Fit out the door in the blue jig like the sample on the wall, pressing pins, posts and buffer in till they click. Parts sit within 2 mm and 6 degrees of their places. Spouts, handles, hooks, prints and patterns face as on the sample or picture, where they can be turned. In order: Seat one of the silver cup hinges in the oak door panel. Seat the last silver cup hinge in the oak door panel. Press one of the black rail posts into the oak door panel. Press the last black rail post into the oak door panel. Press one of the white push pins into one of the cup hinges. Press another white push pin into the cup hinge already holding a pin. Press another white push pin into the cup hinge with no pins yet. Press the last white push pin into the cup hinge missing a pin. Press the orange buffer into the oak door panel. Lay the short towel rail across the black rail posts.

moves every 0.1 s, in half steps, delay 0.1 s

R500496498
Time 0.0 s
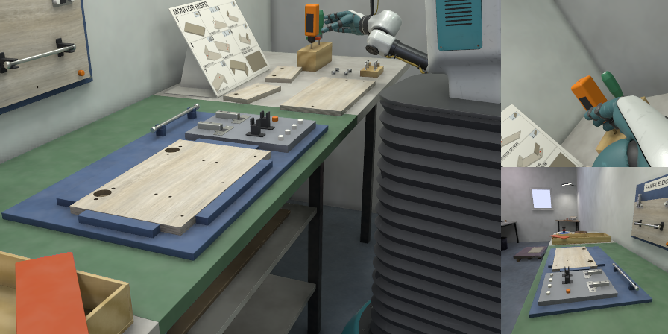C522 R560581752406523523520484597096t515488623i521606624m504606625r487607622l472604602e657608670

B499502501
B498507504
B495515508
B492522513
B489530517
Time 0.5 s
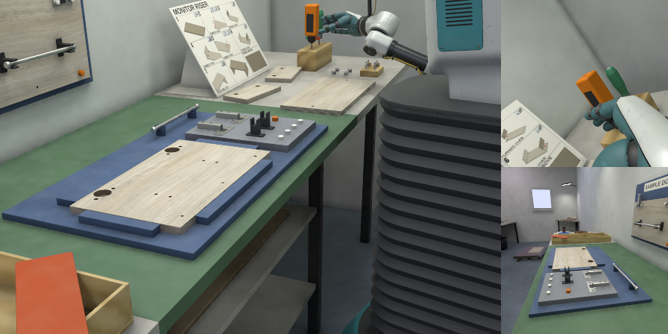C522 R558582749405523522518484597096t515488623i521606624m504606625r487607622l472604602e655608668

B487536520
B485542523
B483547527
B482551530
B480556533
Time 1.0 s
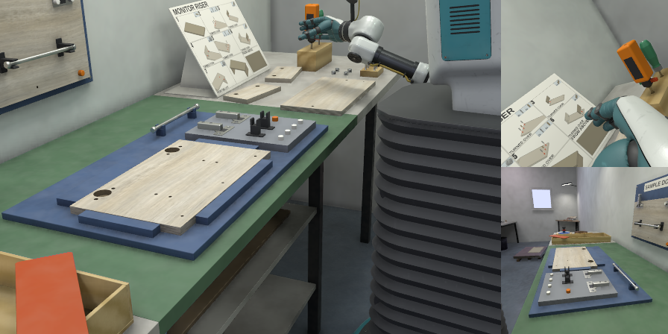C522 R536581719404523513510484598096t515488623i521606624m504606625r487607622l472604602e643608650

B478560534
B477562535
B477563536
R502496498 B476564537
B476564537
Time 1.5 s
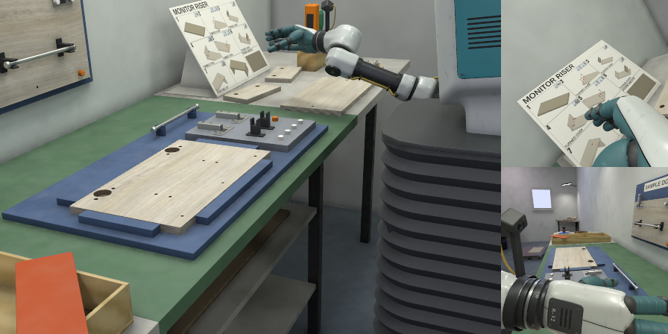C522 R510581673403523501497484599096t515488623i521606624m504606625r487607622l472604602e625608619

B477563536
B478560535
B479556532
B480554531
B482549528
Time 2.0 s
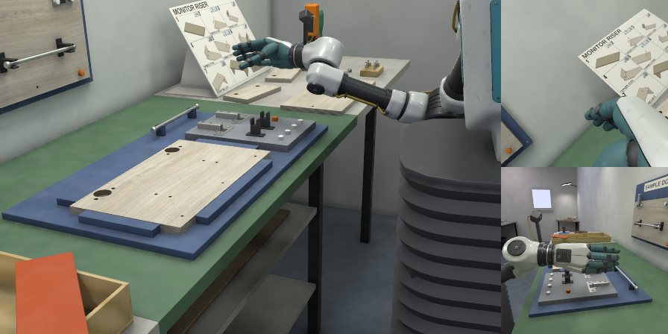C522 R491581625403523488484484597096t515488623i521606624m504606625r487607622l472604602e612608586

B484544525
B486538522
B489532518
B491526515
B494518510
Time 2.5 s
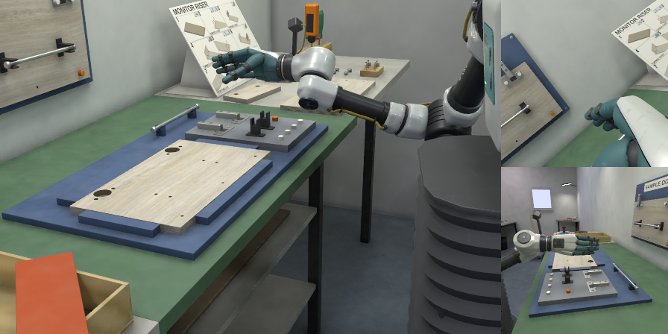C522 R482581594405523481477484596096t515488623i521606624m504606625r487607622l472604602e605608562

B496511506
hold
hold
hold
hold
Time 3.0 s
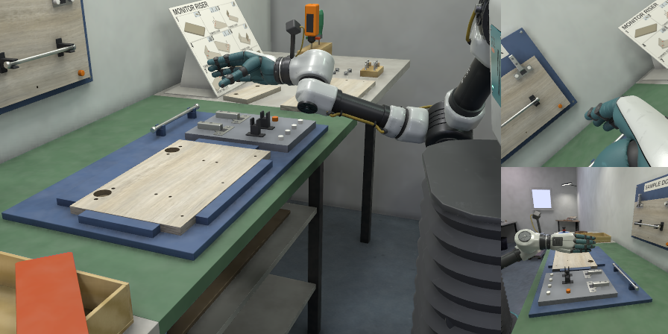C522 R481581586405523479475484595096t515488623i521606624m504606625r487607622l472604602e604608556

hold
hold
hold
hold
hold
E490499
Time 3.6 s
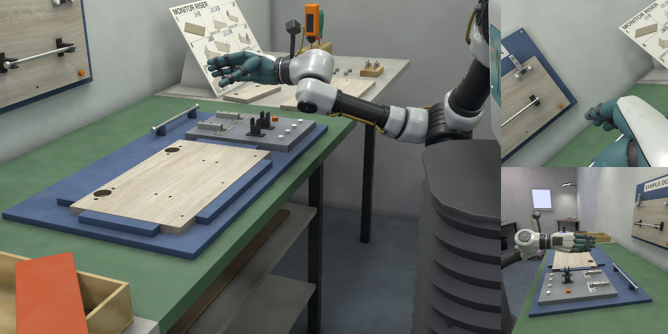C522 R481581586405523479475484595096t515488623i521606624m504606625r487607622l472604602e604608556

E466498
E434496
E400495
E373493
E356492
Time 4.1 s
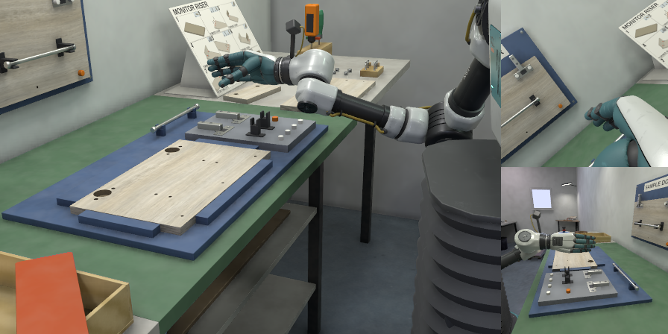C522 R481581586405523479475484595096t515488623i521606624m504606625r487607622l472604602e604608556

E352492
E360492
E381493
E412495
E448497
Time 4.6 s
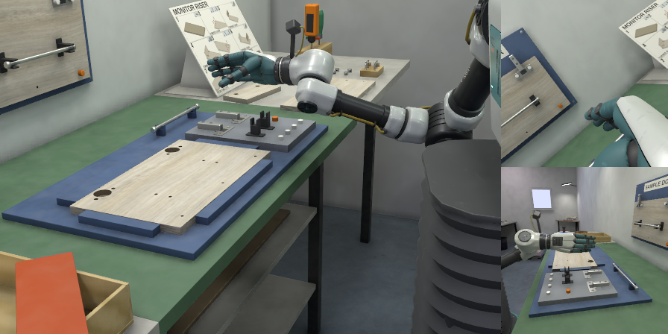C522 R481581586405523479475484595096t515488623i521606624m504606625r487607622l472604602e604608556

hold
hold
hold
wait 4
Ri499500500m500491500r500498500
Ri497500500m500470494r500475500l501490505
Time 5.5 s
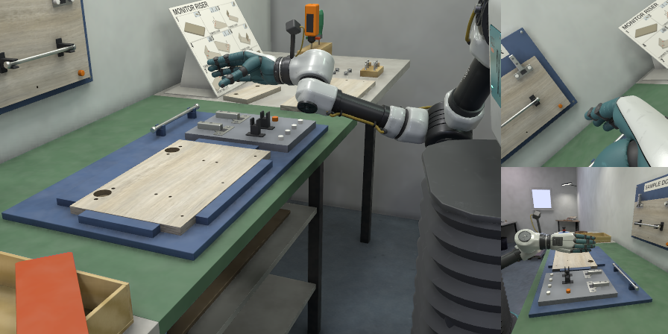C522 R481581586405523479475484595096t515488623i521606624m504606625r487607622l472604602e604608556

Ri495500500m501447474r501445484l504460505
Ri495500500m502449453r502441459l507438483
Rm502470457r502462446l506448457
Rr501487462l503476456
Rl500497473
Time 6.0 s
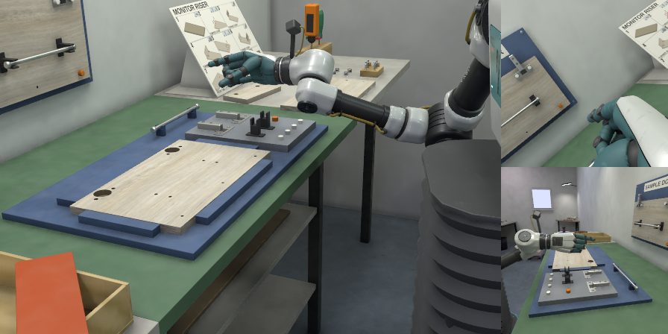C522 R481581586405523479475484595073t515488623i516605624m505547590r489545594l477550598e604608556

Rr501500496l500500493
Rm500500499l501500498
Rl501500498
Rl501500498
Rl500500499
R500496497502500499500l500501499
R502498499503500497500
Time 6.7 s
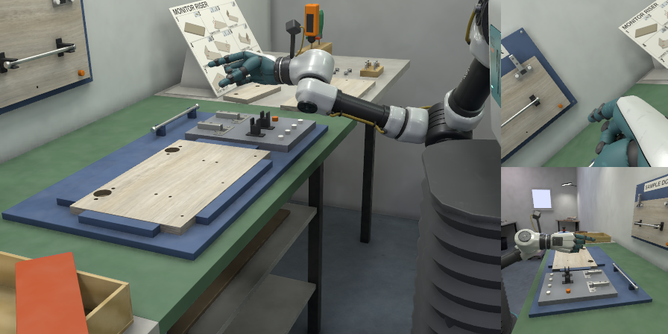C522 R481581586405523479475484595072t515488623i515605624m506544574r491540566l479538560e604608556

R500500500506498495500
R501502502509498492500
R500502503511496491500
R500504503514496488500
R500506503515496487500
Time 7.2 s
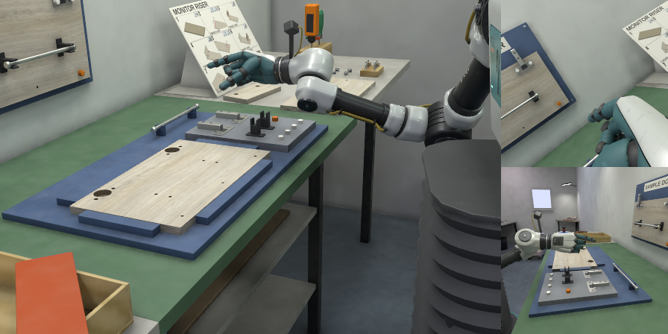C522 R480583586407529479472480594072t515488623i515605624m506544574r491540566l479539559e604607557

R501510504518494485500
R501510504520492483500
R501512504521492482500
R501512504525490479500
R501514504526490478500
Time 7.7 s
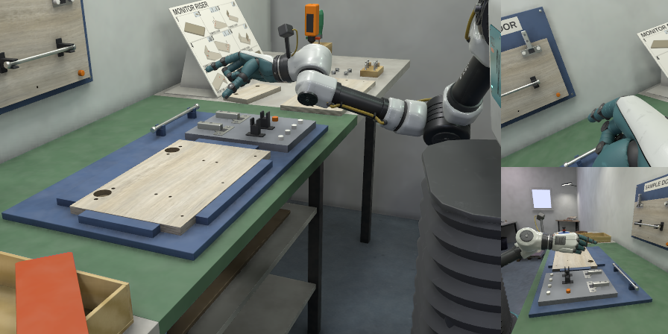C522 R480586588413545480463469588072t515488623i515605624m506544574r491540566l479539559e604605560

R503512503529488478500
R504514505529484478500
R505514503530482477500
R507516505532480476500
R507516502533478475500
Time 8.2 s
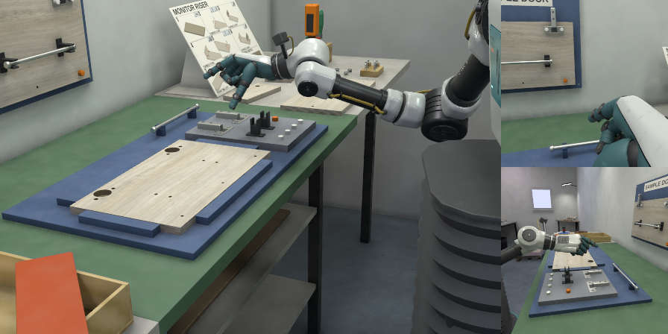C522 R481592590427566484446458573072t515488623i515605624m506544574r491540566l479539559e603602563

R508514501535476476500
R510514499536474478500
R511512501536472478500
R513512500536470478500
R513510500537468479500
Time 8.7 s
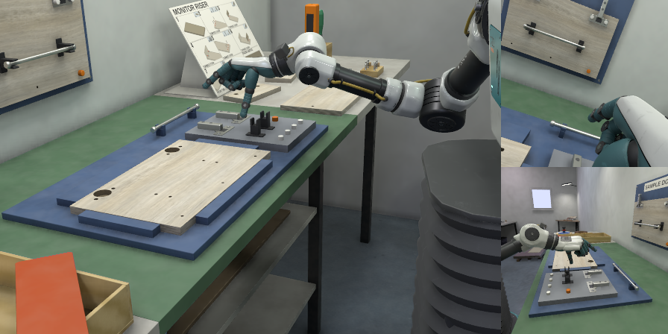C522 R484598591445583493423453544072t515488623i515605624m506544574r491540566l479539559e603597568

R513508497537466482500
R513506497537464482500
R515506496536462483500
R515504496535462486500
R515500496534462487500
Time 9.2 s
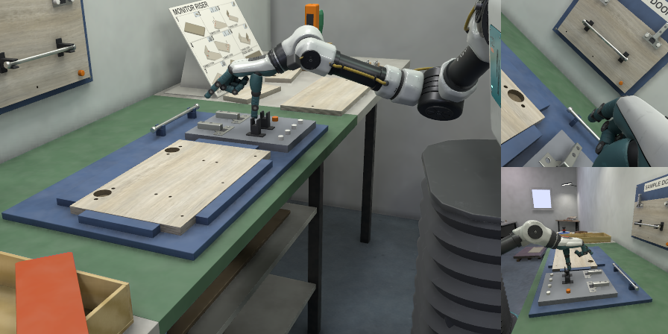C522 R488601592460591507409460503072t515488623i515605624m506544574r491540566l479539559e604592572

R513498494534460490500
R513496494532460491500
R512496493530460493500
R512494493530460496500
R511494491529460497500
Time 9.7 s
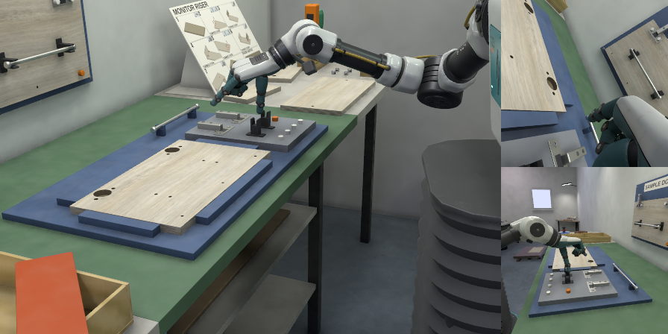C522 R491602591463590521412473461072t515488623i515605624m506544574r491540566l479539559e604587576

R511492491526462499500
R509490489524464501500
R509490489523466502500
R509488489520468502500
R508488491518470503500
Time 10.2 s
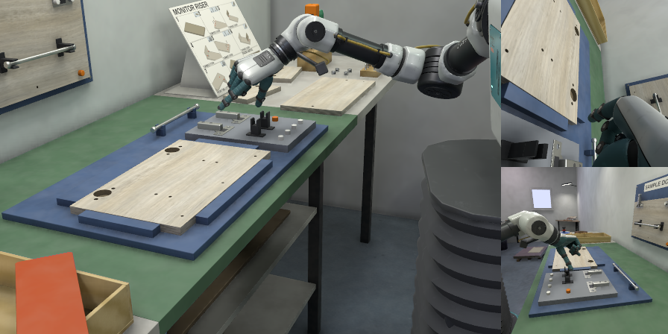C522 R493600590455585528430486430072t515488623i515605624m506544574r491540566l479539559e605582579

R505488491517472504500
R505490491515476503500
R505490491513478503500
R506490492510482502500
R505492493508484504500
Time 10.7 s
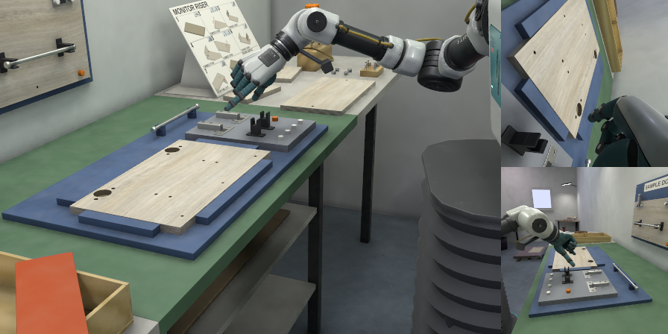C522 R494598588446579528449496414072t515488623i515605624m506544574r491540566l479539559e605579581

R505492493507488502500
R503494495504490502500
R502494496504494502500
hold
hold
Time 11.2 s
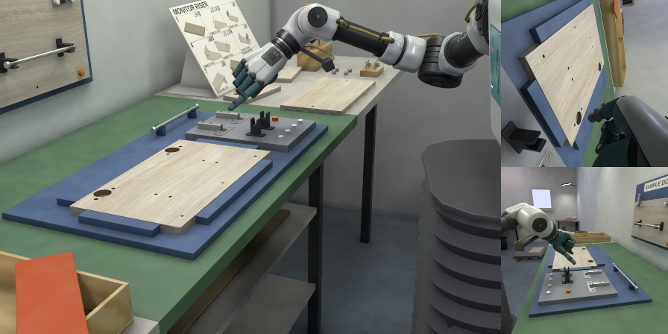C522 R494597587442577526458500409072t515488623i515605624m506544574r491540566l479539559e606577582

hold
hold
R502496496
R503494495
R503492495
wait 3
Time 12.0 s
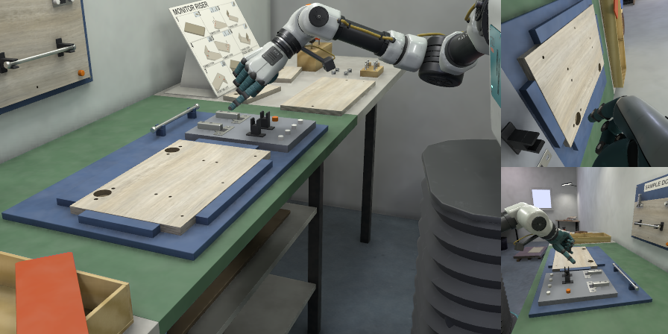C522 R494597586441577527459500409072t515488623i515605624m506544574r491540566l479539559e606577582

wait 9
R491500505t500502501i500496501
R480506514t500512502i500483502
R462522526t500512501i500483501
R450536534t500513500i500487500
R449542532t500508500i500489500
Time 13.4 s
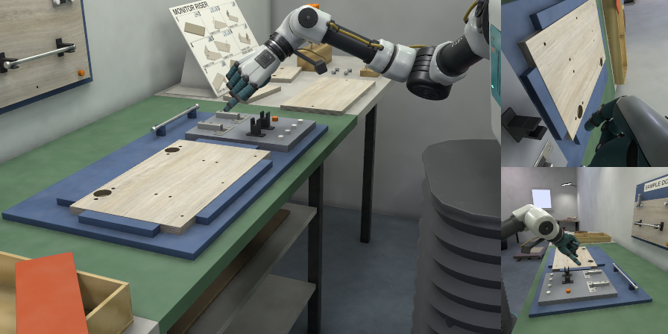C522 R490599590441577527459500409057t515496624i515591626m506544574r491540566l479539559e599583578

R458540528i500487500
R476530518t500503498i500487500
R490520506t500509500i500495500
R500508500t500511500i500495500
Rt500511500
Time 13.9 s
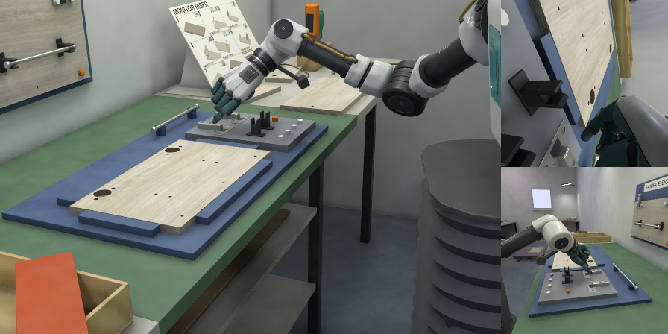C522 R481609596441577526459500409035t515509625i515575625m506544574r491540566l479539559e585589571

R502496499500500500500t500510500
R502496499t500502499i500495499
Rt501512498i502485497m500500498r500500498l500500498
Rt500502500i500498500m500500501r499500500l500499500
Rt501512498i501492498m500500498r500500498l500500499
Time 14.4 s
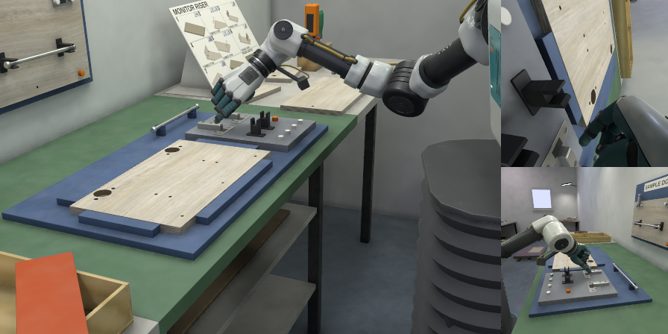C522 R481610596441577526459500409015t516523624i516563624m506544573r490540565l479539558e585589570

Rt499498501i498509502m500500501r500500501l500500501
R500498497i499507501
R494504500
R488510502
R486512502
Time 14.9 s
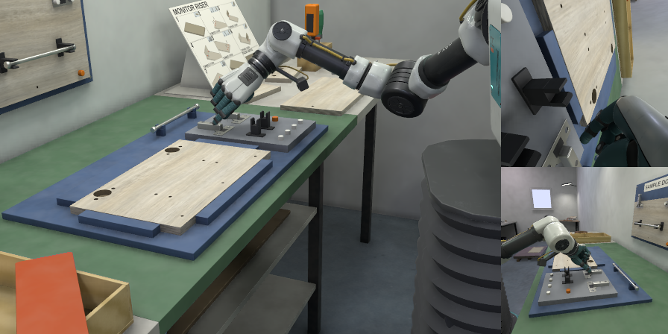C522 R480611596441577526459500409019t515523624i515571625m506543574r490540566l478539559e584589570

R488512502
R491510502
R494506500
hold
hold
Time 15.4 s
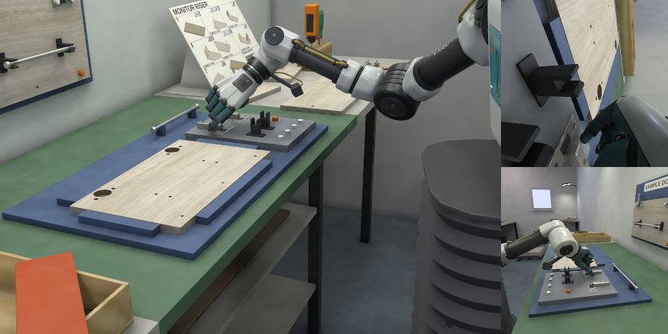C522 R477614597441577526459500409020t515522624i515571625m506543574r490540566l478539559e580590568

R502496499
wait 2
Rt500506500i500495500
hold
Rt500506500
Rt500505500i500495500
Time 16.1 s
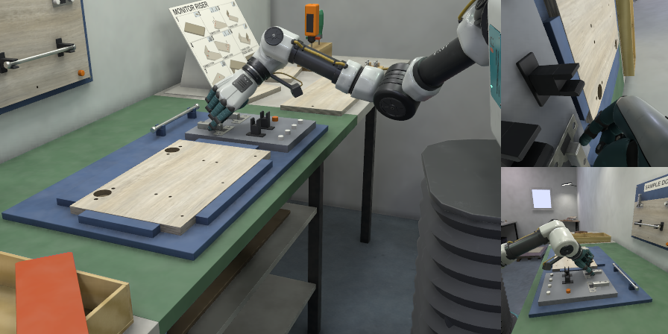C522 R477614597441577526459500409013t515527625i515567625m506543574r490540566l478539559e580590567

Rt500504500i500495500
Rt500504500i500495500
Rt500505500i500495500
Rt500505500i501495500
Rt500501499i500498499
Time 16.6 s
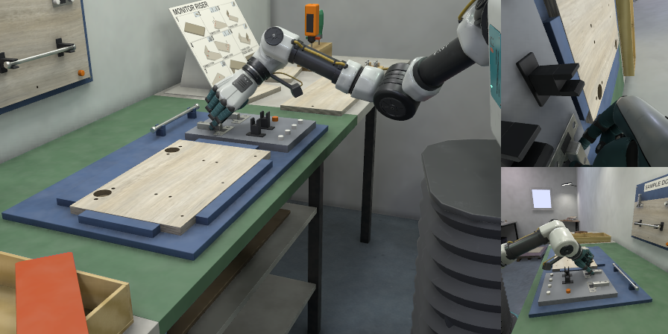C522 R477614597441577526459500409005t515533625i515562626m506543574r490540566l478539559e580590567

Rt501514495i502486495m500500499r500500498l500500499
Rt503527488i505474488m500500497r500500497l501500497
Rt505535483i507467483
R502488499t504534483m500500497r500500497l501501497
R502476499m500500497r500500497l501501498
R497468490t504533484i507467482m500500497r500500497l500500498
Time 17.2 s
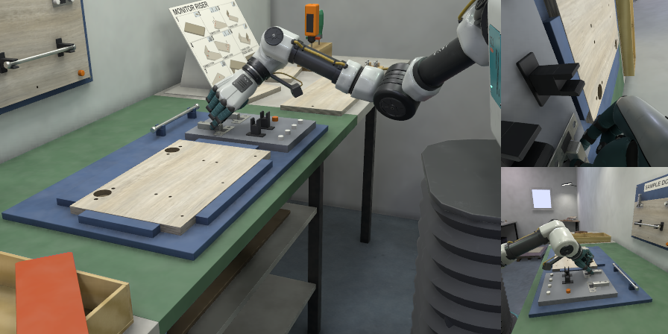C522 R477614597442577526459500409002t516535624i516560625m506544571r490540563l479539556e580589568

R489470475m500500497r500500497l500500498
R476476452
R462484430m500500497r500501497l500501498
R451488413
R446490404
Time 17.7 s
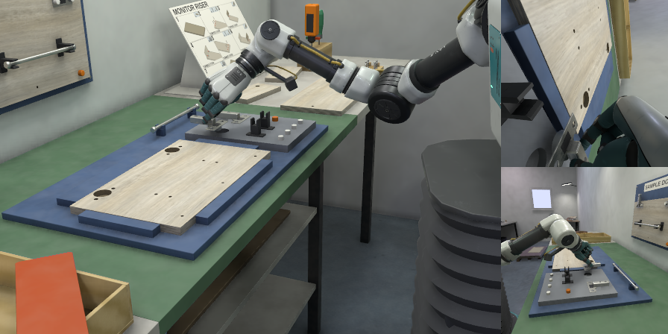C522 R472609589441577526459500409002t515535624i516560625m507544567r491540559l479540553e575591564

R443490401m500500497r499501499l500501499
R444494398
R444494398
R444496398m500501499r500501499l500501499
R444496398
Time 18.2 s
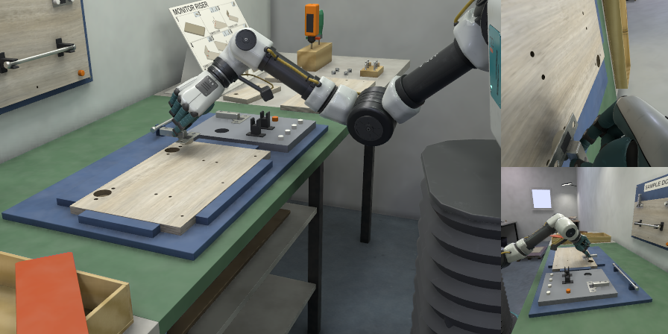C522 R459608567442577526459500409002t515535624i516560625m507544563r490541557l478541552e561597544

R445496400
R443496401
R443496401
R446498402
R449498407
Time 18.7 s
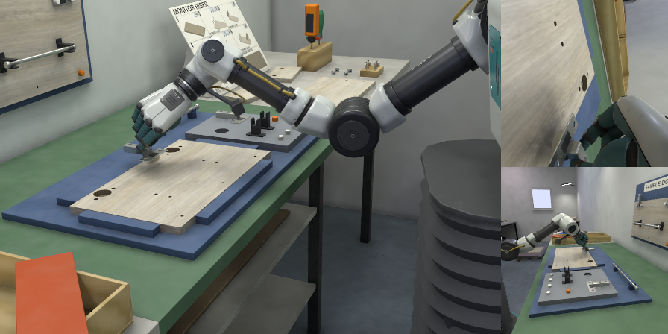C522 R444608542442577526459500409002t515535624i516560625m507545563r490542556l478542551e548594523

R451498410
R452498412
R457498421
R465498436
R477502454
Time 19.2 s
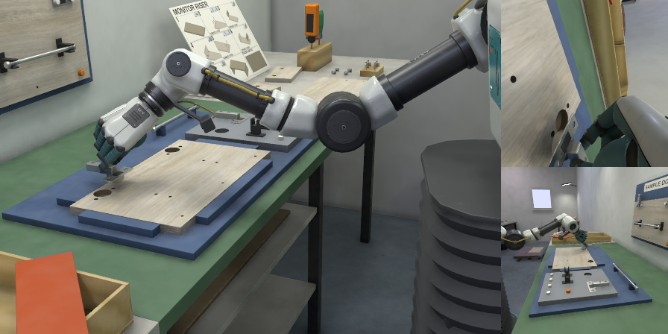C522 R429609517442577526459500409002t515535624i516560625m507545563r490542556l478542551e540586508

R489506475
R497508490
hold
hold
hold
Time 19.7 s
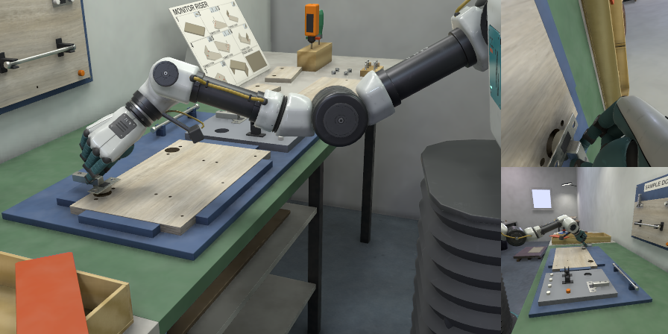C522 R425611510442577526459500409002t515535624i516560625m507545563r490542556l478542551e538582504

R502498499497498500500
R502500499496498498500
R501500502496498498500
R502500499
R502502499
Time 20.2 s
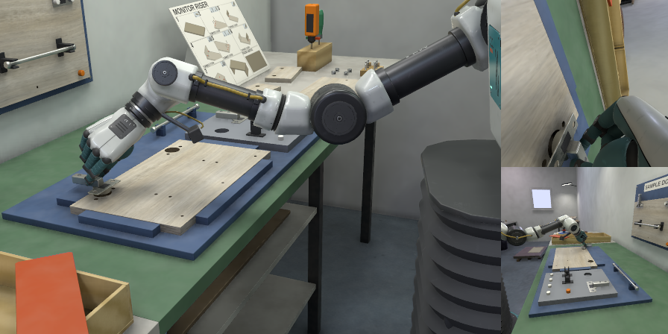C522 R425611511442578524460498408002t515535624i516560625m507545563r490542556l478542551e537582505

R503506497
R503508497
R503508497
R503506497
R504516499i505475486r500501499
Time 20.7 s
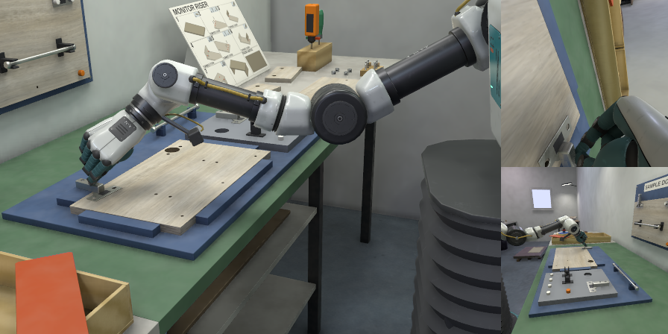C522 R425612510441577524460498408000t513544621i517552622m507545563r490542556l478542551e538582506

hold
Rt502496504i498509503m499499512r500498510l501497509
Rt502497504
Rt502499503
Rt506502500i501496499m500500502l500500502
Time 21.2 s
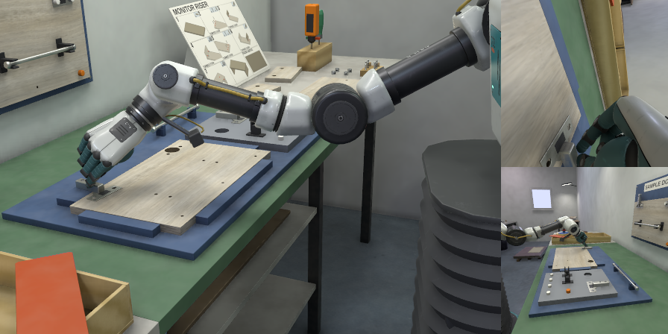C522 R425613510441577524460497408000t510543623i516558625m506543572r490540563l479539558e537582506

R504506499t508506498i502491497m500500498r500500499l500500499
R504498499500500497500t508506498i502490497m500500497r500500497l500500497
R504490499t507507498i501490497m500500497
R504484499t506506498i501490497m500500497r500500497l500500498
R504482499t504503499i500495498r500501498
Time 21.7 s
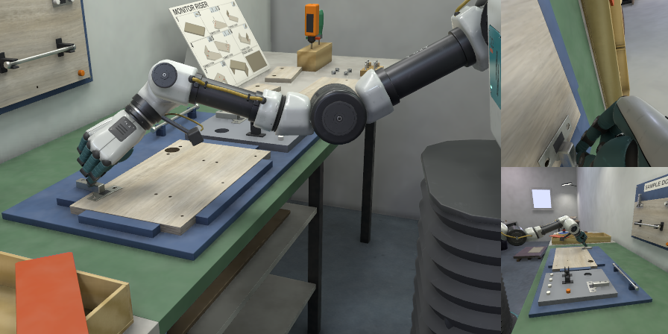C522 R425612510442578524460498408000t512546622i516555624m506544571r490540563l479539557e537582506

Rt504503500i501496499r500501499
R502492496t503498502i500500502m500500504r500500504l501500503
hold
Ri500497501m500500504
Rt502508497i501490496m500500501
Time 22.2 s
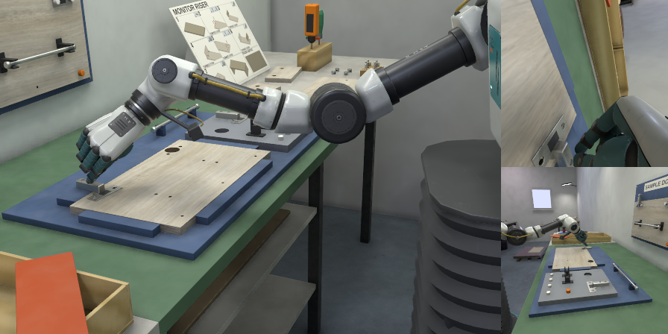C522 R425610510442578524460498408000t513542624i516555626m506544573r490540565l479539559e537581505

Rt504523490i504477489m500500497r500500498l500500498
Rt504525489i505476488r500500497
Rt503515494i503486494m500500497l501500497
Rt503510496i502491496m500500498r500500498l500500498
R502496499501504502500t503501498i501498498m501500500r499500500l501500500
R502496499501510502500t502488500i498509500m500500503r500500502l500500502
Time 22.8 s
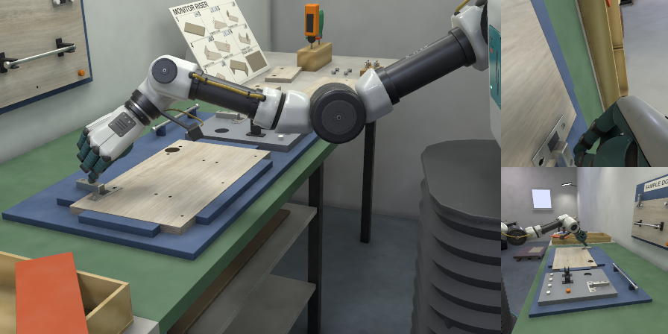C522 R425610510442578524460498408000t513544624i518553625m506544570r490540563l479539557e537581505

R503496497503514500500t501481500i498516501m500500504
R503496497503516500500r500500502l500500502
R502500499503514500500r500500502
R502502499503512500500i499503500l500500501
R500502497501508502500t501499501
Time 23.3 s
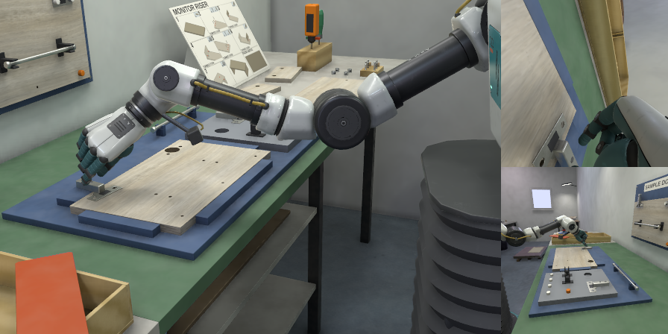C522 R425611511445577531450500413015t514526624i516568626m506544574r490540565l479539559e538583502

R502506496501506502500
R502508499t500501501
R502510499t500501500
R502510499
R502508499
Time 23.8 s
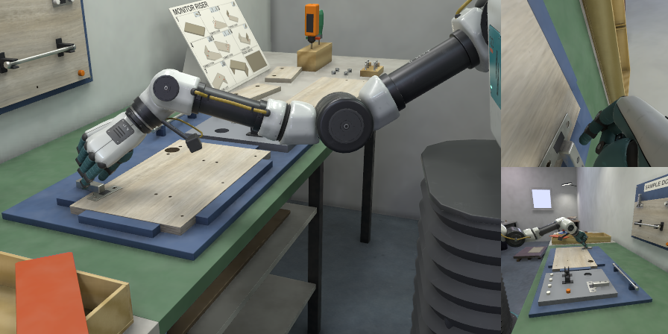C522 R425613511446577535446500416016t515525625i515569626m506544574r490540566l479539560e539584501

R503504497
hold
R503498497
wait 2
Rt500504500i500495500
hold
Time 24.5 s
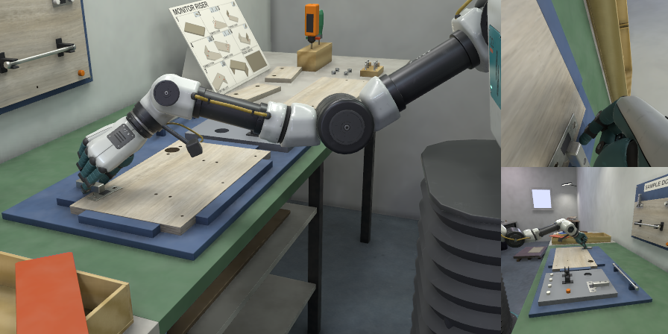C522 R425615511446577535446500416016t515526624i515569626m506544574r490540566l479539560e539585501

R502496499t500504500i500495500
Rt500504500i500495500
Rt500504500i500495500
Rt500504500i500495500
Rt500504500i501494500
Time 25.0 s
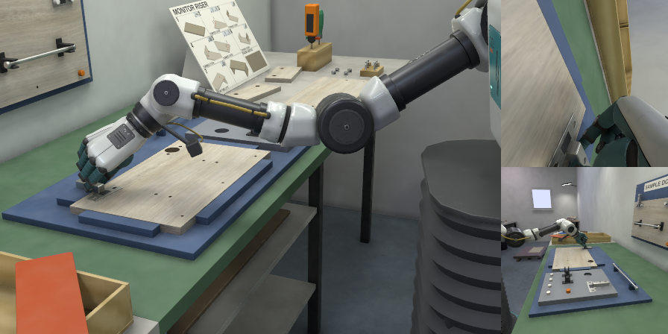C522 R425615511446577535446500416006t515532624i515561626m506544574r490540566l479539560e539585501

Rt500504499i501494498
Rt501510496i502488495m500500497r500500497l500500498
Rt502517494i503482493
Ri503483493m500500497r500500497l501500497
Rm500500497r500500497
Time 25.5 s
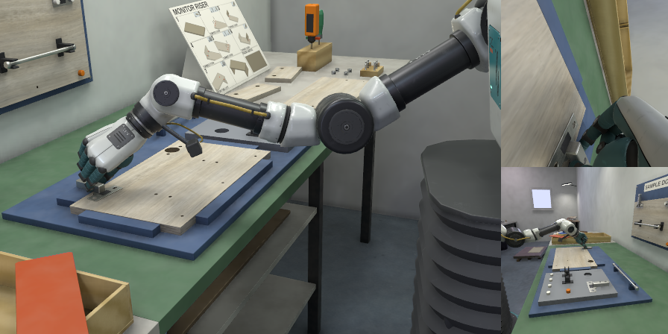C522 R425615511446577535446500416004t515533624i516559626m506544571r490540564l479539558e539585501

Rm500500497r500500497l501501498
Ri503483494m500500497r500500497l500500498
R503496497500498500500
R503496497500494500500m500500497r500500497l500500498
R503496497500490500500
R503496497500486500500m500500497r500501497l500501498
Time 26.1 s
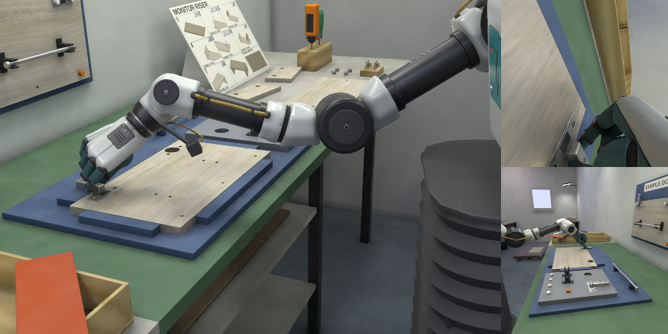C522 R425615511445577534447500415004t516533624i517559626m506544568r490540560l479539555e539585501

R503496497500486500500
R503496497500486500500m500501497l500501498
R503496497500488500500r499501499
hold
hold
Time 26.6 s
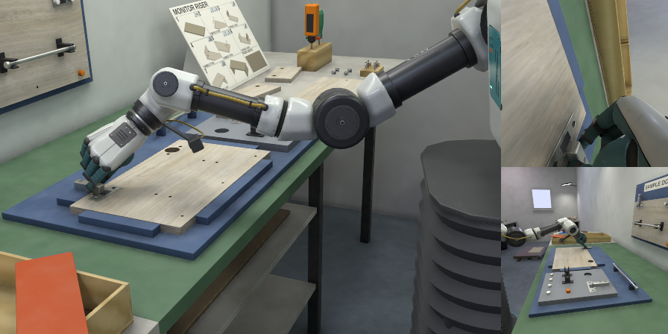C522 R425615511442576527457500410004t516533624i517559626m506545563r490541557l478541552e538583504

R503498497502498499500r500502499l500501500
R503498497502496499500
R503498497500496500500
hold
hold
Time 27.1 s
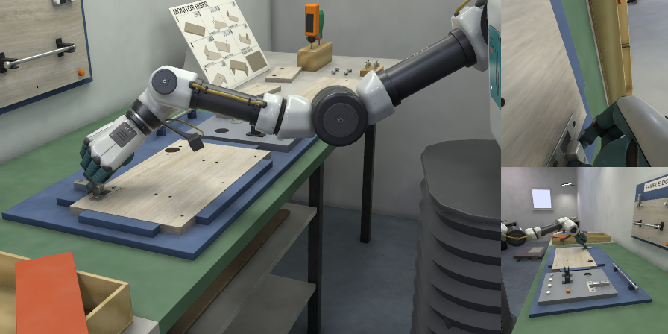C522 R425615511441577526460500408004t516533624i517559626m506545563r490543556l478542551e538583505

Rt501512496i501486495
Rt500504499i500495499
Rt500499500i500501500
R503496497t500497500i500503500
Rt500495500i500505500
Rt500488500i499513499m500499505r500498504l501498503
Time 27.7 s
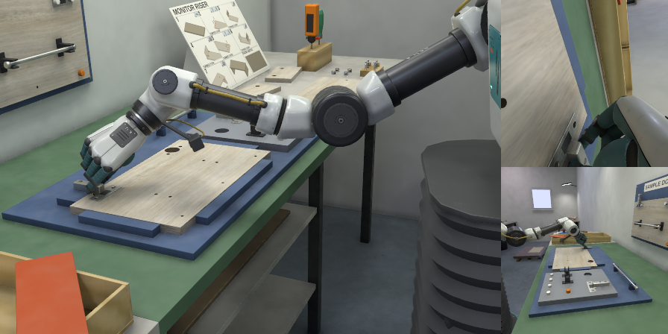C522 R425615510441577525460500408007t515531624i517561626m506545562r490543556l478542551e538583505

Rt500492500i499510499m500499504l500499503
Ri499506499m500499508r500498507l501498505
Rm500499507r500500504l500499503
Rm500500506r500500502
R502494496i500499500r500500502l500500502
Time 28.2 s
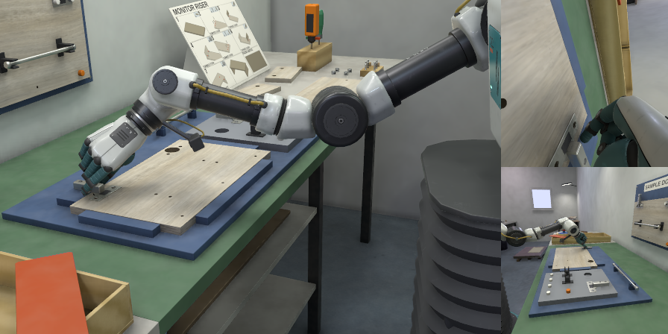C522 R425615510441577525460500408021t515522624i515572625m506543571r490541562l478540556e538583505

R508488494m500500502
R516478492r500500502
R528468493r500500502l501500502
R533462499
R536472522
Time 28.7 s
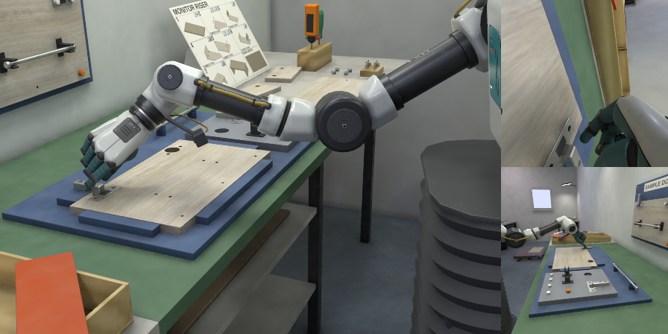C522 R428611509441577525460500408020t515522624i516571625m506543574r490541565l478540558e540585503

R538484549r500499501
R544492575
R550492588
R554492593
R554492593
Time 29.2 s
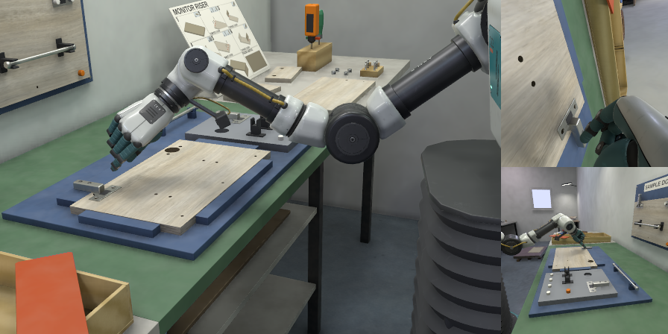C522 R438607523441576525460500408020t515522624i516571625m506543574r490540566l479539560e546593512

R556494594
R554494596
R554496596
R554496596
R556496594
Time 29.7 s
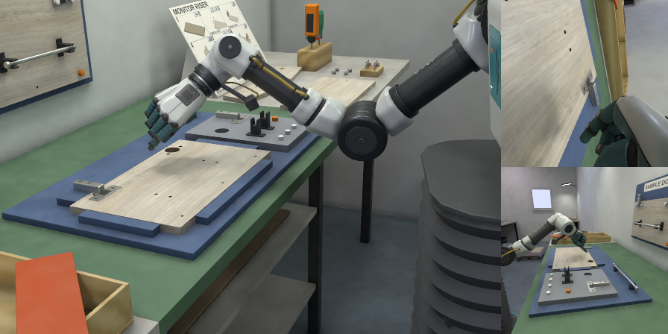C522 R452607548441577525460500408020t515522624i516571625m506543574r490540566l479539560e555599532

R554496593500502500500
R553496594
R553498594
R554498596
R556500594
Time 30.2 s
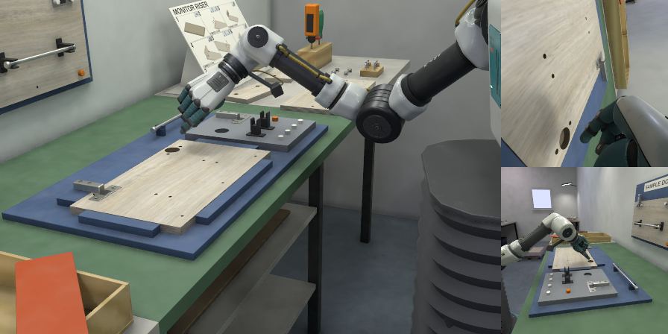C522 R466607573441576526460500409020t515522624i516571625m506543574r490540566l479539560e569596554

R553498591
R552498587
R549496584
R549498584
R548498582502502499500
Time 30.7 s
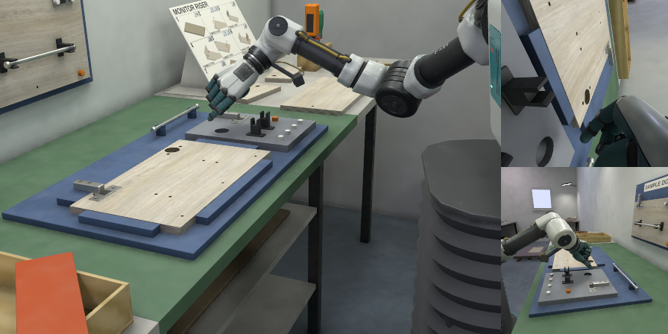C522 R479607597441577526460500409020t515522624i516571625m506543574r490540566l479539560e582587570

R546498576
R538498564
R530500548
R519504529
R510508512
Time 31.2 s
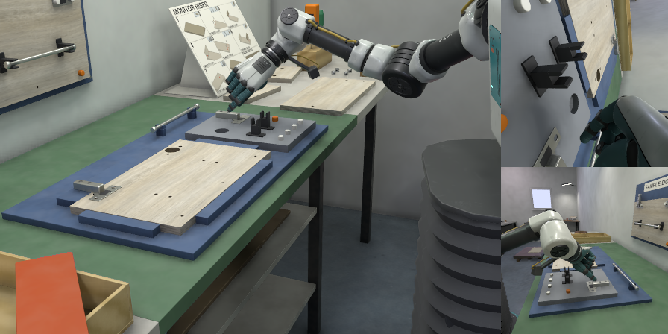C522 R489608616442577526459500409020t515522624i516571625m506543574r490540566l479539560e586579577

R504504502
hold
hold
R497504500
R491512502
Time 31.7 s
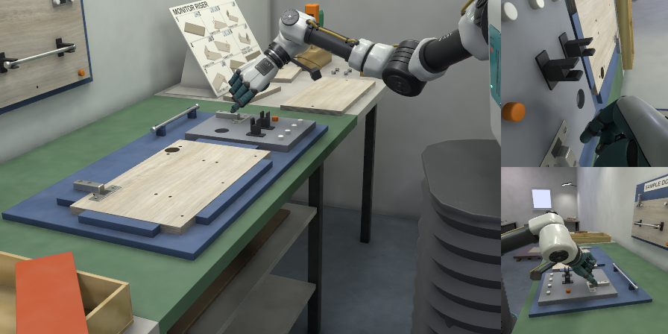C522 R490610618442577527459500409020t515522624i516571625m506543574r490540566l479539560e586579577

R487516503
R487514500
R492510499
R494506500
R500500500501500502500
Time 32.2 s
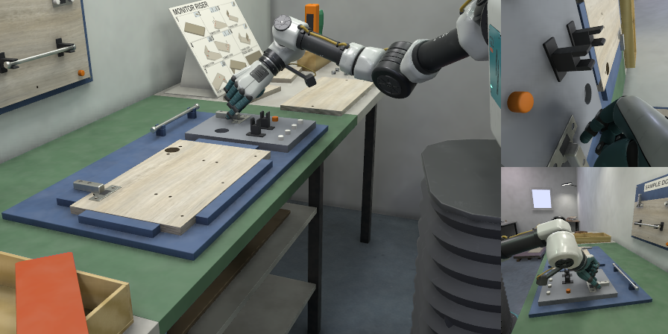C522 R487614619442577526459500409020t515522624i516571625m506543574r490540566l479539560e580579575

hold
R503496497
hold
hold
R502496496t500504500i500496500
hold
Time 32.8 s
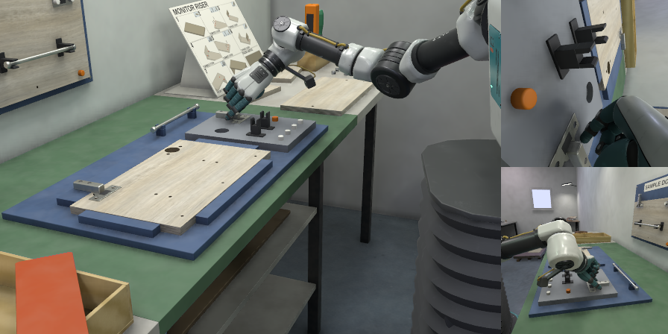C522 R487615619441576527459500409020t515522624i516571625m506543574r490540566l479539560e580579575

Rt500504500
Rt500504500i500496500
hold
Rt500504500i500496500
Rt500504500i500496500
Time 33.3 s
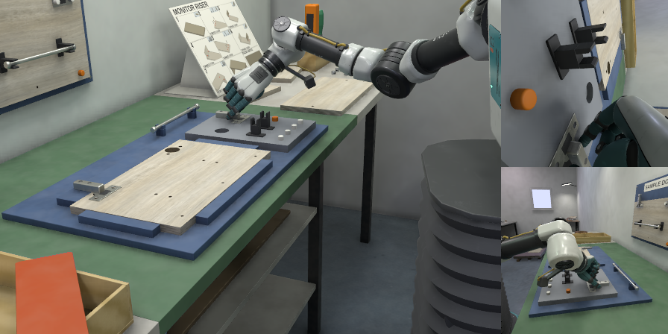C522 R487615619441576527459500409011t515528624i516565625m506543574r490540566l479539560e580579574

Ri500496500
Rt500503500i500496500
Rt499504500i500496500
Rt500501500i500499500
Rt500509497i501491497m500500499r500500499l500500499
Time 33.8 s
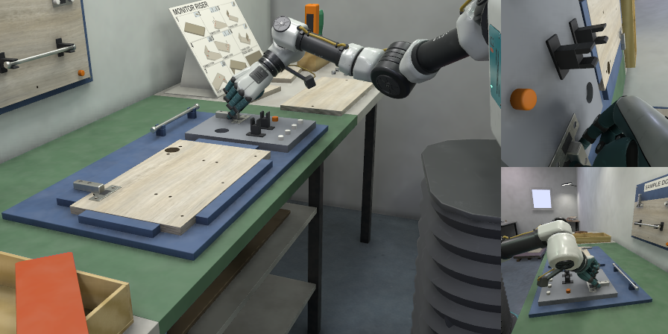C522 R487615619441576527459500409005t515532625i516561626m506543574r490540566l479539560e580579574

Rt502519493i503481492m500500497r500500497l500500497
Rt503527489i505474488
R502488496m500500497r500500497
R503476497i505474488m500500497r500500497l501501498
R498468491m500500497r500500497l501501498
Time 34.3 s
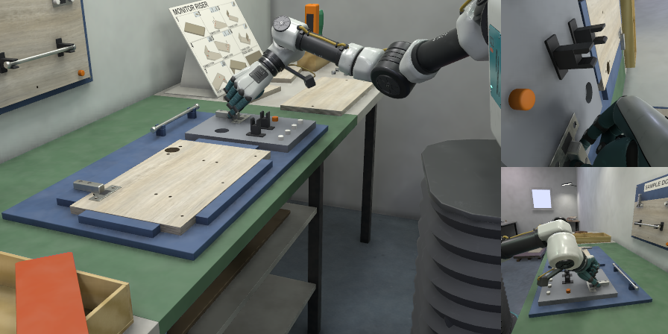C522 R487615619441576527459500409002t515534624i516559625m507543571r490540563l479540557e580579575

R490468479m500500497r500500497l501501498
R477474460t503526489m500500497r500500497l500500498
R460482437
R448488419m500500497r500501497l500500498
R440490409
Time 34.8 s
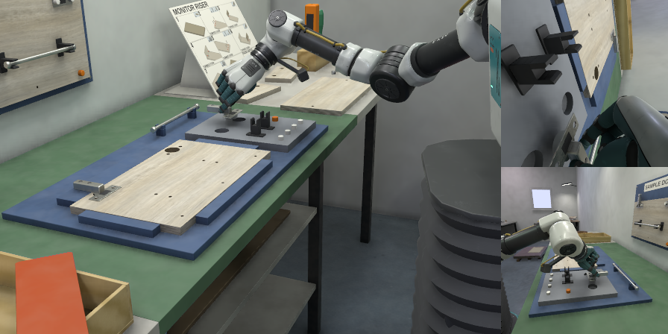C522 R482609612441576527459500409002t515534624i516559625m507544567r490540559l479540554e579581573

R439492408m500500497l500501498
R440494407
R440496407m500501498r499501499
R440496407
R441498411
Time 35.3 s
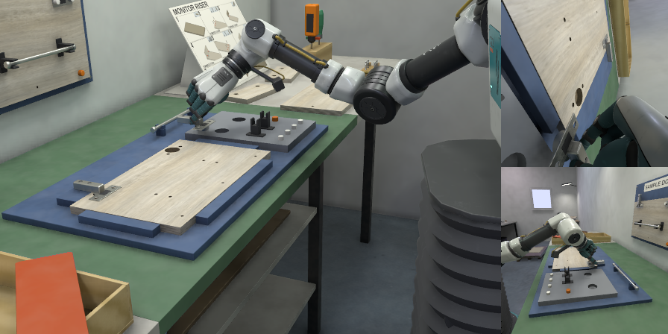C522 R464608587441576527459500409003t516534624i516559625m507544563r490541556l478541551e568589560

R446500417r500502499
R454498426
R464498441
R477502460
R489506478
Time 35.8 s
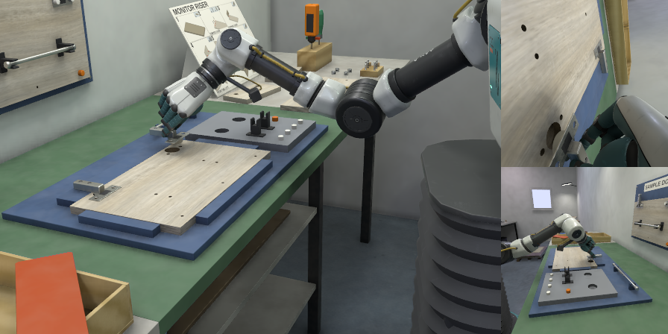C522 R453609570441576527459500409003t516534624i516559625m507545563r490543556l478541551e556592546

R497508490
hold
hold
hold
R503498500497500500500
R503502500495500497500
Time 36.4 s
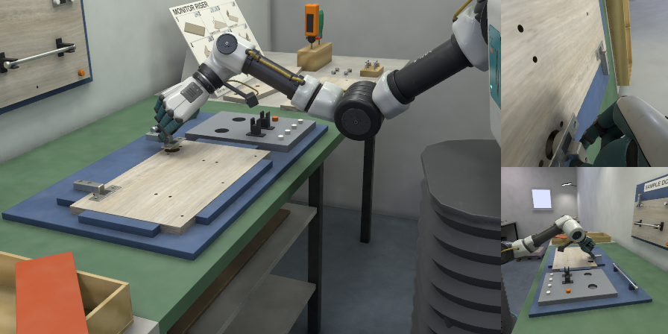C522 R451611567441576527459500409003t516534624i516559625m507545563r490543556l478541551e555592543

R501502502
R502500499
R503504497
R503506497
R503508497
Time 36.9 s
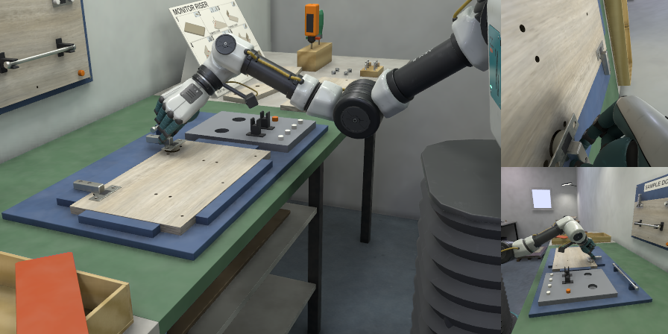C522 R451612567442578525459499409003t516534624i516559625m507545563r490543556l478541551e555591544

R502506499
R503506497
R503504497
hold
R503500497
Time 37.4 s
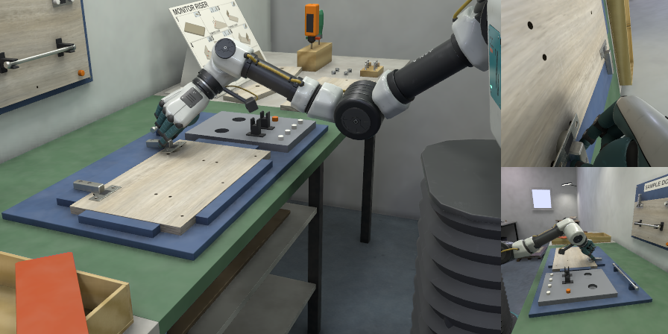C522 R451615567442578525459499409003t515534624i516559625m507545563r490543556l478541551e555592544

hold
hold
Rt502513495i502486495
Rt500501500i500499500
Rt500498500i500502500
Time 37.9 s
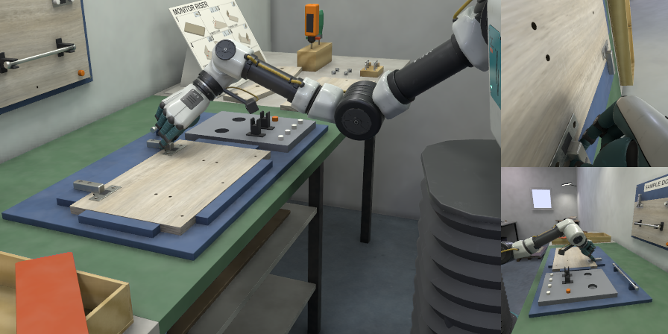C522 R451615567442578525459499409003t515534624i516559625m507545563r490543556l478541551e555592543

Rt500496500i500504500
Rt500490500i500510500m500500502r500499502l500499502
R500496497t500490500i500511500m500497504r500497503l501497503
Rt500493500i500507500m500499509r500498506l500498505
Rt500498500m500499507r500499504l500499503
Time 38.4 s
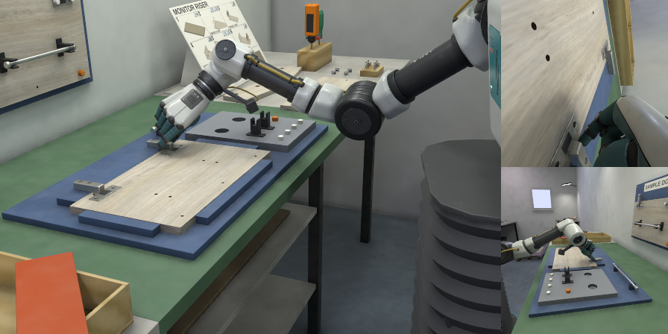C522 R451615567442578525459499409017t515525624i516569625m507544565r490542557l478540553e555592543

Ri499500500m499501506l500500502
Rr500500502l501500502
R506492495m500500502
R512484493r500500502
R519472492m500500501r500500502l500500502
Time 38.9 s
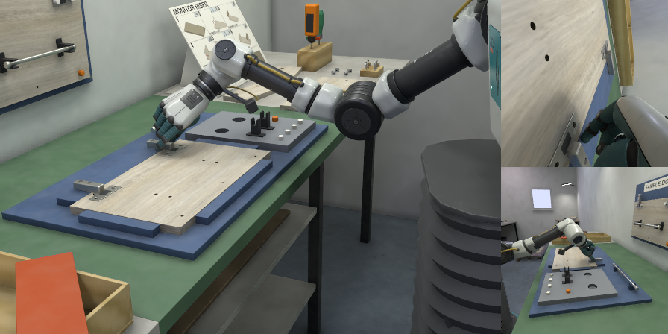C522 R451615567442578525459499409020t515522624i515572625m506543573r490540562l479539557e555592543

R525462489r500500502
R528454487r500500502
R524446488r500500502
R516450492
R510464494
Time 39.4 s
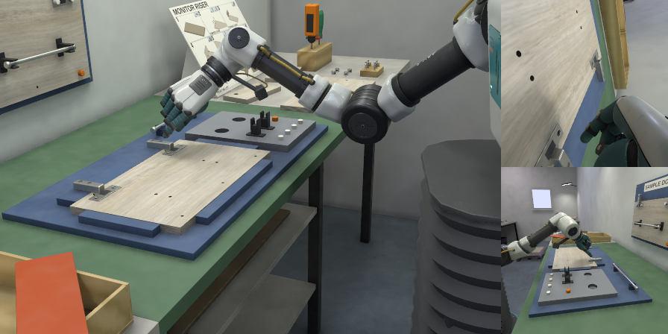C522 R457606565442578525459499409020t515522624i515572625m506543574r490540565l478539559e559595545

R506478495
hold
R502494499
hold
hold
B500501500
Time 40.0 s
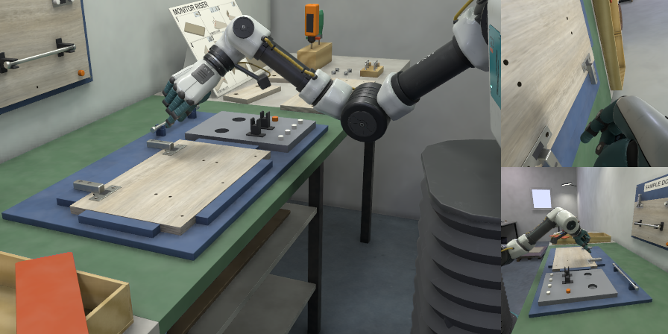C522 R458601564442578525459499409020t515522624i515572625m506543574r490540566l478539559e559594546

B501507498
B504520494
B507534490
B509547487
B511555485
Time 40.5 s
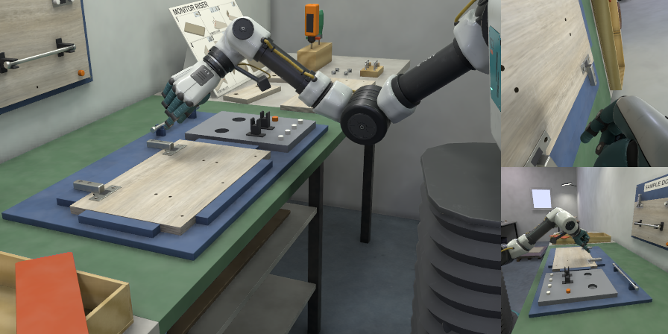C522 R457601561443578525457498410020t515522624i515572625m506543574r490540566l478539559e557594539

B512561484
B512560483
B511557484
B510550486
B508541489
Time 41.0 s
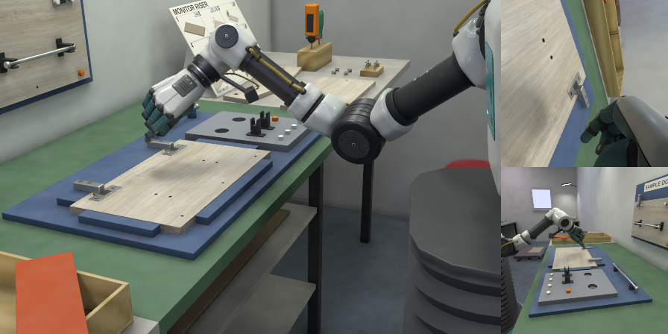C522 R450601539444578529452499412020t515522624i515572625m506543574r490540566l478539559e550594514

B505528492
B502514496
hold
hold
hold
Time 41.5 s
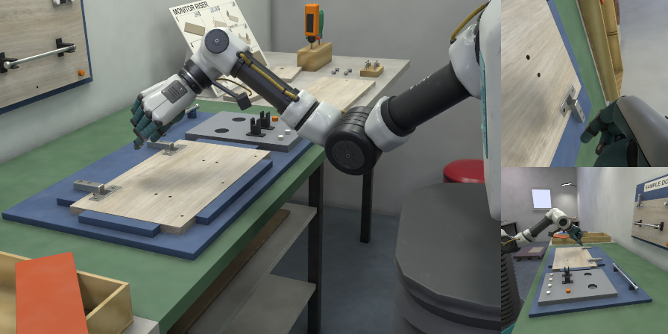C522 R448601531445578531450499413020t515522624i515572625m506543574r490540566l478539559e547594503

hold
hold
hold
hold
hold
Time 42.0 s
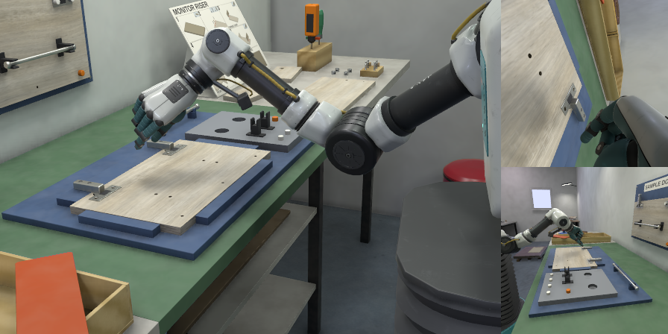C522 R448601531445578530450499413020t515522624i515572625m506543574r490540566l478539559e547594503

hold
Rt500498501i500502501
Rt500490502i500512502
Rt500477501i500521501
Rt500471499i500528498
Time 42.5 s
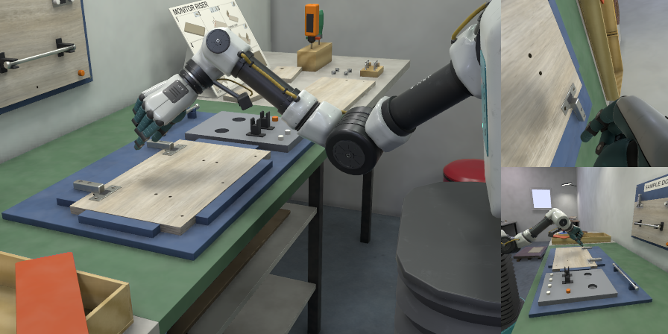C522 R448601531445578530450499413022t515521625i515574626m506543574r490540566l478539559e547594503

Rt500475497i500522496
Rt500486497
hold
hold
hold
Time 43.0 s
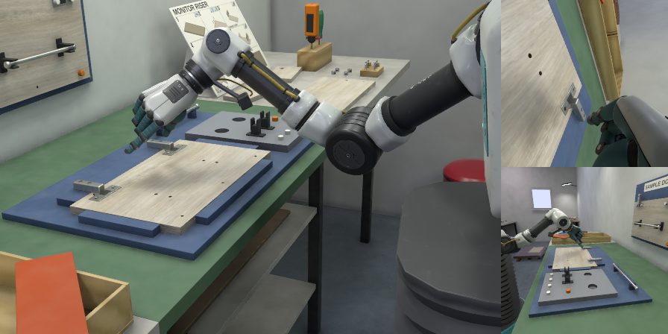C522 R448601531445578530450499413069t515488623i515602625m506543574r490540566l478539559e547594503

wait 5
Rt500502501i500499500
R507496504499504499500t500516501i500489500
R514494511496510499500t500516500
R527494527493520499500i500493499
R539496538491528497500t500507494i500491488
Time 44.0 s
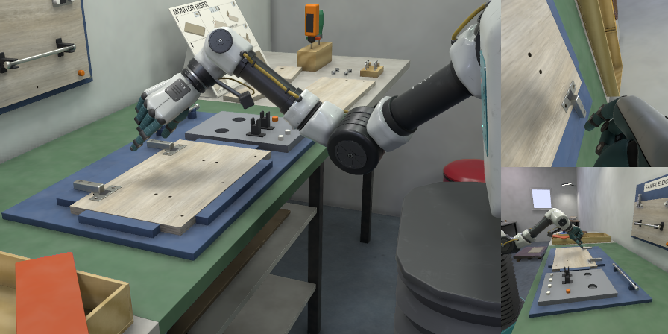C522 R449601533447579531447498415052t515500625i515591626m506543574r490540566l478539559e548594504

R547496549491532497500t501511487i501488482
R550496552489532497500t501511484i502490484
R550496552489532497500t501511488i502491492
R547496549489532497500t501511494i501491498
R540498542489532497500t500503499i500497499r500500499
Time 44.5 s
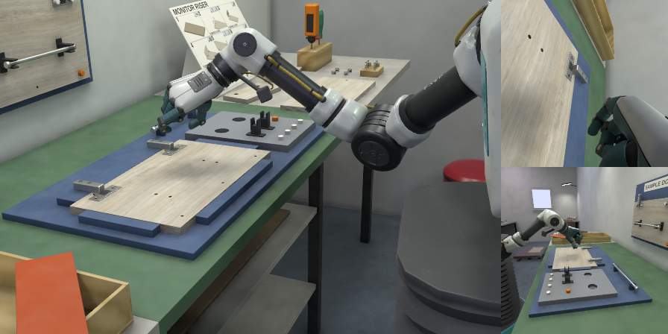C522 R461601545458583536427492433029t516516608i516576608m506543574r490540566l478539559e560596512

R537498536490534496500t500503499i500496500r500499500
R534498534490534496500
R536498535489534497500
R539500541489534497500t500503500
R541500543489534497500t501503499i501496498m500500499r500501499
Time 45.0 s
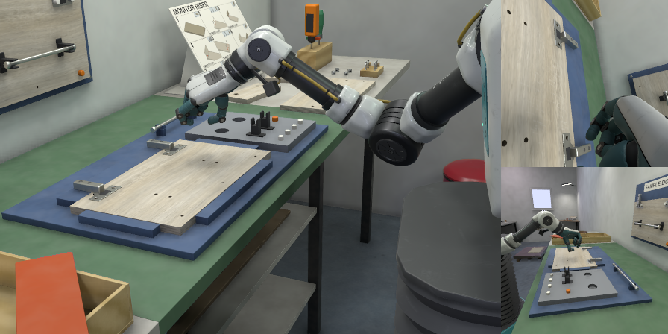C522 R472602557473588538409489461019t517523606i517569608m506543574r490540566l478539559e569595517

R541500541490534496500t501502500i500500501m500500501r500501500
R539500538490534496500t500502499i500497499m500501500r500501499
R537500536489534497500t500500501i500502501m500500501r500500501
R537502536487534496500
R536500535489532497500
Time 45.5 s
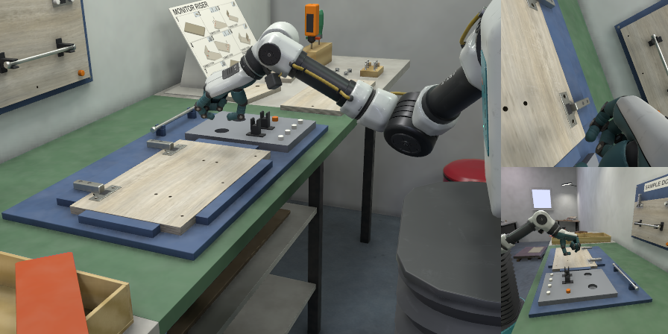C522 R481603567486592535401489489014t517526606i517567607m506544574r490540566l478539559e576593522

R536500538490532496500
R543502545490532496500
R550504552490532496500
R553502552489532497500
R547502546489530497500
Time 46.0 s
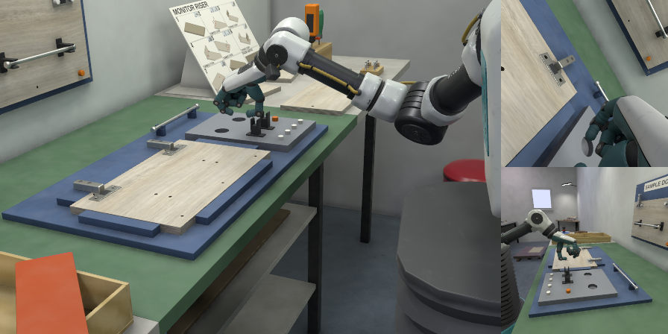C522 R494605580499596527402493521016t517525606i518569608m506543574r490540566l478539559e582589526

R534502534491526497500
R523502522494520497500
R514504511
R509508506
hold
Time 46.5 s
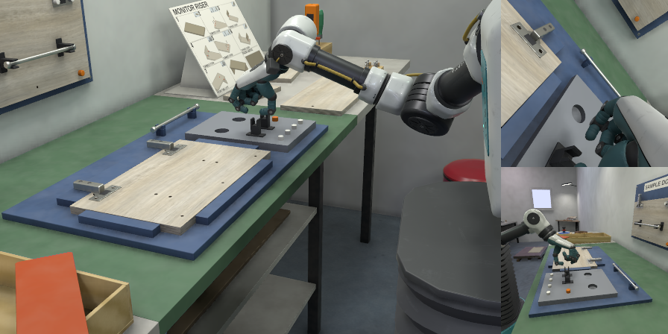C522 R501607587505598521407496538016t517525606i518569608m506543574r490540566l478539559e586586529

R503500500500502500500
hold
R501496496500500500500
R501494496
hold
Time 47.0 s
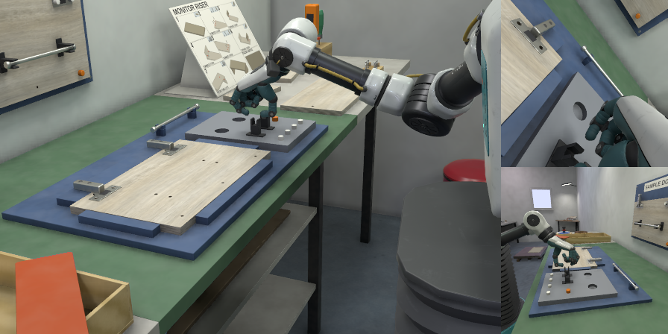C522 R501608587505598520408497538016t517525606i518569608m506543574r490540566l478539559e586586529

hold
R501506499
R500516497
R501524496
R501522496
R503518497
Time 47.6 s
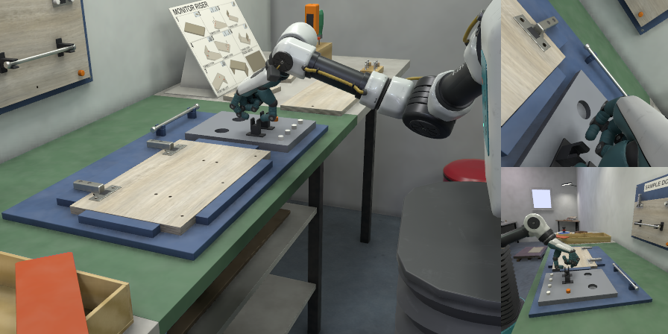C522 R501611587505598520408497538016t517525606i518569608m506543574r490540566l478539559e586587528

R501510499
R501504499
hold
hold
Rt500505500i500495500
hold
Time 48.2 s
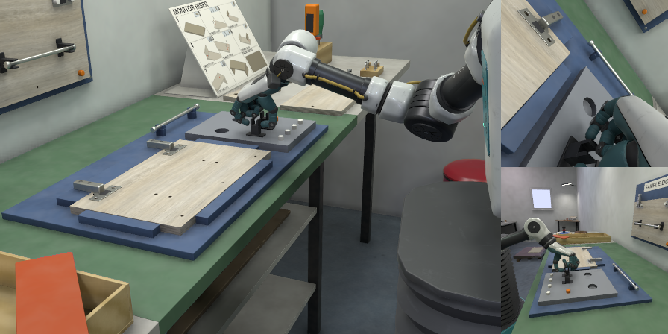C522 R501614587505598521408496538016t517525606i518569608m506543574r490540566l478539559e587589527

Ri500495500
Rt500501500i500495500
Rt500497500i501495500
Ri501495500
Rt500501499i500499499
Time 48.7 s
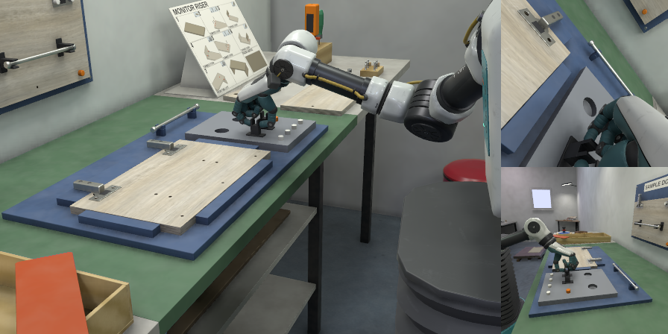C522 R501614587505598521408496538009t517529607i518562608m506543574r490540566l478539559e587589527

Rt500504499i500497498m500501499r500500498l500500499
Rt501507498i501495497m500500497r500500497l501500497
Rm500500497
R501490496t501506498i501493497m500500497r500500497l501501497
R501478496m500500497r500500497l501501498
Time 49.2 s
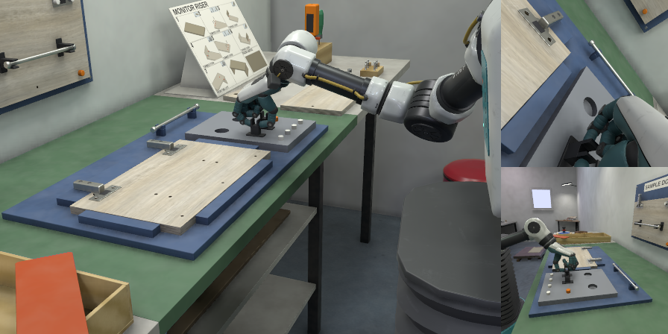C522 R501614587505598521408496538007t518530606i518561608m506543571r490540564l479539557e587589527

R496470490t500505498i501494498m500500497r500500497l500501498
R490468476t500502498i501496498m500500497r500500497l500500498
R475474451m500500497l500500498
R462480427m500501498r499501498l500501499
R452486409t499501499m500501500
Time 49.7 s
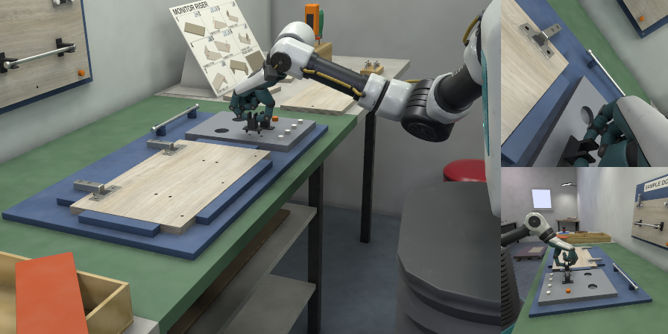C522 R499609584505598520408496538007t518530607i518561608m506543567r491540560l479540554e584589526

R448488399
R447490397r500501500l500500501
R447490397t500502498
R447492397t500502499
R446492395
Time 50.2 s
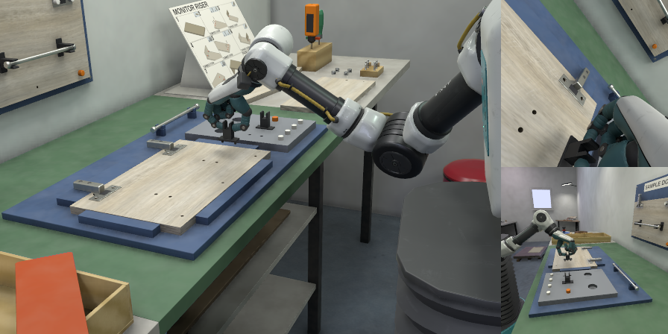C522 R485607558505598521408496538008t518530606i518561608m506544566r490541559l478541554e567601510

R448494396i500496499
R448494396
R448496399
R449496403
R451498404
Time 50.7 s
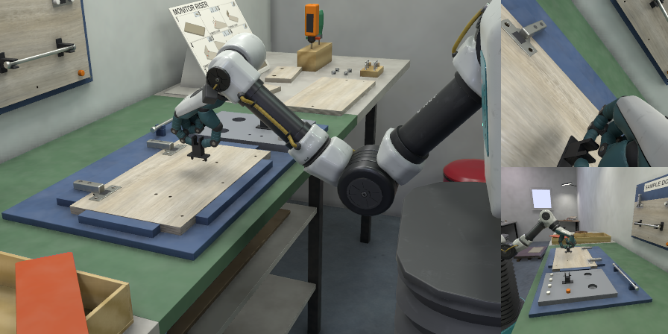C522 R471606531505598521408496538008t518531607i518561608m506544566r490542559l478541554e548606484

R452496409
R458496420
R465496433
R477502452
R488508472
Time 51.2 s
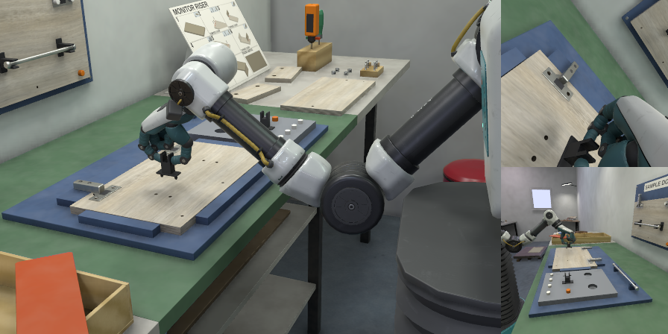C522 R460606510505598521408497538008t518531607i518561608m506544566r490542559l478541554e538603462

R497508489
hold
hold
R501498499
hold
hold
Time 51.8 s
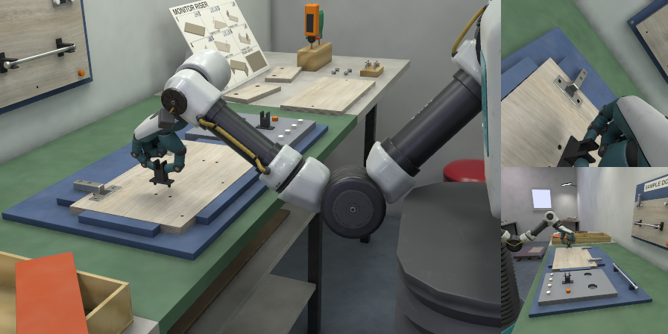C522 R458608506505598520408497538008t518531607i518561608m506544566r490542559l478541554e538602459

hold
R503506497497500500500
R501514496497498500500
R501516499497498500500
R501510499
R501506499
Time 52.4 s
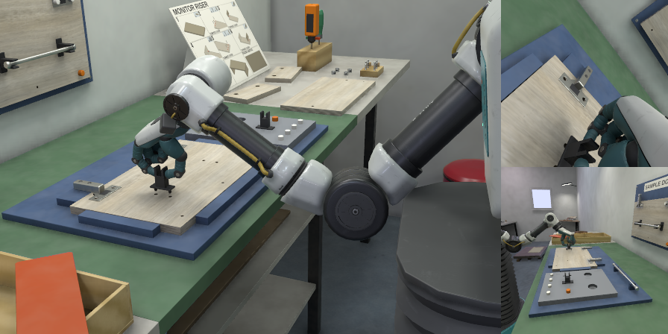C522 R458611506505598519407497537008t518531607i518561608m506544566r490542559l478541554e539603459

R501504496
R500504497
R500504497
R501504499
R503504497
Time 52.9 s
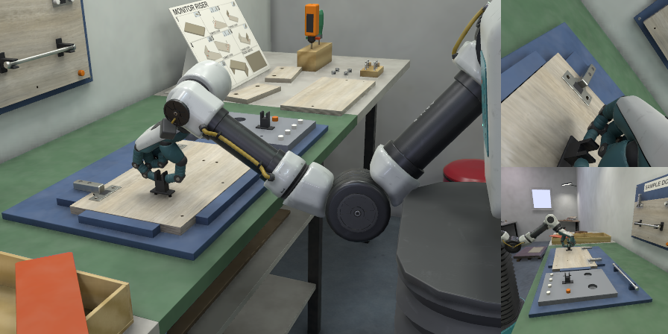C522 R458613506505598518407497537008t518531607i518561608m506544566r490542559l478541554e540604459

R501504499
R501502499
R501500499
hold
Rt499502498i501495497
Ri501494497l501500499
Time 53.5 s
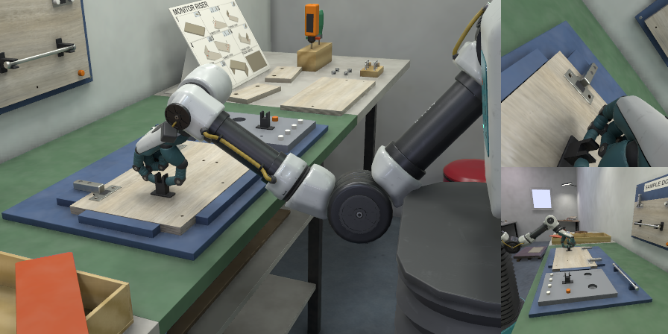C522 R458614506505598518407497537007t518531607i518561608m506544566r490542559l478541554e540605459

Rt499503498m500500498r500501498
Rt499508496i502489495m500500499r500501499
R503502497t500514493i503484491
R503508497t501518490i504481488m500500499r500500499l500500499
R503516497r500501498l500501499
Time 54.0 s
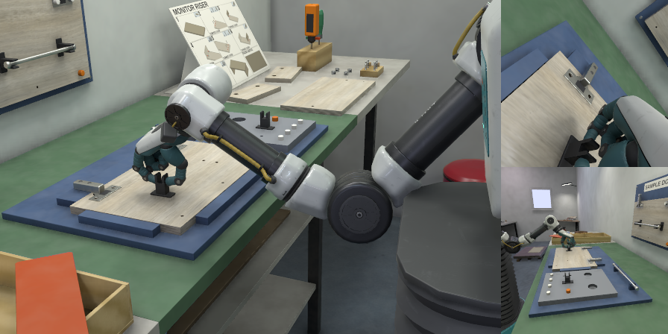C522 R458614506505598519407497537007t517531606i519561608m506544565r490542558l479541553e541605459

R503524494i501480488m500501498
R504530496t502518491l500501499
R504536496
R504536493t503519490
R506540494
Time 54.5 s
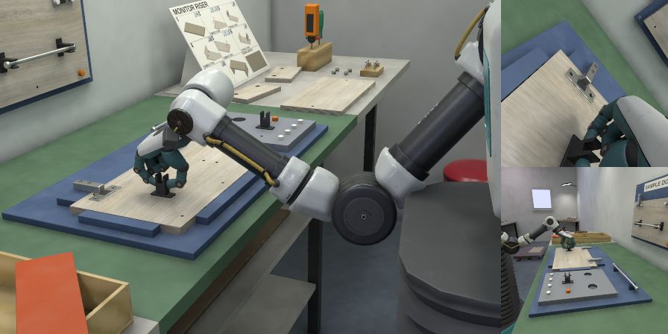C522 R458616506503598519407495538008t516531606i518562608m506546562r490543556l478542551e542605459

R506542494
R506544494
hold
hold
R504530496t503516492i503482490
R503516497t503514493i503484491
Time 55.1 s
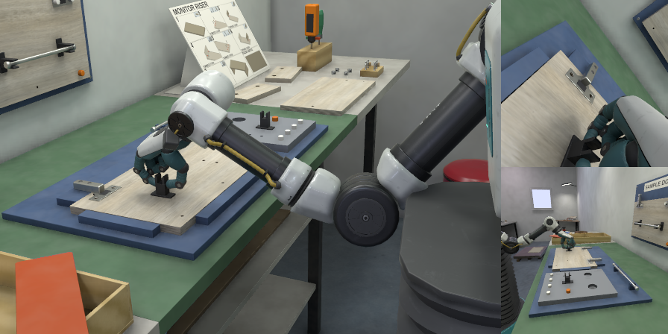C522 R458616506502598520408494538008t516531606i518562608m506547562r490543556l478542551e542606458

R501506499t503513494i502485492
R500496497t501512495i498486493
R500490497t501511495i497487493
R500488497
R501488499t501510495i502489494
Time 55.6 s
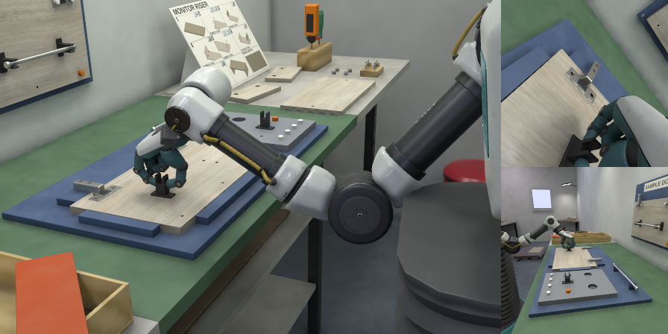C522 R458615506505598518407498537008t517531607i518561609m506546563r490543556l478542551e541605459

hold
hold
R500488497t500505497i501494497
Rt500500499i500499500
Rt500498500i500502500
Rt500495501i500504500
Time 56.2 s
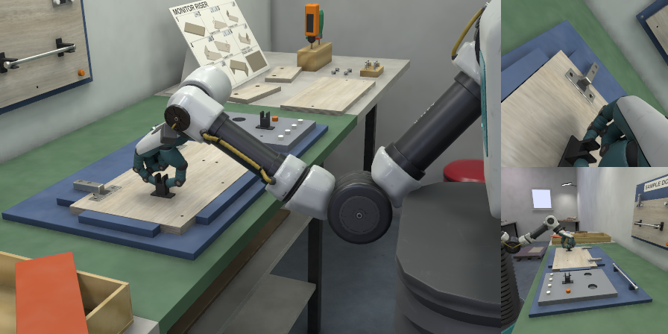C522 R458614506505598519407497537009t518530607i518561610m506545563r490543556l478542551e541605459

Rt499492501i499509499m500499503r500499502l500499501
Rt499494500i499507498m500499506r500500504l501498505
Rt500499499r500499504l500499503
Rt500502498i500500499m500500506l501498505
R503492497m500500505r500497504l500499504
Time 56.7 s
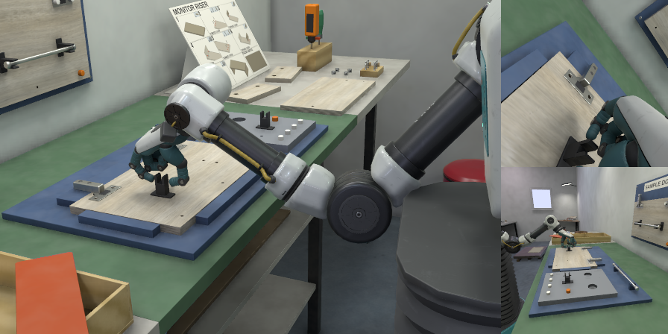C522 R458614506505598518407497537019t517523607i517570607m506544568r490542560l478541555e540605459

R503480497m500499505r500498504
R504470504r500499505
R510470515r500500502l501500501
R522476535r500500502
R535480559
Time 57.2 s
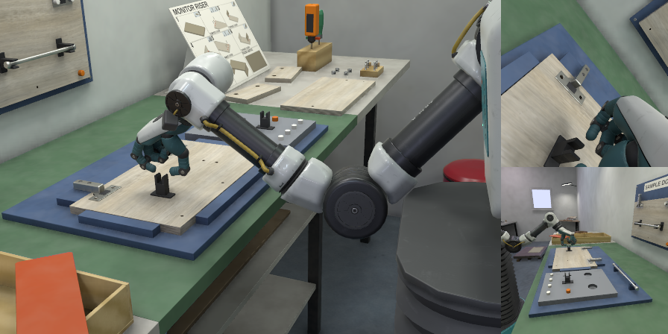C522 R459609508505598518407497537016t517525606i517569607m506543574r490540565l479539559e539603461

R543486579
R549488590
R552490593
R553490594503502500500
R552492593
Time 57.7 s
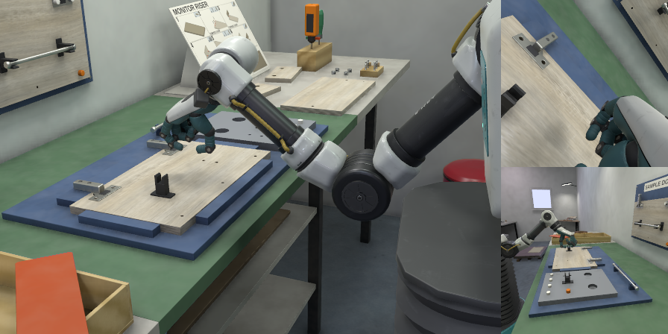C522 R469607528505598518407497537016t517525606i517569607m506543574r490540566l479539559e546606481

R552492593
R552494593
R552494596
R552496596
R552494596
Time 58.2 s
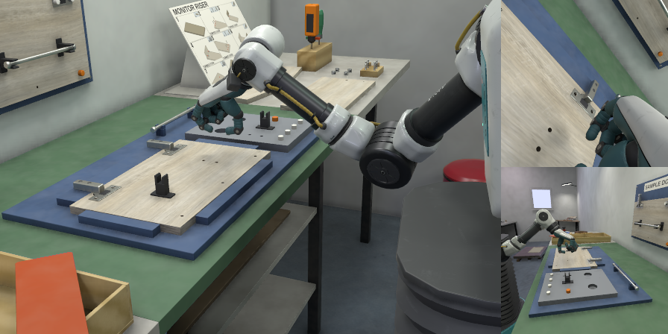C522 R482606553505598519408497538016t517525606i517569607m506543574r490540566l479539559e562602506

R552494593
R549494590501500501500
R549496587503500500500
R549496587
R546496584
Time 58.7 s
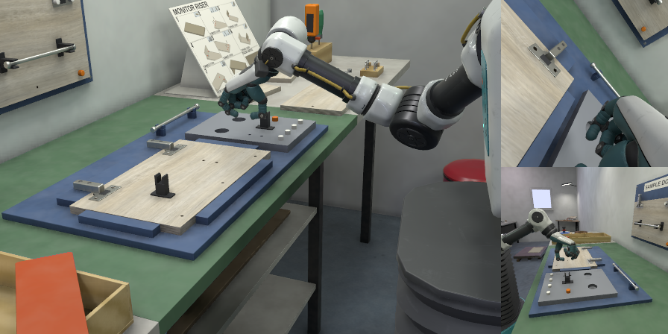C522 R495606577505598520408497538016t517525606i517569607m506543574r490540566l479539559e580591524

R545496580
R540496570
R532496556
R522498538
R513506518
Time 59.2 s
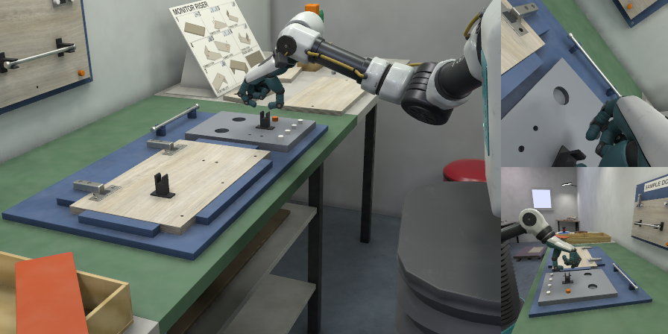C522 R506606598505598520407497538016t517525606i517569607m506543574r490540566l479539559e586581532

R507508504
hold
hold
hold
R500506497
R499516496
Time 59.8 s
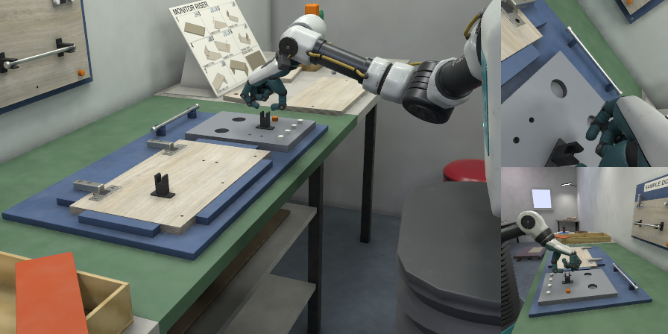C522 R507608600505598520408497538016t517525606i517569607m506543574r490540566l479539559e587581532

R500524497
R500522497501502501500
R501516496
R501510496
hold
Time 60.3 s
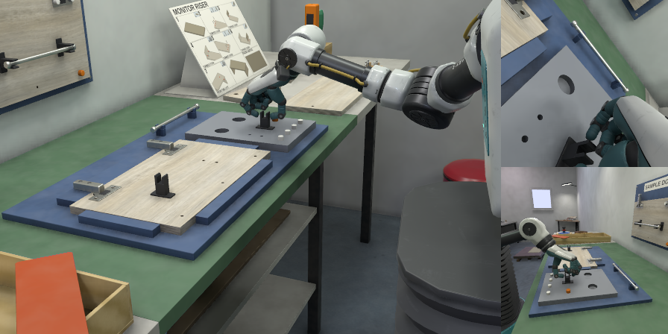C522 R506614600505598521408496539016t517525606i517569607m506543574r490540566l479539559e587583531

hold
R501500499
hold
hold
Rt501505500i501495500
hold
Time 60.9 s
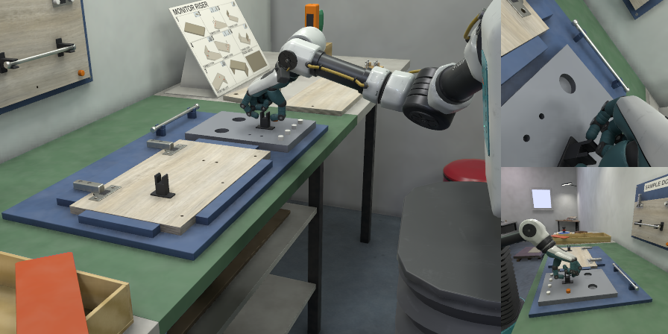C522 R506614600505598521408496539016t517525606i517569607m506543573r490540566l479539559e587584530

hold
Rt500499500i500495500
Rt499497500
Ri500495500
Rt500498500i501495500
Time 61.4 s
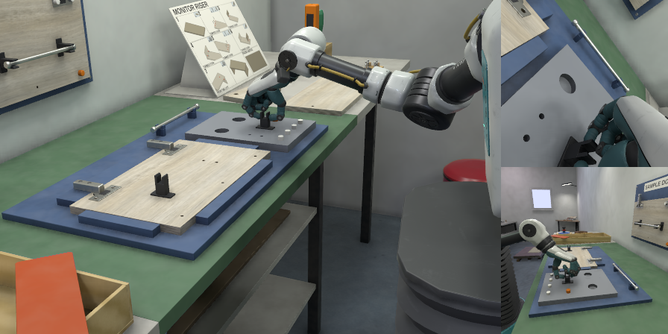C522 R506614600505598521408496539010t517527606i518562608m506543573r490540566l479539559e587584530

Rt500501500i500499500
Rt501504499i501498498m500501500r500501498l500500499
Rt501507498i501496497m500500497r500500497l500500497
hold
Rt500506498i501494498m500500497r500500497
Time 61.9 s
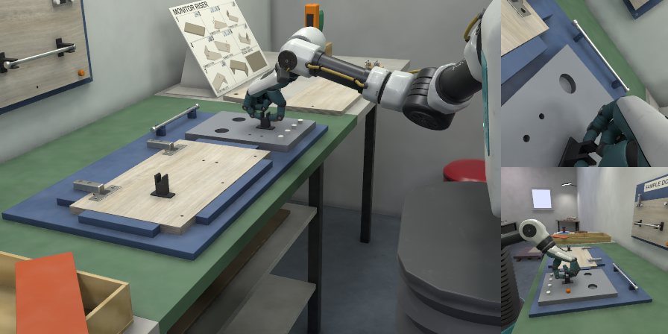C522 R506614600505598521408496539008t518529606i519560607m506544572r490540565l479539558e587584530

R503492497i501493497m500500497r500500497l501501498
R501482496m500500497l501501498
R498472490t500503498i501494497m500500497r500500497l500501498
R491466480t499501498i500495498m500500497l500500498
R481470462t499500499i500496499m500501498r499501498l500500498
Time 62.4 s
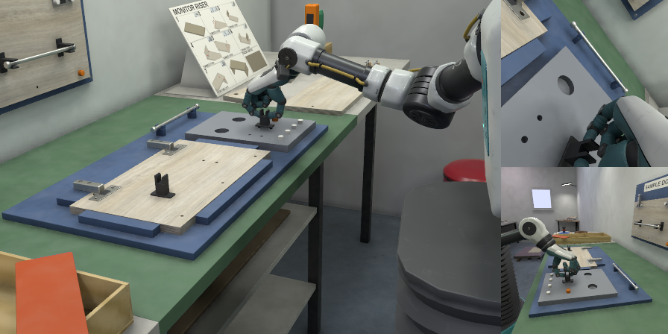C522 R506612599505598521408496539007t518530607i518561608m506543567r491540561l479540554e587583531

R467476440i500495498
R457482421t500501499m500501501r499502500
R450486411i501496498r500501500l500500501
R448488407m500500501
R448490407t500503499i501495498r500501499
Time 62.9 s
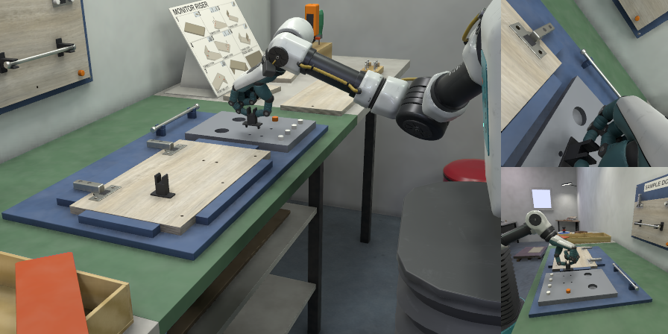C522 R497607584505598521408496539008t517529607i518560608m506544566r490541559l479540553e582589526

R447494406t500502499m500500499l500501499
R448494407
R450496411t500501498i501496498
R452496417m500500501l501499501
R461496428r500499501
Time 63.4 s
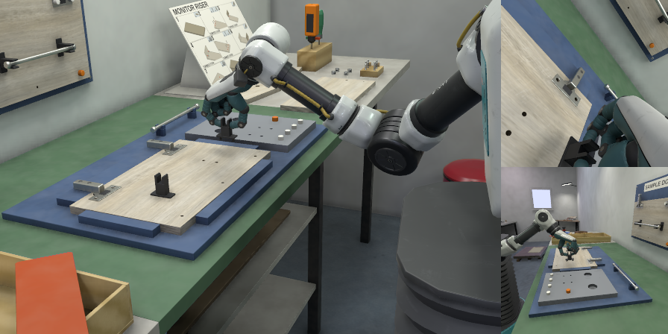C522 R484606561504598521408496539008t518530607i518561608m506544565r490542558l478541553e565600511

R471496444i500496498
R480500461
R490508479
R497508492
R501504496499498499500
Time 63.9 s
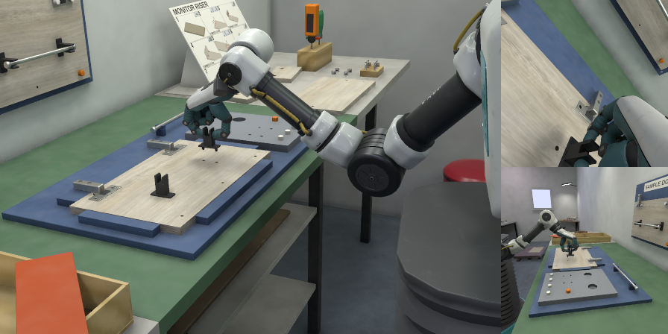C522 R476607548505598521408496539008t518529606i518560608m506544566r490541559l479540554e556603499

hold
R501496499500500500500
hold
hold
R500506497500502503500
R501514499
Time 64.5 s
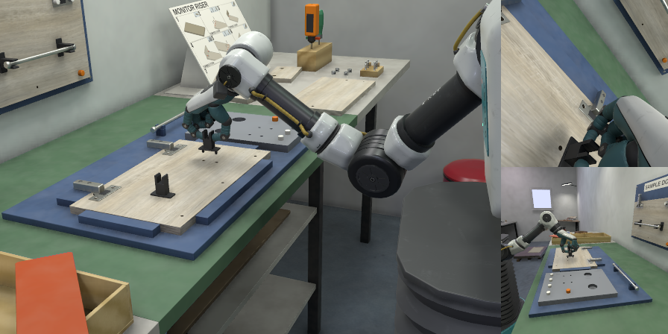C522 R476608548505598521408497538008t518529606i518560608m506544566r490541559l479540554e556603499

R503516497
R503510497499500501500
R500506497
R501502499
R501502499
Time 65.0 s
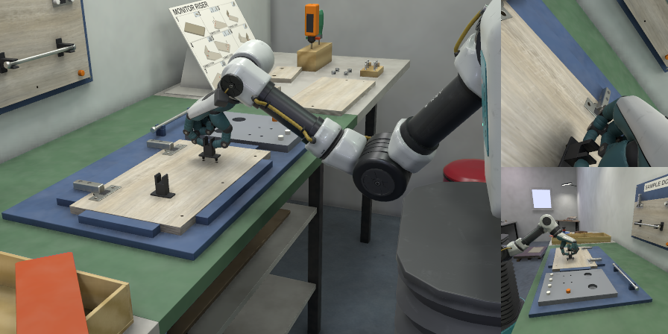C522 R476612548504598520408496539008t518529606i518560608m506544566r490541559l479540554e558605499

R501504499
R501504499
R501504496
R501504496
R500504497
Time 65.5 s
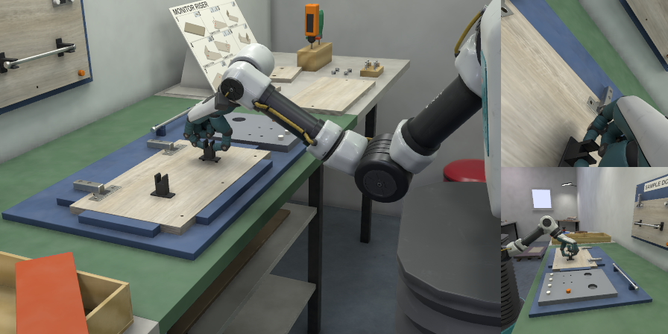C522 R476614548504598520408496539008t518529606i518560608m506544566r490541559l479540554e559605498

R501500499
hold
Rt499501499
hold
hold
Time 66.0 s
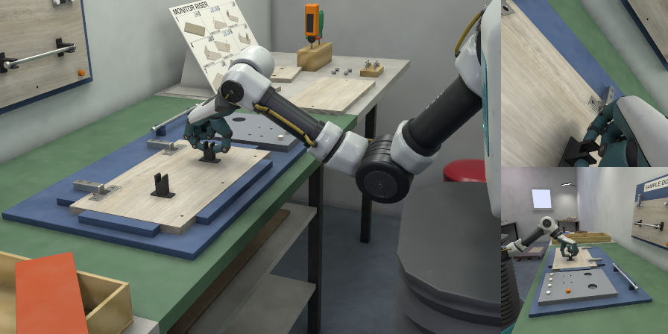C522 R476614548504598520408495539008t517529606i518560608m506544566r490541559l479540554e559606498

R501500499t499504498i501494497
R503504497t500507498i502491496r500501499
R503510497t500508497i502489495m500500498r500501498l500501499
R503520497t500510495i502487493l500501498
R503528494t501512494i503485492m500500497r500501498
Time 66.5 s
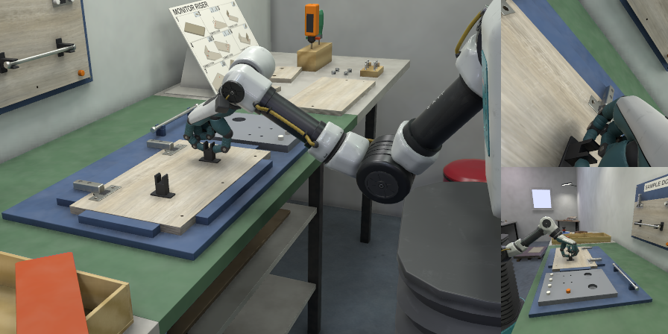C522 R476614548503598520408495539008t517530606i518561608m506544566r490542559l479540554e559606498

R504528496t501514493i503484491
R504534496t501515492i503482489m500500499l500501499
R504540496t502518491i500481488
R504542496
R504544496
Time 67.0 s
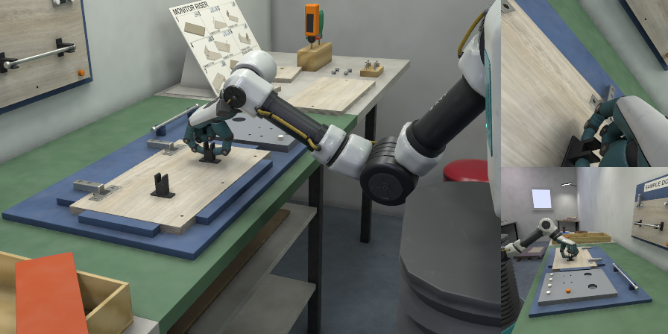C522 R477616548502598521408493540008t517530606i521561608m507546563r490543557l478542551e560607498

hold
hold
R503530497t503515493i503483490m500498500r499500499
R501516499t502513494i502485491
R500506500t503511494i503486492
R500496500t503511495i503487493
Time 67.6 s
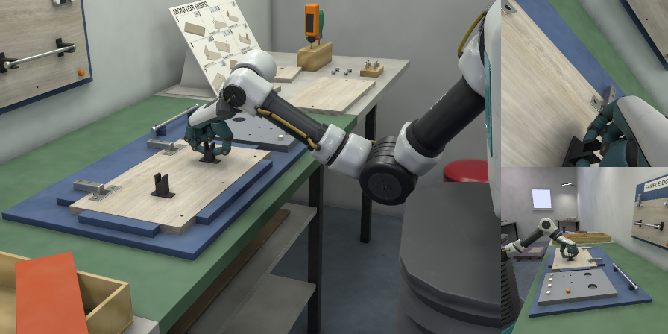C522 R476616548503598520408494539008t516531606i518561608m507546563r490543556l478542551e560606498

R500492500t502510495i502488493
R499488499t500509495i499489494
hold
R499488499t501509495
R501488499
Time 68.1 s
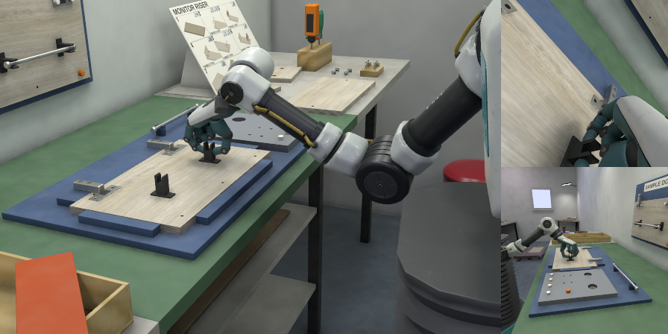C522 R476615548504598519408496539008t517530607i518561608m507545563r489543556l478542551e559606498

hold
Rt501508495i502490494
Rt500504497i501495497
Rt499500500i500499500
Rt500498500i500502500
Rt500496501i500503500
hold
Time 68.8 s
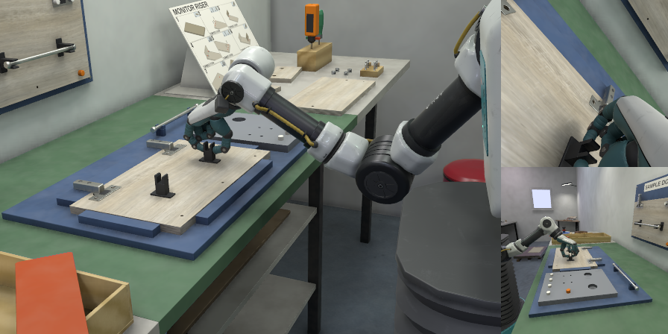C522 R476614548503598520408495539009t517529608i518562609m507545563r489543556l478542551e559606498

Rt500499500
R500494497t500502499i500501500m500499505r500498504l501498503
R500480497i500501499m500499506r500499504l500499503
R506470500501502499500t500502499m500500506r500498507l500499504
R516470507501504499500m500500506l500499502
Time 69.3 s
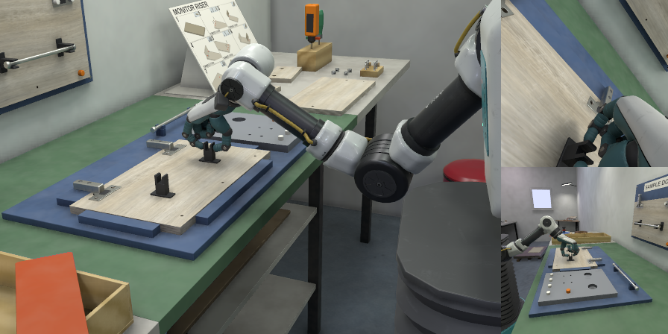C522 R476613548504598520408495539011t517528608i518564609m507544567r490541559l478541553e558605498

R531476519501510499500t500501499r500499505l501500502
R551488536503514497500m500499504r500500502l501500502
R570496552506520497500r500500502
R583502558507526496500l500500502
R586506561506530494500
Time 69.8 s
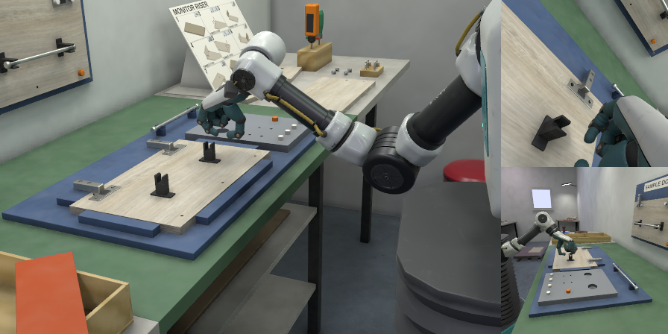C522 R486609556507597522412496548010t517529606i518565608m507543573r490540565l478540557e565604506

R587510563506532494500r500500501
R584512560506530494500
R578510554506526494500l501499501
R564508546504520496500
R551506536504516499500
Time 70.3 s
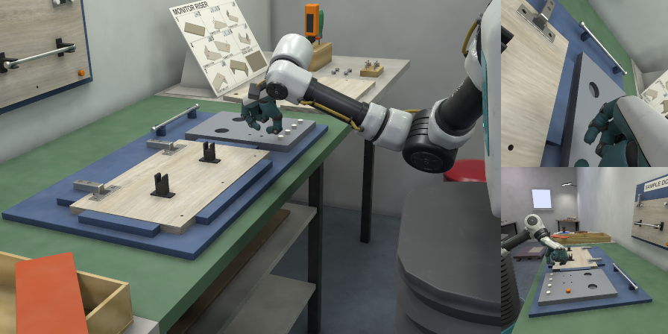C522 R508612572518596523428497569010t517529606i518565608m507543574r490540566l478540558e586599518

R536508524504510499500l500499501
R520510511501506499500
R507510501
R501504499
hold
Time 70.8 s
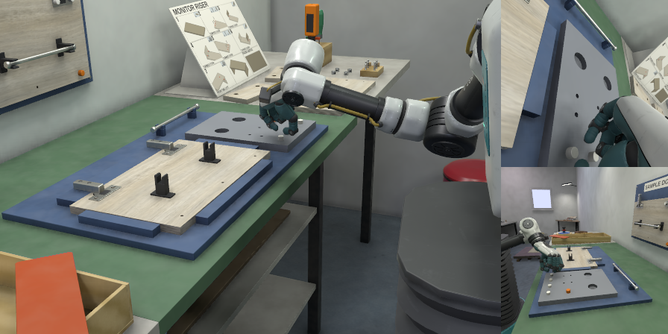C522 R516615578521595523434496575010t517529606i518565608m507543574r490540566l478539560e594595522

hold
R501504499
R500514497
R500516497
R500512497
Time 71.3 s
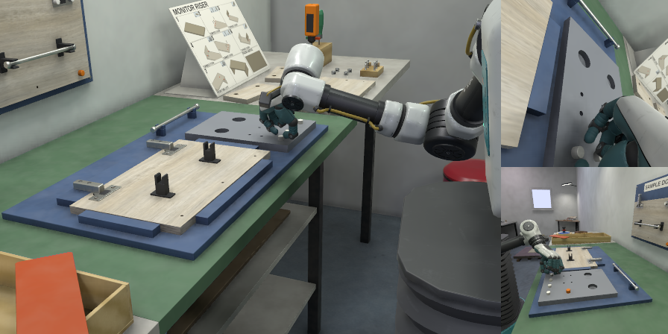C522 R516618578521595523434497575010t517529606i518565608m507543574r490540566l478539560e594596521

hold
R503502497
hold
hold
Rt500505500i500495500
hold
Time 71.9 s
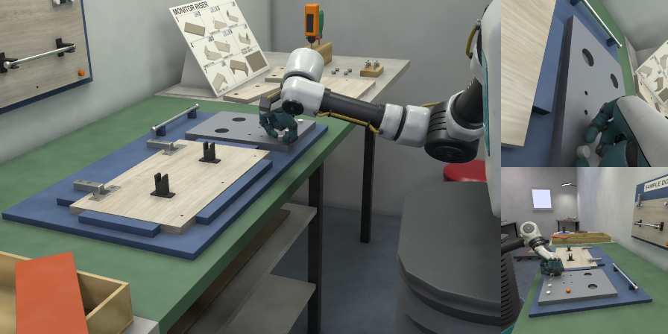C522 R516619578521595523434496575009t517530606i518565608m507543574r490540566l478539560e594597520

hold
Ri501495500
hold
Rt501497500i500500501
Rt501500499i500499499r500500499l501500499
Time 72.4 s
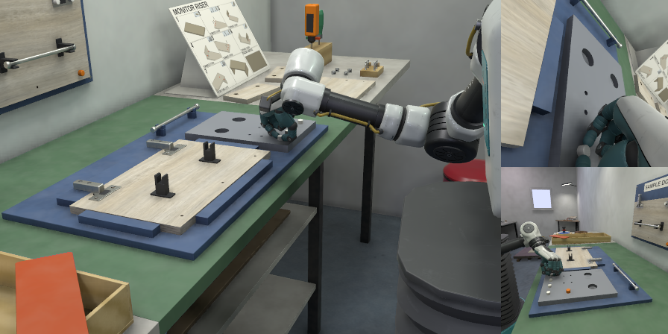C522 R516619578521595523434496575002t517534606i519559608m507543574r490540566l478539560e594597520

Rt501503498i500497498m500500497r500500497l501501497
Rt501505498i501495498
Ri501496498m500500497r500500497l501501497
R500490497t500505498i501495498m500500497r500500497l501501498
R500480497m500500497l500500498
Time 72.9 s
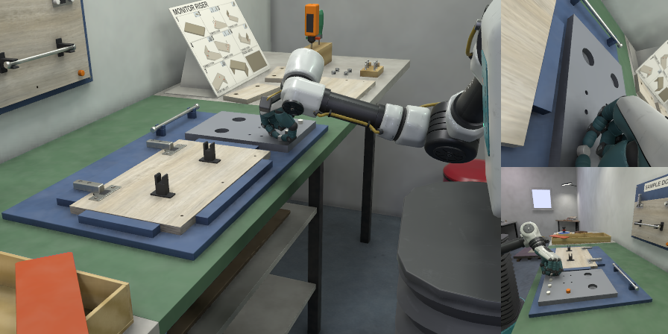C522 R516619578521595523434497575001t518534605i519558607m507543571r490540563l479540557e594597520

R494468494t500503499i500496499m500500497r500500497l500500498
R487464487503496500500t500501500i500498500m500500497l500500498
R471464472500492500500m500501498r500501498l500501498
R453466457500486500500l500501499
R436466446500484500500r500502499
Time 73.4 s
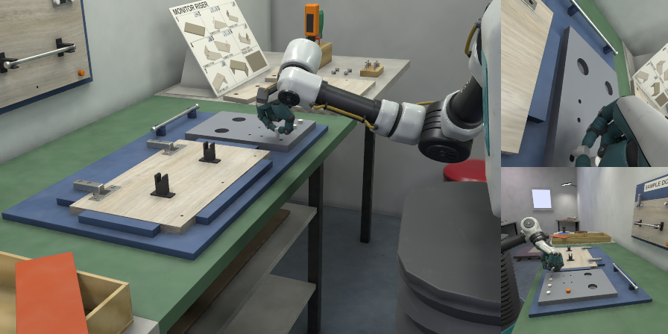C522 R514614576521595524432496574002t518534606i518558608m507543567r490540560l479540554e590598520

R424468434500482500500
R419470429500480500500
R416472426500480500500
R417476427500480500500
R416480426500474500500
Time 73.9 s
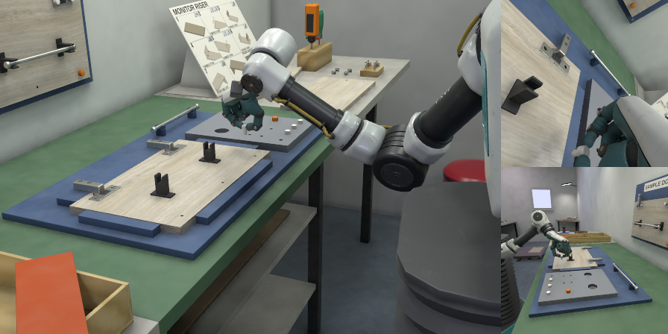C522 R494606559516595526421497561002t518534606i518558608m507544566r490542559l478541553e565604505

R417486427501472501500
R414490427501472501500
R413494426500472500500
R416496426500474500500
R416498426500474500500
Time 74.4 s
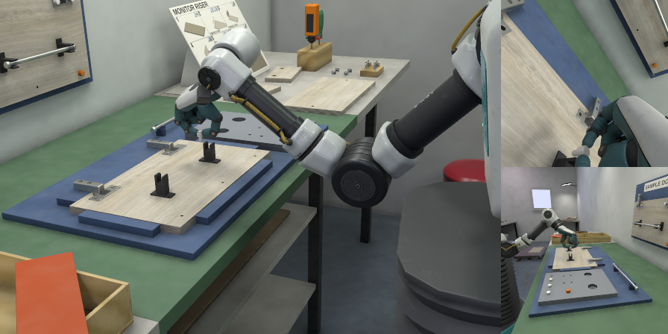C522 R473604543510595530410496543002t518534606i518558608m507544566r490542559l478541553e546603487

R416502426501470501500
R417506427500470503500
R421510432499476501500m500500501r500500501l501500501
R424512434500480500500t500503499i501496498
R426514436501482501500t500502499i500497498
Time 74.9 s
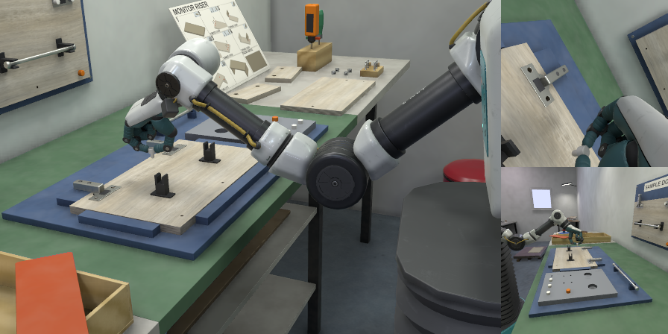C522 R449605523503595531402497518002t518534606i518558608m507544566r490542559l478541553e534596474

R429518436500484503500m500500499r500500499
R434520441499484501500t501503499i501496498m500500498r500500498l500500499
R443518450500486500500t501504498r500501497l500500498
R457514461501488501500i501495498m500501498
R471514472500490503500t500504498i501496498m500501498l500501498
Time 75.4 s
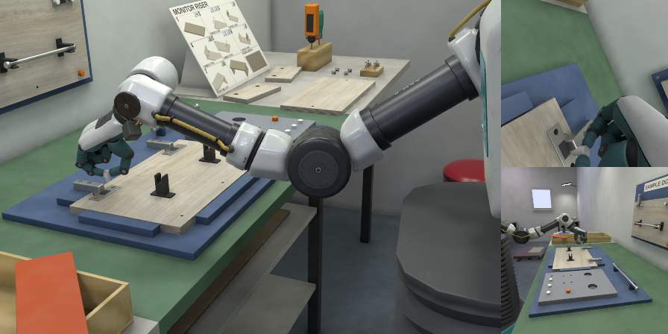C522 R432610509498595531400497504002t518534606i519558607m507544565r490542558l479541553e526588466

R486514483t500502500i500498499
R496510493m500500501r500500501l500500501
Rm500499502r500499502
Rt500502499m500499503l501499502
hold
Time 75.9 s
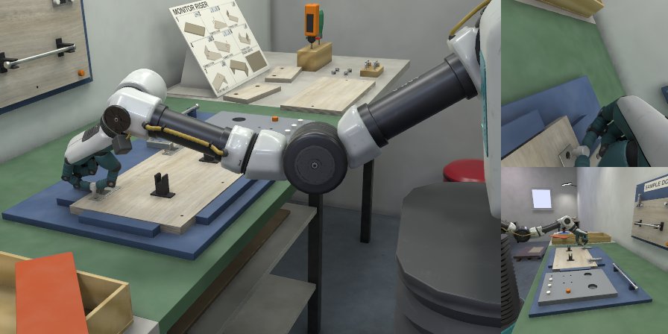C522 R426614504496595531400496499003t518534607i518558607m507545564r490542558l478541552e524587465

hold
R503500500497500503500t500504498i501497498
R504502501496500504500i501496498m500500499r499501499l500500499
R504504501496500504500t500505498i501495498m500501498r499501498l500501499
R501504499
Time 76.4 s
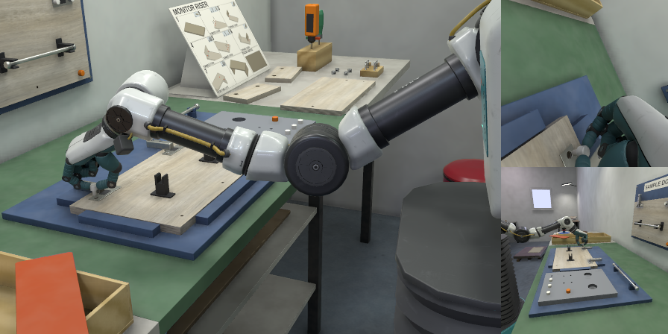C522 R426615504494595530400494499002t518534606i519558607m507544566r490542559l479541553e525588465

R501504496m500501498l500501499
R501504496
R501504496r500500499
R501502499
R501502499
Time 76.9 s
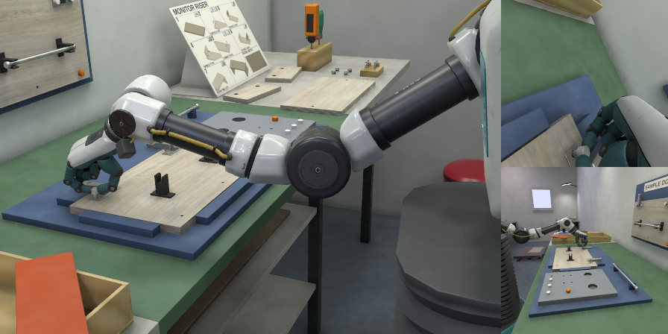C522 R426617504493596529400493499002t517534606i519557608m507545563r490543557l478542552e526589465

Rt501505498
Rt502506497i501494497m500500499
Rt502507497i501493497
Rt501508497i501492496r500501499
Rt501510496i501491495
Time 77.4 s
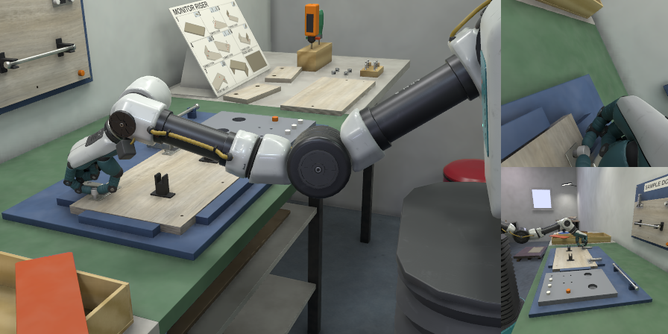C522 R426617504493596529400493499002t518534606i519557607m507545563r490543556l478542551e526589465

R503502497i502491495
R503504497
hold
hold
R504506499
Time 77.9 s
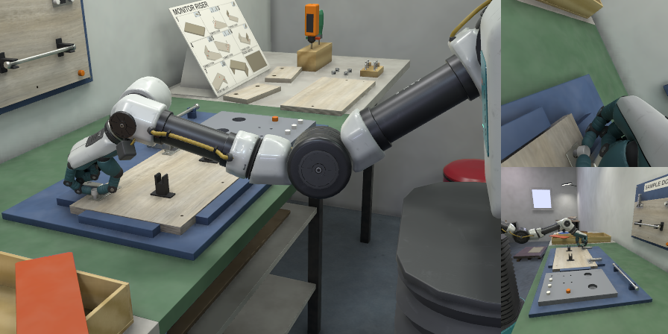C522 R426617504493596529400493499002t517535606i519557607m507545563r490543556l478542551e526589465

R504508499
hold
hold
R503500497t502507497i501493497
R503498497t500503499i500497499
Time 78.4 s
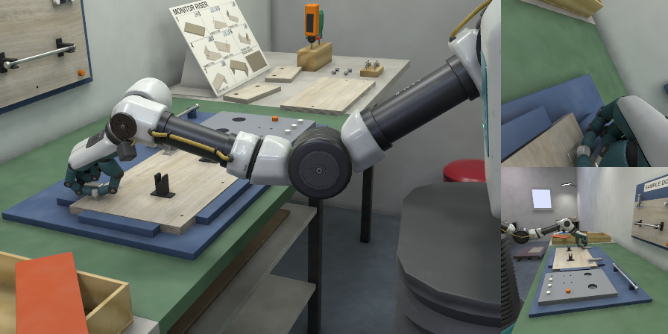C522 R426618504493596529400493499002t517535606i519557607m507545563r490543556l478542551e526589465

R503496497t500499500i500501500
R503492497496500499500t500496501i500503500
R501486499487500499500t500495501i500504500
R500482500479500499500
R501482501475498497500t500500499i499503500m500499503r500498502l500499502
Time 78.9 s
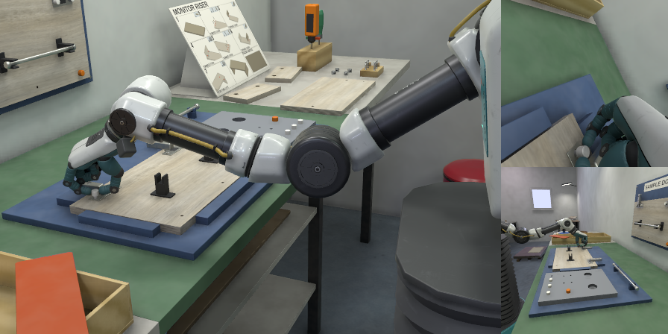C522 R426617504494597525400494499007t517531607i519560608m507545563r490543556l478542551e526588467

R503484500473498496500t500501499m500498507r500499503
R501486499475498497500m500498507r500498507l501498505
R501492499477500497500m500499507r500500505l500499504
Rm499500505r500499503l500500503
R503496497494500500500r500500502l500500502
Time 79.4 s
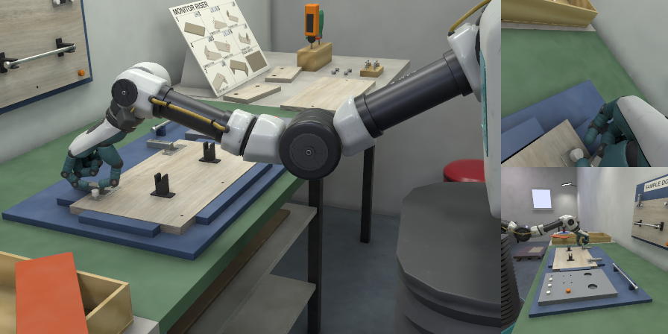C522 R426615504496600503400496499007t517531606i518563608m507543570r490541562l478540556e524583474

Rm500501502r500500502
Rr500500502
Rr500500502l501500501
Rt500505500i500495500r500499502l501499502
hold
Ri500495500
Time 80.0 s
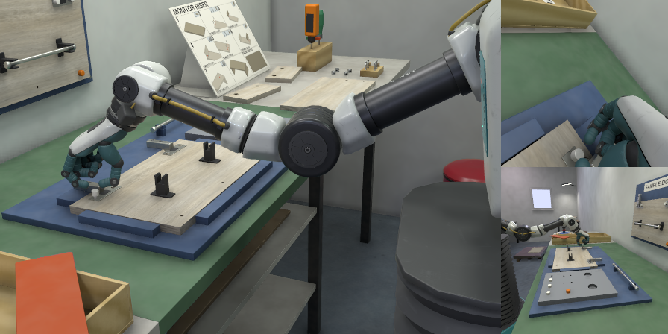C522 R427615504496600500400496499007t517531606i518562608m507544574r490541565l479540559e524583474

Ri501495500
Ri501495500
Rt501496500i501495500
Rt500498500
Rt501503499i501497498m500500499r500500499l500500499
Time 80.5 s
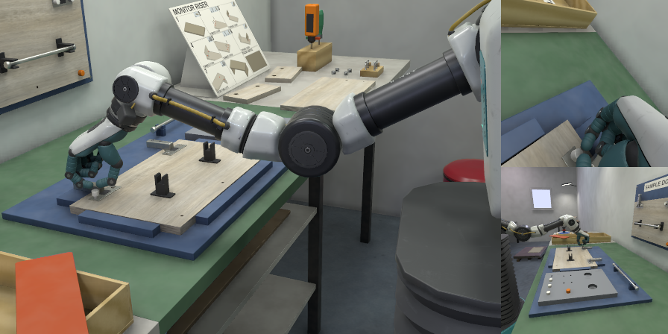C522 R427615504496600500400496499000t517535606i519554608m507544574r490540566l479539560e524583474

Rt500504501i500498500m499500500r500500499l500501500
Rt500504500r501500500l501500500
R501498499t500504501m500500501r500500501l500500501
R500500497t500504500
R500502497t500505500
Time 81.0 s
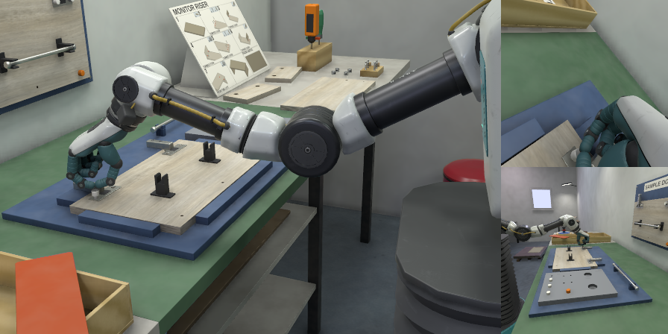C522 R427615504496600500400496499000t518538606i519552608m506544574r491540566l479539560e524583474

R500504497t500503498i500496498r500500499
R503508497i500496498m500500497r500500497l501500498
R504514499i501497498l501500497
R506520497t501507496i501493496m500500497r500500497
R507528499t502513493i502488493m500500497r500500497l500500497
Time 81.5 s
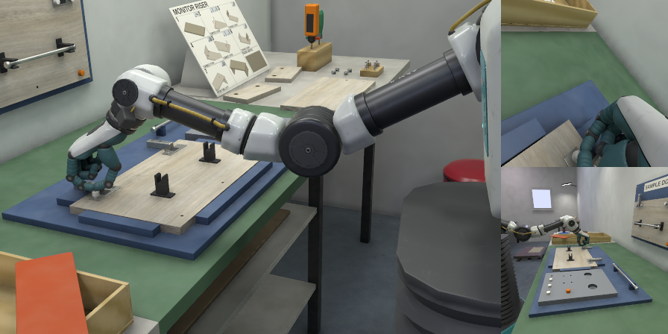C522 R426616503496600500400496499000t517540606i519551607m506544573r490540565l479539559e524583474

R507534499t503515492i503486492m500500497r500500497
R507538499m500500497r500500497l501501498
R507534499m500500497r500500497l501501498
R507536499m500500497l501501498
R507528499m500500497r500501497l500500498
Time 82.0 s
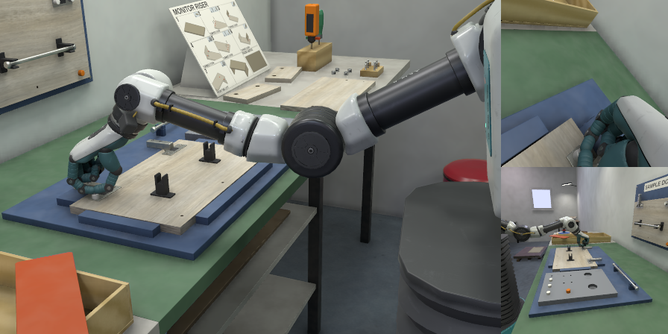C522 R426618503494600501400494499000t517541605i520551606m507544568r490540560l479540555e524584474

R504510499m500500497l500500498
R504500499
R504498499m500501498r499501499l500501499
Ri503487491l500501499
Rt503515491r500501499
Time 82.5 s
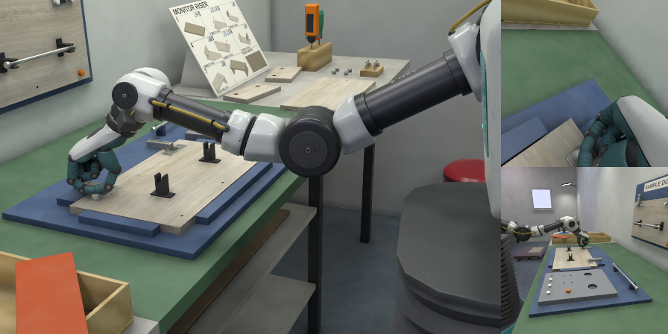C522 R426617503496600500400496499000t517540606i519550607m507544564r490541557l479540552e524583474

Rr500502499l500501499
hold
hold
R503488497t502513492i502489492m500500501r500500501l500500501
R504476499t501504497i500499497m500499505r500498503
R510470507501504499500t501494500i499510500m500499509r500497506l501498504
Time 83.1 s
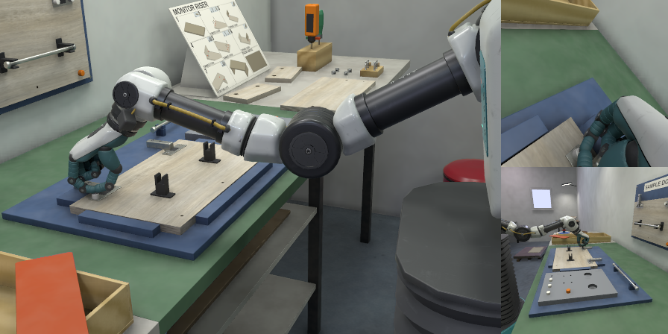C522 R427617504497600500400497499000t517540606i520550607m507545563r490543556l478542551e524584474

R523474517501508499500t500489501i498514501m500500506r500498508l501497507
R541478535504512499500t500489501m500500503r500499507
R560478550506518497500m499500502
R573478563506522497500m499499504l500500502
R580478567506522497500
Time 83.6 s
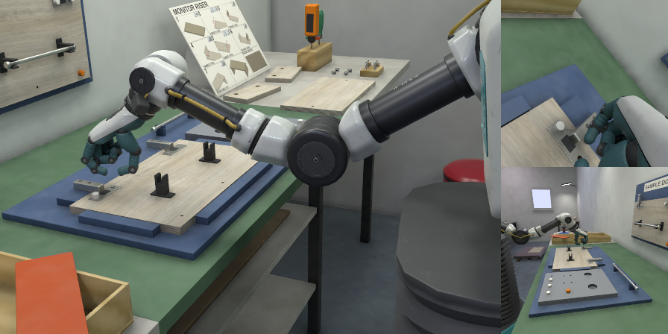C522 R434611511498600503400498508009t518530606i518564608m507544571r490540565l479539558e527588477

R586480573507522496500m500500502
R586482573507522496500
R580486570507524496500
R579490568508528494500
R581492568508532494500
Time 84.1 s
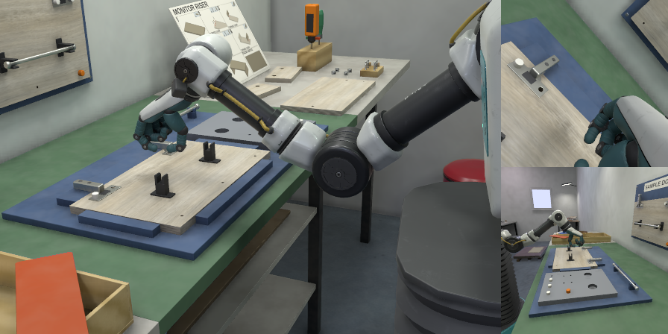C522 R457607531502600509405499530010t518529606i518565608m506543574r490540566l479539559e539597486

R584494571508534494500
R586494573508532494500
R586496573508530494500
R584498571508530494500
R583502570508530494500
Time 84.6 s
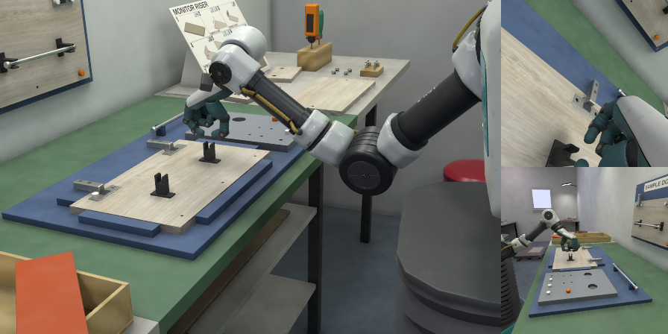C522 R479607550510598514417500556010t518529606i518565608m506543574r490540566l479539559e552602498

R579502568508532494500
R576504566508532494500
R573506563508526494500
R576508563507520496500
R576510563506518497500
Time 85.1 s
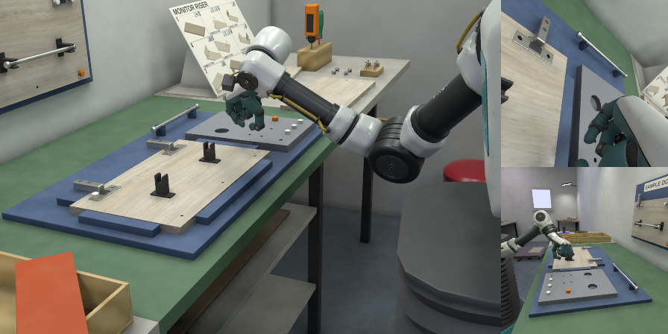C522 R499609568519597517434499575010t518529606i518565608m506543574r490540566l479539559e567601510

R576510563506520497500
R569512559506520497500
R561512552506518497500
R550510540506514497500
R534508528503512497500
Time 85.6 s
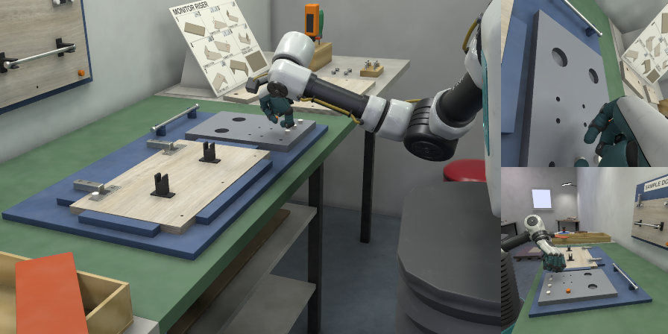C522 R517613584524595518447497585010t518529606i518565608m506543574r490540566l479539559e585596521

R521510515
R510510507
R506506500
R501500499
hold
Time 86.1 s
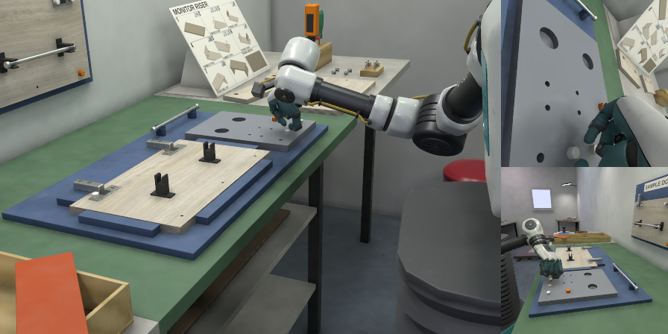C522 R521616587526595518451497587010t518529606i518565608m506543574r490540566l479539559e589594523

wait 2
R500504497
R500514497
R501516496
R503512497
R501506499501500501500
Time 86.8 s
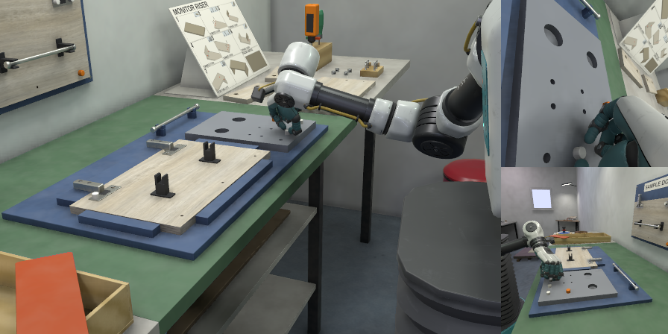C522 R521618587526595518451497587010t518529606i518565608m506543574r490540566l479539559e589595522

hold
R500500497
hold
hold
Rt500505500i500495500
hold
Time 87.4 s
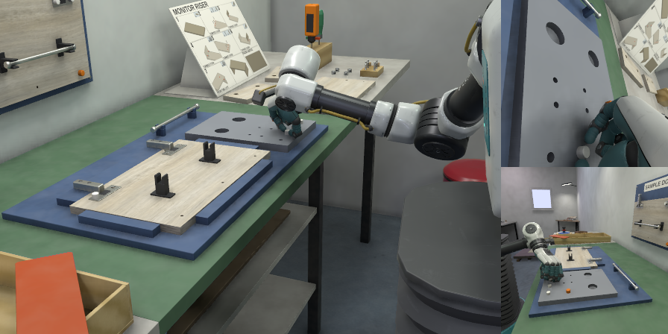C522 R521619587525595519451496587010t517529606i518564608m506543574r490540566l479539559e590596522

hold
Ri500495500
Rt500499500
Rt500496500i500498500
Rt500500499i500499499m500500499
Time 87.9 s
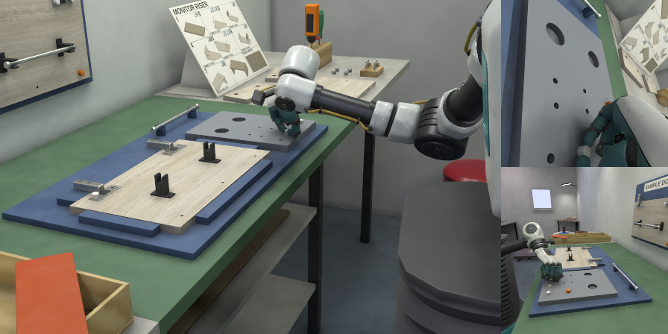C522 R520619588525595519451496587003t517533606i518559608m506543574r490540566l479539559e590596522

Rt501503498i501497498m500500497r500501498l500501498
Rt501507498i501495498r500500497l501500497
Rm500500497l501501497
R503490497i501495499m500500497r500500497l501501498
R503480497i501495498m500500497r500500497l501500498
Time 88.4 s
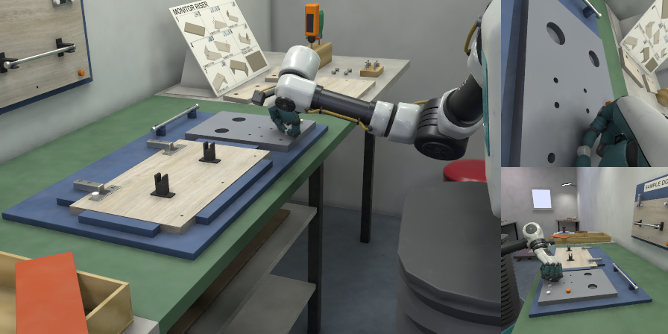C522 R520619587525595518451496587002t517534605i519557607m506543571r490540563l479539557e590596521

R497470494m500500497l500500498
R487464487500498500500t500502499i500497499m500500497r500500497l500500498
R470464473500494500500i500498499m500500497l500501498
R451466458500488500500m500501498r500501499l500501499
R437466444500486500500m500501500r500502499
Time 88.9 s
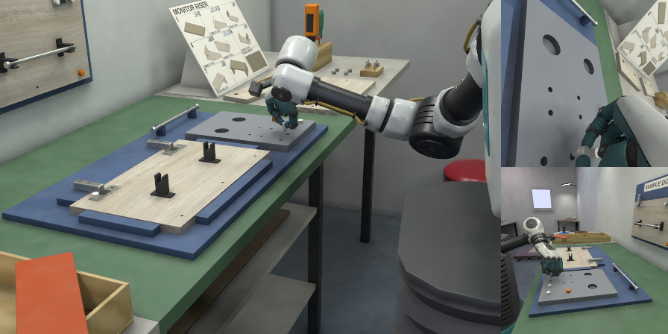C522 R518613585525595519449496586002t517534606i519558607m506543566r490540559l479540554e586596521

R426466436501484499500
R419468432501484499500
R417474430500484500500
R417478430500482500500
R419482429500478500500
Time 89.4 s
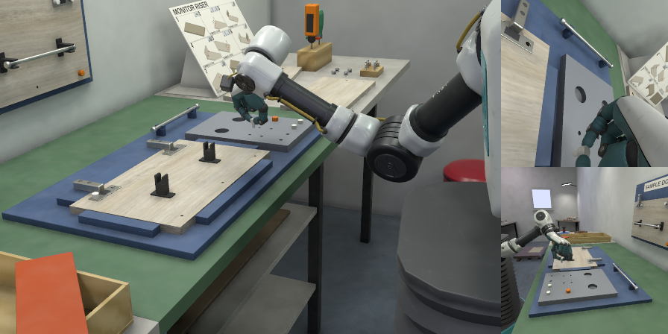C522 R498606570522595522438496578002t517534606i519558608m506544566r490542558l479541553e564601508

R417484427500474500500r499500501l500500501
R416488429500474500500
R416494429499476501500
R416498429499478501500
R417500430501478501500
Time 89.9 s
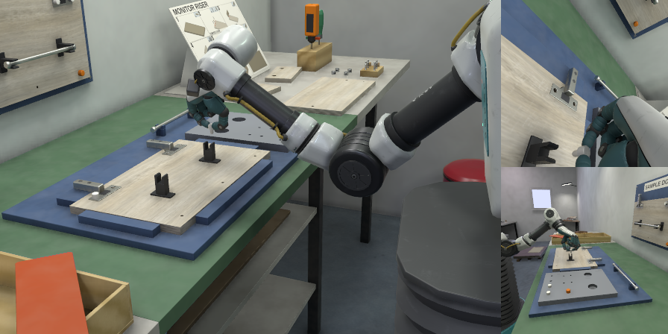C522 R478603554518595526424497565002t517534606i519558608m506544566r490542559l478541554e545600492

R416500429501476501500
R419506429500476500500
R423508433500478500500
R426512436500482503500
R427514437500486503500i500497498
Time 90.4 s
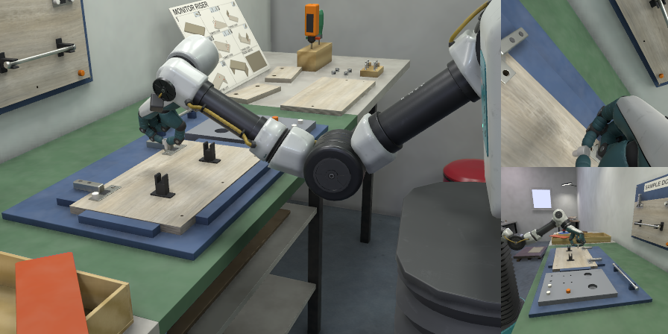C522 R456605536513595529412497548002t517534606i519558607m506544566r490542559l478541554e533595478

R429520439500486500500i500497499
R433520443500486500500
R443520450500486500500
R457514461500490503500i501496498r500500499l501500499
R473512473500492503500t500503499i501495498m500500499
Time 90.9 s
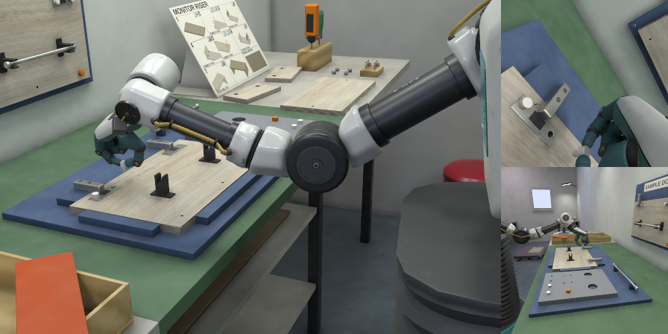C522 R436611520509595530406497535002t517534606i518558608m506544566r490542559l478541554e526587470

R487514485t500501499i500497498
R496512493
Rm500500501
hold
hold
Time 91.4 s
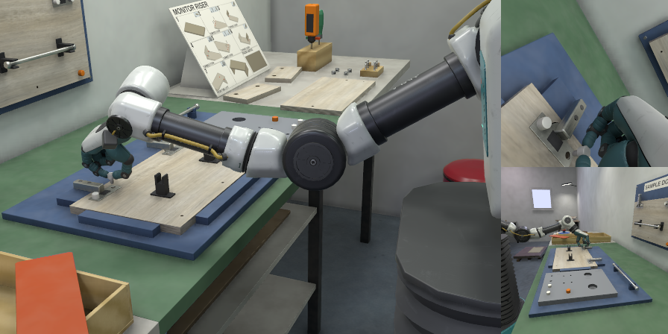C522 R432615516506595531405496531002t517534606i518558607m506544565r490542559l479541553e525586468

hold
R503500497497500506500t501502499i501496498r500500501
R506504497494500509500t501503499m500500499r500500499
R506506497t500504499i501495498m500500498l500500499
R503502497r500501498
R501502496m500500498r500501498l500501498
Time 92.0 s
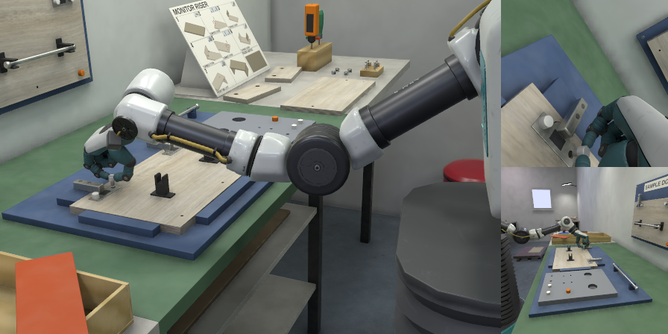C522 R432616516503596528405494532002t518534606i519557607m506544565r490542558l479541553e526589468

R501504496
R503504497t501504498
R501502499
R501502499
Rt501505498i501495498m500501499
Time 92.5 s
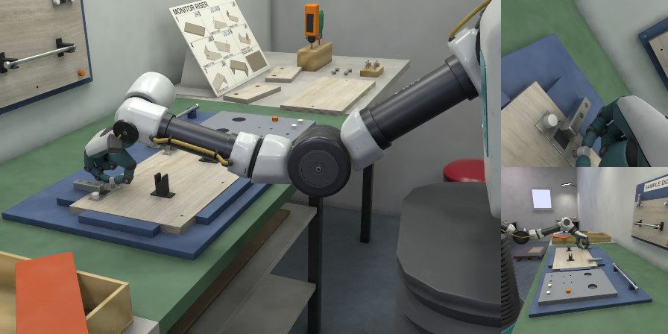C522 R432617516503596528405493531002t517534606i519557607m506544563r490543556l478542551e527589468

Ri501494497
Rt501507497i501493497
Rt501508496i501492496
R503502497t502509495i502491495
R503504497t502510495r500501499
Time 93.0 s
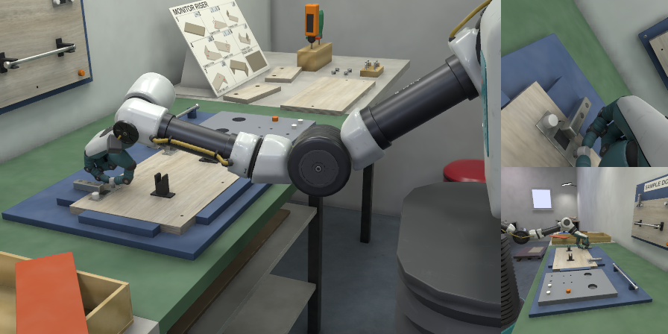C522 R432617516503596528405493531002t517534606i519557607m506545563r490543556l478542551e526589468

hold
R503504497500500500500i501490495
hold
hold
hold
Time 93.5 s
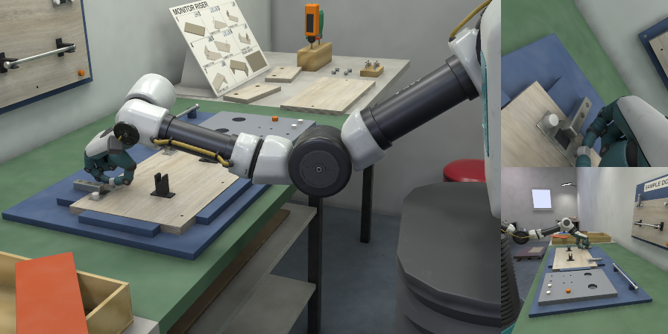C522 R432617516502596528405493531002t517534606i519557607m506545563r490543556l478542551e527589468

R503500497t501505498i501495498
R503498497t501500500i500499500
R503494497t500498500i500502500
R503492497496500501500t500495502i500504500
R501488499489500503500
R501484501479500504500t500498500i500503500m500500501r500500501
R500482500475498506500i499502500m500499505r500499502l500500503
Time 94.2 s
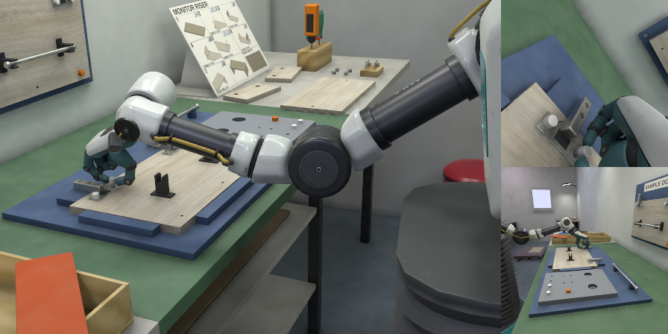C522 R432617516502597525405494532008t517530607i518561607m506545563r490543556l478542551e527589469

R503484500475498506500t500501499i499502500m500499506r500498506l501498505
R503490497476498505500m500500506r500499504l501497505
R501492499479500504500m500500506r500498506l501498504
Rm500499505r500499505l500500503
R501496499496500501500m500499504r500498503l500500502
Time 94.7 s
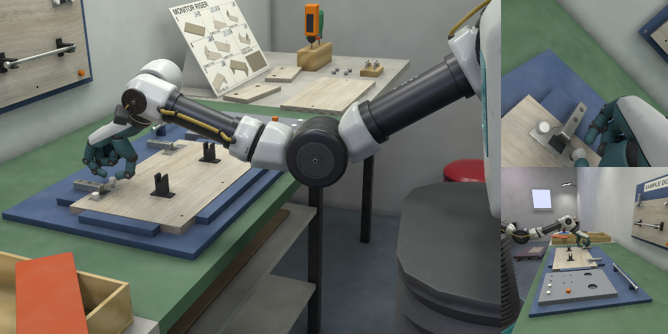C522 R432615515497600503405496532009t517530607i518563608m506544570r490541562l479539556e527588475

Rr500500502l500500502
hold
hold
R501492499
R501490499
R501490499
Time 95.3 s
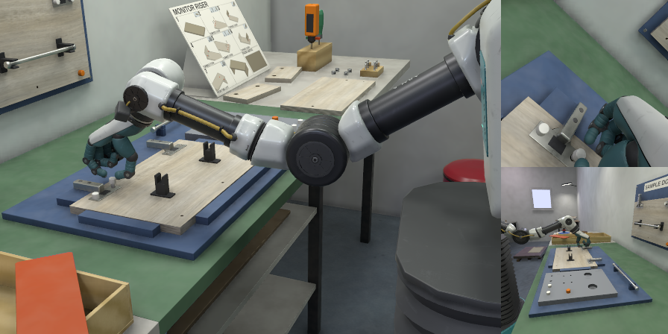C522 R432615515497600501405496532008t517530607i518563608m506543574r490540566l479539559e527588476

hold
hold
hold
Rt500505500i500495500
hold
Ri501495500
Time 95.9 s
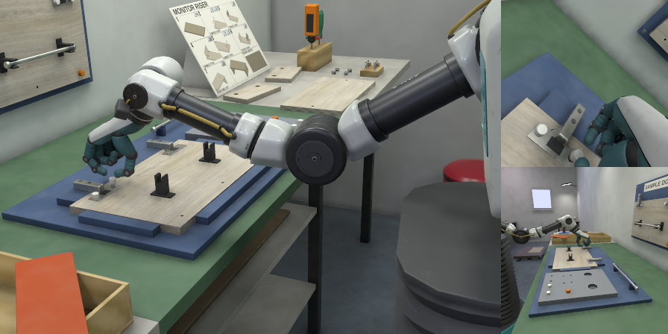C522 R432614515497600501405496532005t517533607i518561608m506543574r490540566l479539559e527587476

Rt500502500i501495500
Ri501495500
Rt500496500i500495500
Rt500496500i500495500
Rt500502498i500497498
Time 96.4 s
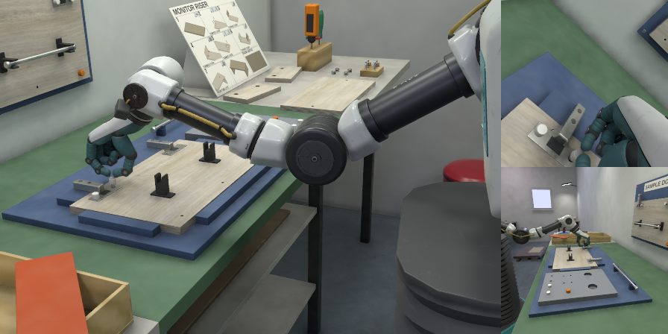C522 R432614515497600501405496532000t517534606i519554608m506543574r490540566l479539559e527587476

Rt500504500i500498500
Rt500504500i500499500
Rt500504501
Rt500504500
Rt500504500
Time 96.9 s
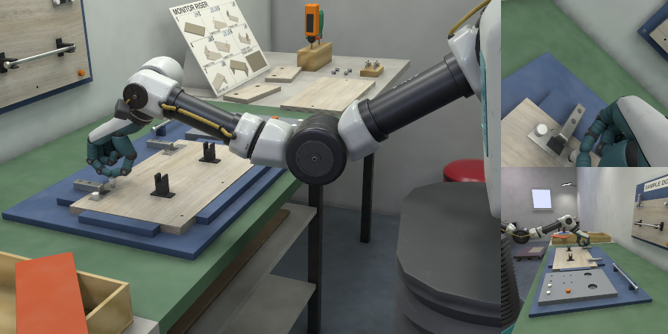C522 R432614515497600501405496532000t517537606i519552608m506543574r490540566l479539559e527587476

R503498497
R503500497t501506496i501493496m500500499r500500499l500500499
R500504497t501502498i501496498m500500497r500500497l501500497
R500508497m500500497
R503514497m500500497r500500497
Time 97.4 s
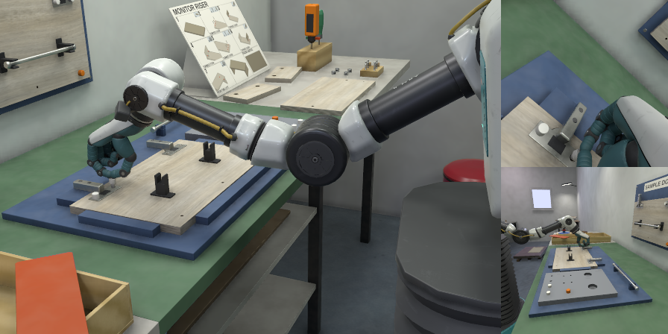C522 R432615515497600501405496532000t518540606i519551608m506543573r490540565l479539558e527588476

R506520497t501504498i501496498m500500497r500501498l500501498
R506528497t501510495i502491495r500501498
R506532497t502515491i503487491m500500497r500500497l500500498
R506534497m500500497r499500497l500500498
R506532497i503487492m500500497
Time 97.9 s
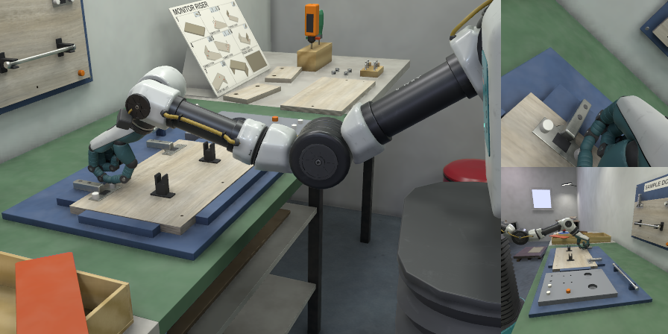C522 R432618515495600502405495532000t518540605i520550606m507543568r491541560l479540555e528589475

R506534497m500500497r500501498l500501498
R506524497r500501498l500501498
R504508499m500501498r500501498
R503500497r500501498
R503498497m500501499l500501499
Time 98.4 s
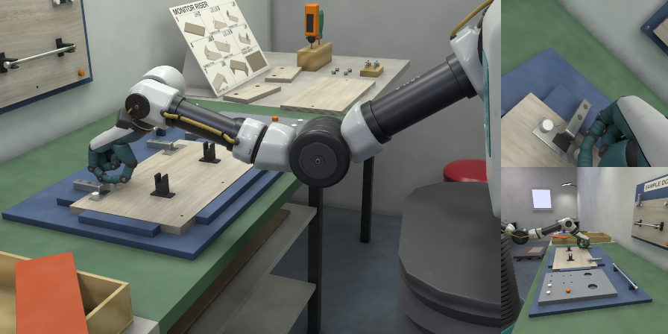C522 R432618515496600501405495532000t518540605i520550606m507544564r490542557l478541552e527588476

R503496497r500501499
hold
hold
R504486499t502513493i502489493r500500501l500499501
R504474501t501504497i501499497m500499505r500500503l501498503
R513468510501502499500t500494500i498510500m500499509r500498508l501498506
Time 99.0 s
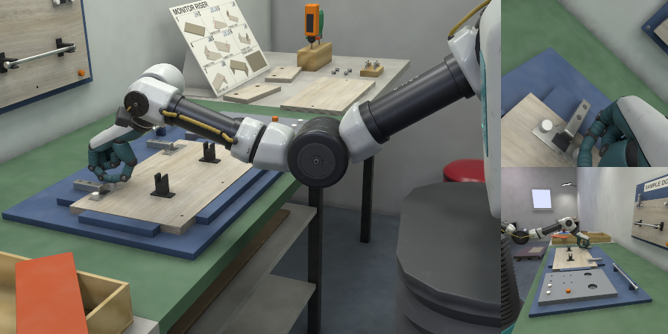C522 R432616515497600501405496532000t518540606i520550607m507545563r490542556l478542551e527588476

R526474520501506499500t500489502i498514501m500500508r500499506l501498507
R547478538503510497500t500489503m499500506r500499503
R564478554506514497500t500493501r500500502
R579476568507516496500t500498499m500500502r500500502l500500501
R586478573506516494500m500500501l500500501
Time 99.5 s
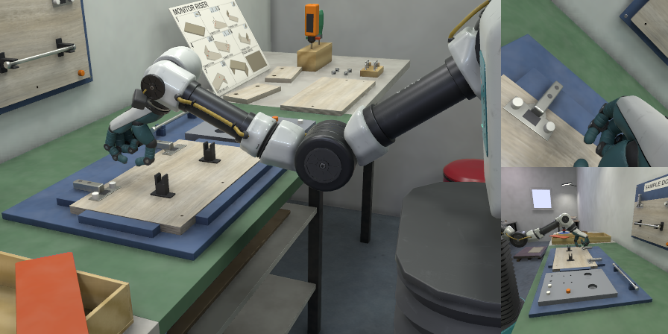C522 R441611523498600504407497538009t518530607i518564608m506544573r490541563l479539559e531591480

R587480574506516494500r500500502
R588484573506518494500r500499501
R588486573507522493500r500499501
R587488574507524493500
R587492574508524494500
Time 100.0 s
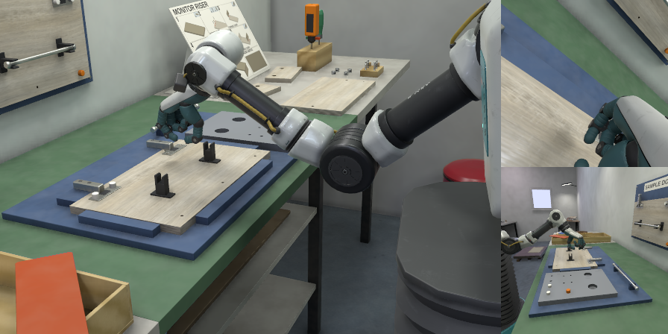C522 R463607543504600509415499552009t518530606i518564608m506544574r490540566l479539560e543598492

R589496575510522493500
R589498575508522491500
R587498574507522493500
R587500574507524493500
R587502574508524494500
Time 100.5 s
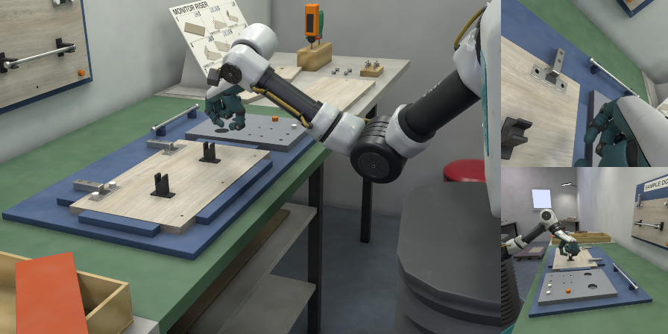C522 R488607565513598514429499570009t518530606i518564608m506544574r490540566l479539560e558600506

R583506570508522494500
R581508568508518494500
R577508564506516494500
R579510566504514496500
R576512563504514496500
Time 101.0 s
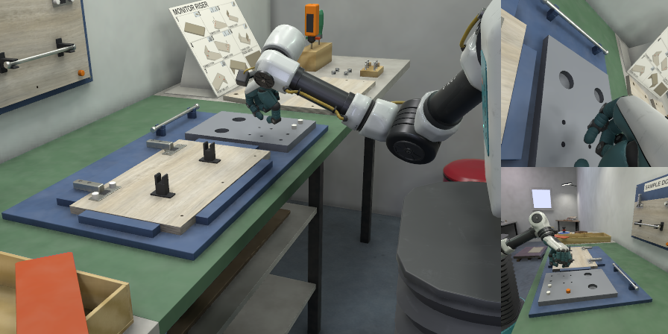C522 R507609582520596517441498580009t518530606i518564608m506544574r490540566l479539560e577596519

R571514559506514497500
R557512545506512497500
R543510533504510496500
R526510520
R513512510
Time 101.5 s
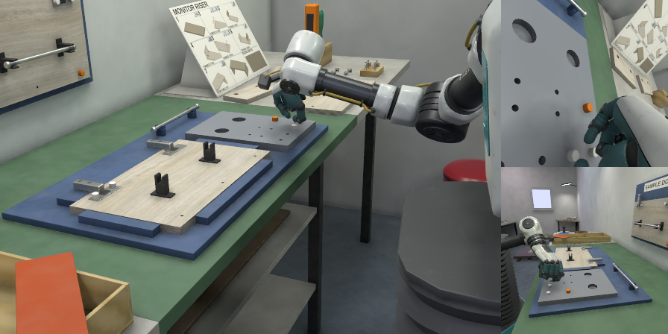C522 R524614596525595518450497587009t518530606i518564608m506544574r490540566l479539560e592589527

hold
R503500497
hold
hold
hold
R501504499
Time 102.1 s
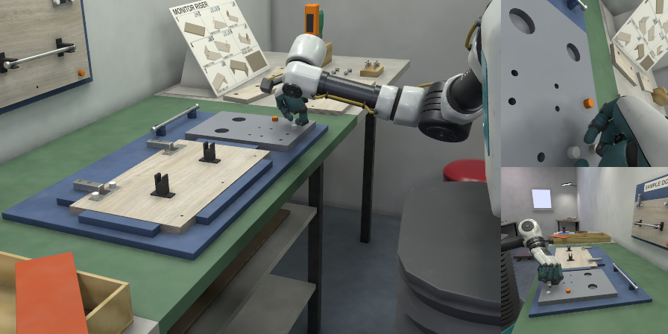C522 R525616597526595518451497587009t518530606i518564608m506544574r490540566l479539560e593589527

R501514499
R501516496
R501512496
R500506497
R501502499
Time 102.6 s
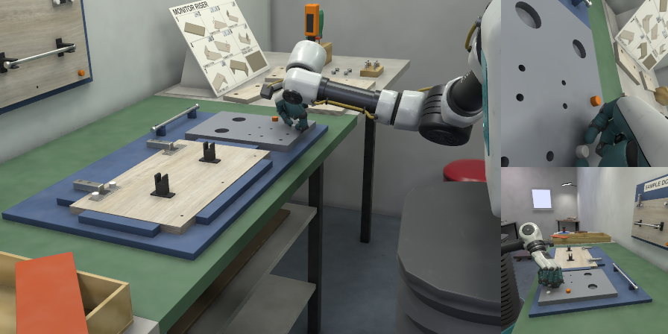C522 R525619597526595518451497587009t518530606i518564608m506544574r490540566l479539560e593591526

hold
hold
Rt500505500i500495500
hold
hold
Ri500495500
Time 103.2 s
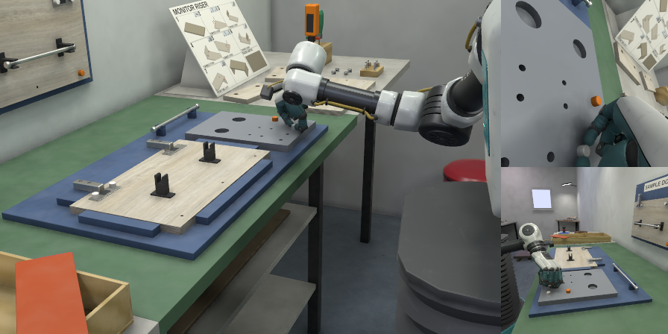C522 R525619597525595518450497587004t517533606i518561607m506544574r490540566l479539560e593591526

hold
Rt500497500i500499500
Rt500500499i500499499m500500499r500500499l500500499
Rt501504498i501497498m500500497r500500497l501500497
R501492496t501505498i501496498
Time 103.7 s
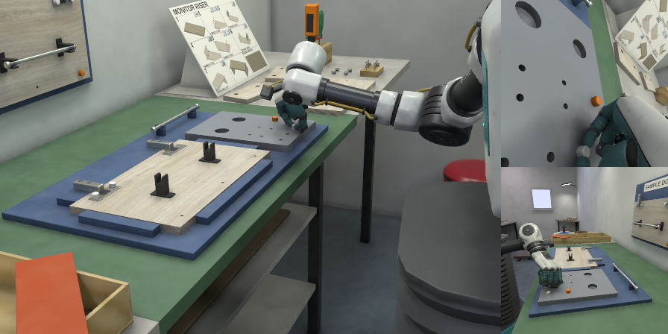C522 R525619597525595518451497587004t517532606i518559607m506544574r490540566l478539560e593591526

R501480496t501505498i501495498m500500497r500500497l501501497
R496470496t500504499i500495499m500500497r500500497l501500497
R486468492501496501500t500502500i500497500m500500497
R469476481501490501500t500501500i500498500m500500497r500500497l500500498
R446484469500482500500m500500497r499501498
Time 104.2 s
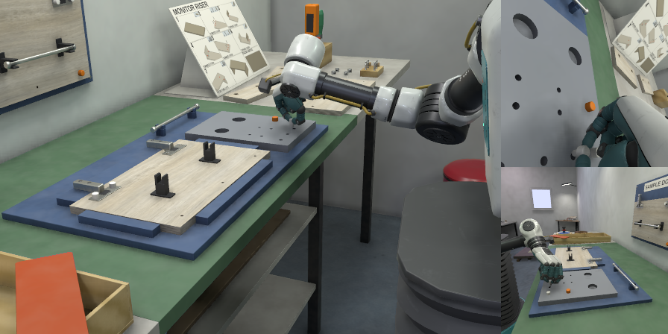C522 R523615596525595519449496586002t517534606i518558608m506544568r491540561l479539555e592590526

R423486458500478500500l500501499
R409488450500476500500r499502500l500501500
R405490449500474500500
R409492450500468500500
R410492451501464501500
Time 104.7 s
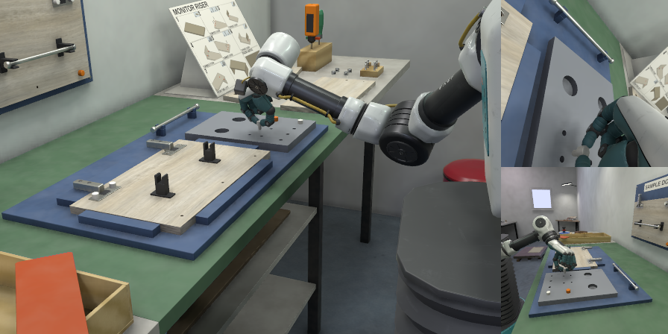C522 R504613587521595523434497575002t517534606i518558608m506544566r490541559l479541554e574596518

R406494450501464501500
R403496447500466500500
R405496449500464500500
R410496451500466500500
R415498453500470503500
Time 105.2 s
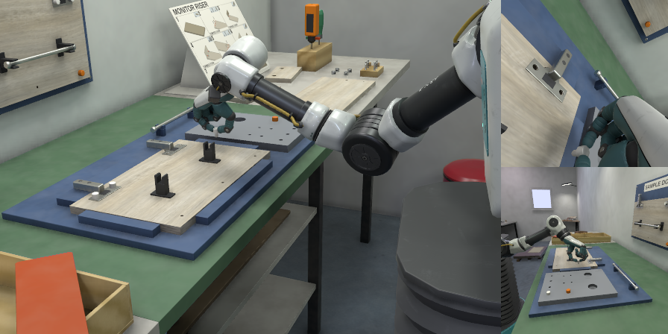C522 R479612574513595528414497551002t517534606i518558608m506544566r490542560l479541554e555596508

R416498454500474503500
R419498457501478501500
R430496463500482500500
R449496469500484500500
R467500479500488500500
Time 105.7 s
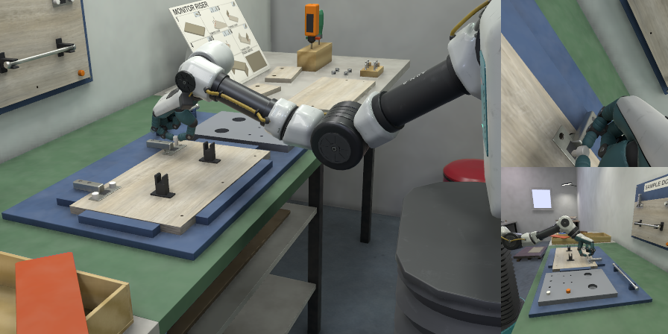C522 R456613563506595530404497529002t517534606i518558608m506544566r490542560l479541554e540590499

R483506489
R494508494
R500502497500500503500
hold
hold
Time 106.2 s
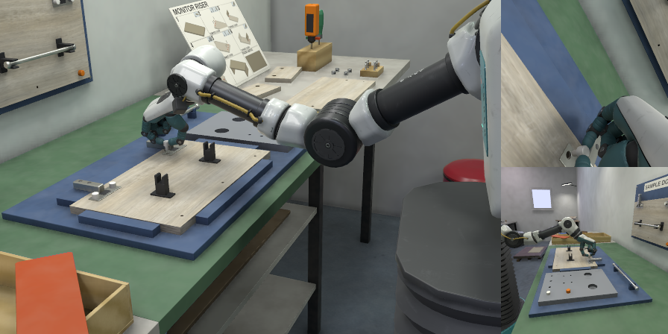C522 R452614561504595531403496525002t517534606i518558608m506544566r490542560l479541554e537588498

hold
R504500499500500503500t500502499i501497498m500500501
R504504499499500504500t500503498i501496497m500501500r500500499l500500499
R504504499t500505498i501495497m500501498r500501498l500501498
R501500499i501495498r500501497
R500502497
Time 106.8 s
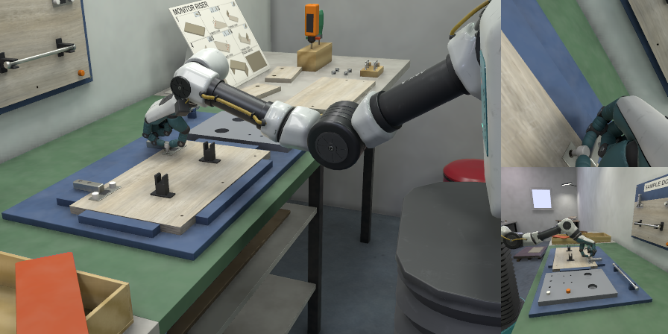C522 R453616561502595530403495525002t517534606i519557607m506544566r490542559l478541553e538589498

R500504497m500500499l500500499
R501504499
R501502499
R503502497
Rt501505498m500500499
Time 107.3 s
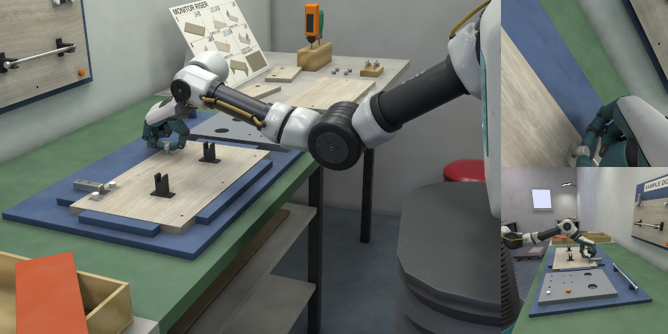C522 R452617561502595530403494525002t517534606i519557607m506545564r490543557l478541551e538590498

Rt502506498i501494497r500501499
Rt502507497i501493497
Rt502508497i501492496
R503502497t502510496i501491495
R503504497
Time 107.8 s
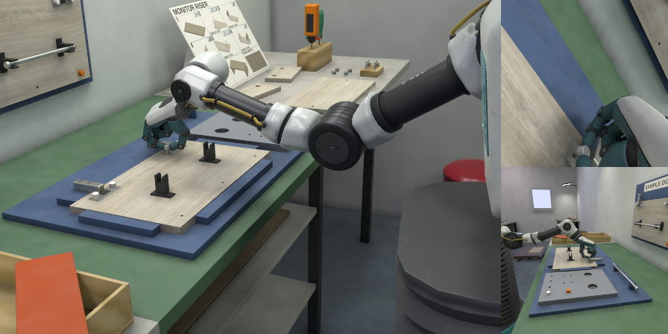C522 R452617561502595530403494525002t517534606i519557607m506545563r490543556l478541551e538590498

R503506497
R503508497
R503508497500500500500
hold
hold
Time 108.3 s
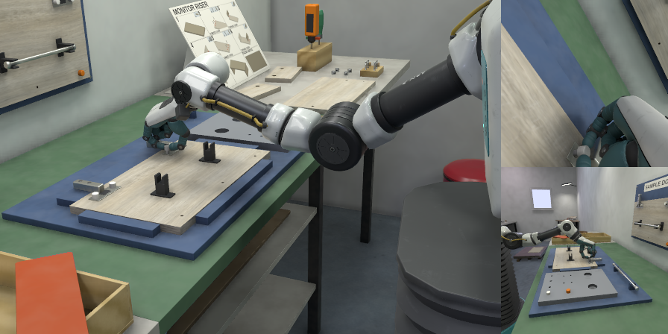C522 R452617561502595530403494525002t517534606i519557607m506545563r490543556l478541551e539590498

R503508497
R503510497
hold
hold
R503502497t502508497i501493497
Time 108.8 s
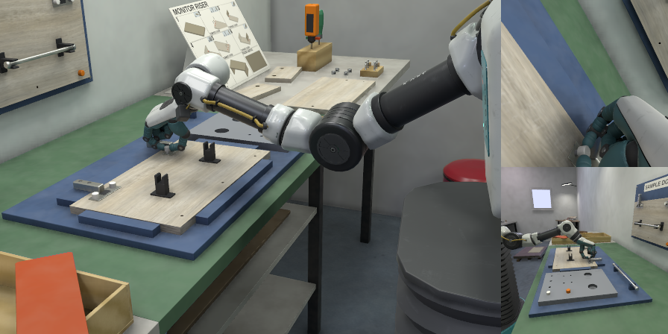C522 R452618561502595530403494525002t517534606i519557607m506545563r490543556l478541551e539590498

R503498497t501503499i501497499
R503496497t500499500i500501500
R503492497497500500500t500496500i500503500
R503486497487500502500t500496500i499504500
R503482500477498503500
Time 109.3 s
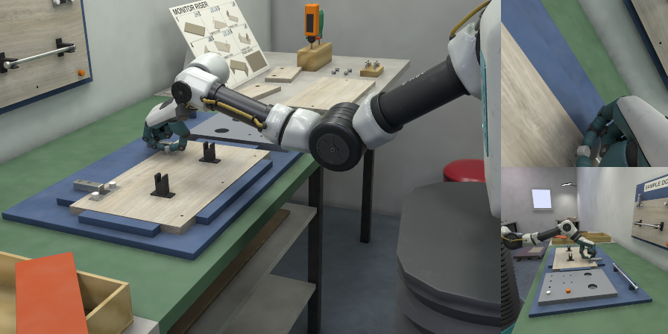C522 R453618561502596529403494525004t517533606i519559607m506545563r490543556l478541551e539590498

R503480500472498506500i499503500m500499502r500499502l500500501
R501482499472498506500m500499506r500498503
R501486499475498506500m500499508r500498507l501498505
R501492499477498506500m500499507r500500504l501499503
R503496497486500503500t501500500m500500505r500499503l501498505
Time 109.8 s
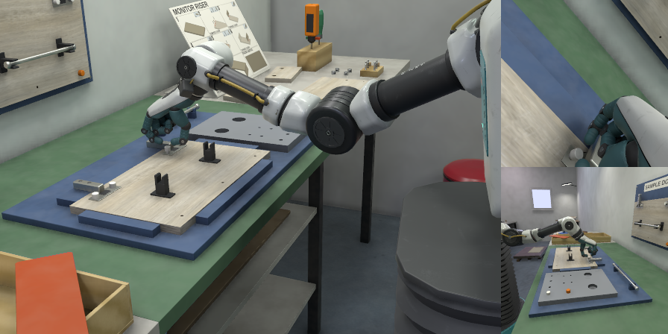C522 R453615561498600508403496525008t517530606i518563607m506543568r490541559l478541553e539584504

Rr500500502l501499504
hold
Rm500501502r500500502
Rr500500502l500500501
Rt500505500i501495500r500499502
hold
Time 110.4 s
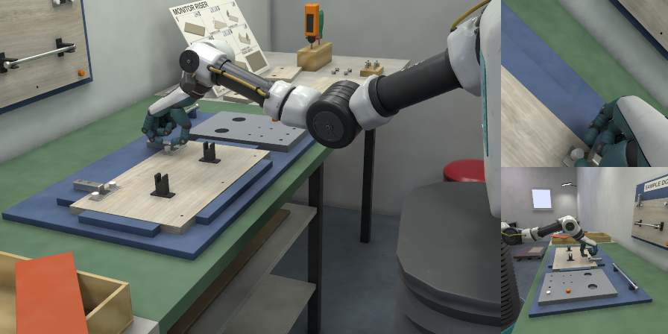C522 R453615560497600501403496525008t518530606i518563608m506543574r490541564l479539559e539582506

hold
Rt500502500i500495500
Ri500495500
Rt500497500i500495500
Ri501495500
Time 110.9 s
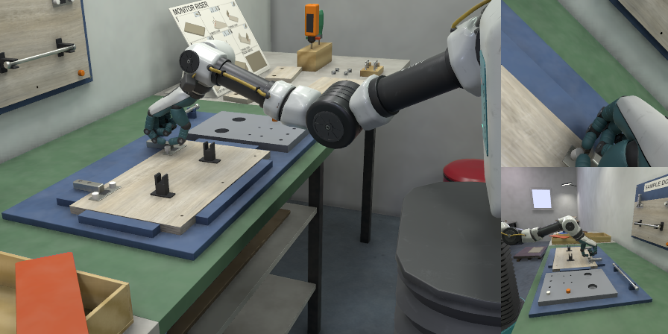C522 R453615561497600501403496525000t518535606i519556608m506544574r490540566l479539559e539582506

Rt500503499i500497499m500500499
Rt500504500i500498500m500499500
Ri500499500
R500496497t500503500
R500500497t500504500
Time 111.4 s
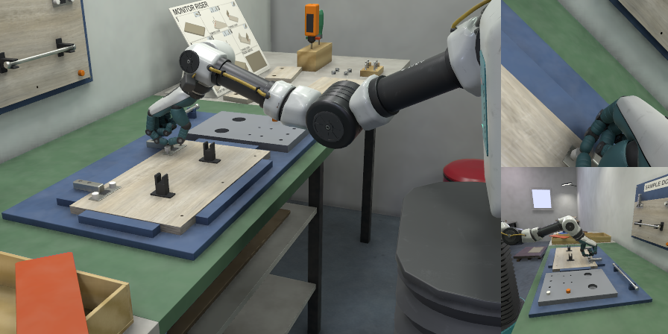C522 R453615561497600501403496525000t518537606i519552608m506543574r490540566l479539559e539582506

R500502497t500504500m500501500
R500504497t500504500
R503506497t500500499i500499499
R504512496t500501499i500497499m500500498r500500498l500501499
R504520496t501507496i502492496m500500497r500500497l500500498
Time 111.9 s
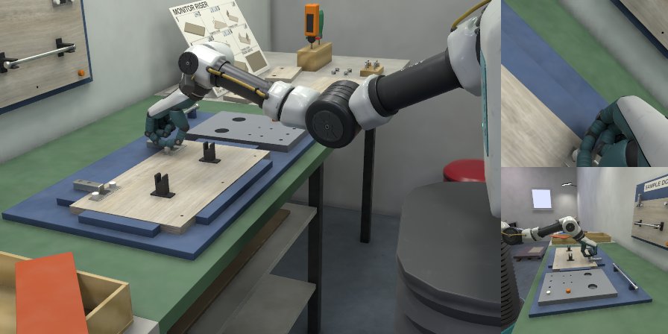C522 R452616560496600501403496525000t517540606i519552608m507544574r490540566l479539559e538582506

R506528497t502513493i503488493m500500497l501500497
R507534496t502515492i503487492m500500497r500500497l501501497
R508538497m500500497r500500497l501501497
R507540496m500500497
R507536496m500500497r500500497l500500498
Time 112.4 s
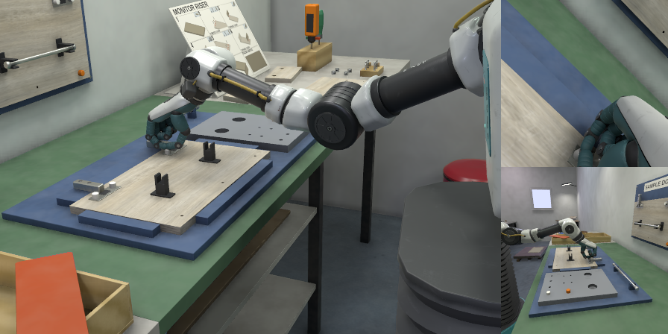C522 R452618560495600502403495525000t517540605i520550606m507544570r490540562l479540556e539583505

R507528496m500500497l500500498
R506510497m500500497r500501497l500500498
R503500497m500500497l500501498
R503498497m500500497r500501498
Rm500501498r500501499l500501499
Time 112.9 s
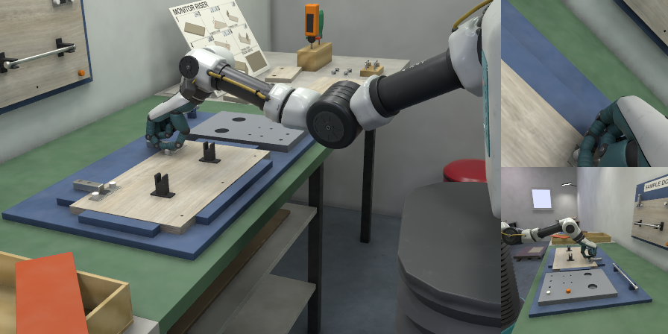C522 R452618560496600501403496525000t517540605i519550606m507544565r490541558l479540553e538583506

R506498497i503487491l500501499
Rr499501499
Rr499501499
Rt503515491
R503496497i503487491r500501500
R503488497t502509494i502493494m500500502r500500502l500499501
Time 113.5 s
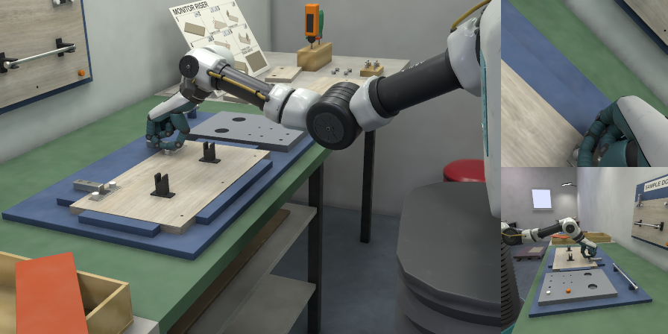C522 R452617560497600501403496525000t517540606i519550607m507545563r490542556l478542551e539583505

R504478499t501498499i500505499m499500504r500498506l501499502
R511472506500504500500t500490502i498513501m500497508l501498507
R524476512501508499500t500489501i498513501m500499509r500499507
R547486524506512497500m500500506
R567490535507516496500m500501503r500500502l500499502
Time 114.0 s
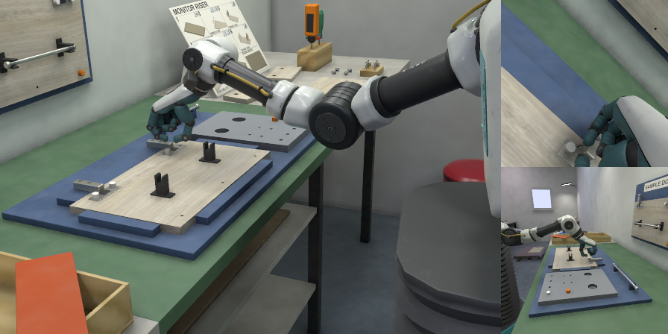C522 R456613563498600502404497529006t517532607i518562607m507543572r490540564l479540558e540583507

R583492547506522494500r500500502
R591492553506524494500m500500501l500500501
R591494553508526494500r500500501
R588494550510528493500
R588496550511530491500
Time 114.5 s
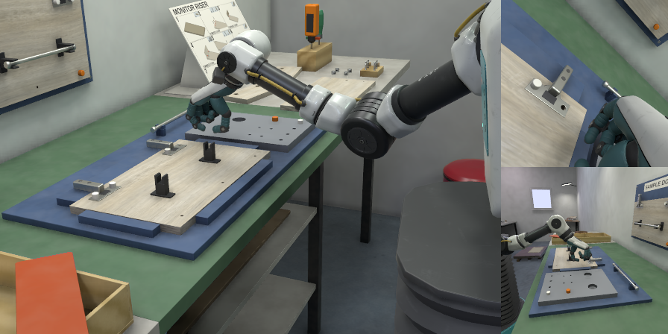C522 R477612576503600509412499548009t517530606i518564607m507544574r490540566l478539559e555591514

R591496550510530493500
R595498554510532493500
R594498553508532491500
R588500550510532490500
R581498546511530491500
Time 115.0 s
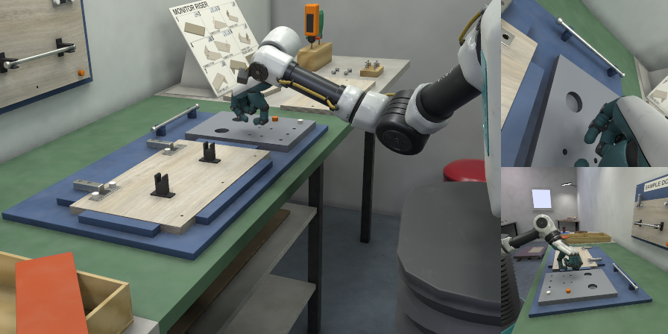C522 R499613589512598514427499568009t517530606i518564607m507544574r490540566l478539559e573592521

R581500546510526493500
R583500547506520494500
R580500544506518494500
R573498540507518496500
R555498529506516497500
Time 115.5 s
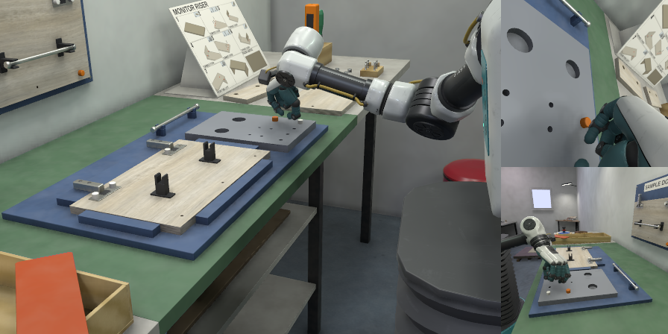C522 R520613601522596517443498582009t517530606i518564607m507544574r490540566l478539559e588588528

R541498521504512496500
R524504512503508497500
R513510504
R506506500
hold
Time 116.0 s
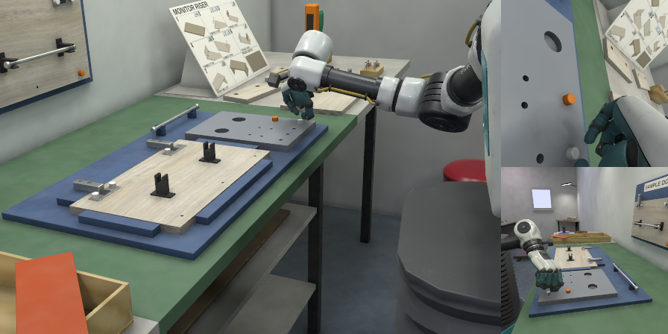C522 R529615607526595518451497587009t517530606i518564607m507544574r490540566l478539559e593585530

hold
hold
R500504497
R500512497
R500516497
R501512499
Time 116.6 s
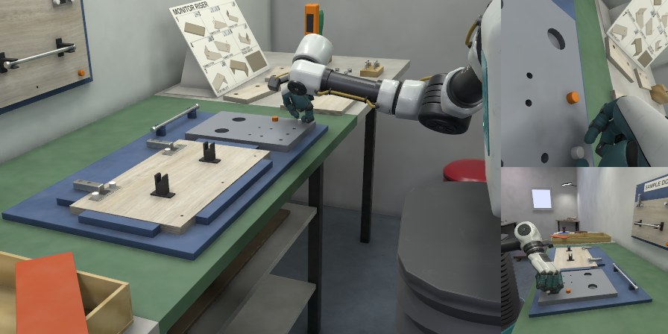C522 R530618607526595518451497587009t517530606i518564607m507544574r490540566l478539559e593586529

R501506499
R503500497
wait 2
Rt500499501
Ri500500501
hold
Rt500504501i500495501
hold
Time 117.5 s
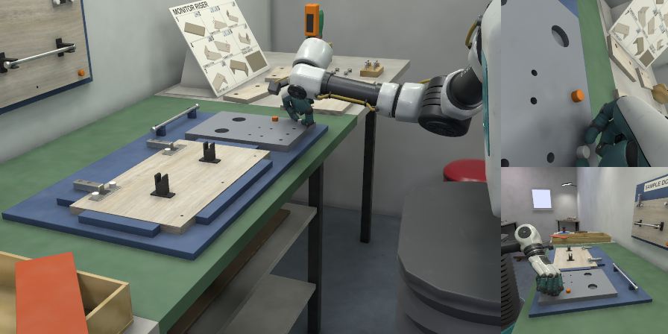C522 R530619607525595518451496587009t517530606i518564608m507544574r490540566l478539559e593587529

Rt500504500i500495500
Ri501495500
Rt500497500i500495500
Rt500498499i500499499
Rt501502498i501498498m500500499r500500499l501500499
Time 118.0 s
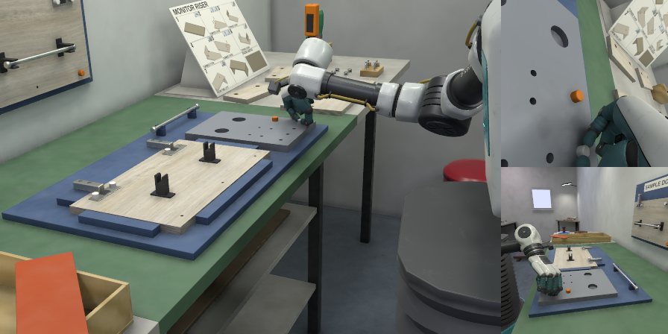C522 R530619607525595518451496587003t517534607i518559608m507544574r490540566l478539559e593587529

Rt501506497i501497498m500500497r500500497l501500497
R500492497
R500480497t500505498i500495498m500500497r500500497
R496472496500498500500t500504499i500495499m500500497r500500497l501500498
R489468492500496500500t500502500i500497500m500500497l500500498
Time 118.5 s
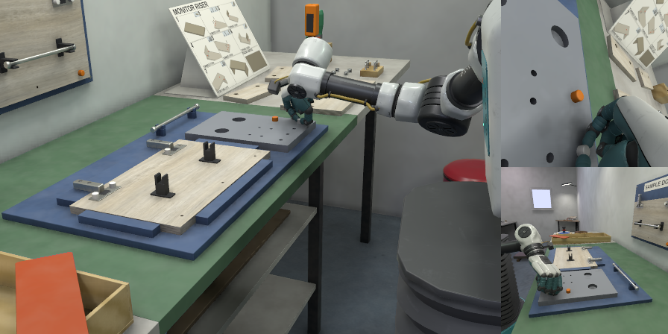C522 R529619607526595518451497587001t518534605i519558607m507544571r490540563l479539557e593587529

R470474482500492500500t500501500i500498500m500500497r500500497l500500498
R450482471500488500500m500500497r500501498l500501498
R430486463500484500500
R415488456500482500500
R405490452501478501500
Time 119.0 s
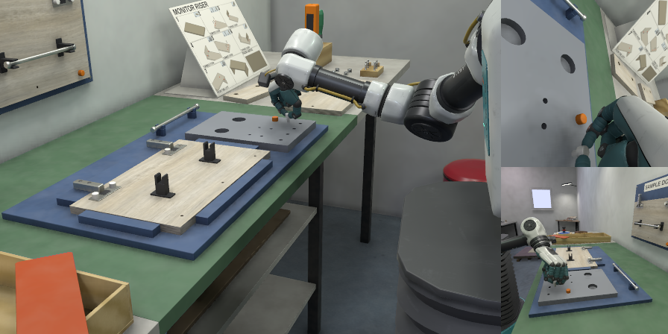C522 R522614603524595519445497584002t518534606i518558608m507544567r490541560l479540554e585589526

R403492450501474501500
R406492450500472500500
R406494450500472500500
R403496450500472500500
R403496450501470501500
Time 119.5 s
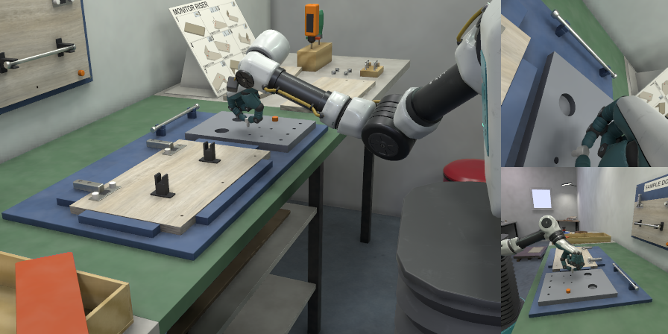C522 R495612590519595525427497568002t518534606i518558608m507544566r490541560l479540553e563593516

R408496452501472501500
R410498454501476501500
R416496457500480500500
R423496458500482500500i501497498m500500501l500500501
R435498464500486500500
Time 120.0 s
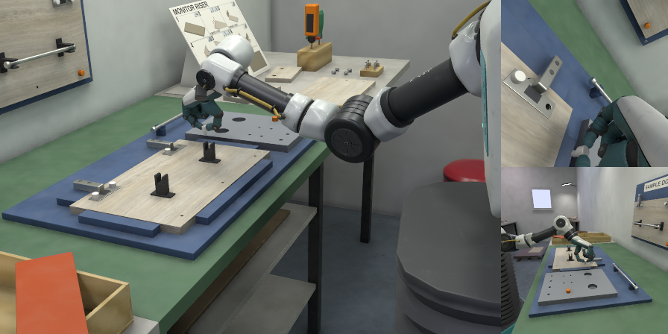C522 R470613579513595529413497550002t518534606i518558608m507544566r490541560l479540553e545589507

R452498472500488503500
R467500482500492503500
R484506490
R494508494500498500500
hold
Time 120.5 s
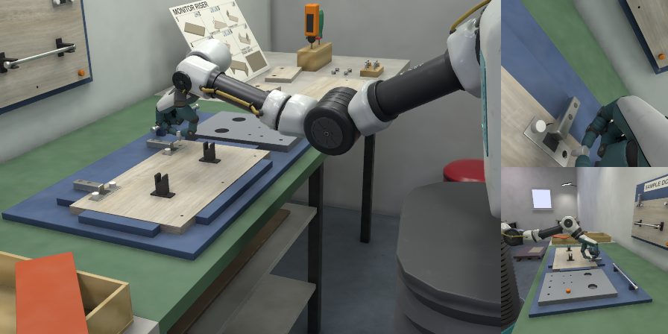C522 R458614573510595530409496542002t518534606i519557608m507544567r490541560l478540554e537584502

hold
hold
R506498497500500506500t500503499i500496498m500500499r500501499l500500499
R506502497500500508500m500501498r500501498l500501498
R506504497t501504498i501495497
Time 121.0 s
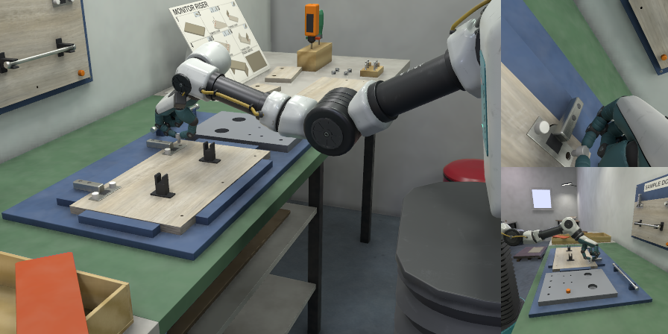C522 R458615573509595529409495541002t518534606i519557608m507544567r490541559l478540554e538585502

R503502497m500501498r500501498l500501498
R501502499m500500498
R501504499i501495498
R503504497m500500499r499501499
R503502497
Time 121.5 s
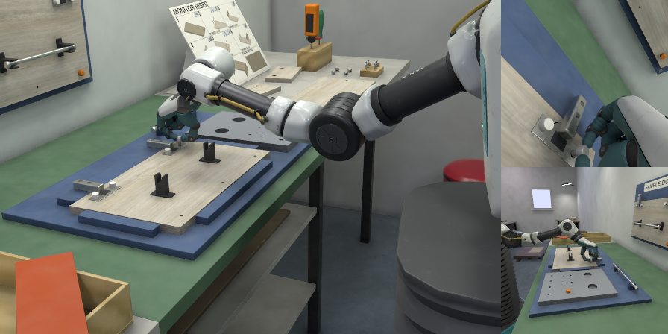C522 R458616573506595529409493541002t518534606i519557607m507545564r490543557l478542551e539587502

hold
Rt500505498i501494497
Rt500506498i501493497
Rt500507497i501492496
Rt501508497i501491496
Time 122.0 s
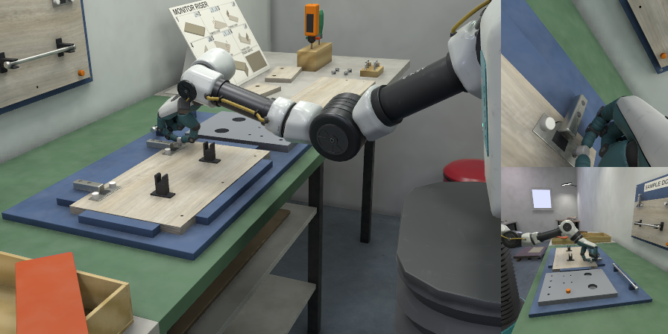C522 R458617573506595529409493541002t518534606i519557608m507545563r489543556l478542551e540587502

R503502497t502510496i502490495
R503504497
R503506497i502490494
R503508497
R503508497
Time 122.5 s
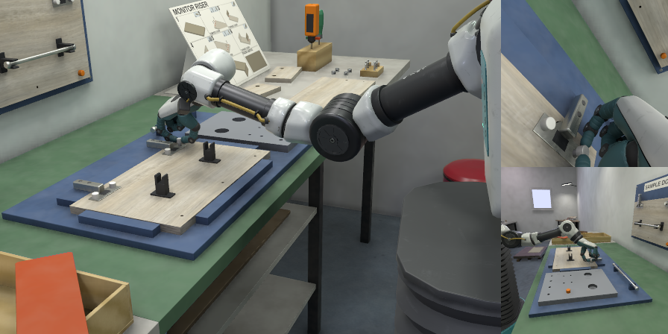C522 R458617573506595530409493541002t518534606i521557608m507545563r489543556l478542551e540587502

hold
hold
R504500496t501507497i500492495
R504498496t501502499i500497499
R503494497t500499500i500501500
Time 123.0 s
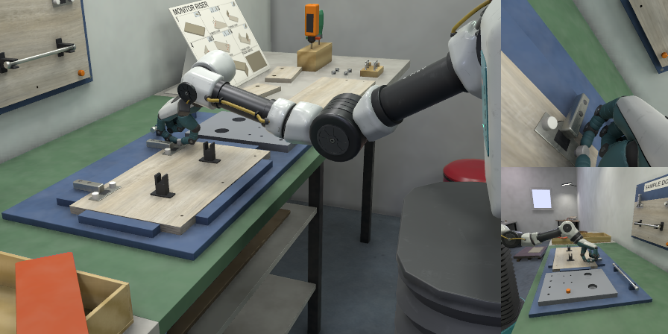C522 R458618573506595530409493541002t518534606i520557608m507545563r489543556l478542551e540587502

R503492497496500501500t500496501i500503500
R503486497487500504500t500495501i500504500
R501482499479498507500
R503480500475498509500t500500499i500504500m500499503r500499502l500500501
R501482499473498510500t500501499i499502500m500499506r500498506l500500503
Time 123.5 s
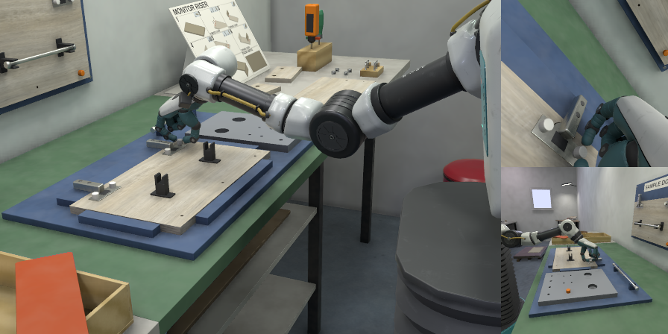C522 R458617573504597524409494541008t518530607i520561608m507545563r489543556l478542551e540586504

R504488499475500509500i498502500r500499504l500499504
R501492499479500507500m500500506r501497504l501498506
R503494497487500504500m500500505r501498504l501498504
Rl501499503
Rm499500502r500500502
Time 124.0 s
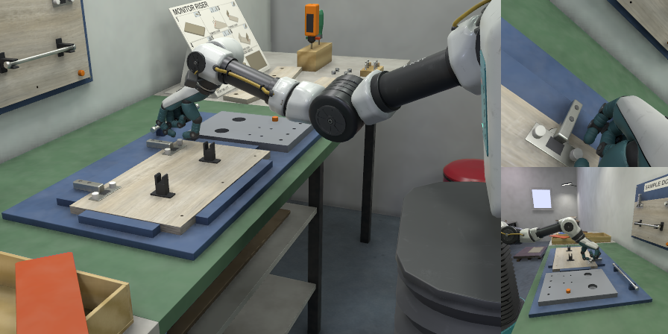C522 R458615572497600503409496542008t518530606i518564608m507544571r490540562l478540557e541581509

R501496499500500500500r500501502l500500501
Rm500500501
hold
hold
Rt500505500i500495500
hold
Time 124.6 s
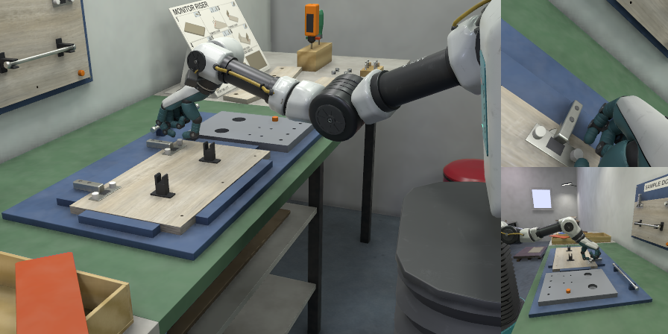C522 R458615572497600502409496542008t518530606i518564608m506544574r491540566l478539559e541580510

Ri500495500
Ri501495500
Rt500501500i501495500
Rt500497500i501495500
Rt500496500i501495499
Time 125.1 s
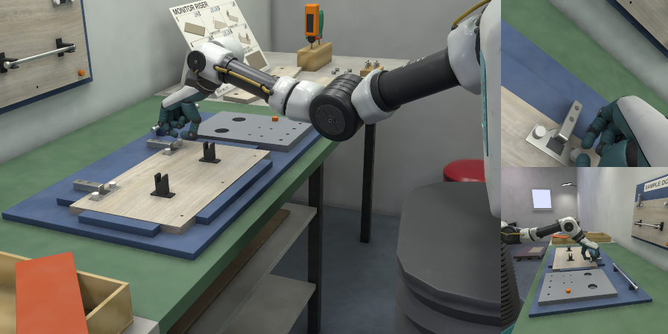C522 R458615572497600502409496542000t518535606i519557608m507544574r491540566l478539559e541580510

Rt500502499i500497498r500500499
Rt500504500i500498500r499500500
hold
Rt500504501i500499501
Rt500504500
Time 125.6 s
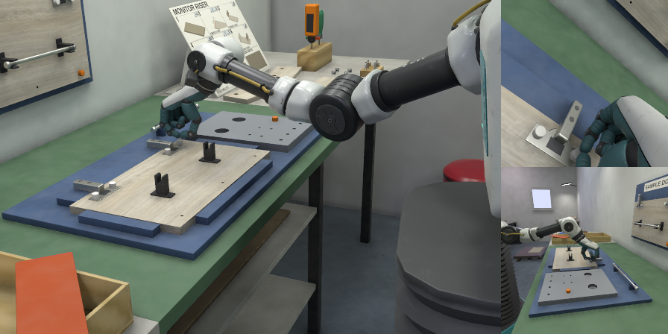C522 R458615572497600502409496542000t518537606i519552608m507544574r490540566l478539559e541580510

R501496496t500504500
R501498496t500505500
R501502496t500502498i500497498m500500499r500500499l501500499
R501504496t500502498m500500497r500500497l501500498
R501506496l501500497
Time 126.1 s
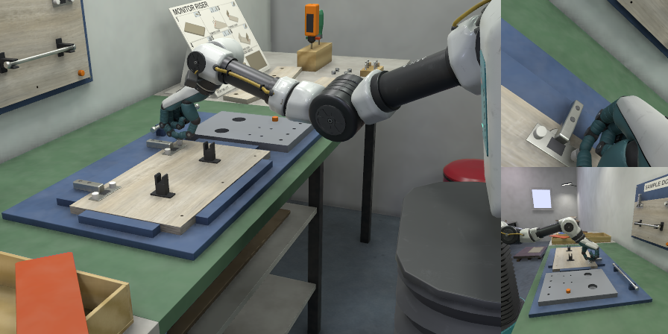C522 R458615572497600502409496542000t517541607i519552609m507544574r490540566l478539559e541581509

R503512497m500500497r500500497
R504520496t501505498i501495498m500500497r500501498
R506528497t502510495i502490495r500501498l500501498
R507532496t502515491i503486491m500500497r500501497
R506532494m500500497l500501498
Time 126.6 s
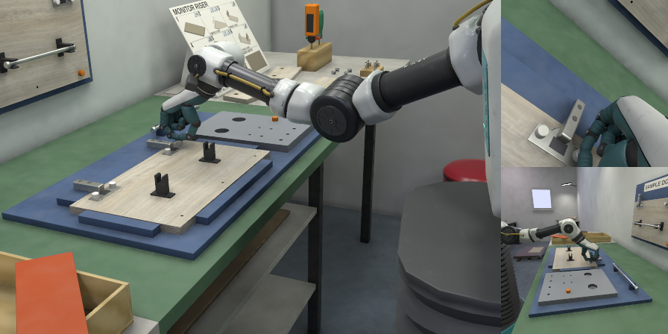C522 R458617572496600502409495542000t517540606i520550607m507544569r490541562l479540556e541581509

R506534494m500500497r500501497l500501498
R506536494m500500497l500501498
R506528494m500500497r500501497l500501498
R504510496m500501498
R503500497m500501498r500501498l500500499
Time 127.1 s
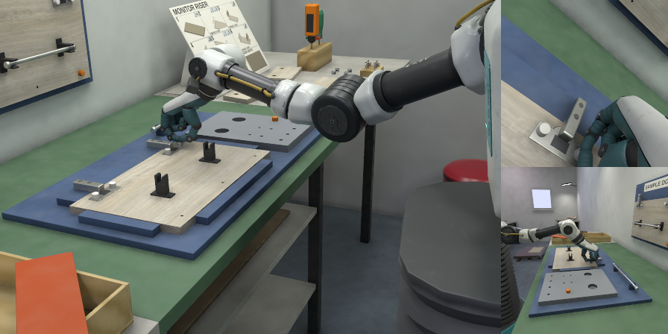C522 R458618572495600503409494542000t517540605i520551606m507544565r490542558l478542552e541581509

R503498497
R504498496
R504498496
hold
hold
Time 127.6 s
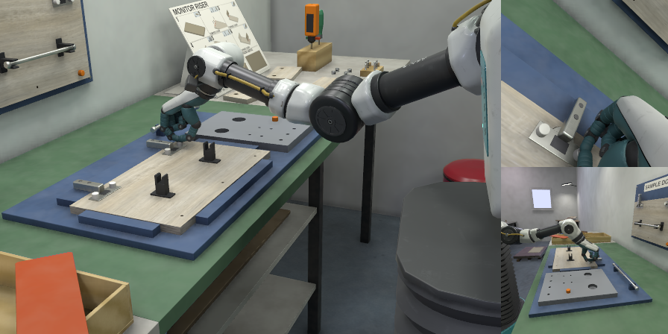C522 R458617572497600502409496542000t517540606i520550607m507545563r490543556l478542551e540581509

R503488497t502513492i502489492m500500501r500500501
R504478499t501503497i500499497m500499505r500499502l501498502
R511472506503500500500t500492500i498511500m499501507r500498507l501498506
R523476514504500499500t500488502i498516501m499499509r500498508l501498507
R543482528506500497500i498513502
R560488542508500497500t500493501m500499504r500500504
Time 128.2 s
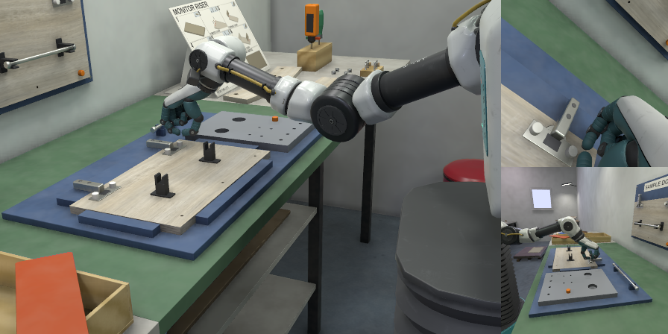C522 R459614573497600503409496541000t517537605i519556606m506545568r490541561l478540555e542581510

R576492551510500496500m500500502r500500502l500500501
R583492558511500494500l500500501
R587494560515500493500
R587496560515500493500
R587498560515502493500
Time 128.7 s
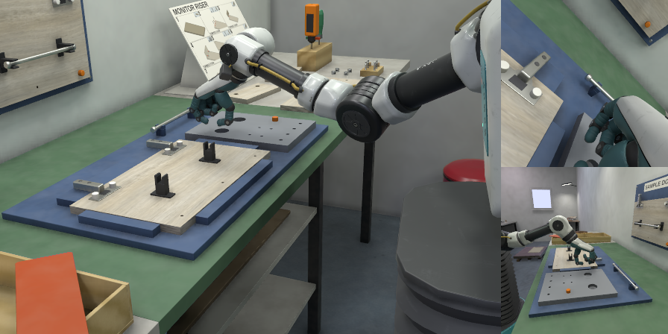C522 R476612586501599511409496541012t517528607i517566608m506544574r490540566l478539559e555584519

R586498561515502493500
R583500558515500493500
R581500557515500493500
R577500553513500496500
R568500547510500496500
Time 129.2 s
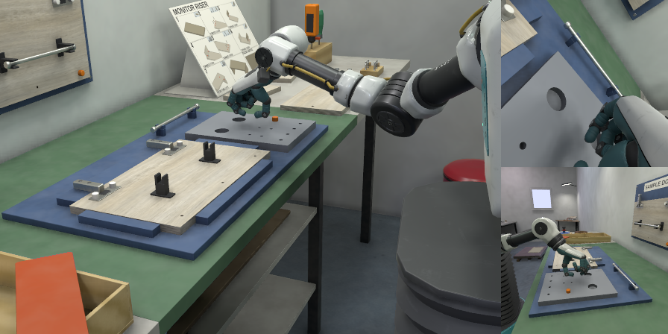C522 R500613605508596526409497541012t517528607i517566608m506544574r490540566l478539560e573584527

R557500539508500497500
R541500526507500496500
R526506514
R513508504
R504506499
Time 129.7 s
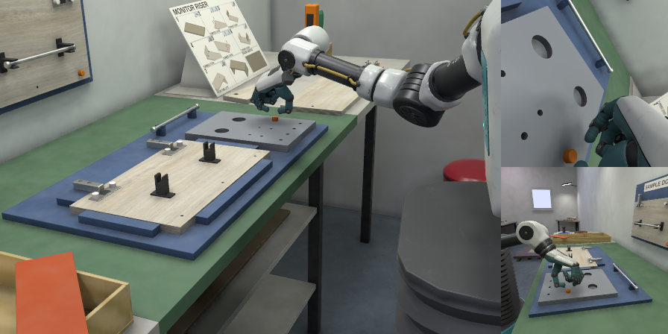C522 R513614614511594532409497541012t517528607i517566608m506544574r490540566l478539560e582582531

R503500497
hold
hold
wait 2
R501504496
R501512496
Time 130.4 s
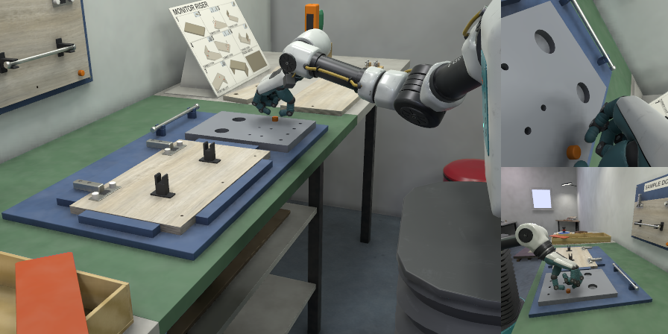C522 R513616615511594532409497541012t517528607i517566608m506544574r490540566l478539560e583582531

R501514496
R501510499
R501506499
hold
hold
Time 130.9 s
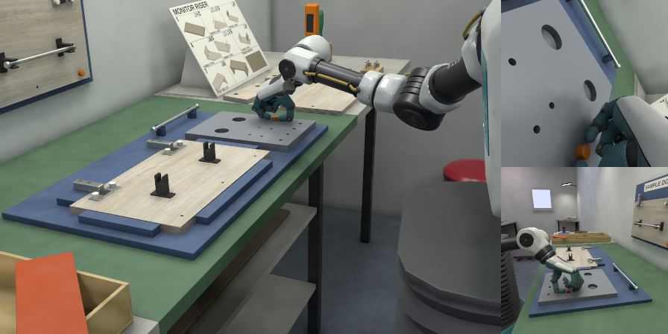C522 R513619615511594532409497541012t517528606i517566608m506544574r490540566l478539560e582583530

Rt500505500i500495500
hold
R503500497
Ri501495500
Rt500497500
Ri500498500
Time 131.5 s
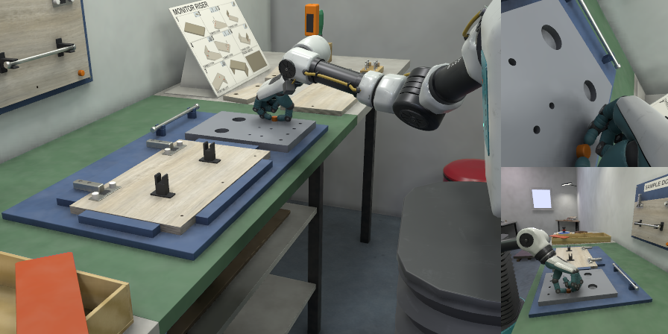C522 R513619615511594533409497541005t517532606i518561608m506544574r490540566l478539560e582583530

Rt500500499i500498499r500500499
Rt501504498i501496498m500500497r500500497l501500498
Rt501506498i501495498
Ri501495498m500500497r500500497l501500497
Rt500505499i500495499m500500497r500500497l501500497
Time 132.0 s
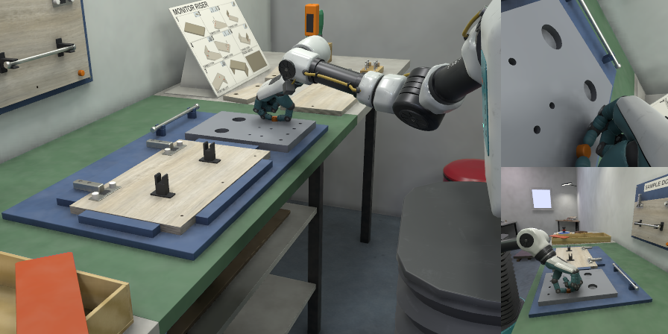C522 R513619615511594532409497541004t518533605i519559607m506544572r490540564l479539558e582583530

Rm500500497r500500497
R503492497t501505498i501495498m500500497r500500497l500500498
R503482497m500500497r500500497l500500498
R500472492501502501500t501504498i501495498m500500497l500500498
R497466477t500502499i500497499m500500497r500501498l500501498
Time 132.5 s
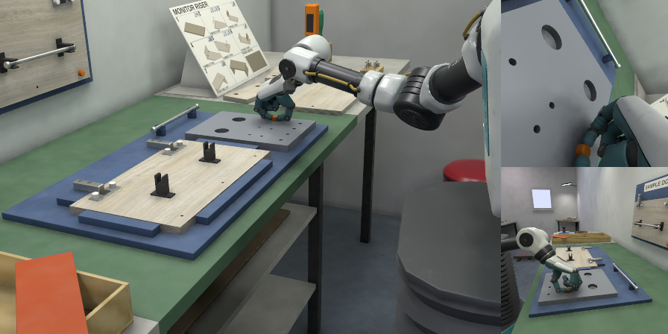C522 R513619615511594532409497541003t518534606i518559607m506544568r490540560l479539555e582583530

R492472453500504500500t499501499m500501498
R488480429500506500500m500501500r499502500l500501500
R482486410500508500500m500500501
R480490397500510500500t500502499
R478494391500512500500i501496498
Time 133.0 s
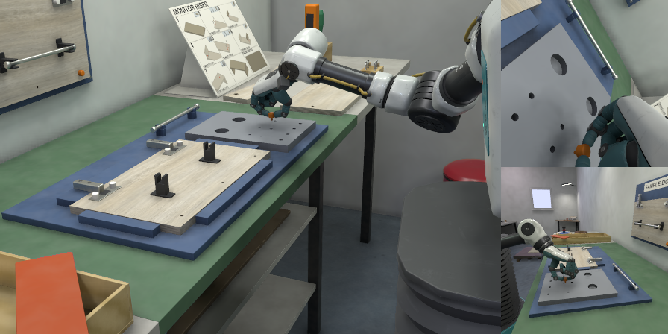C522 R511613604512594533410496544003t517534606i518559608m506544565r490541558l479540553e590586529

R478496391499512499500t501503499i501495498m500501499r500501499l500501499
R478498391497512500500t501504498i501495497m500501498r500501498
R478498394499512501500i501494497l500501498
R479500398500510500500t500505497
R479498407499508499500m500500499
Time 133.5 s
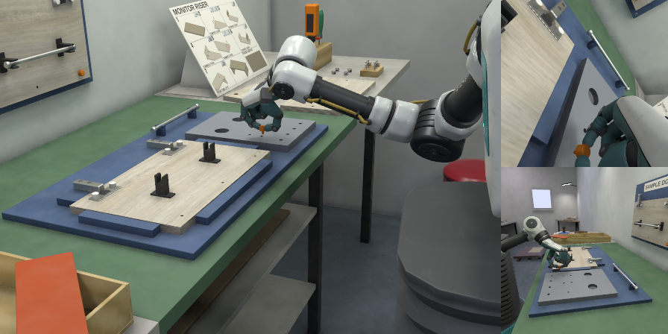C522 R505613574515594531416496554003t518533606i518559607m506545564r490543557l478542552e587598519

R484500420499508499500r500500499
R487500437500506500500
R492504456500504500500t500504498
R495506476t500501499i501497498
R500508489i501497499m500500502r500500501l501499501
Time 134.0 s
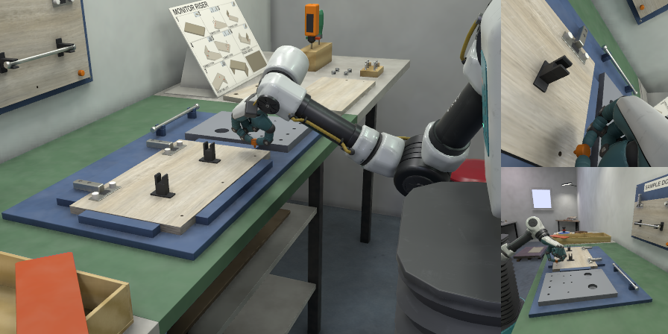C522 R501614557517594530419496559003t518534606i518559607m506545563r490543556l478542551e577609504

R501504496r500499502l501499502
Ri500497499m500499503r500499503
Rl500500502
hold
hold
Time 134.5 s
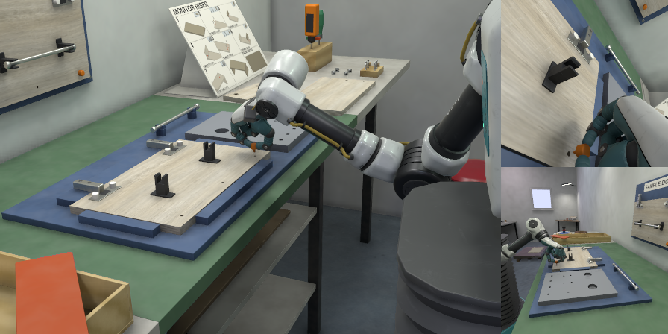C522 R501615555517594529420496559003t518534606i518559608m506544566r490542559l479541553e577610502

R501500499500500503500i501496498
R504504499501500504500t500502499r500500499l501500499
R504506499501500504500m500501499
R501504499r500501499
R500502497r500501499
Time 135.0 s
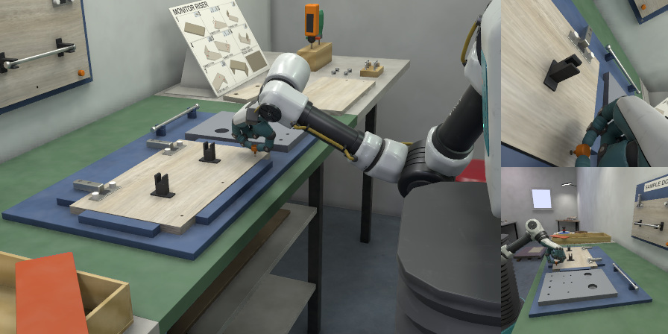C522 R501616555516594530420495559003t518534606i519559608m506544566r490542559l479541553e579610502

R500504497
R500506497
R501506499
Rm500500499
R501500499r500500499l500501499
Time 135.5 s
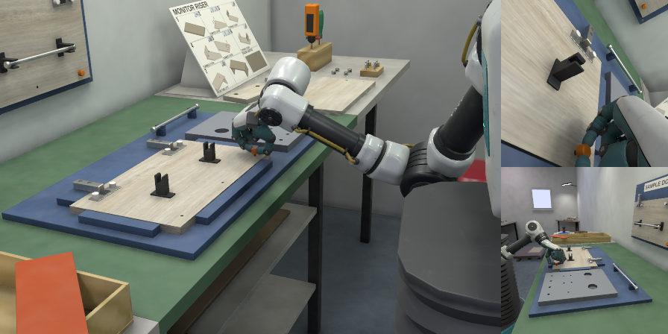C522 R501618555515594530420494559003t517534606i519559607m506545565r490543558l479541553e579611502

hold
hold
Rt500501499i500498499
Rt500499500i500499500r500500501l500499501
Rt500497501i500502500
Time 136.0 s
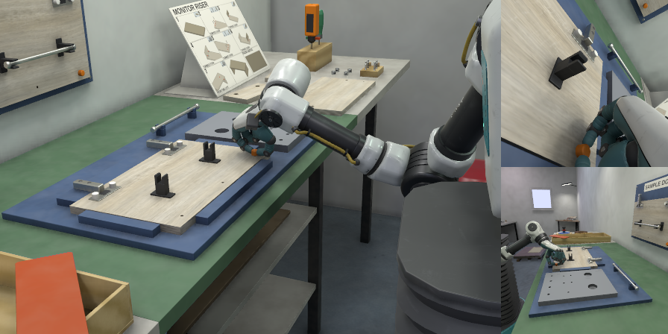C522 R501619555515594530420494559004t518533606i518559608m506545564r490542557l478542552e580611502

R501498499t500496500i500504500
hold
Ri500503500m500500502r500500501l501500501
Ri499502500m500499505r500498503l501498502
Rm500500506r500498504l501498503
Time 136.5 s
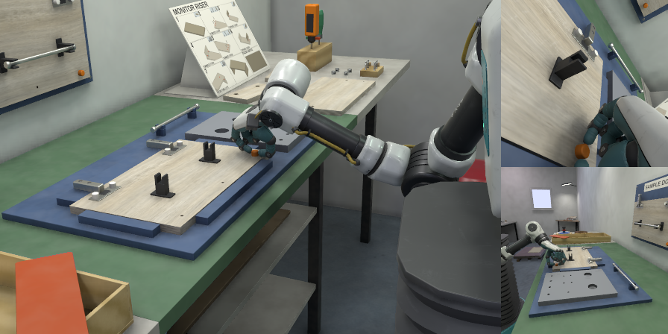C522 R501619555515594530420494559010t518529606i518563608m506545565r490542559l479541553e580611502

R500494497m500500506r500500502l501498503
R500492497499500501500m500500505r500500502l500500502
R500488497492500506500m500500502r500500502l500500502
R501486499483498512500m500500502
R503484500476498516500r500500502l500500502
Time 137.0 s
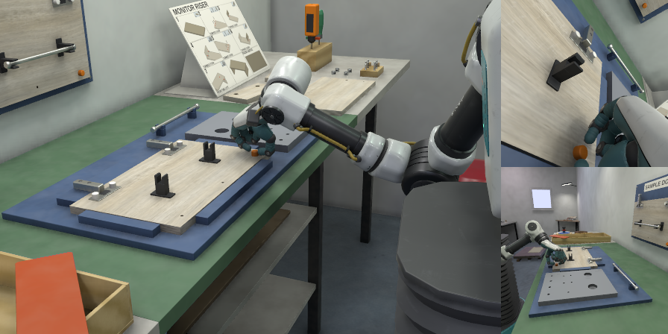C522 R501618555513595528420494559010t518529606i518565608m506544573r490541563l479539557e580610503

R503484500475498517500r500500502
R501488499473500516500m500500501
R500492497475498514500r500500502l500500501
R500494497480498512500
hold
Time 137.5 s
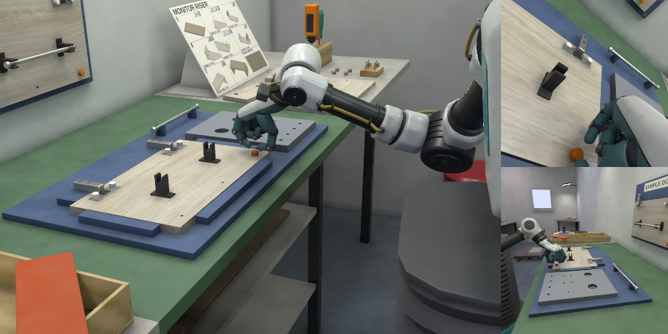C522 R500616554499600505419497559010t518529606i518565608m506544574r490541566l479539559e592601517

hold
hold
Rt500505500i501495500
hold
Ri501495500
Ri500495500
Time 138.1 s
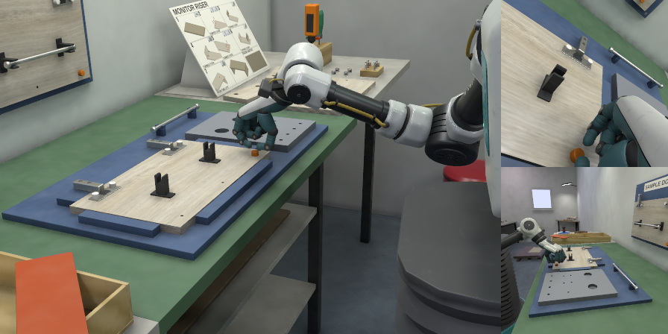C522 R500616554497600502419497559004t518533606i518560608m506544574r490541566l478539559e594598519

Rt500501500i500495500
Rt500497500i501495500
Ri501495500
Rt500499500i500499499
Rt500505499i500497498m500500499r500500499l500501499
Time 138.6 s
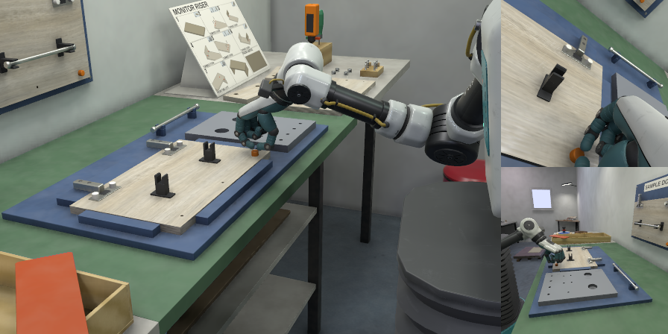C522 R500616554498600502419497559002t518532606i519553608m506544574r490541566l478539559e594598520

Rt500504500i500498500m500499500r500499500l501500500
Rt500504501
Rt500504501m500500501l500500501
Rt500504500i500499500
R500500497t500505500
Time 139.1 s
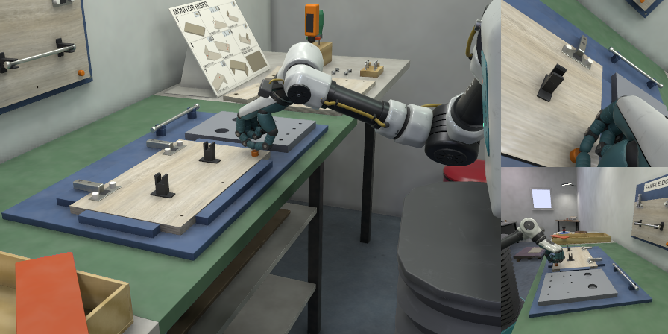C522 R500616554498600502419497559000t518538607i519552608m506543574r491540566l479539560e594598519

R500502497t500505500
R500504497t500505496i501494496m500500498r500501499l500500499
R503506497t500502498i500496498m500500497r500500497l501500497
R503512497t501504497i501494497m500500497
R504518496t502510495i502490495m500500497r500500497l501500497
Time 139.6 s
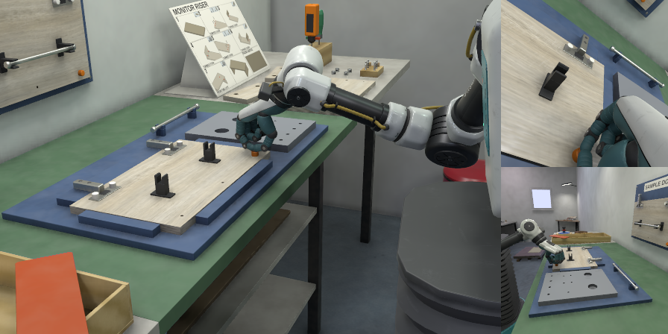C522 R500617554497600502419497559000t517540606i519551607m507543573r490540565l479539559e594599519

R504526496t502515491i503486491m500500497r500500497l500500498
R504532496m500500497l500500498
R504538496m500500497r500500497l500501498
R504542496m500500497l501501498
R504542496m500500497r499500497l501501498
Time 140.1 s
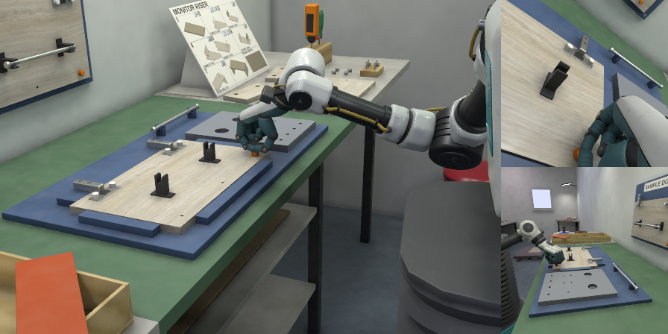C522 R500618554496600504419494559000t517541605i520551606m507544568r491540561l479539555e595600518

R503530497i503486493m500500497r499501497l500501498
R501510499m500500497
R501498499m500501498l500501498
R501496499r500501499l500501499
Rm500501499
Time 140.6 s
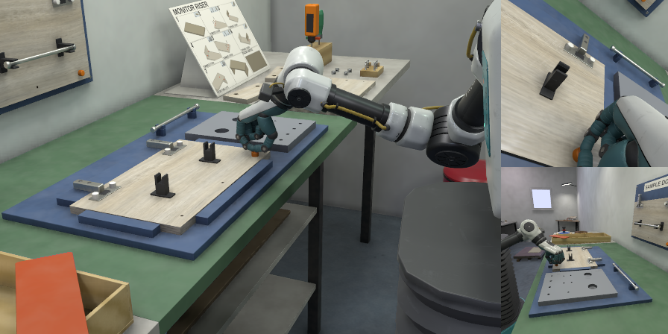C522 R500618554497600502419497559000t517541605i519550607m507544563r490541557l478541552e594599519

Ri503487491r500502499
hold
R500498497
hold
Ri503487491
R501492499t502509494i502493494m500500502r500499502l500499501
R501488499t501499499i500503499m500499504r500499503l501497503
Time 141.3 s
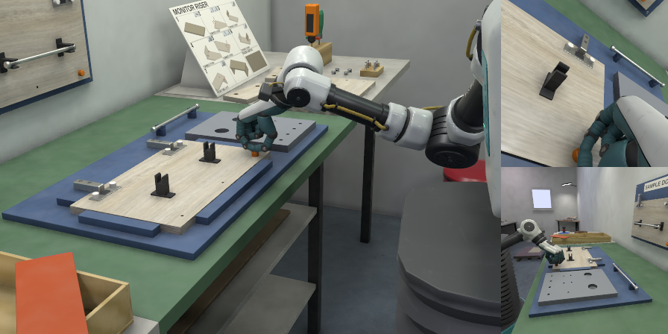C522 R500618554498600502419497559000t517541606i519550607m507545563r490543556l478542551e594599519

R500486497t500492501i498511501m499499509r500498508l501498507
Rt500491501i498511501m500499506r500499505
Rm500500503l500500504
R501496499m500500502r500500502l500500502
hold
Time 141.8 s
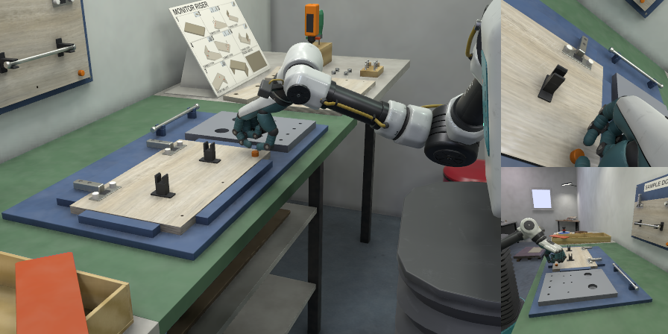C522 R500616554498600502419497559006t517532606i518562607m507544571r490541563l479539558e594599519

Rm500500502r500500502
Rm500500502r500500502
R500490497t500496500i500504500m500500502
R500480497
R500466497
R503452497
R503448497
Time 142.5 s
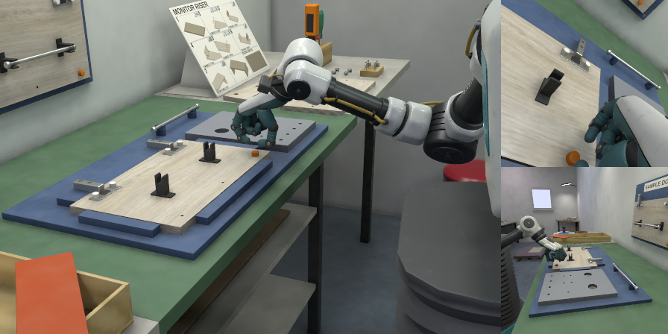C522 R500613554498600502419497559012t517528606i518566608m506543574r490540566l479539559e594597521

R501460499
R500478497
R500488497
R500494497
hold
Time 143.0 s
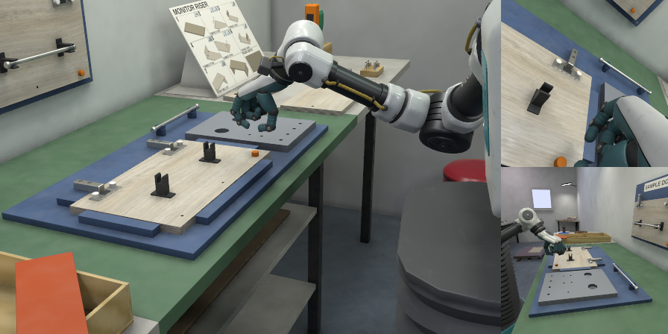C522 R500606554497600502419497559012t518528606i518566608m506543574r490540566l479539559e593593524

hold
B503497505
B512490517
B524481533
B532475544
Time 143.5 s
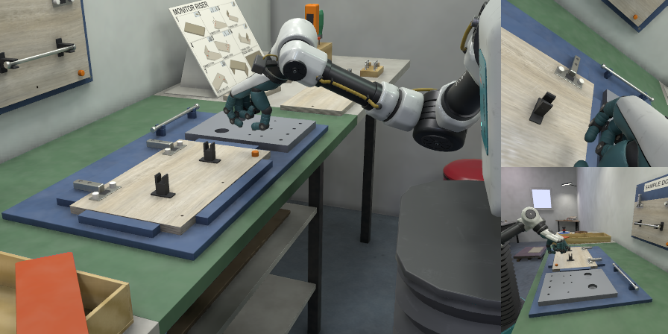C522 R494604553497600503418496556012t518528606i518566608m506543574r490540566l479539559e589593526

B533474545
B526479535
B513489518
hold
hold
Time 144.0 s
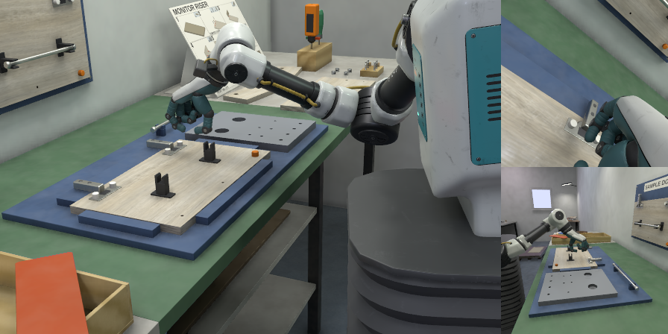C522 R467607555498600501411498546012t518528606i518566608m506543574r490540566l479539559e564593539

hold
hold
hold
hold
hold
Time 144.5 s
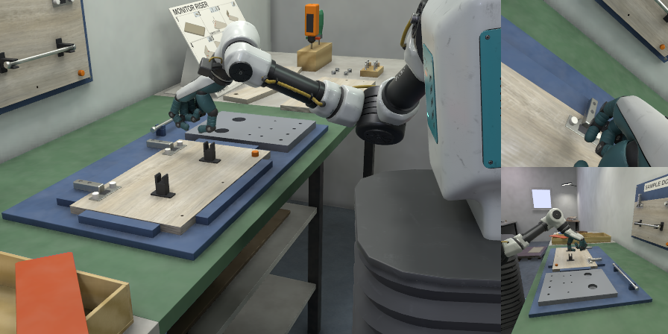C522 R468606554497600502412497547012t518528606i518566608m506543574r490540566l479539559e564594538

hold
hold
hold
Rt500500501i499500502
Rt500495507i499507509m499500508
Rt501483516i501521517m498510530
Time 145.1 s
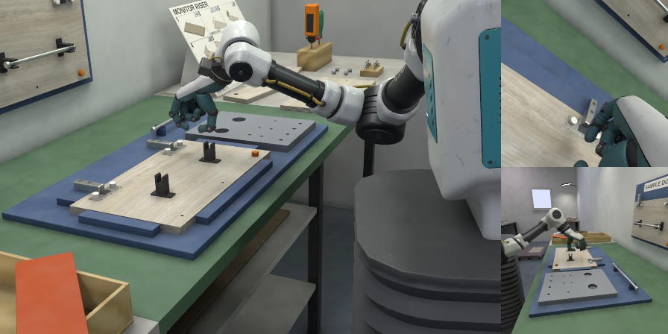C522 R469606554497600502412497547012t518528607i517567609m506543574r490540566l479539559e564593538

Rt500470516i502532514m499538547
Rt498467509i506530506m500560540
Rt499478502i506517500m502545521
Rt500483498i504507499m502526503
Rt497481496m501511500
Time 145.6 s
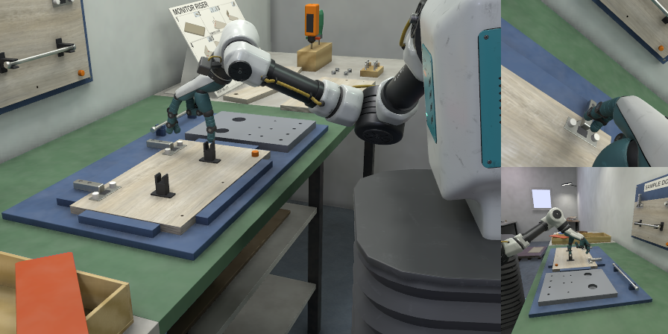C522 R468605555497600502412496547082t518503626i522604625m505595626r490540566l479539559e564593538

Rt496479494m500508499
Rt496477493
Rt496475491
R507500500t497496498i500491501m500491500
R502496509502498503500t500515501i500488501m500488500
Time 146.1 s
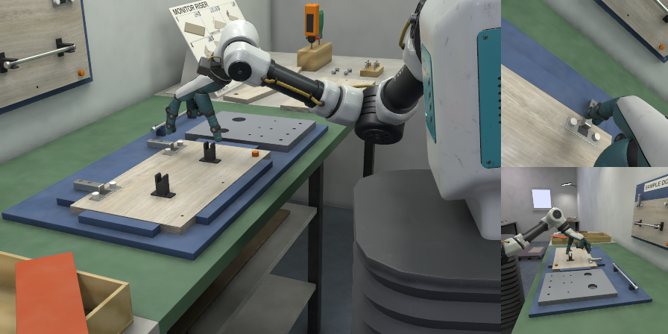C522 R469605554497600502412497547096t515483621i523606624m506606625r490540566l479539559e564593538

R495496526503498508500t501521503i501487500m500488500
R489496548507498512500t501514501i501489500m500488500
R486494571508500517500t500512500i500488500m500488500
R484496585510498520500t500514500i500487500m500488500
R483498593513498523500t500513500i500488500m500488500
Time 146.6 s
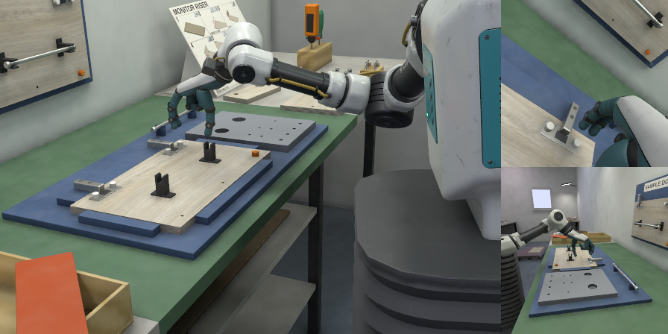C522 R466605567488599506412486545061t515509624i524584625m506586625r490540566l479539559e569587543

R484500595513498528500t500511500i500488500m500488500
R482502596515498529500t500509500i500493500m500488500
R484504598515496529500t500502500i500495500m500495500
R482506596515496529500t500502500i500497500m500496500
R483508593513498528500i500499500m500499500
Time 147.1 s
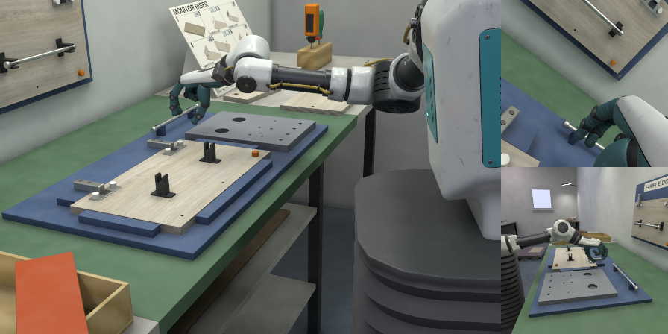C522 R460606592465592516417462540033t515523624i524571625m506571625r490540566l479539559e573581547

R484508588514498525500t500508498i499496499m500495498r500500498l500500499
R484506582511500522500t500502500i500499500m500499500r500499500l500500501
R488506570509500518500t500507498i500496499m500496499r500500499l500500499
R490504553508500514500t500499501i500501501m500501501r500500501l500500501
R494504535507500510500t500498501
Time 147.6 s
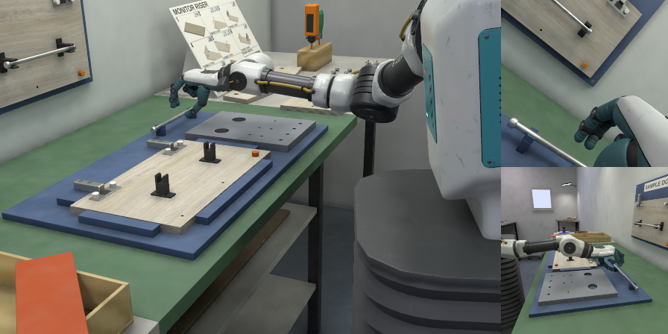C522 R455609614448582523425443534023t515528623i524567625m506567624r490540565l478539559e563584544

R498506517m500502501
R499508506
R500502497501500502500
hold
R504496495
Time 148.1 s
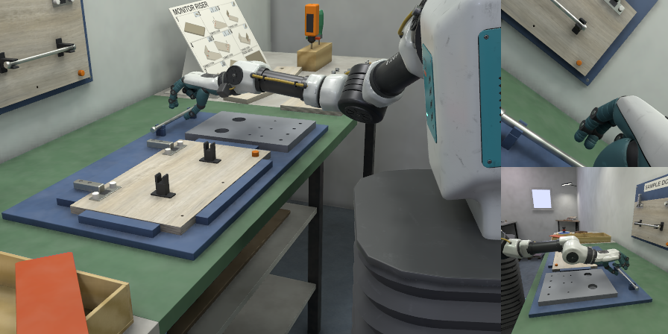C522 R454611618446580525427440533028t515525625i523569626m506568625r490540566l478539560e557584544

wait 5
R504494495
R504492495
hold
hold
hold
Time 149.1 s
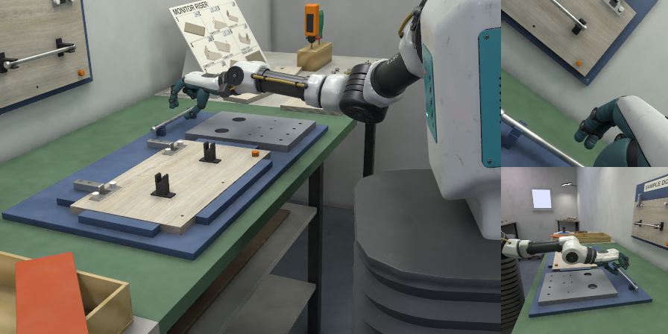C522 R454611618445580526427440533028t515525625i523569626m506568625r490540566l478539560e558584544

R498504497498500501500
R492510499
R488514501
R488512501
R492510499
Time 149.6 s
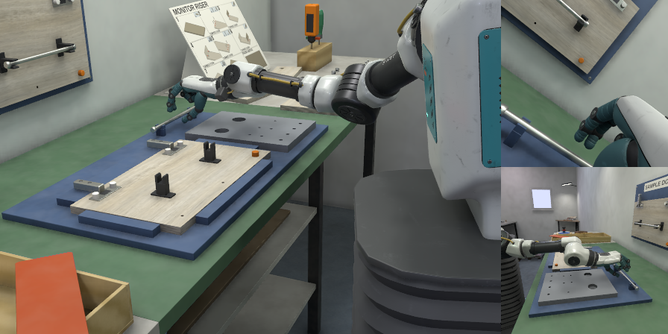C522 R452614619445580525427440533028t515525625i523569626m506568625r490540566l478539560e554584543

R495504496
R499500496
hold
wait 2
Rt500506500i500493500m500495500
hold
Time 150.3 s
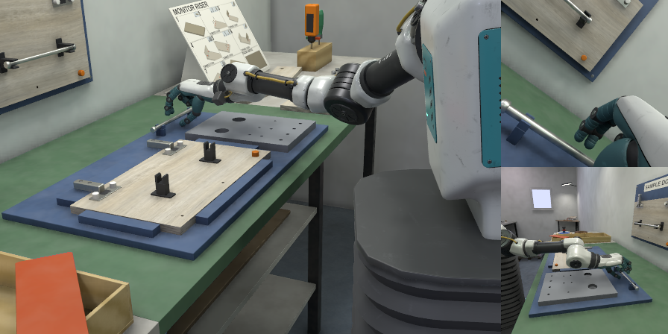C522 R451616619445580525427440533028t515525625i523569626m506568625r490540566l478539560e550583542

Rt500506500i500493500m500495500
Rt500505500i500493500m500495500
Rt500505500i500493500m500495500
Rt500505500i500493499m500494500
Rt500505500i500492499m500494500
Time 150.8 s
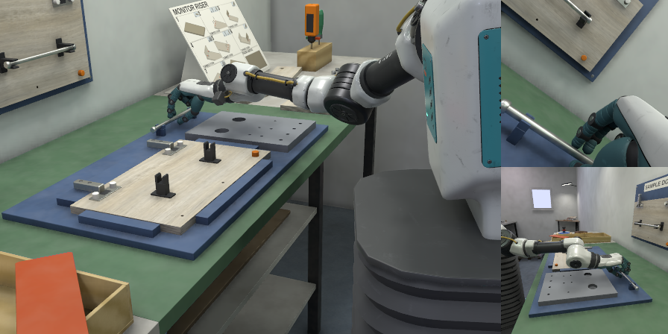C522 R451616619445580525427440533011t515534625i523558626m506560626r490540566l478539560e550583542

Rt500500499i500498499m500494499
Rt500503499i500497499m500499499
Rt500509497i499495498m500498498r500500499l501500499
Rt501515496i498493498m500496498r500500497l501500497
R502494496500498500500t501517494i498491496m499494497
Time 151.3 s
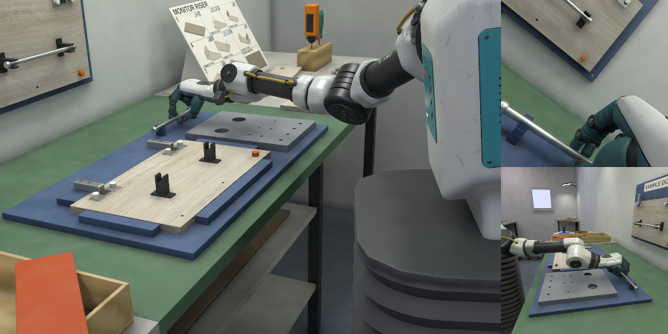C522 R451616619445580525427440533006t515535625i524555626m506556625r490540566l478539560e550583542

R502488496r500500497l501500497
R504476495500500500500m499493497r500500497l501500498
R505468486t502515495r500500497l500500498
R508466474i497491497r500500497l500500498
R509472453
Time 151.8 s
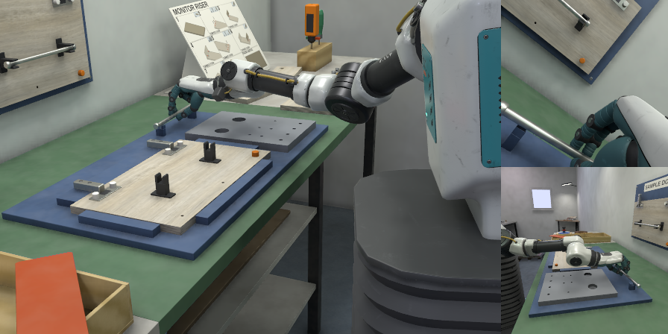C522 R451613619445580524427440533005t515536624i525555625m506556625r490540561l479539555e552583542

R514476429r500501497l500501498
R516480412500500500500
R518482401
R517484394m500494497r499501498l500501498
R519484390
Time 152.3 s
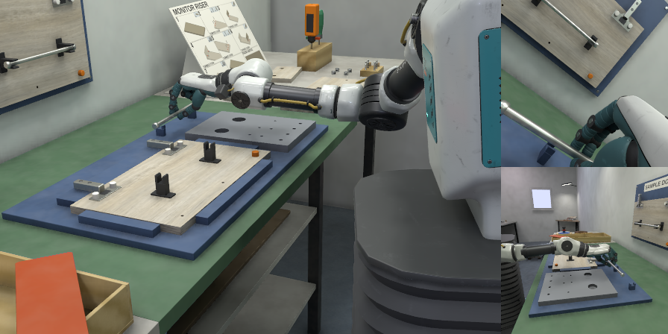C522 R454608604446580525427440533005t515536624i524555626m506556625r491541558l479540553e568588542

R519486390
R521488389r500502499l500501499
R521488391
R521488391
R519490393
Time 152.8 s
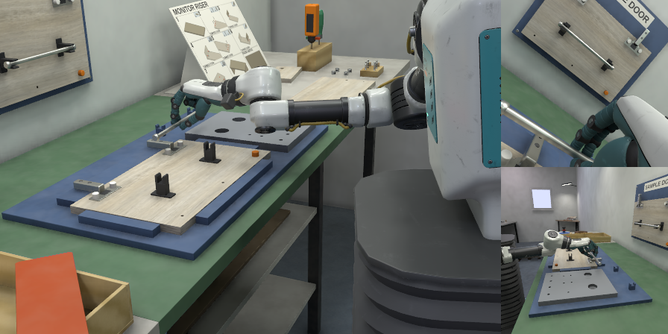C522 R458606576445580525427440533005t515536624i524555626m506556625r490542556l478542551e582589542

R519490393
R517490394
R519490396
R517492400
R516492405
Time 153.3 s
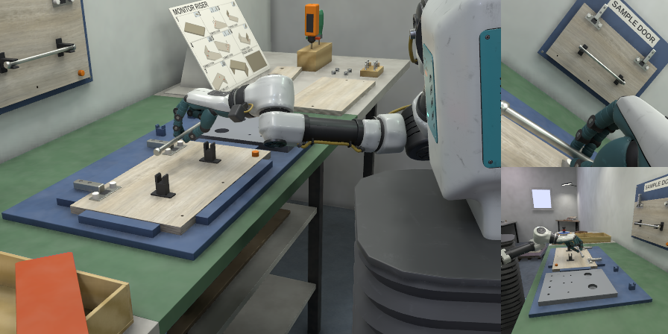C522 R464604547445580525427440533005t515536624i524555626m506556625r490543556l478542551e585602530

R515494411
R513494428
R509496446
R506504468
R504510485
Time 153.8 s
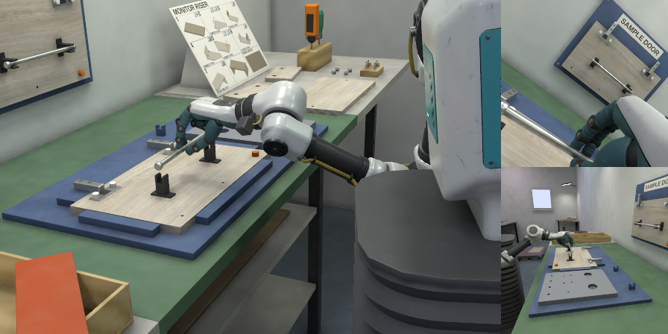C522 R467603527445580525427440533005t515536624i524555626m506556625r490543556l478542551e580620500

hold
hold
hold
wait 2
R499498498
hold
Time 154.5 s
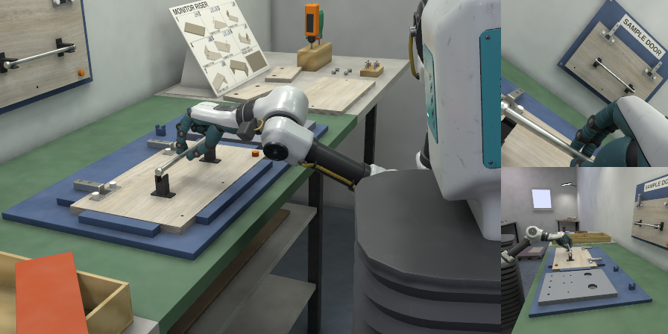C522 R468605525445580525427440533005t515536624i524555626m506556625r490543556l478542551e580621496

hold
hold
R502498499498502501500
R502502499498504501500
R502504499
R502506499500502500500
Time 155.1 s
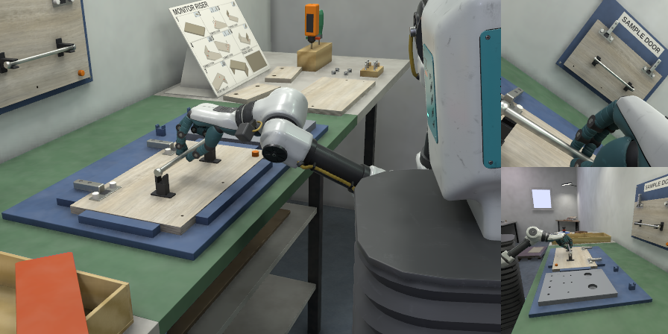C522 R467605525445580525428440535005t515536624i524555626m506556625r490543556l478542551e580621496

R502506499
R500508497
R500508497
R502508496
R503506498
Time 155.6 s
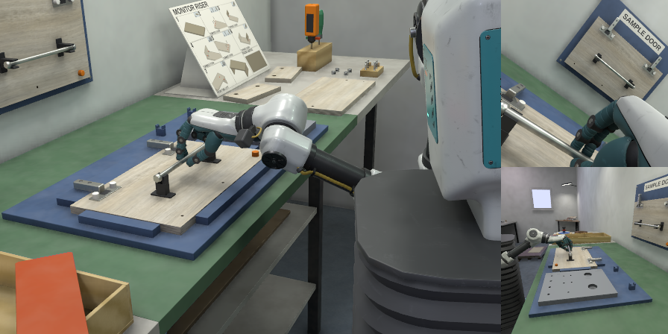C522 R467608525446580525428440535005t515536624i524555626m506556625r490543556l478542551e581621495

R502504499
R502502499
R500500497
hold
R500498497
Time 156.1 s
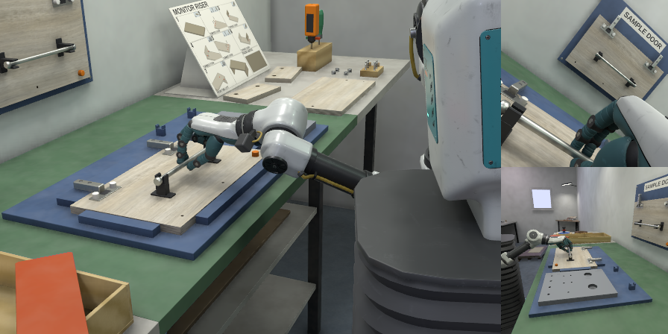C522 R467610526446580525428440535005t515536624i524555626m506556625r490543556l478542551e582621494

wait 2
Rt501508498i499495499m500497499
Rt501500500i500499500m500499500
Rt500498500i500502500m500502500
Rt500496500i500505500m500504500
Rt500491499i501513499m500511499r500499502l500499501
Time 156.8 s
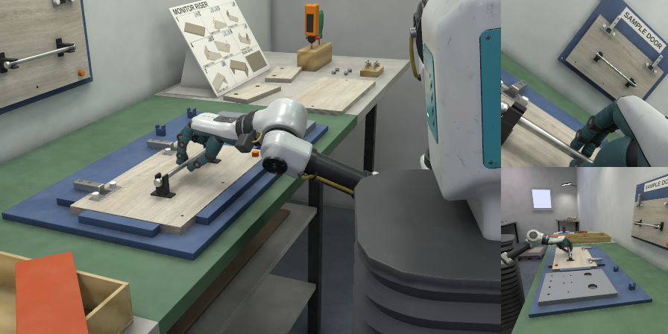C522 R467610525446580525428440535008t515534625i524556626m506557625r490543556l478542551e582621494

Rt500490499i500513499m500511500r500496503l501497503
Rt500494500i500509499r500498506l500498504
Ri499503500r500499504l501498506
Rr500500503
Ri500499500r500501504l501500504
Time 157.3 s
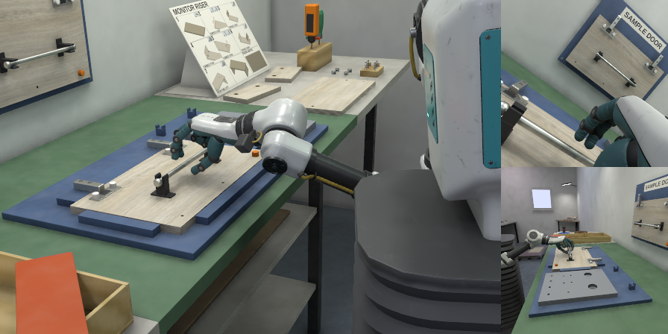C522 R467610525446580525428440535029t515524624i524569625m506568625r490540560l478540554e582621494

R505492496l500500502
R510484493r500500502l500500502
R516472491r500500502
R522460489r500499501
R520444490
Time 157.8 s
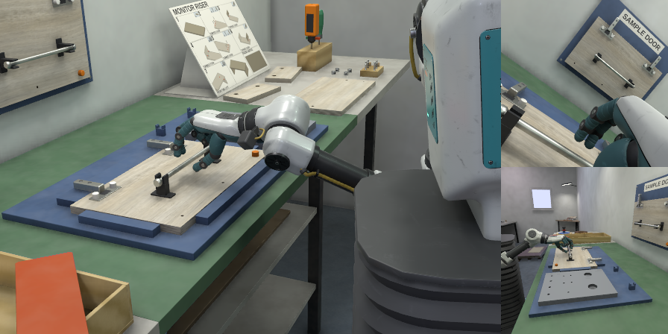C522 R469608525446580525428440535029t515525625i524569625m506569625r490541565l478539559e582621494

R514428492r500500501
R508422494
R505430494
R505444494
R504462495
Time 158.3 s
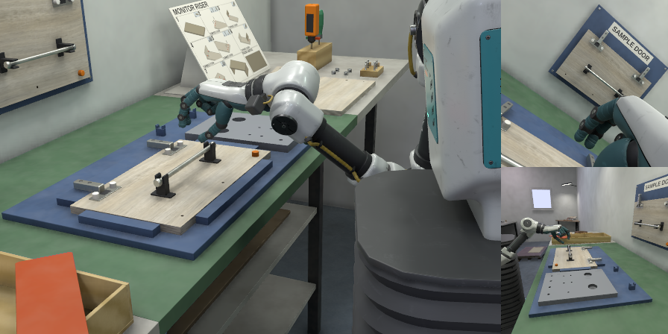C522 R472591523445580525428440535029t515525625i524568625m506569625r490541566l478539560e575621498

R503476498
hold
hold
hold
hold
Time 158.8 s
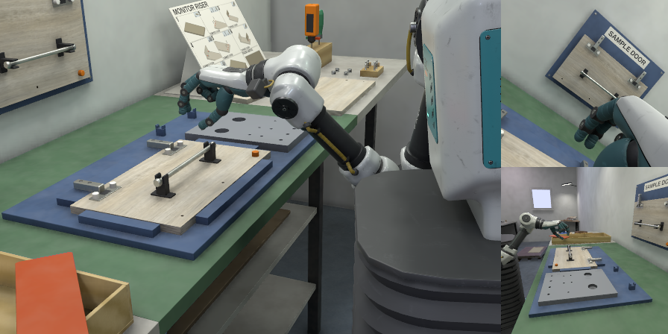C522 R473586523446580525428440535029t515525625i524568625m506569625r490541566l479539560e572620500

hold
hold
hold
hold
hold
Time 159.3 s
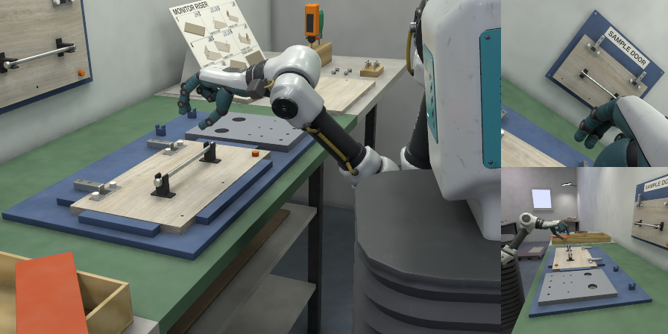C522 R473586523446580525428440535029t515525625i524568625m506569625r490541566l479539560e572620500

hold
hold
hold
hold
hold
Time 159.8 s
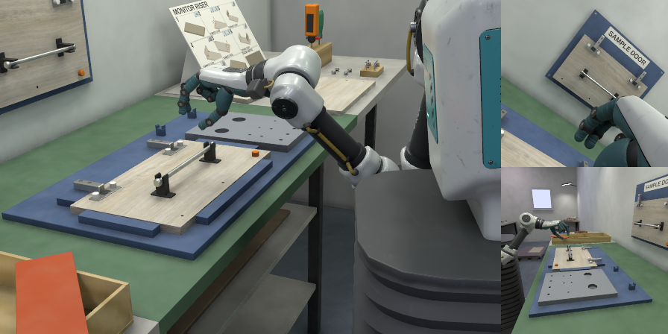C522 R473586523446580525428440535029t515525625i524568625m506569625r490541566l479539560e572620500

done
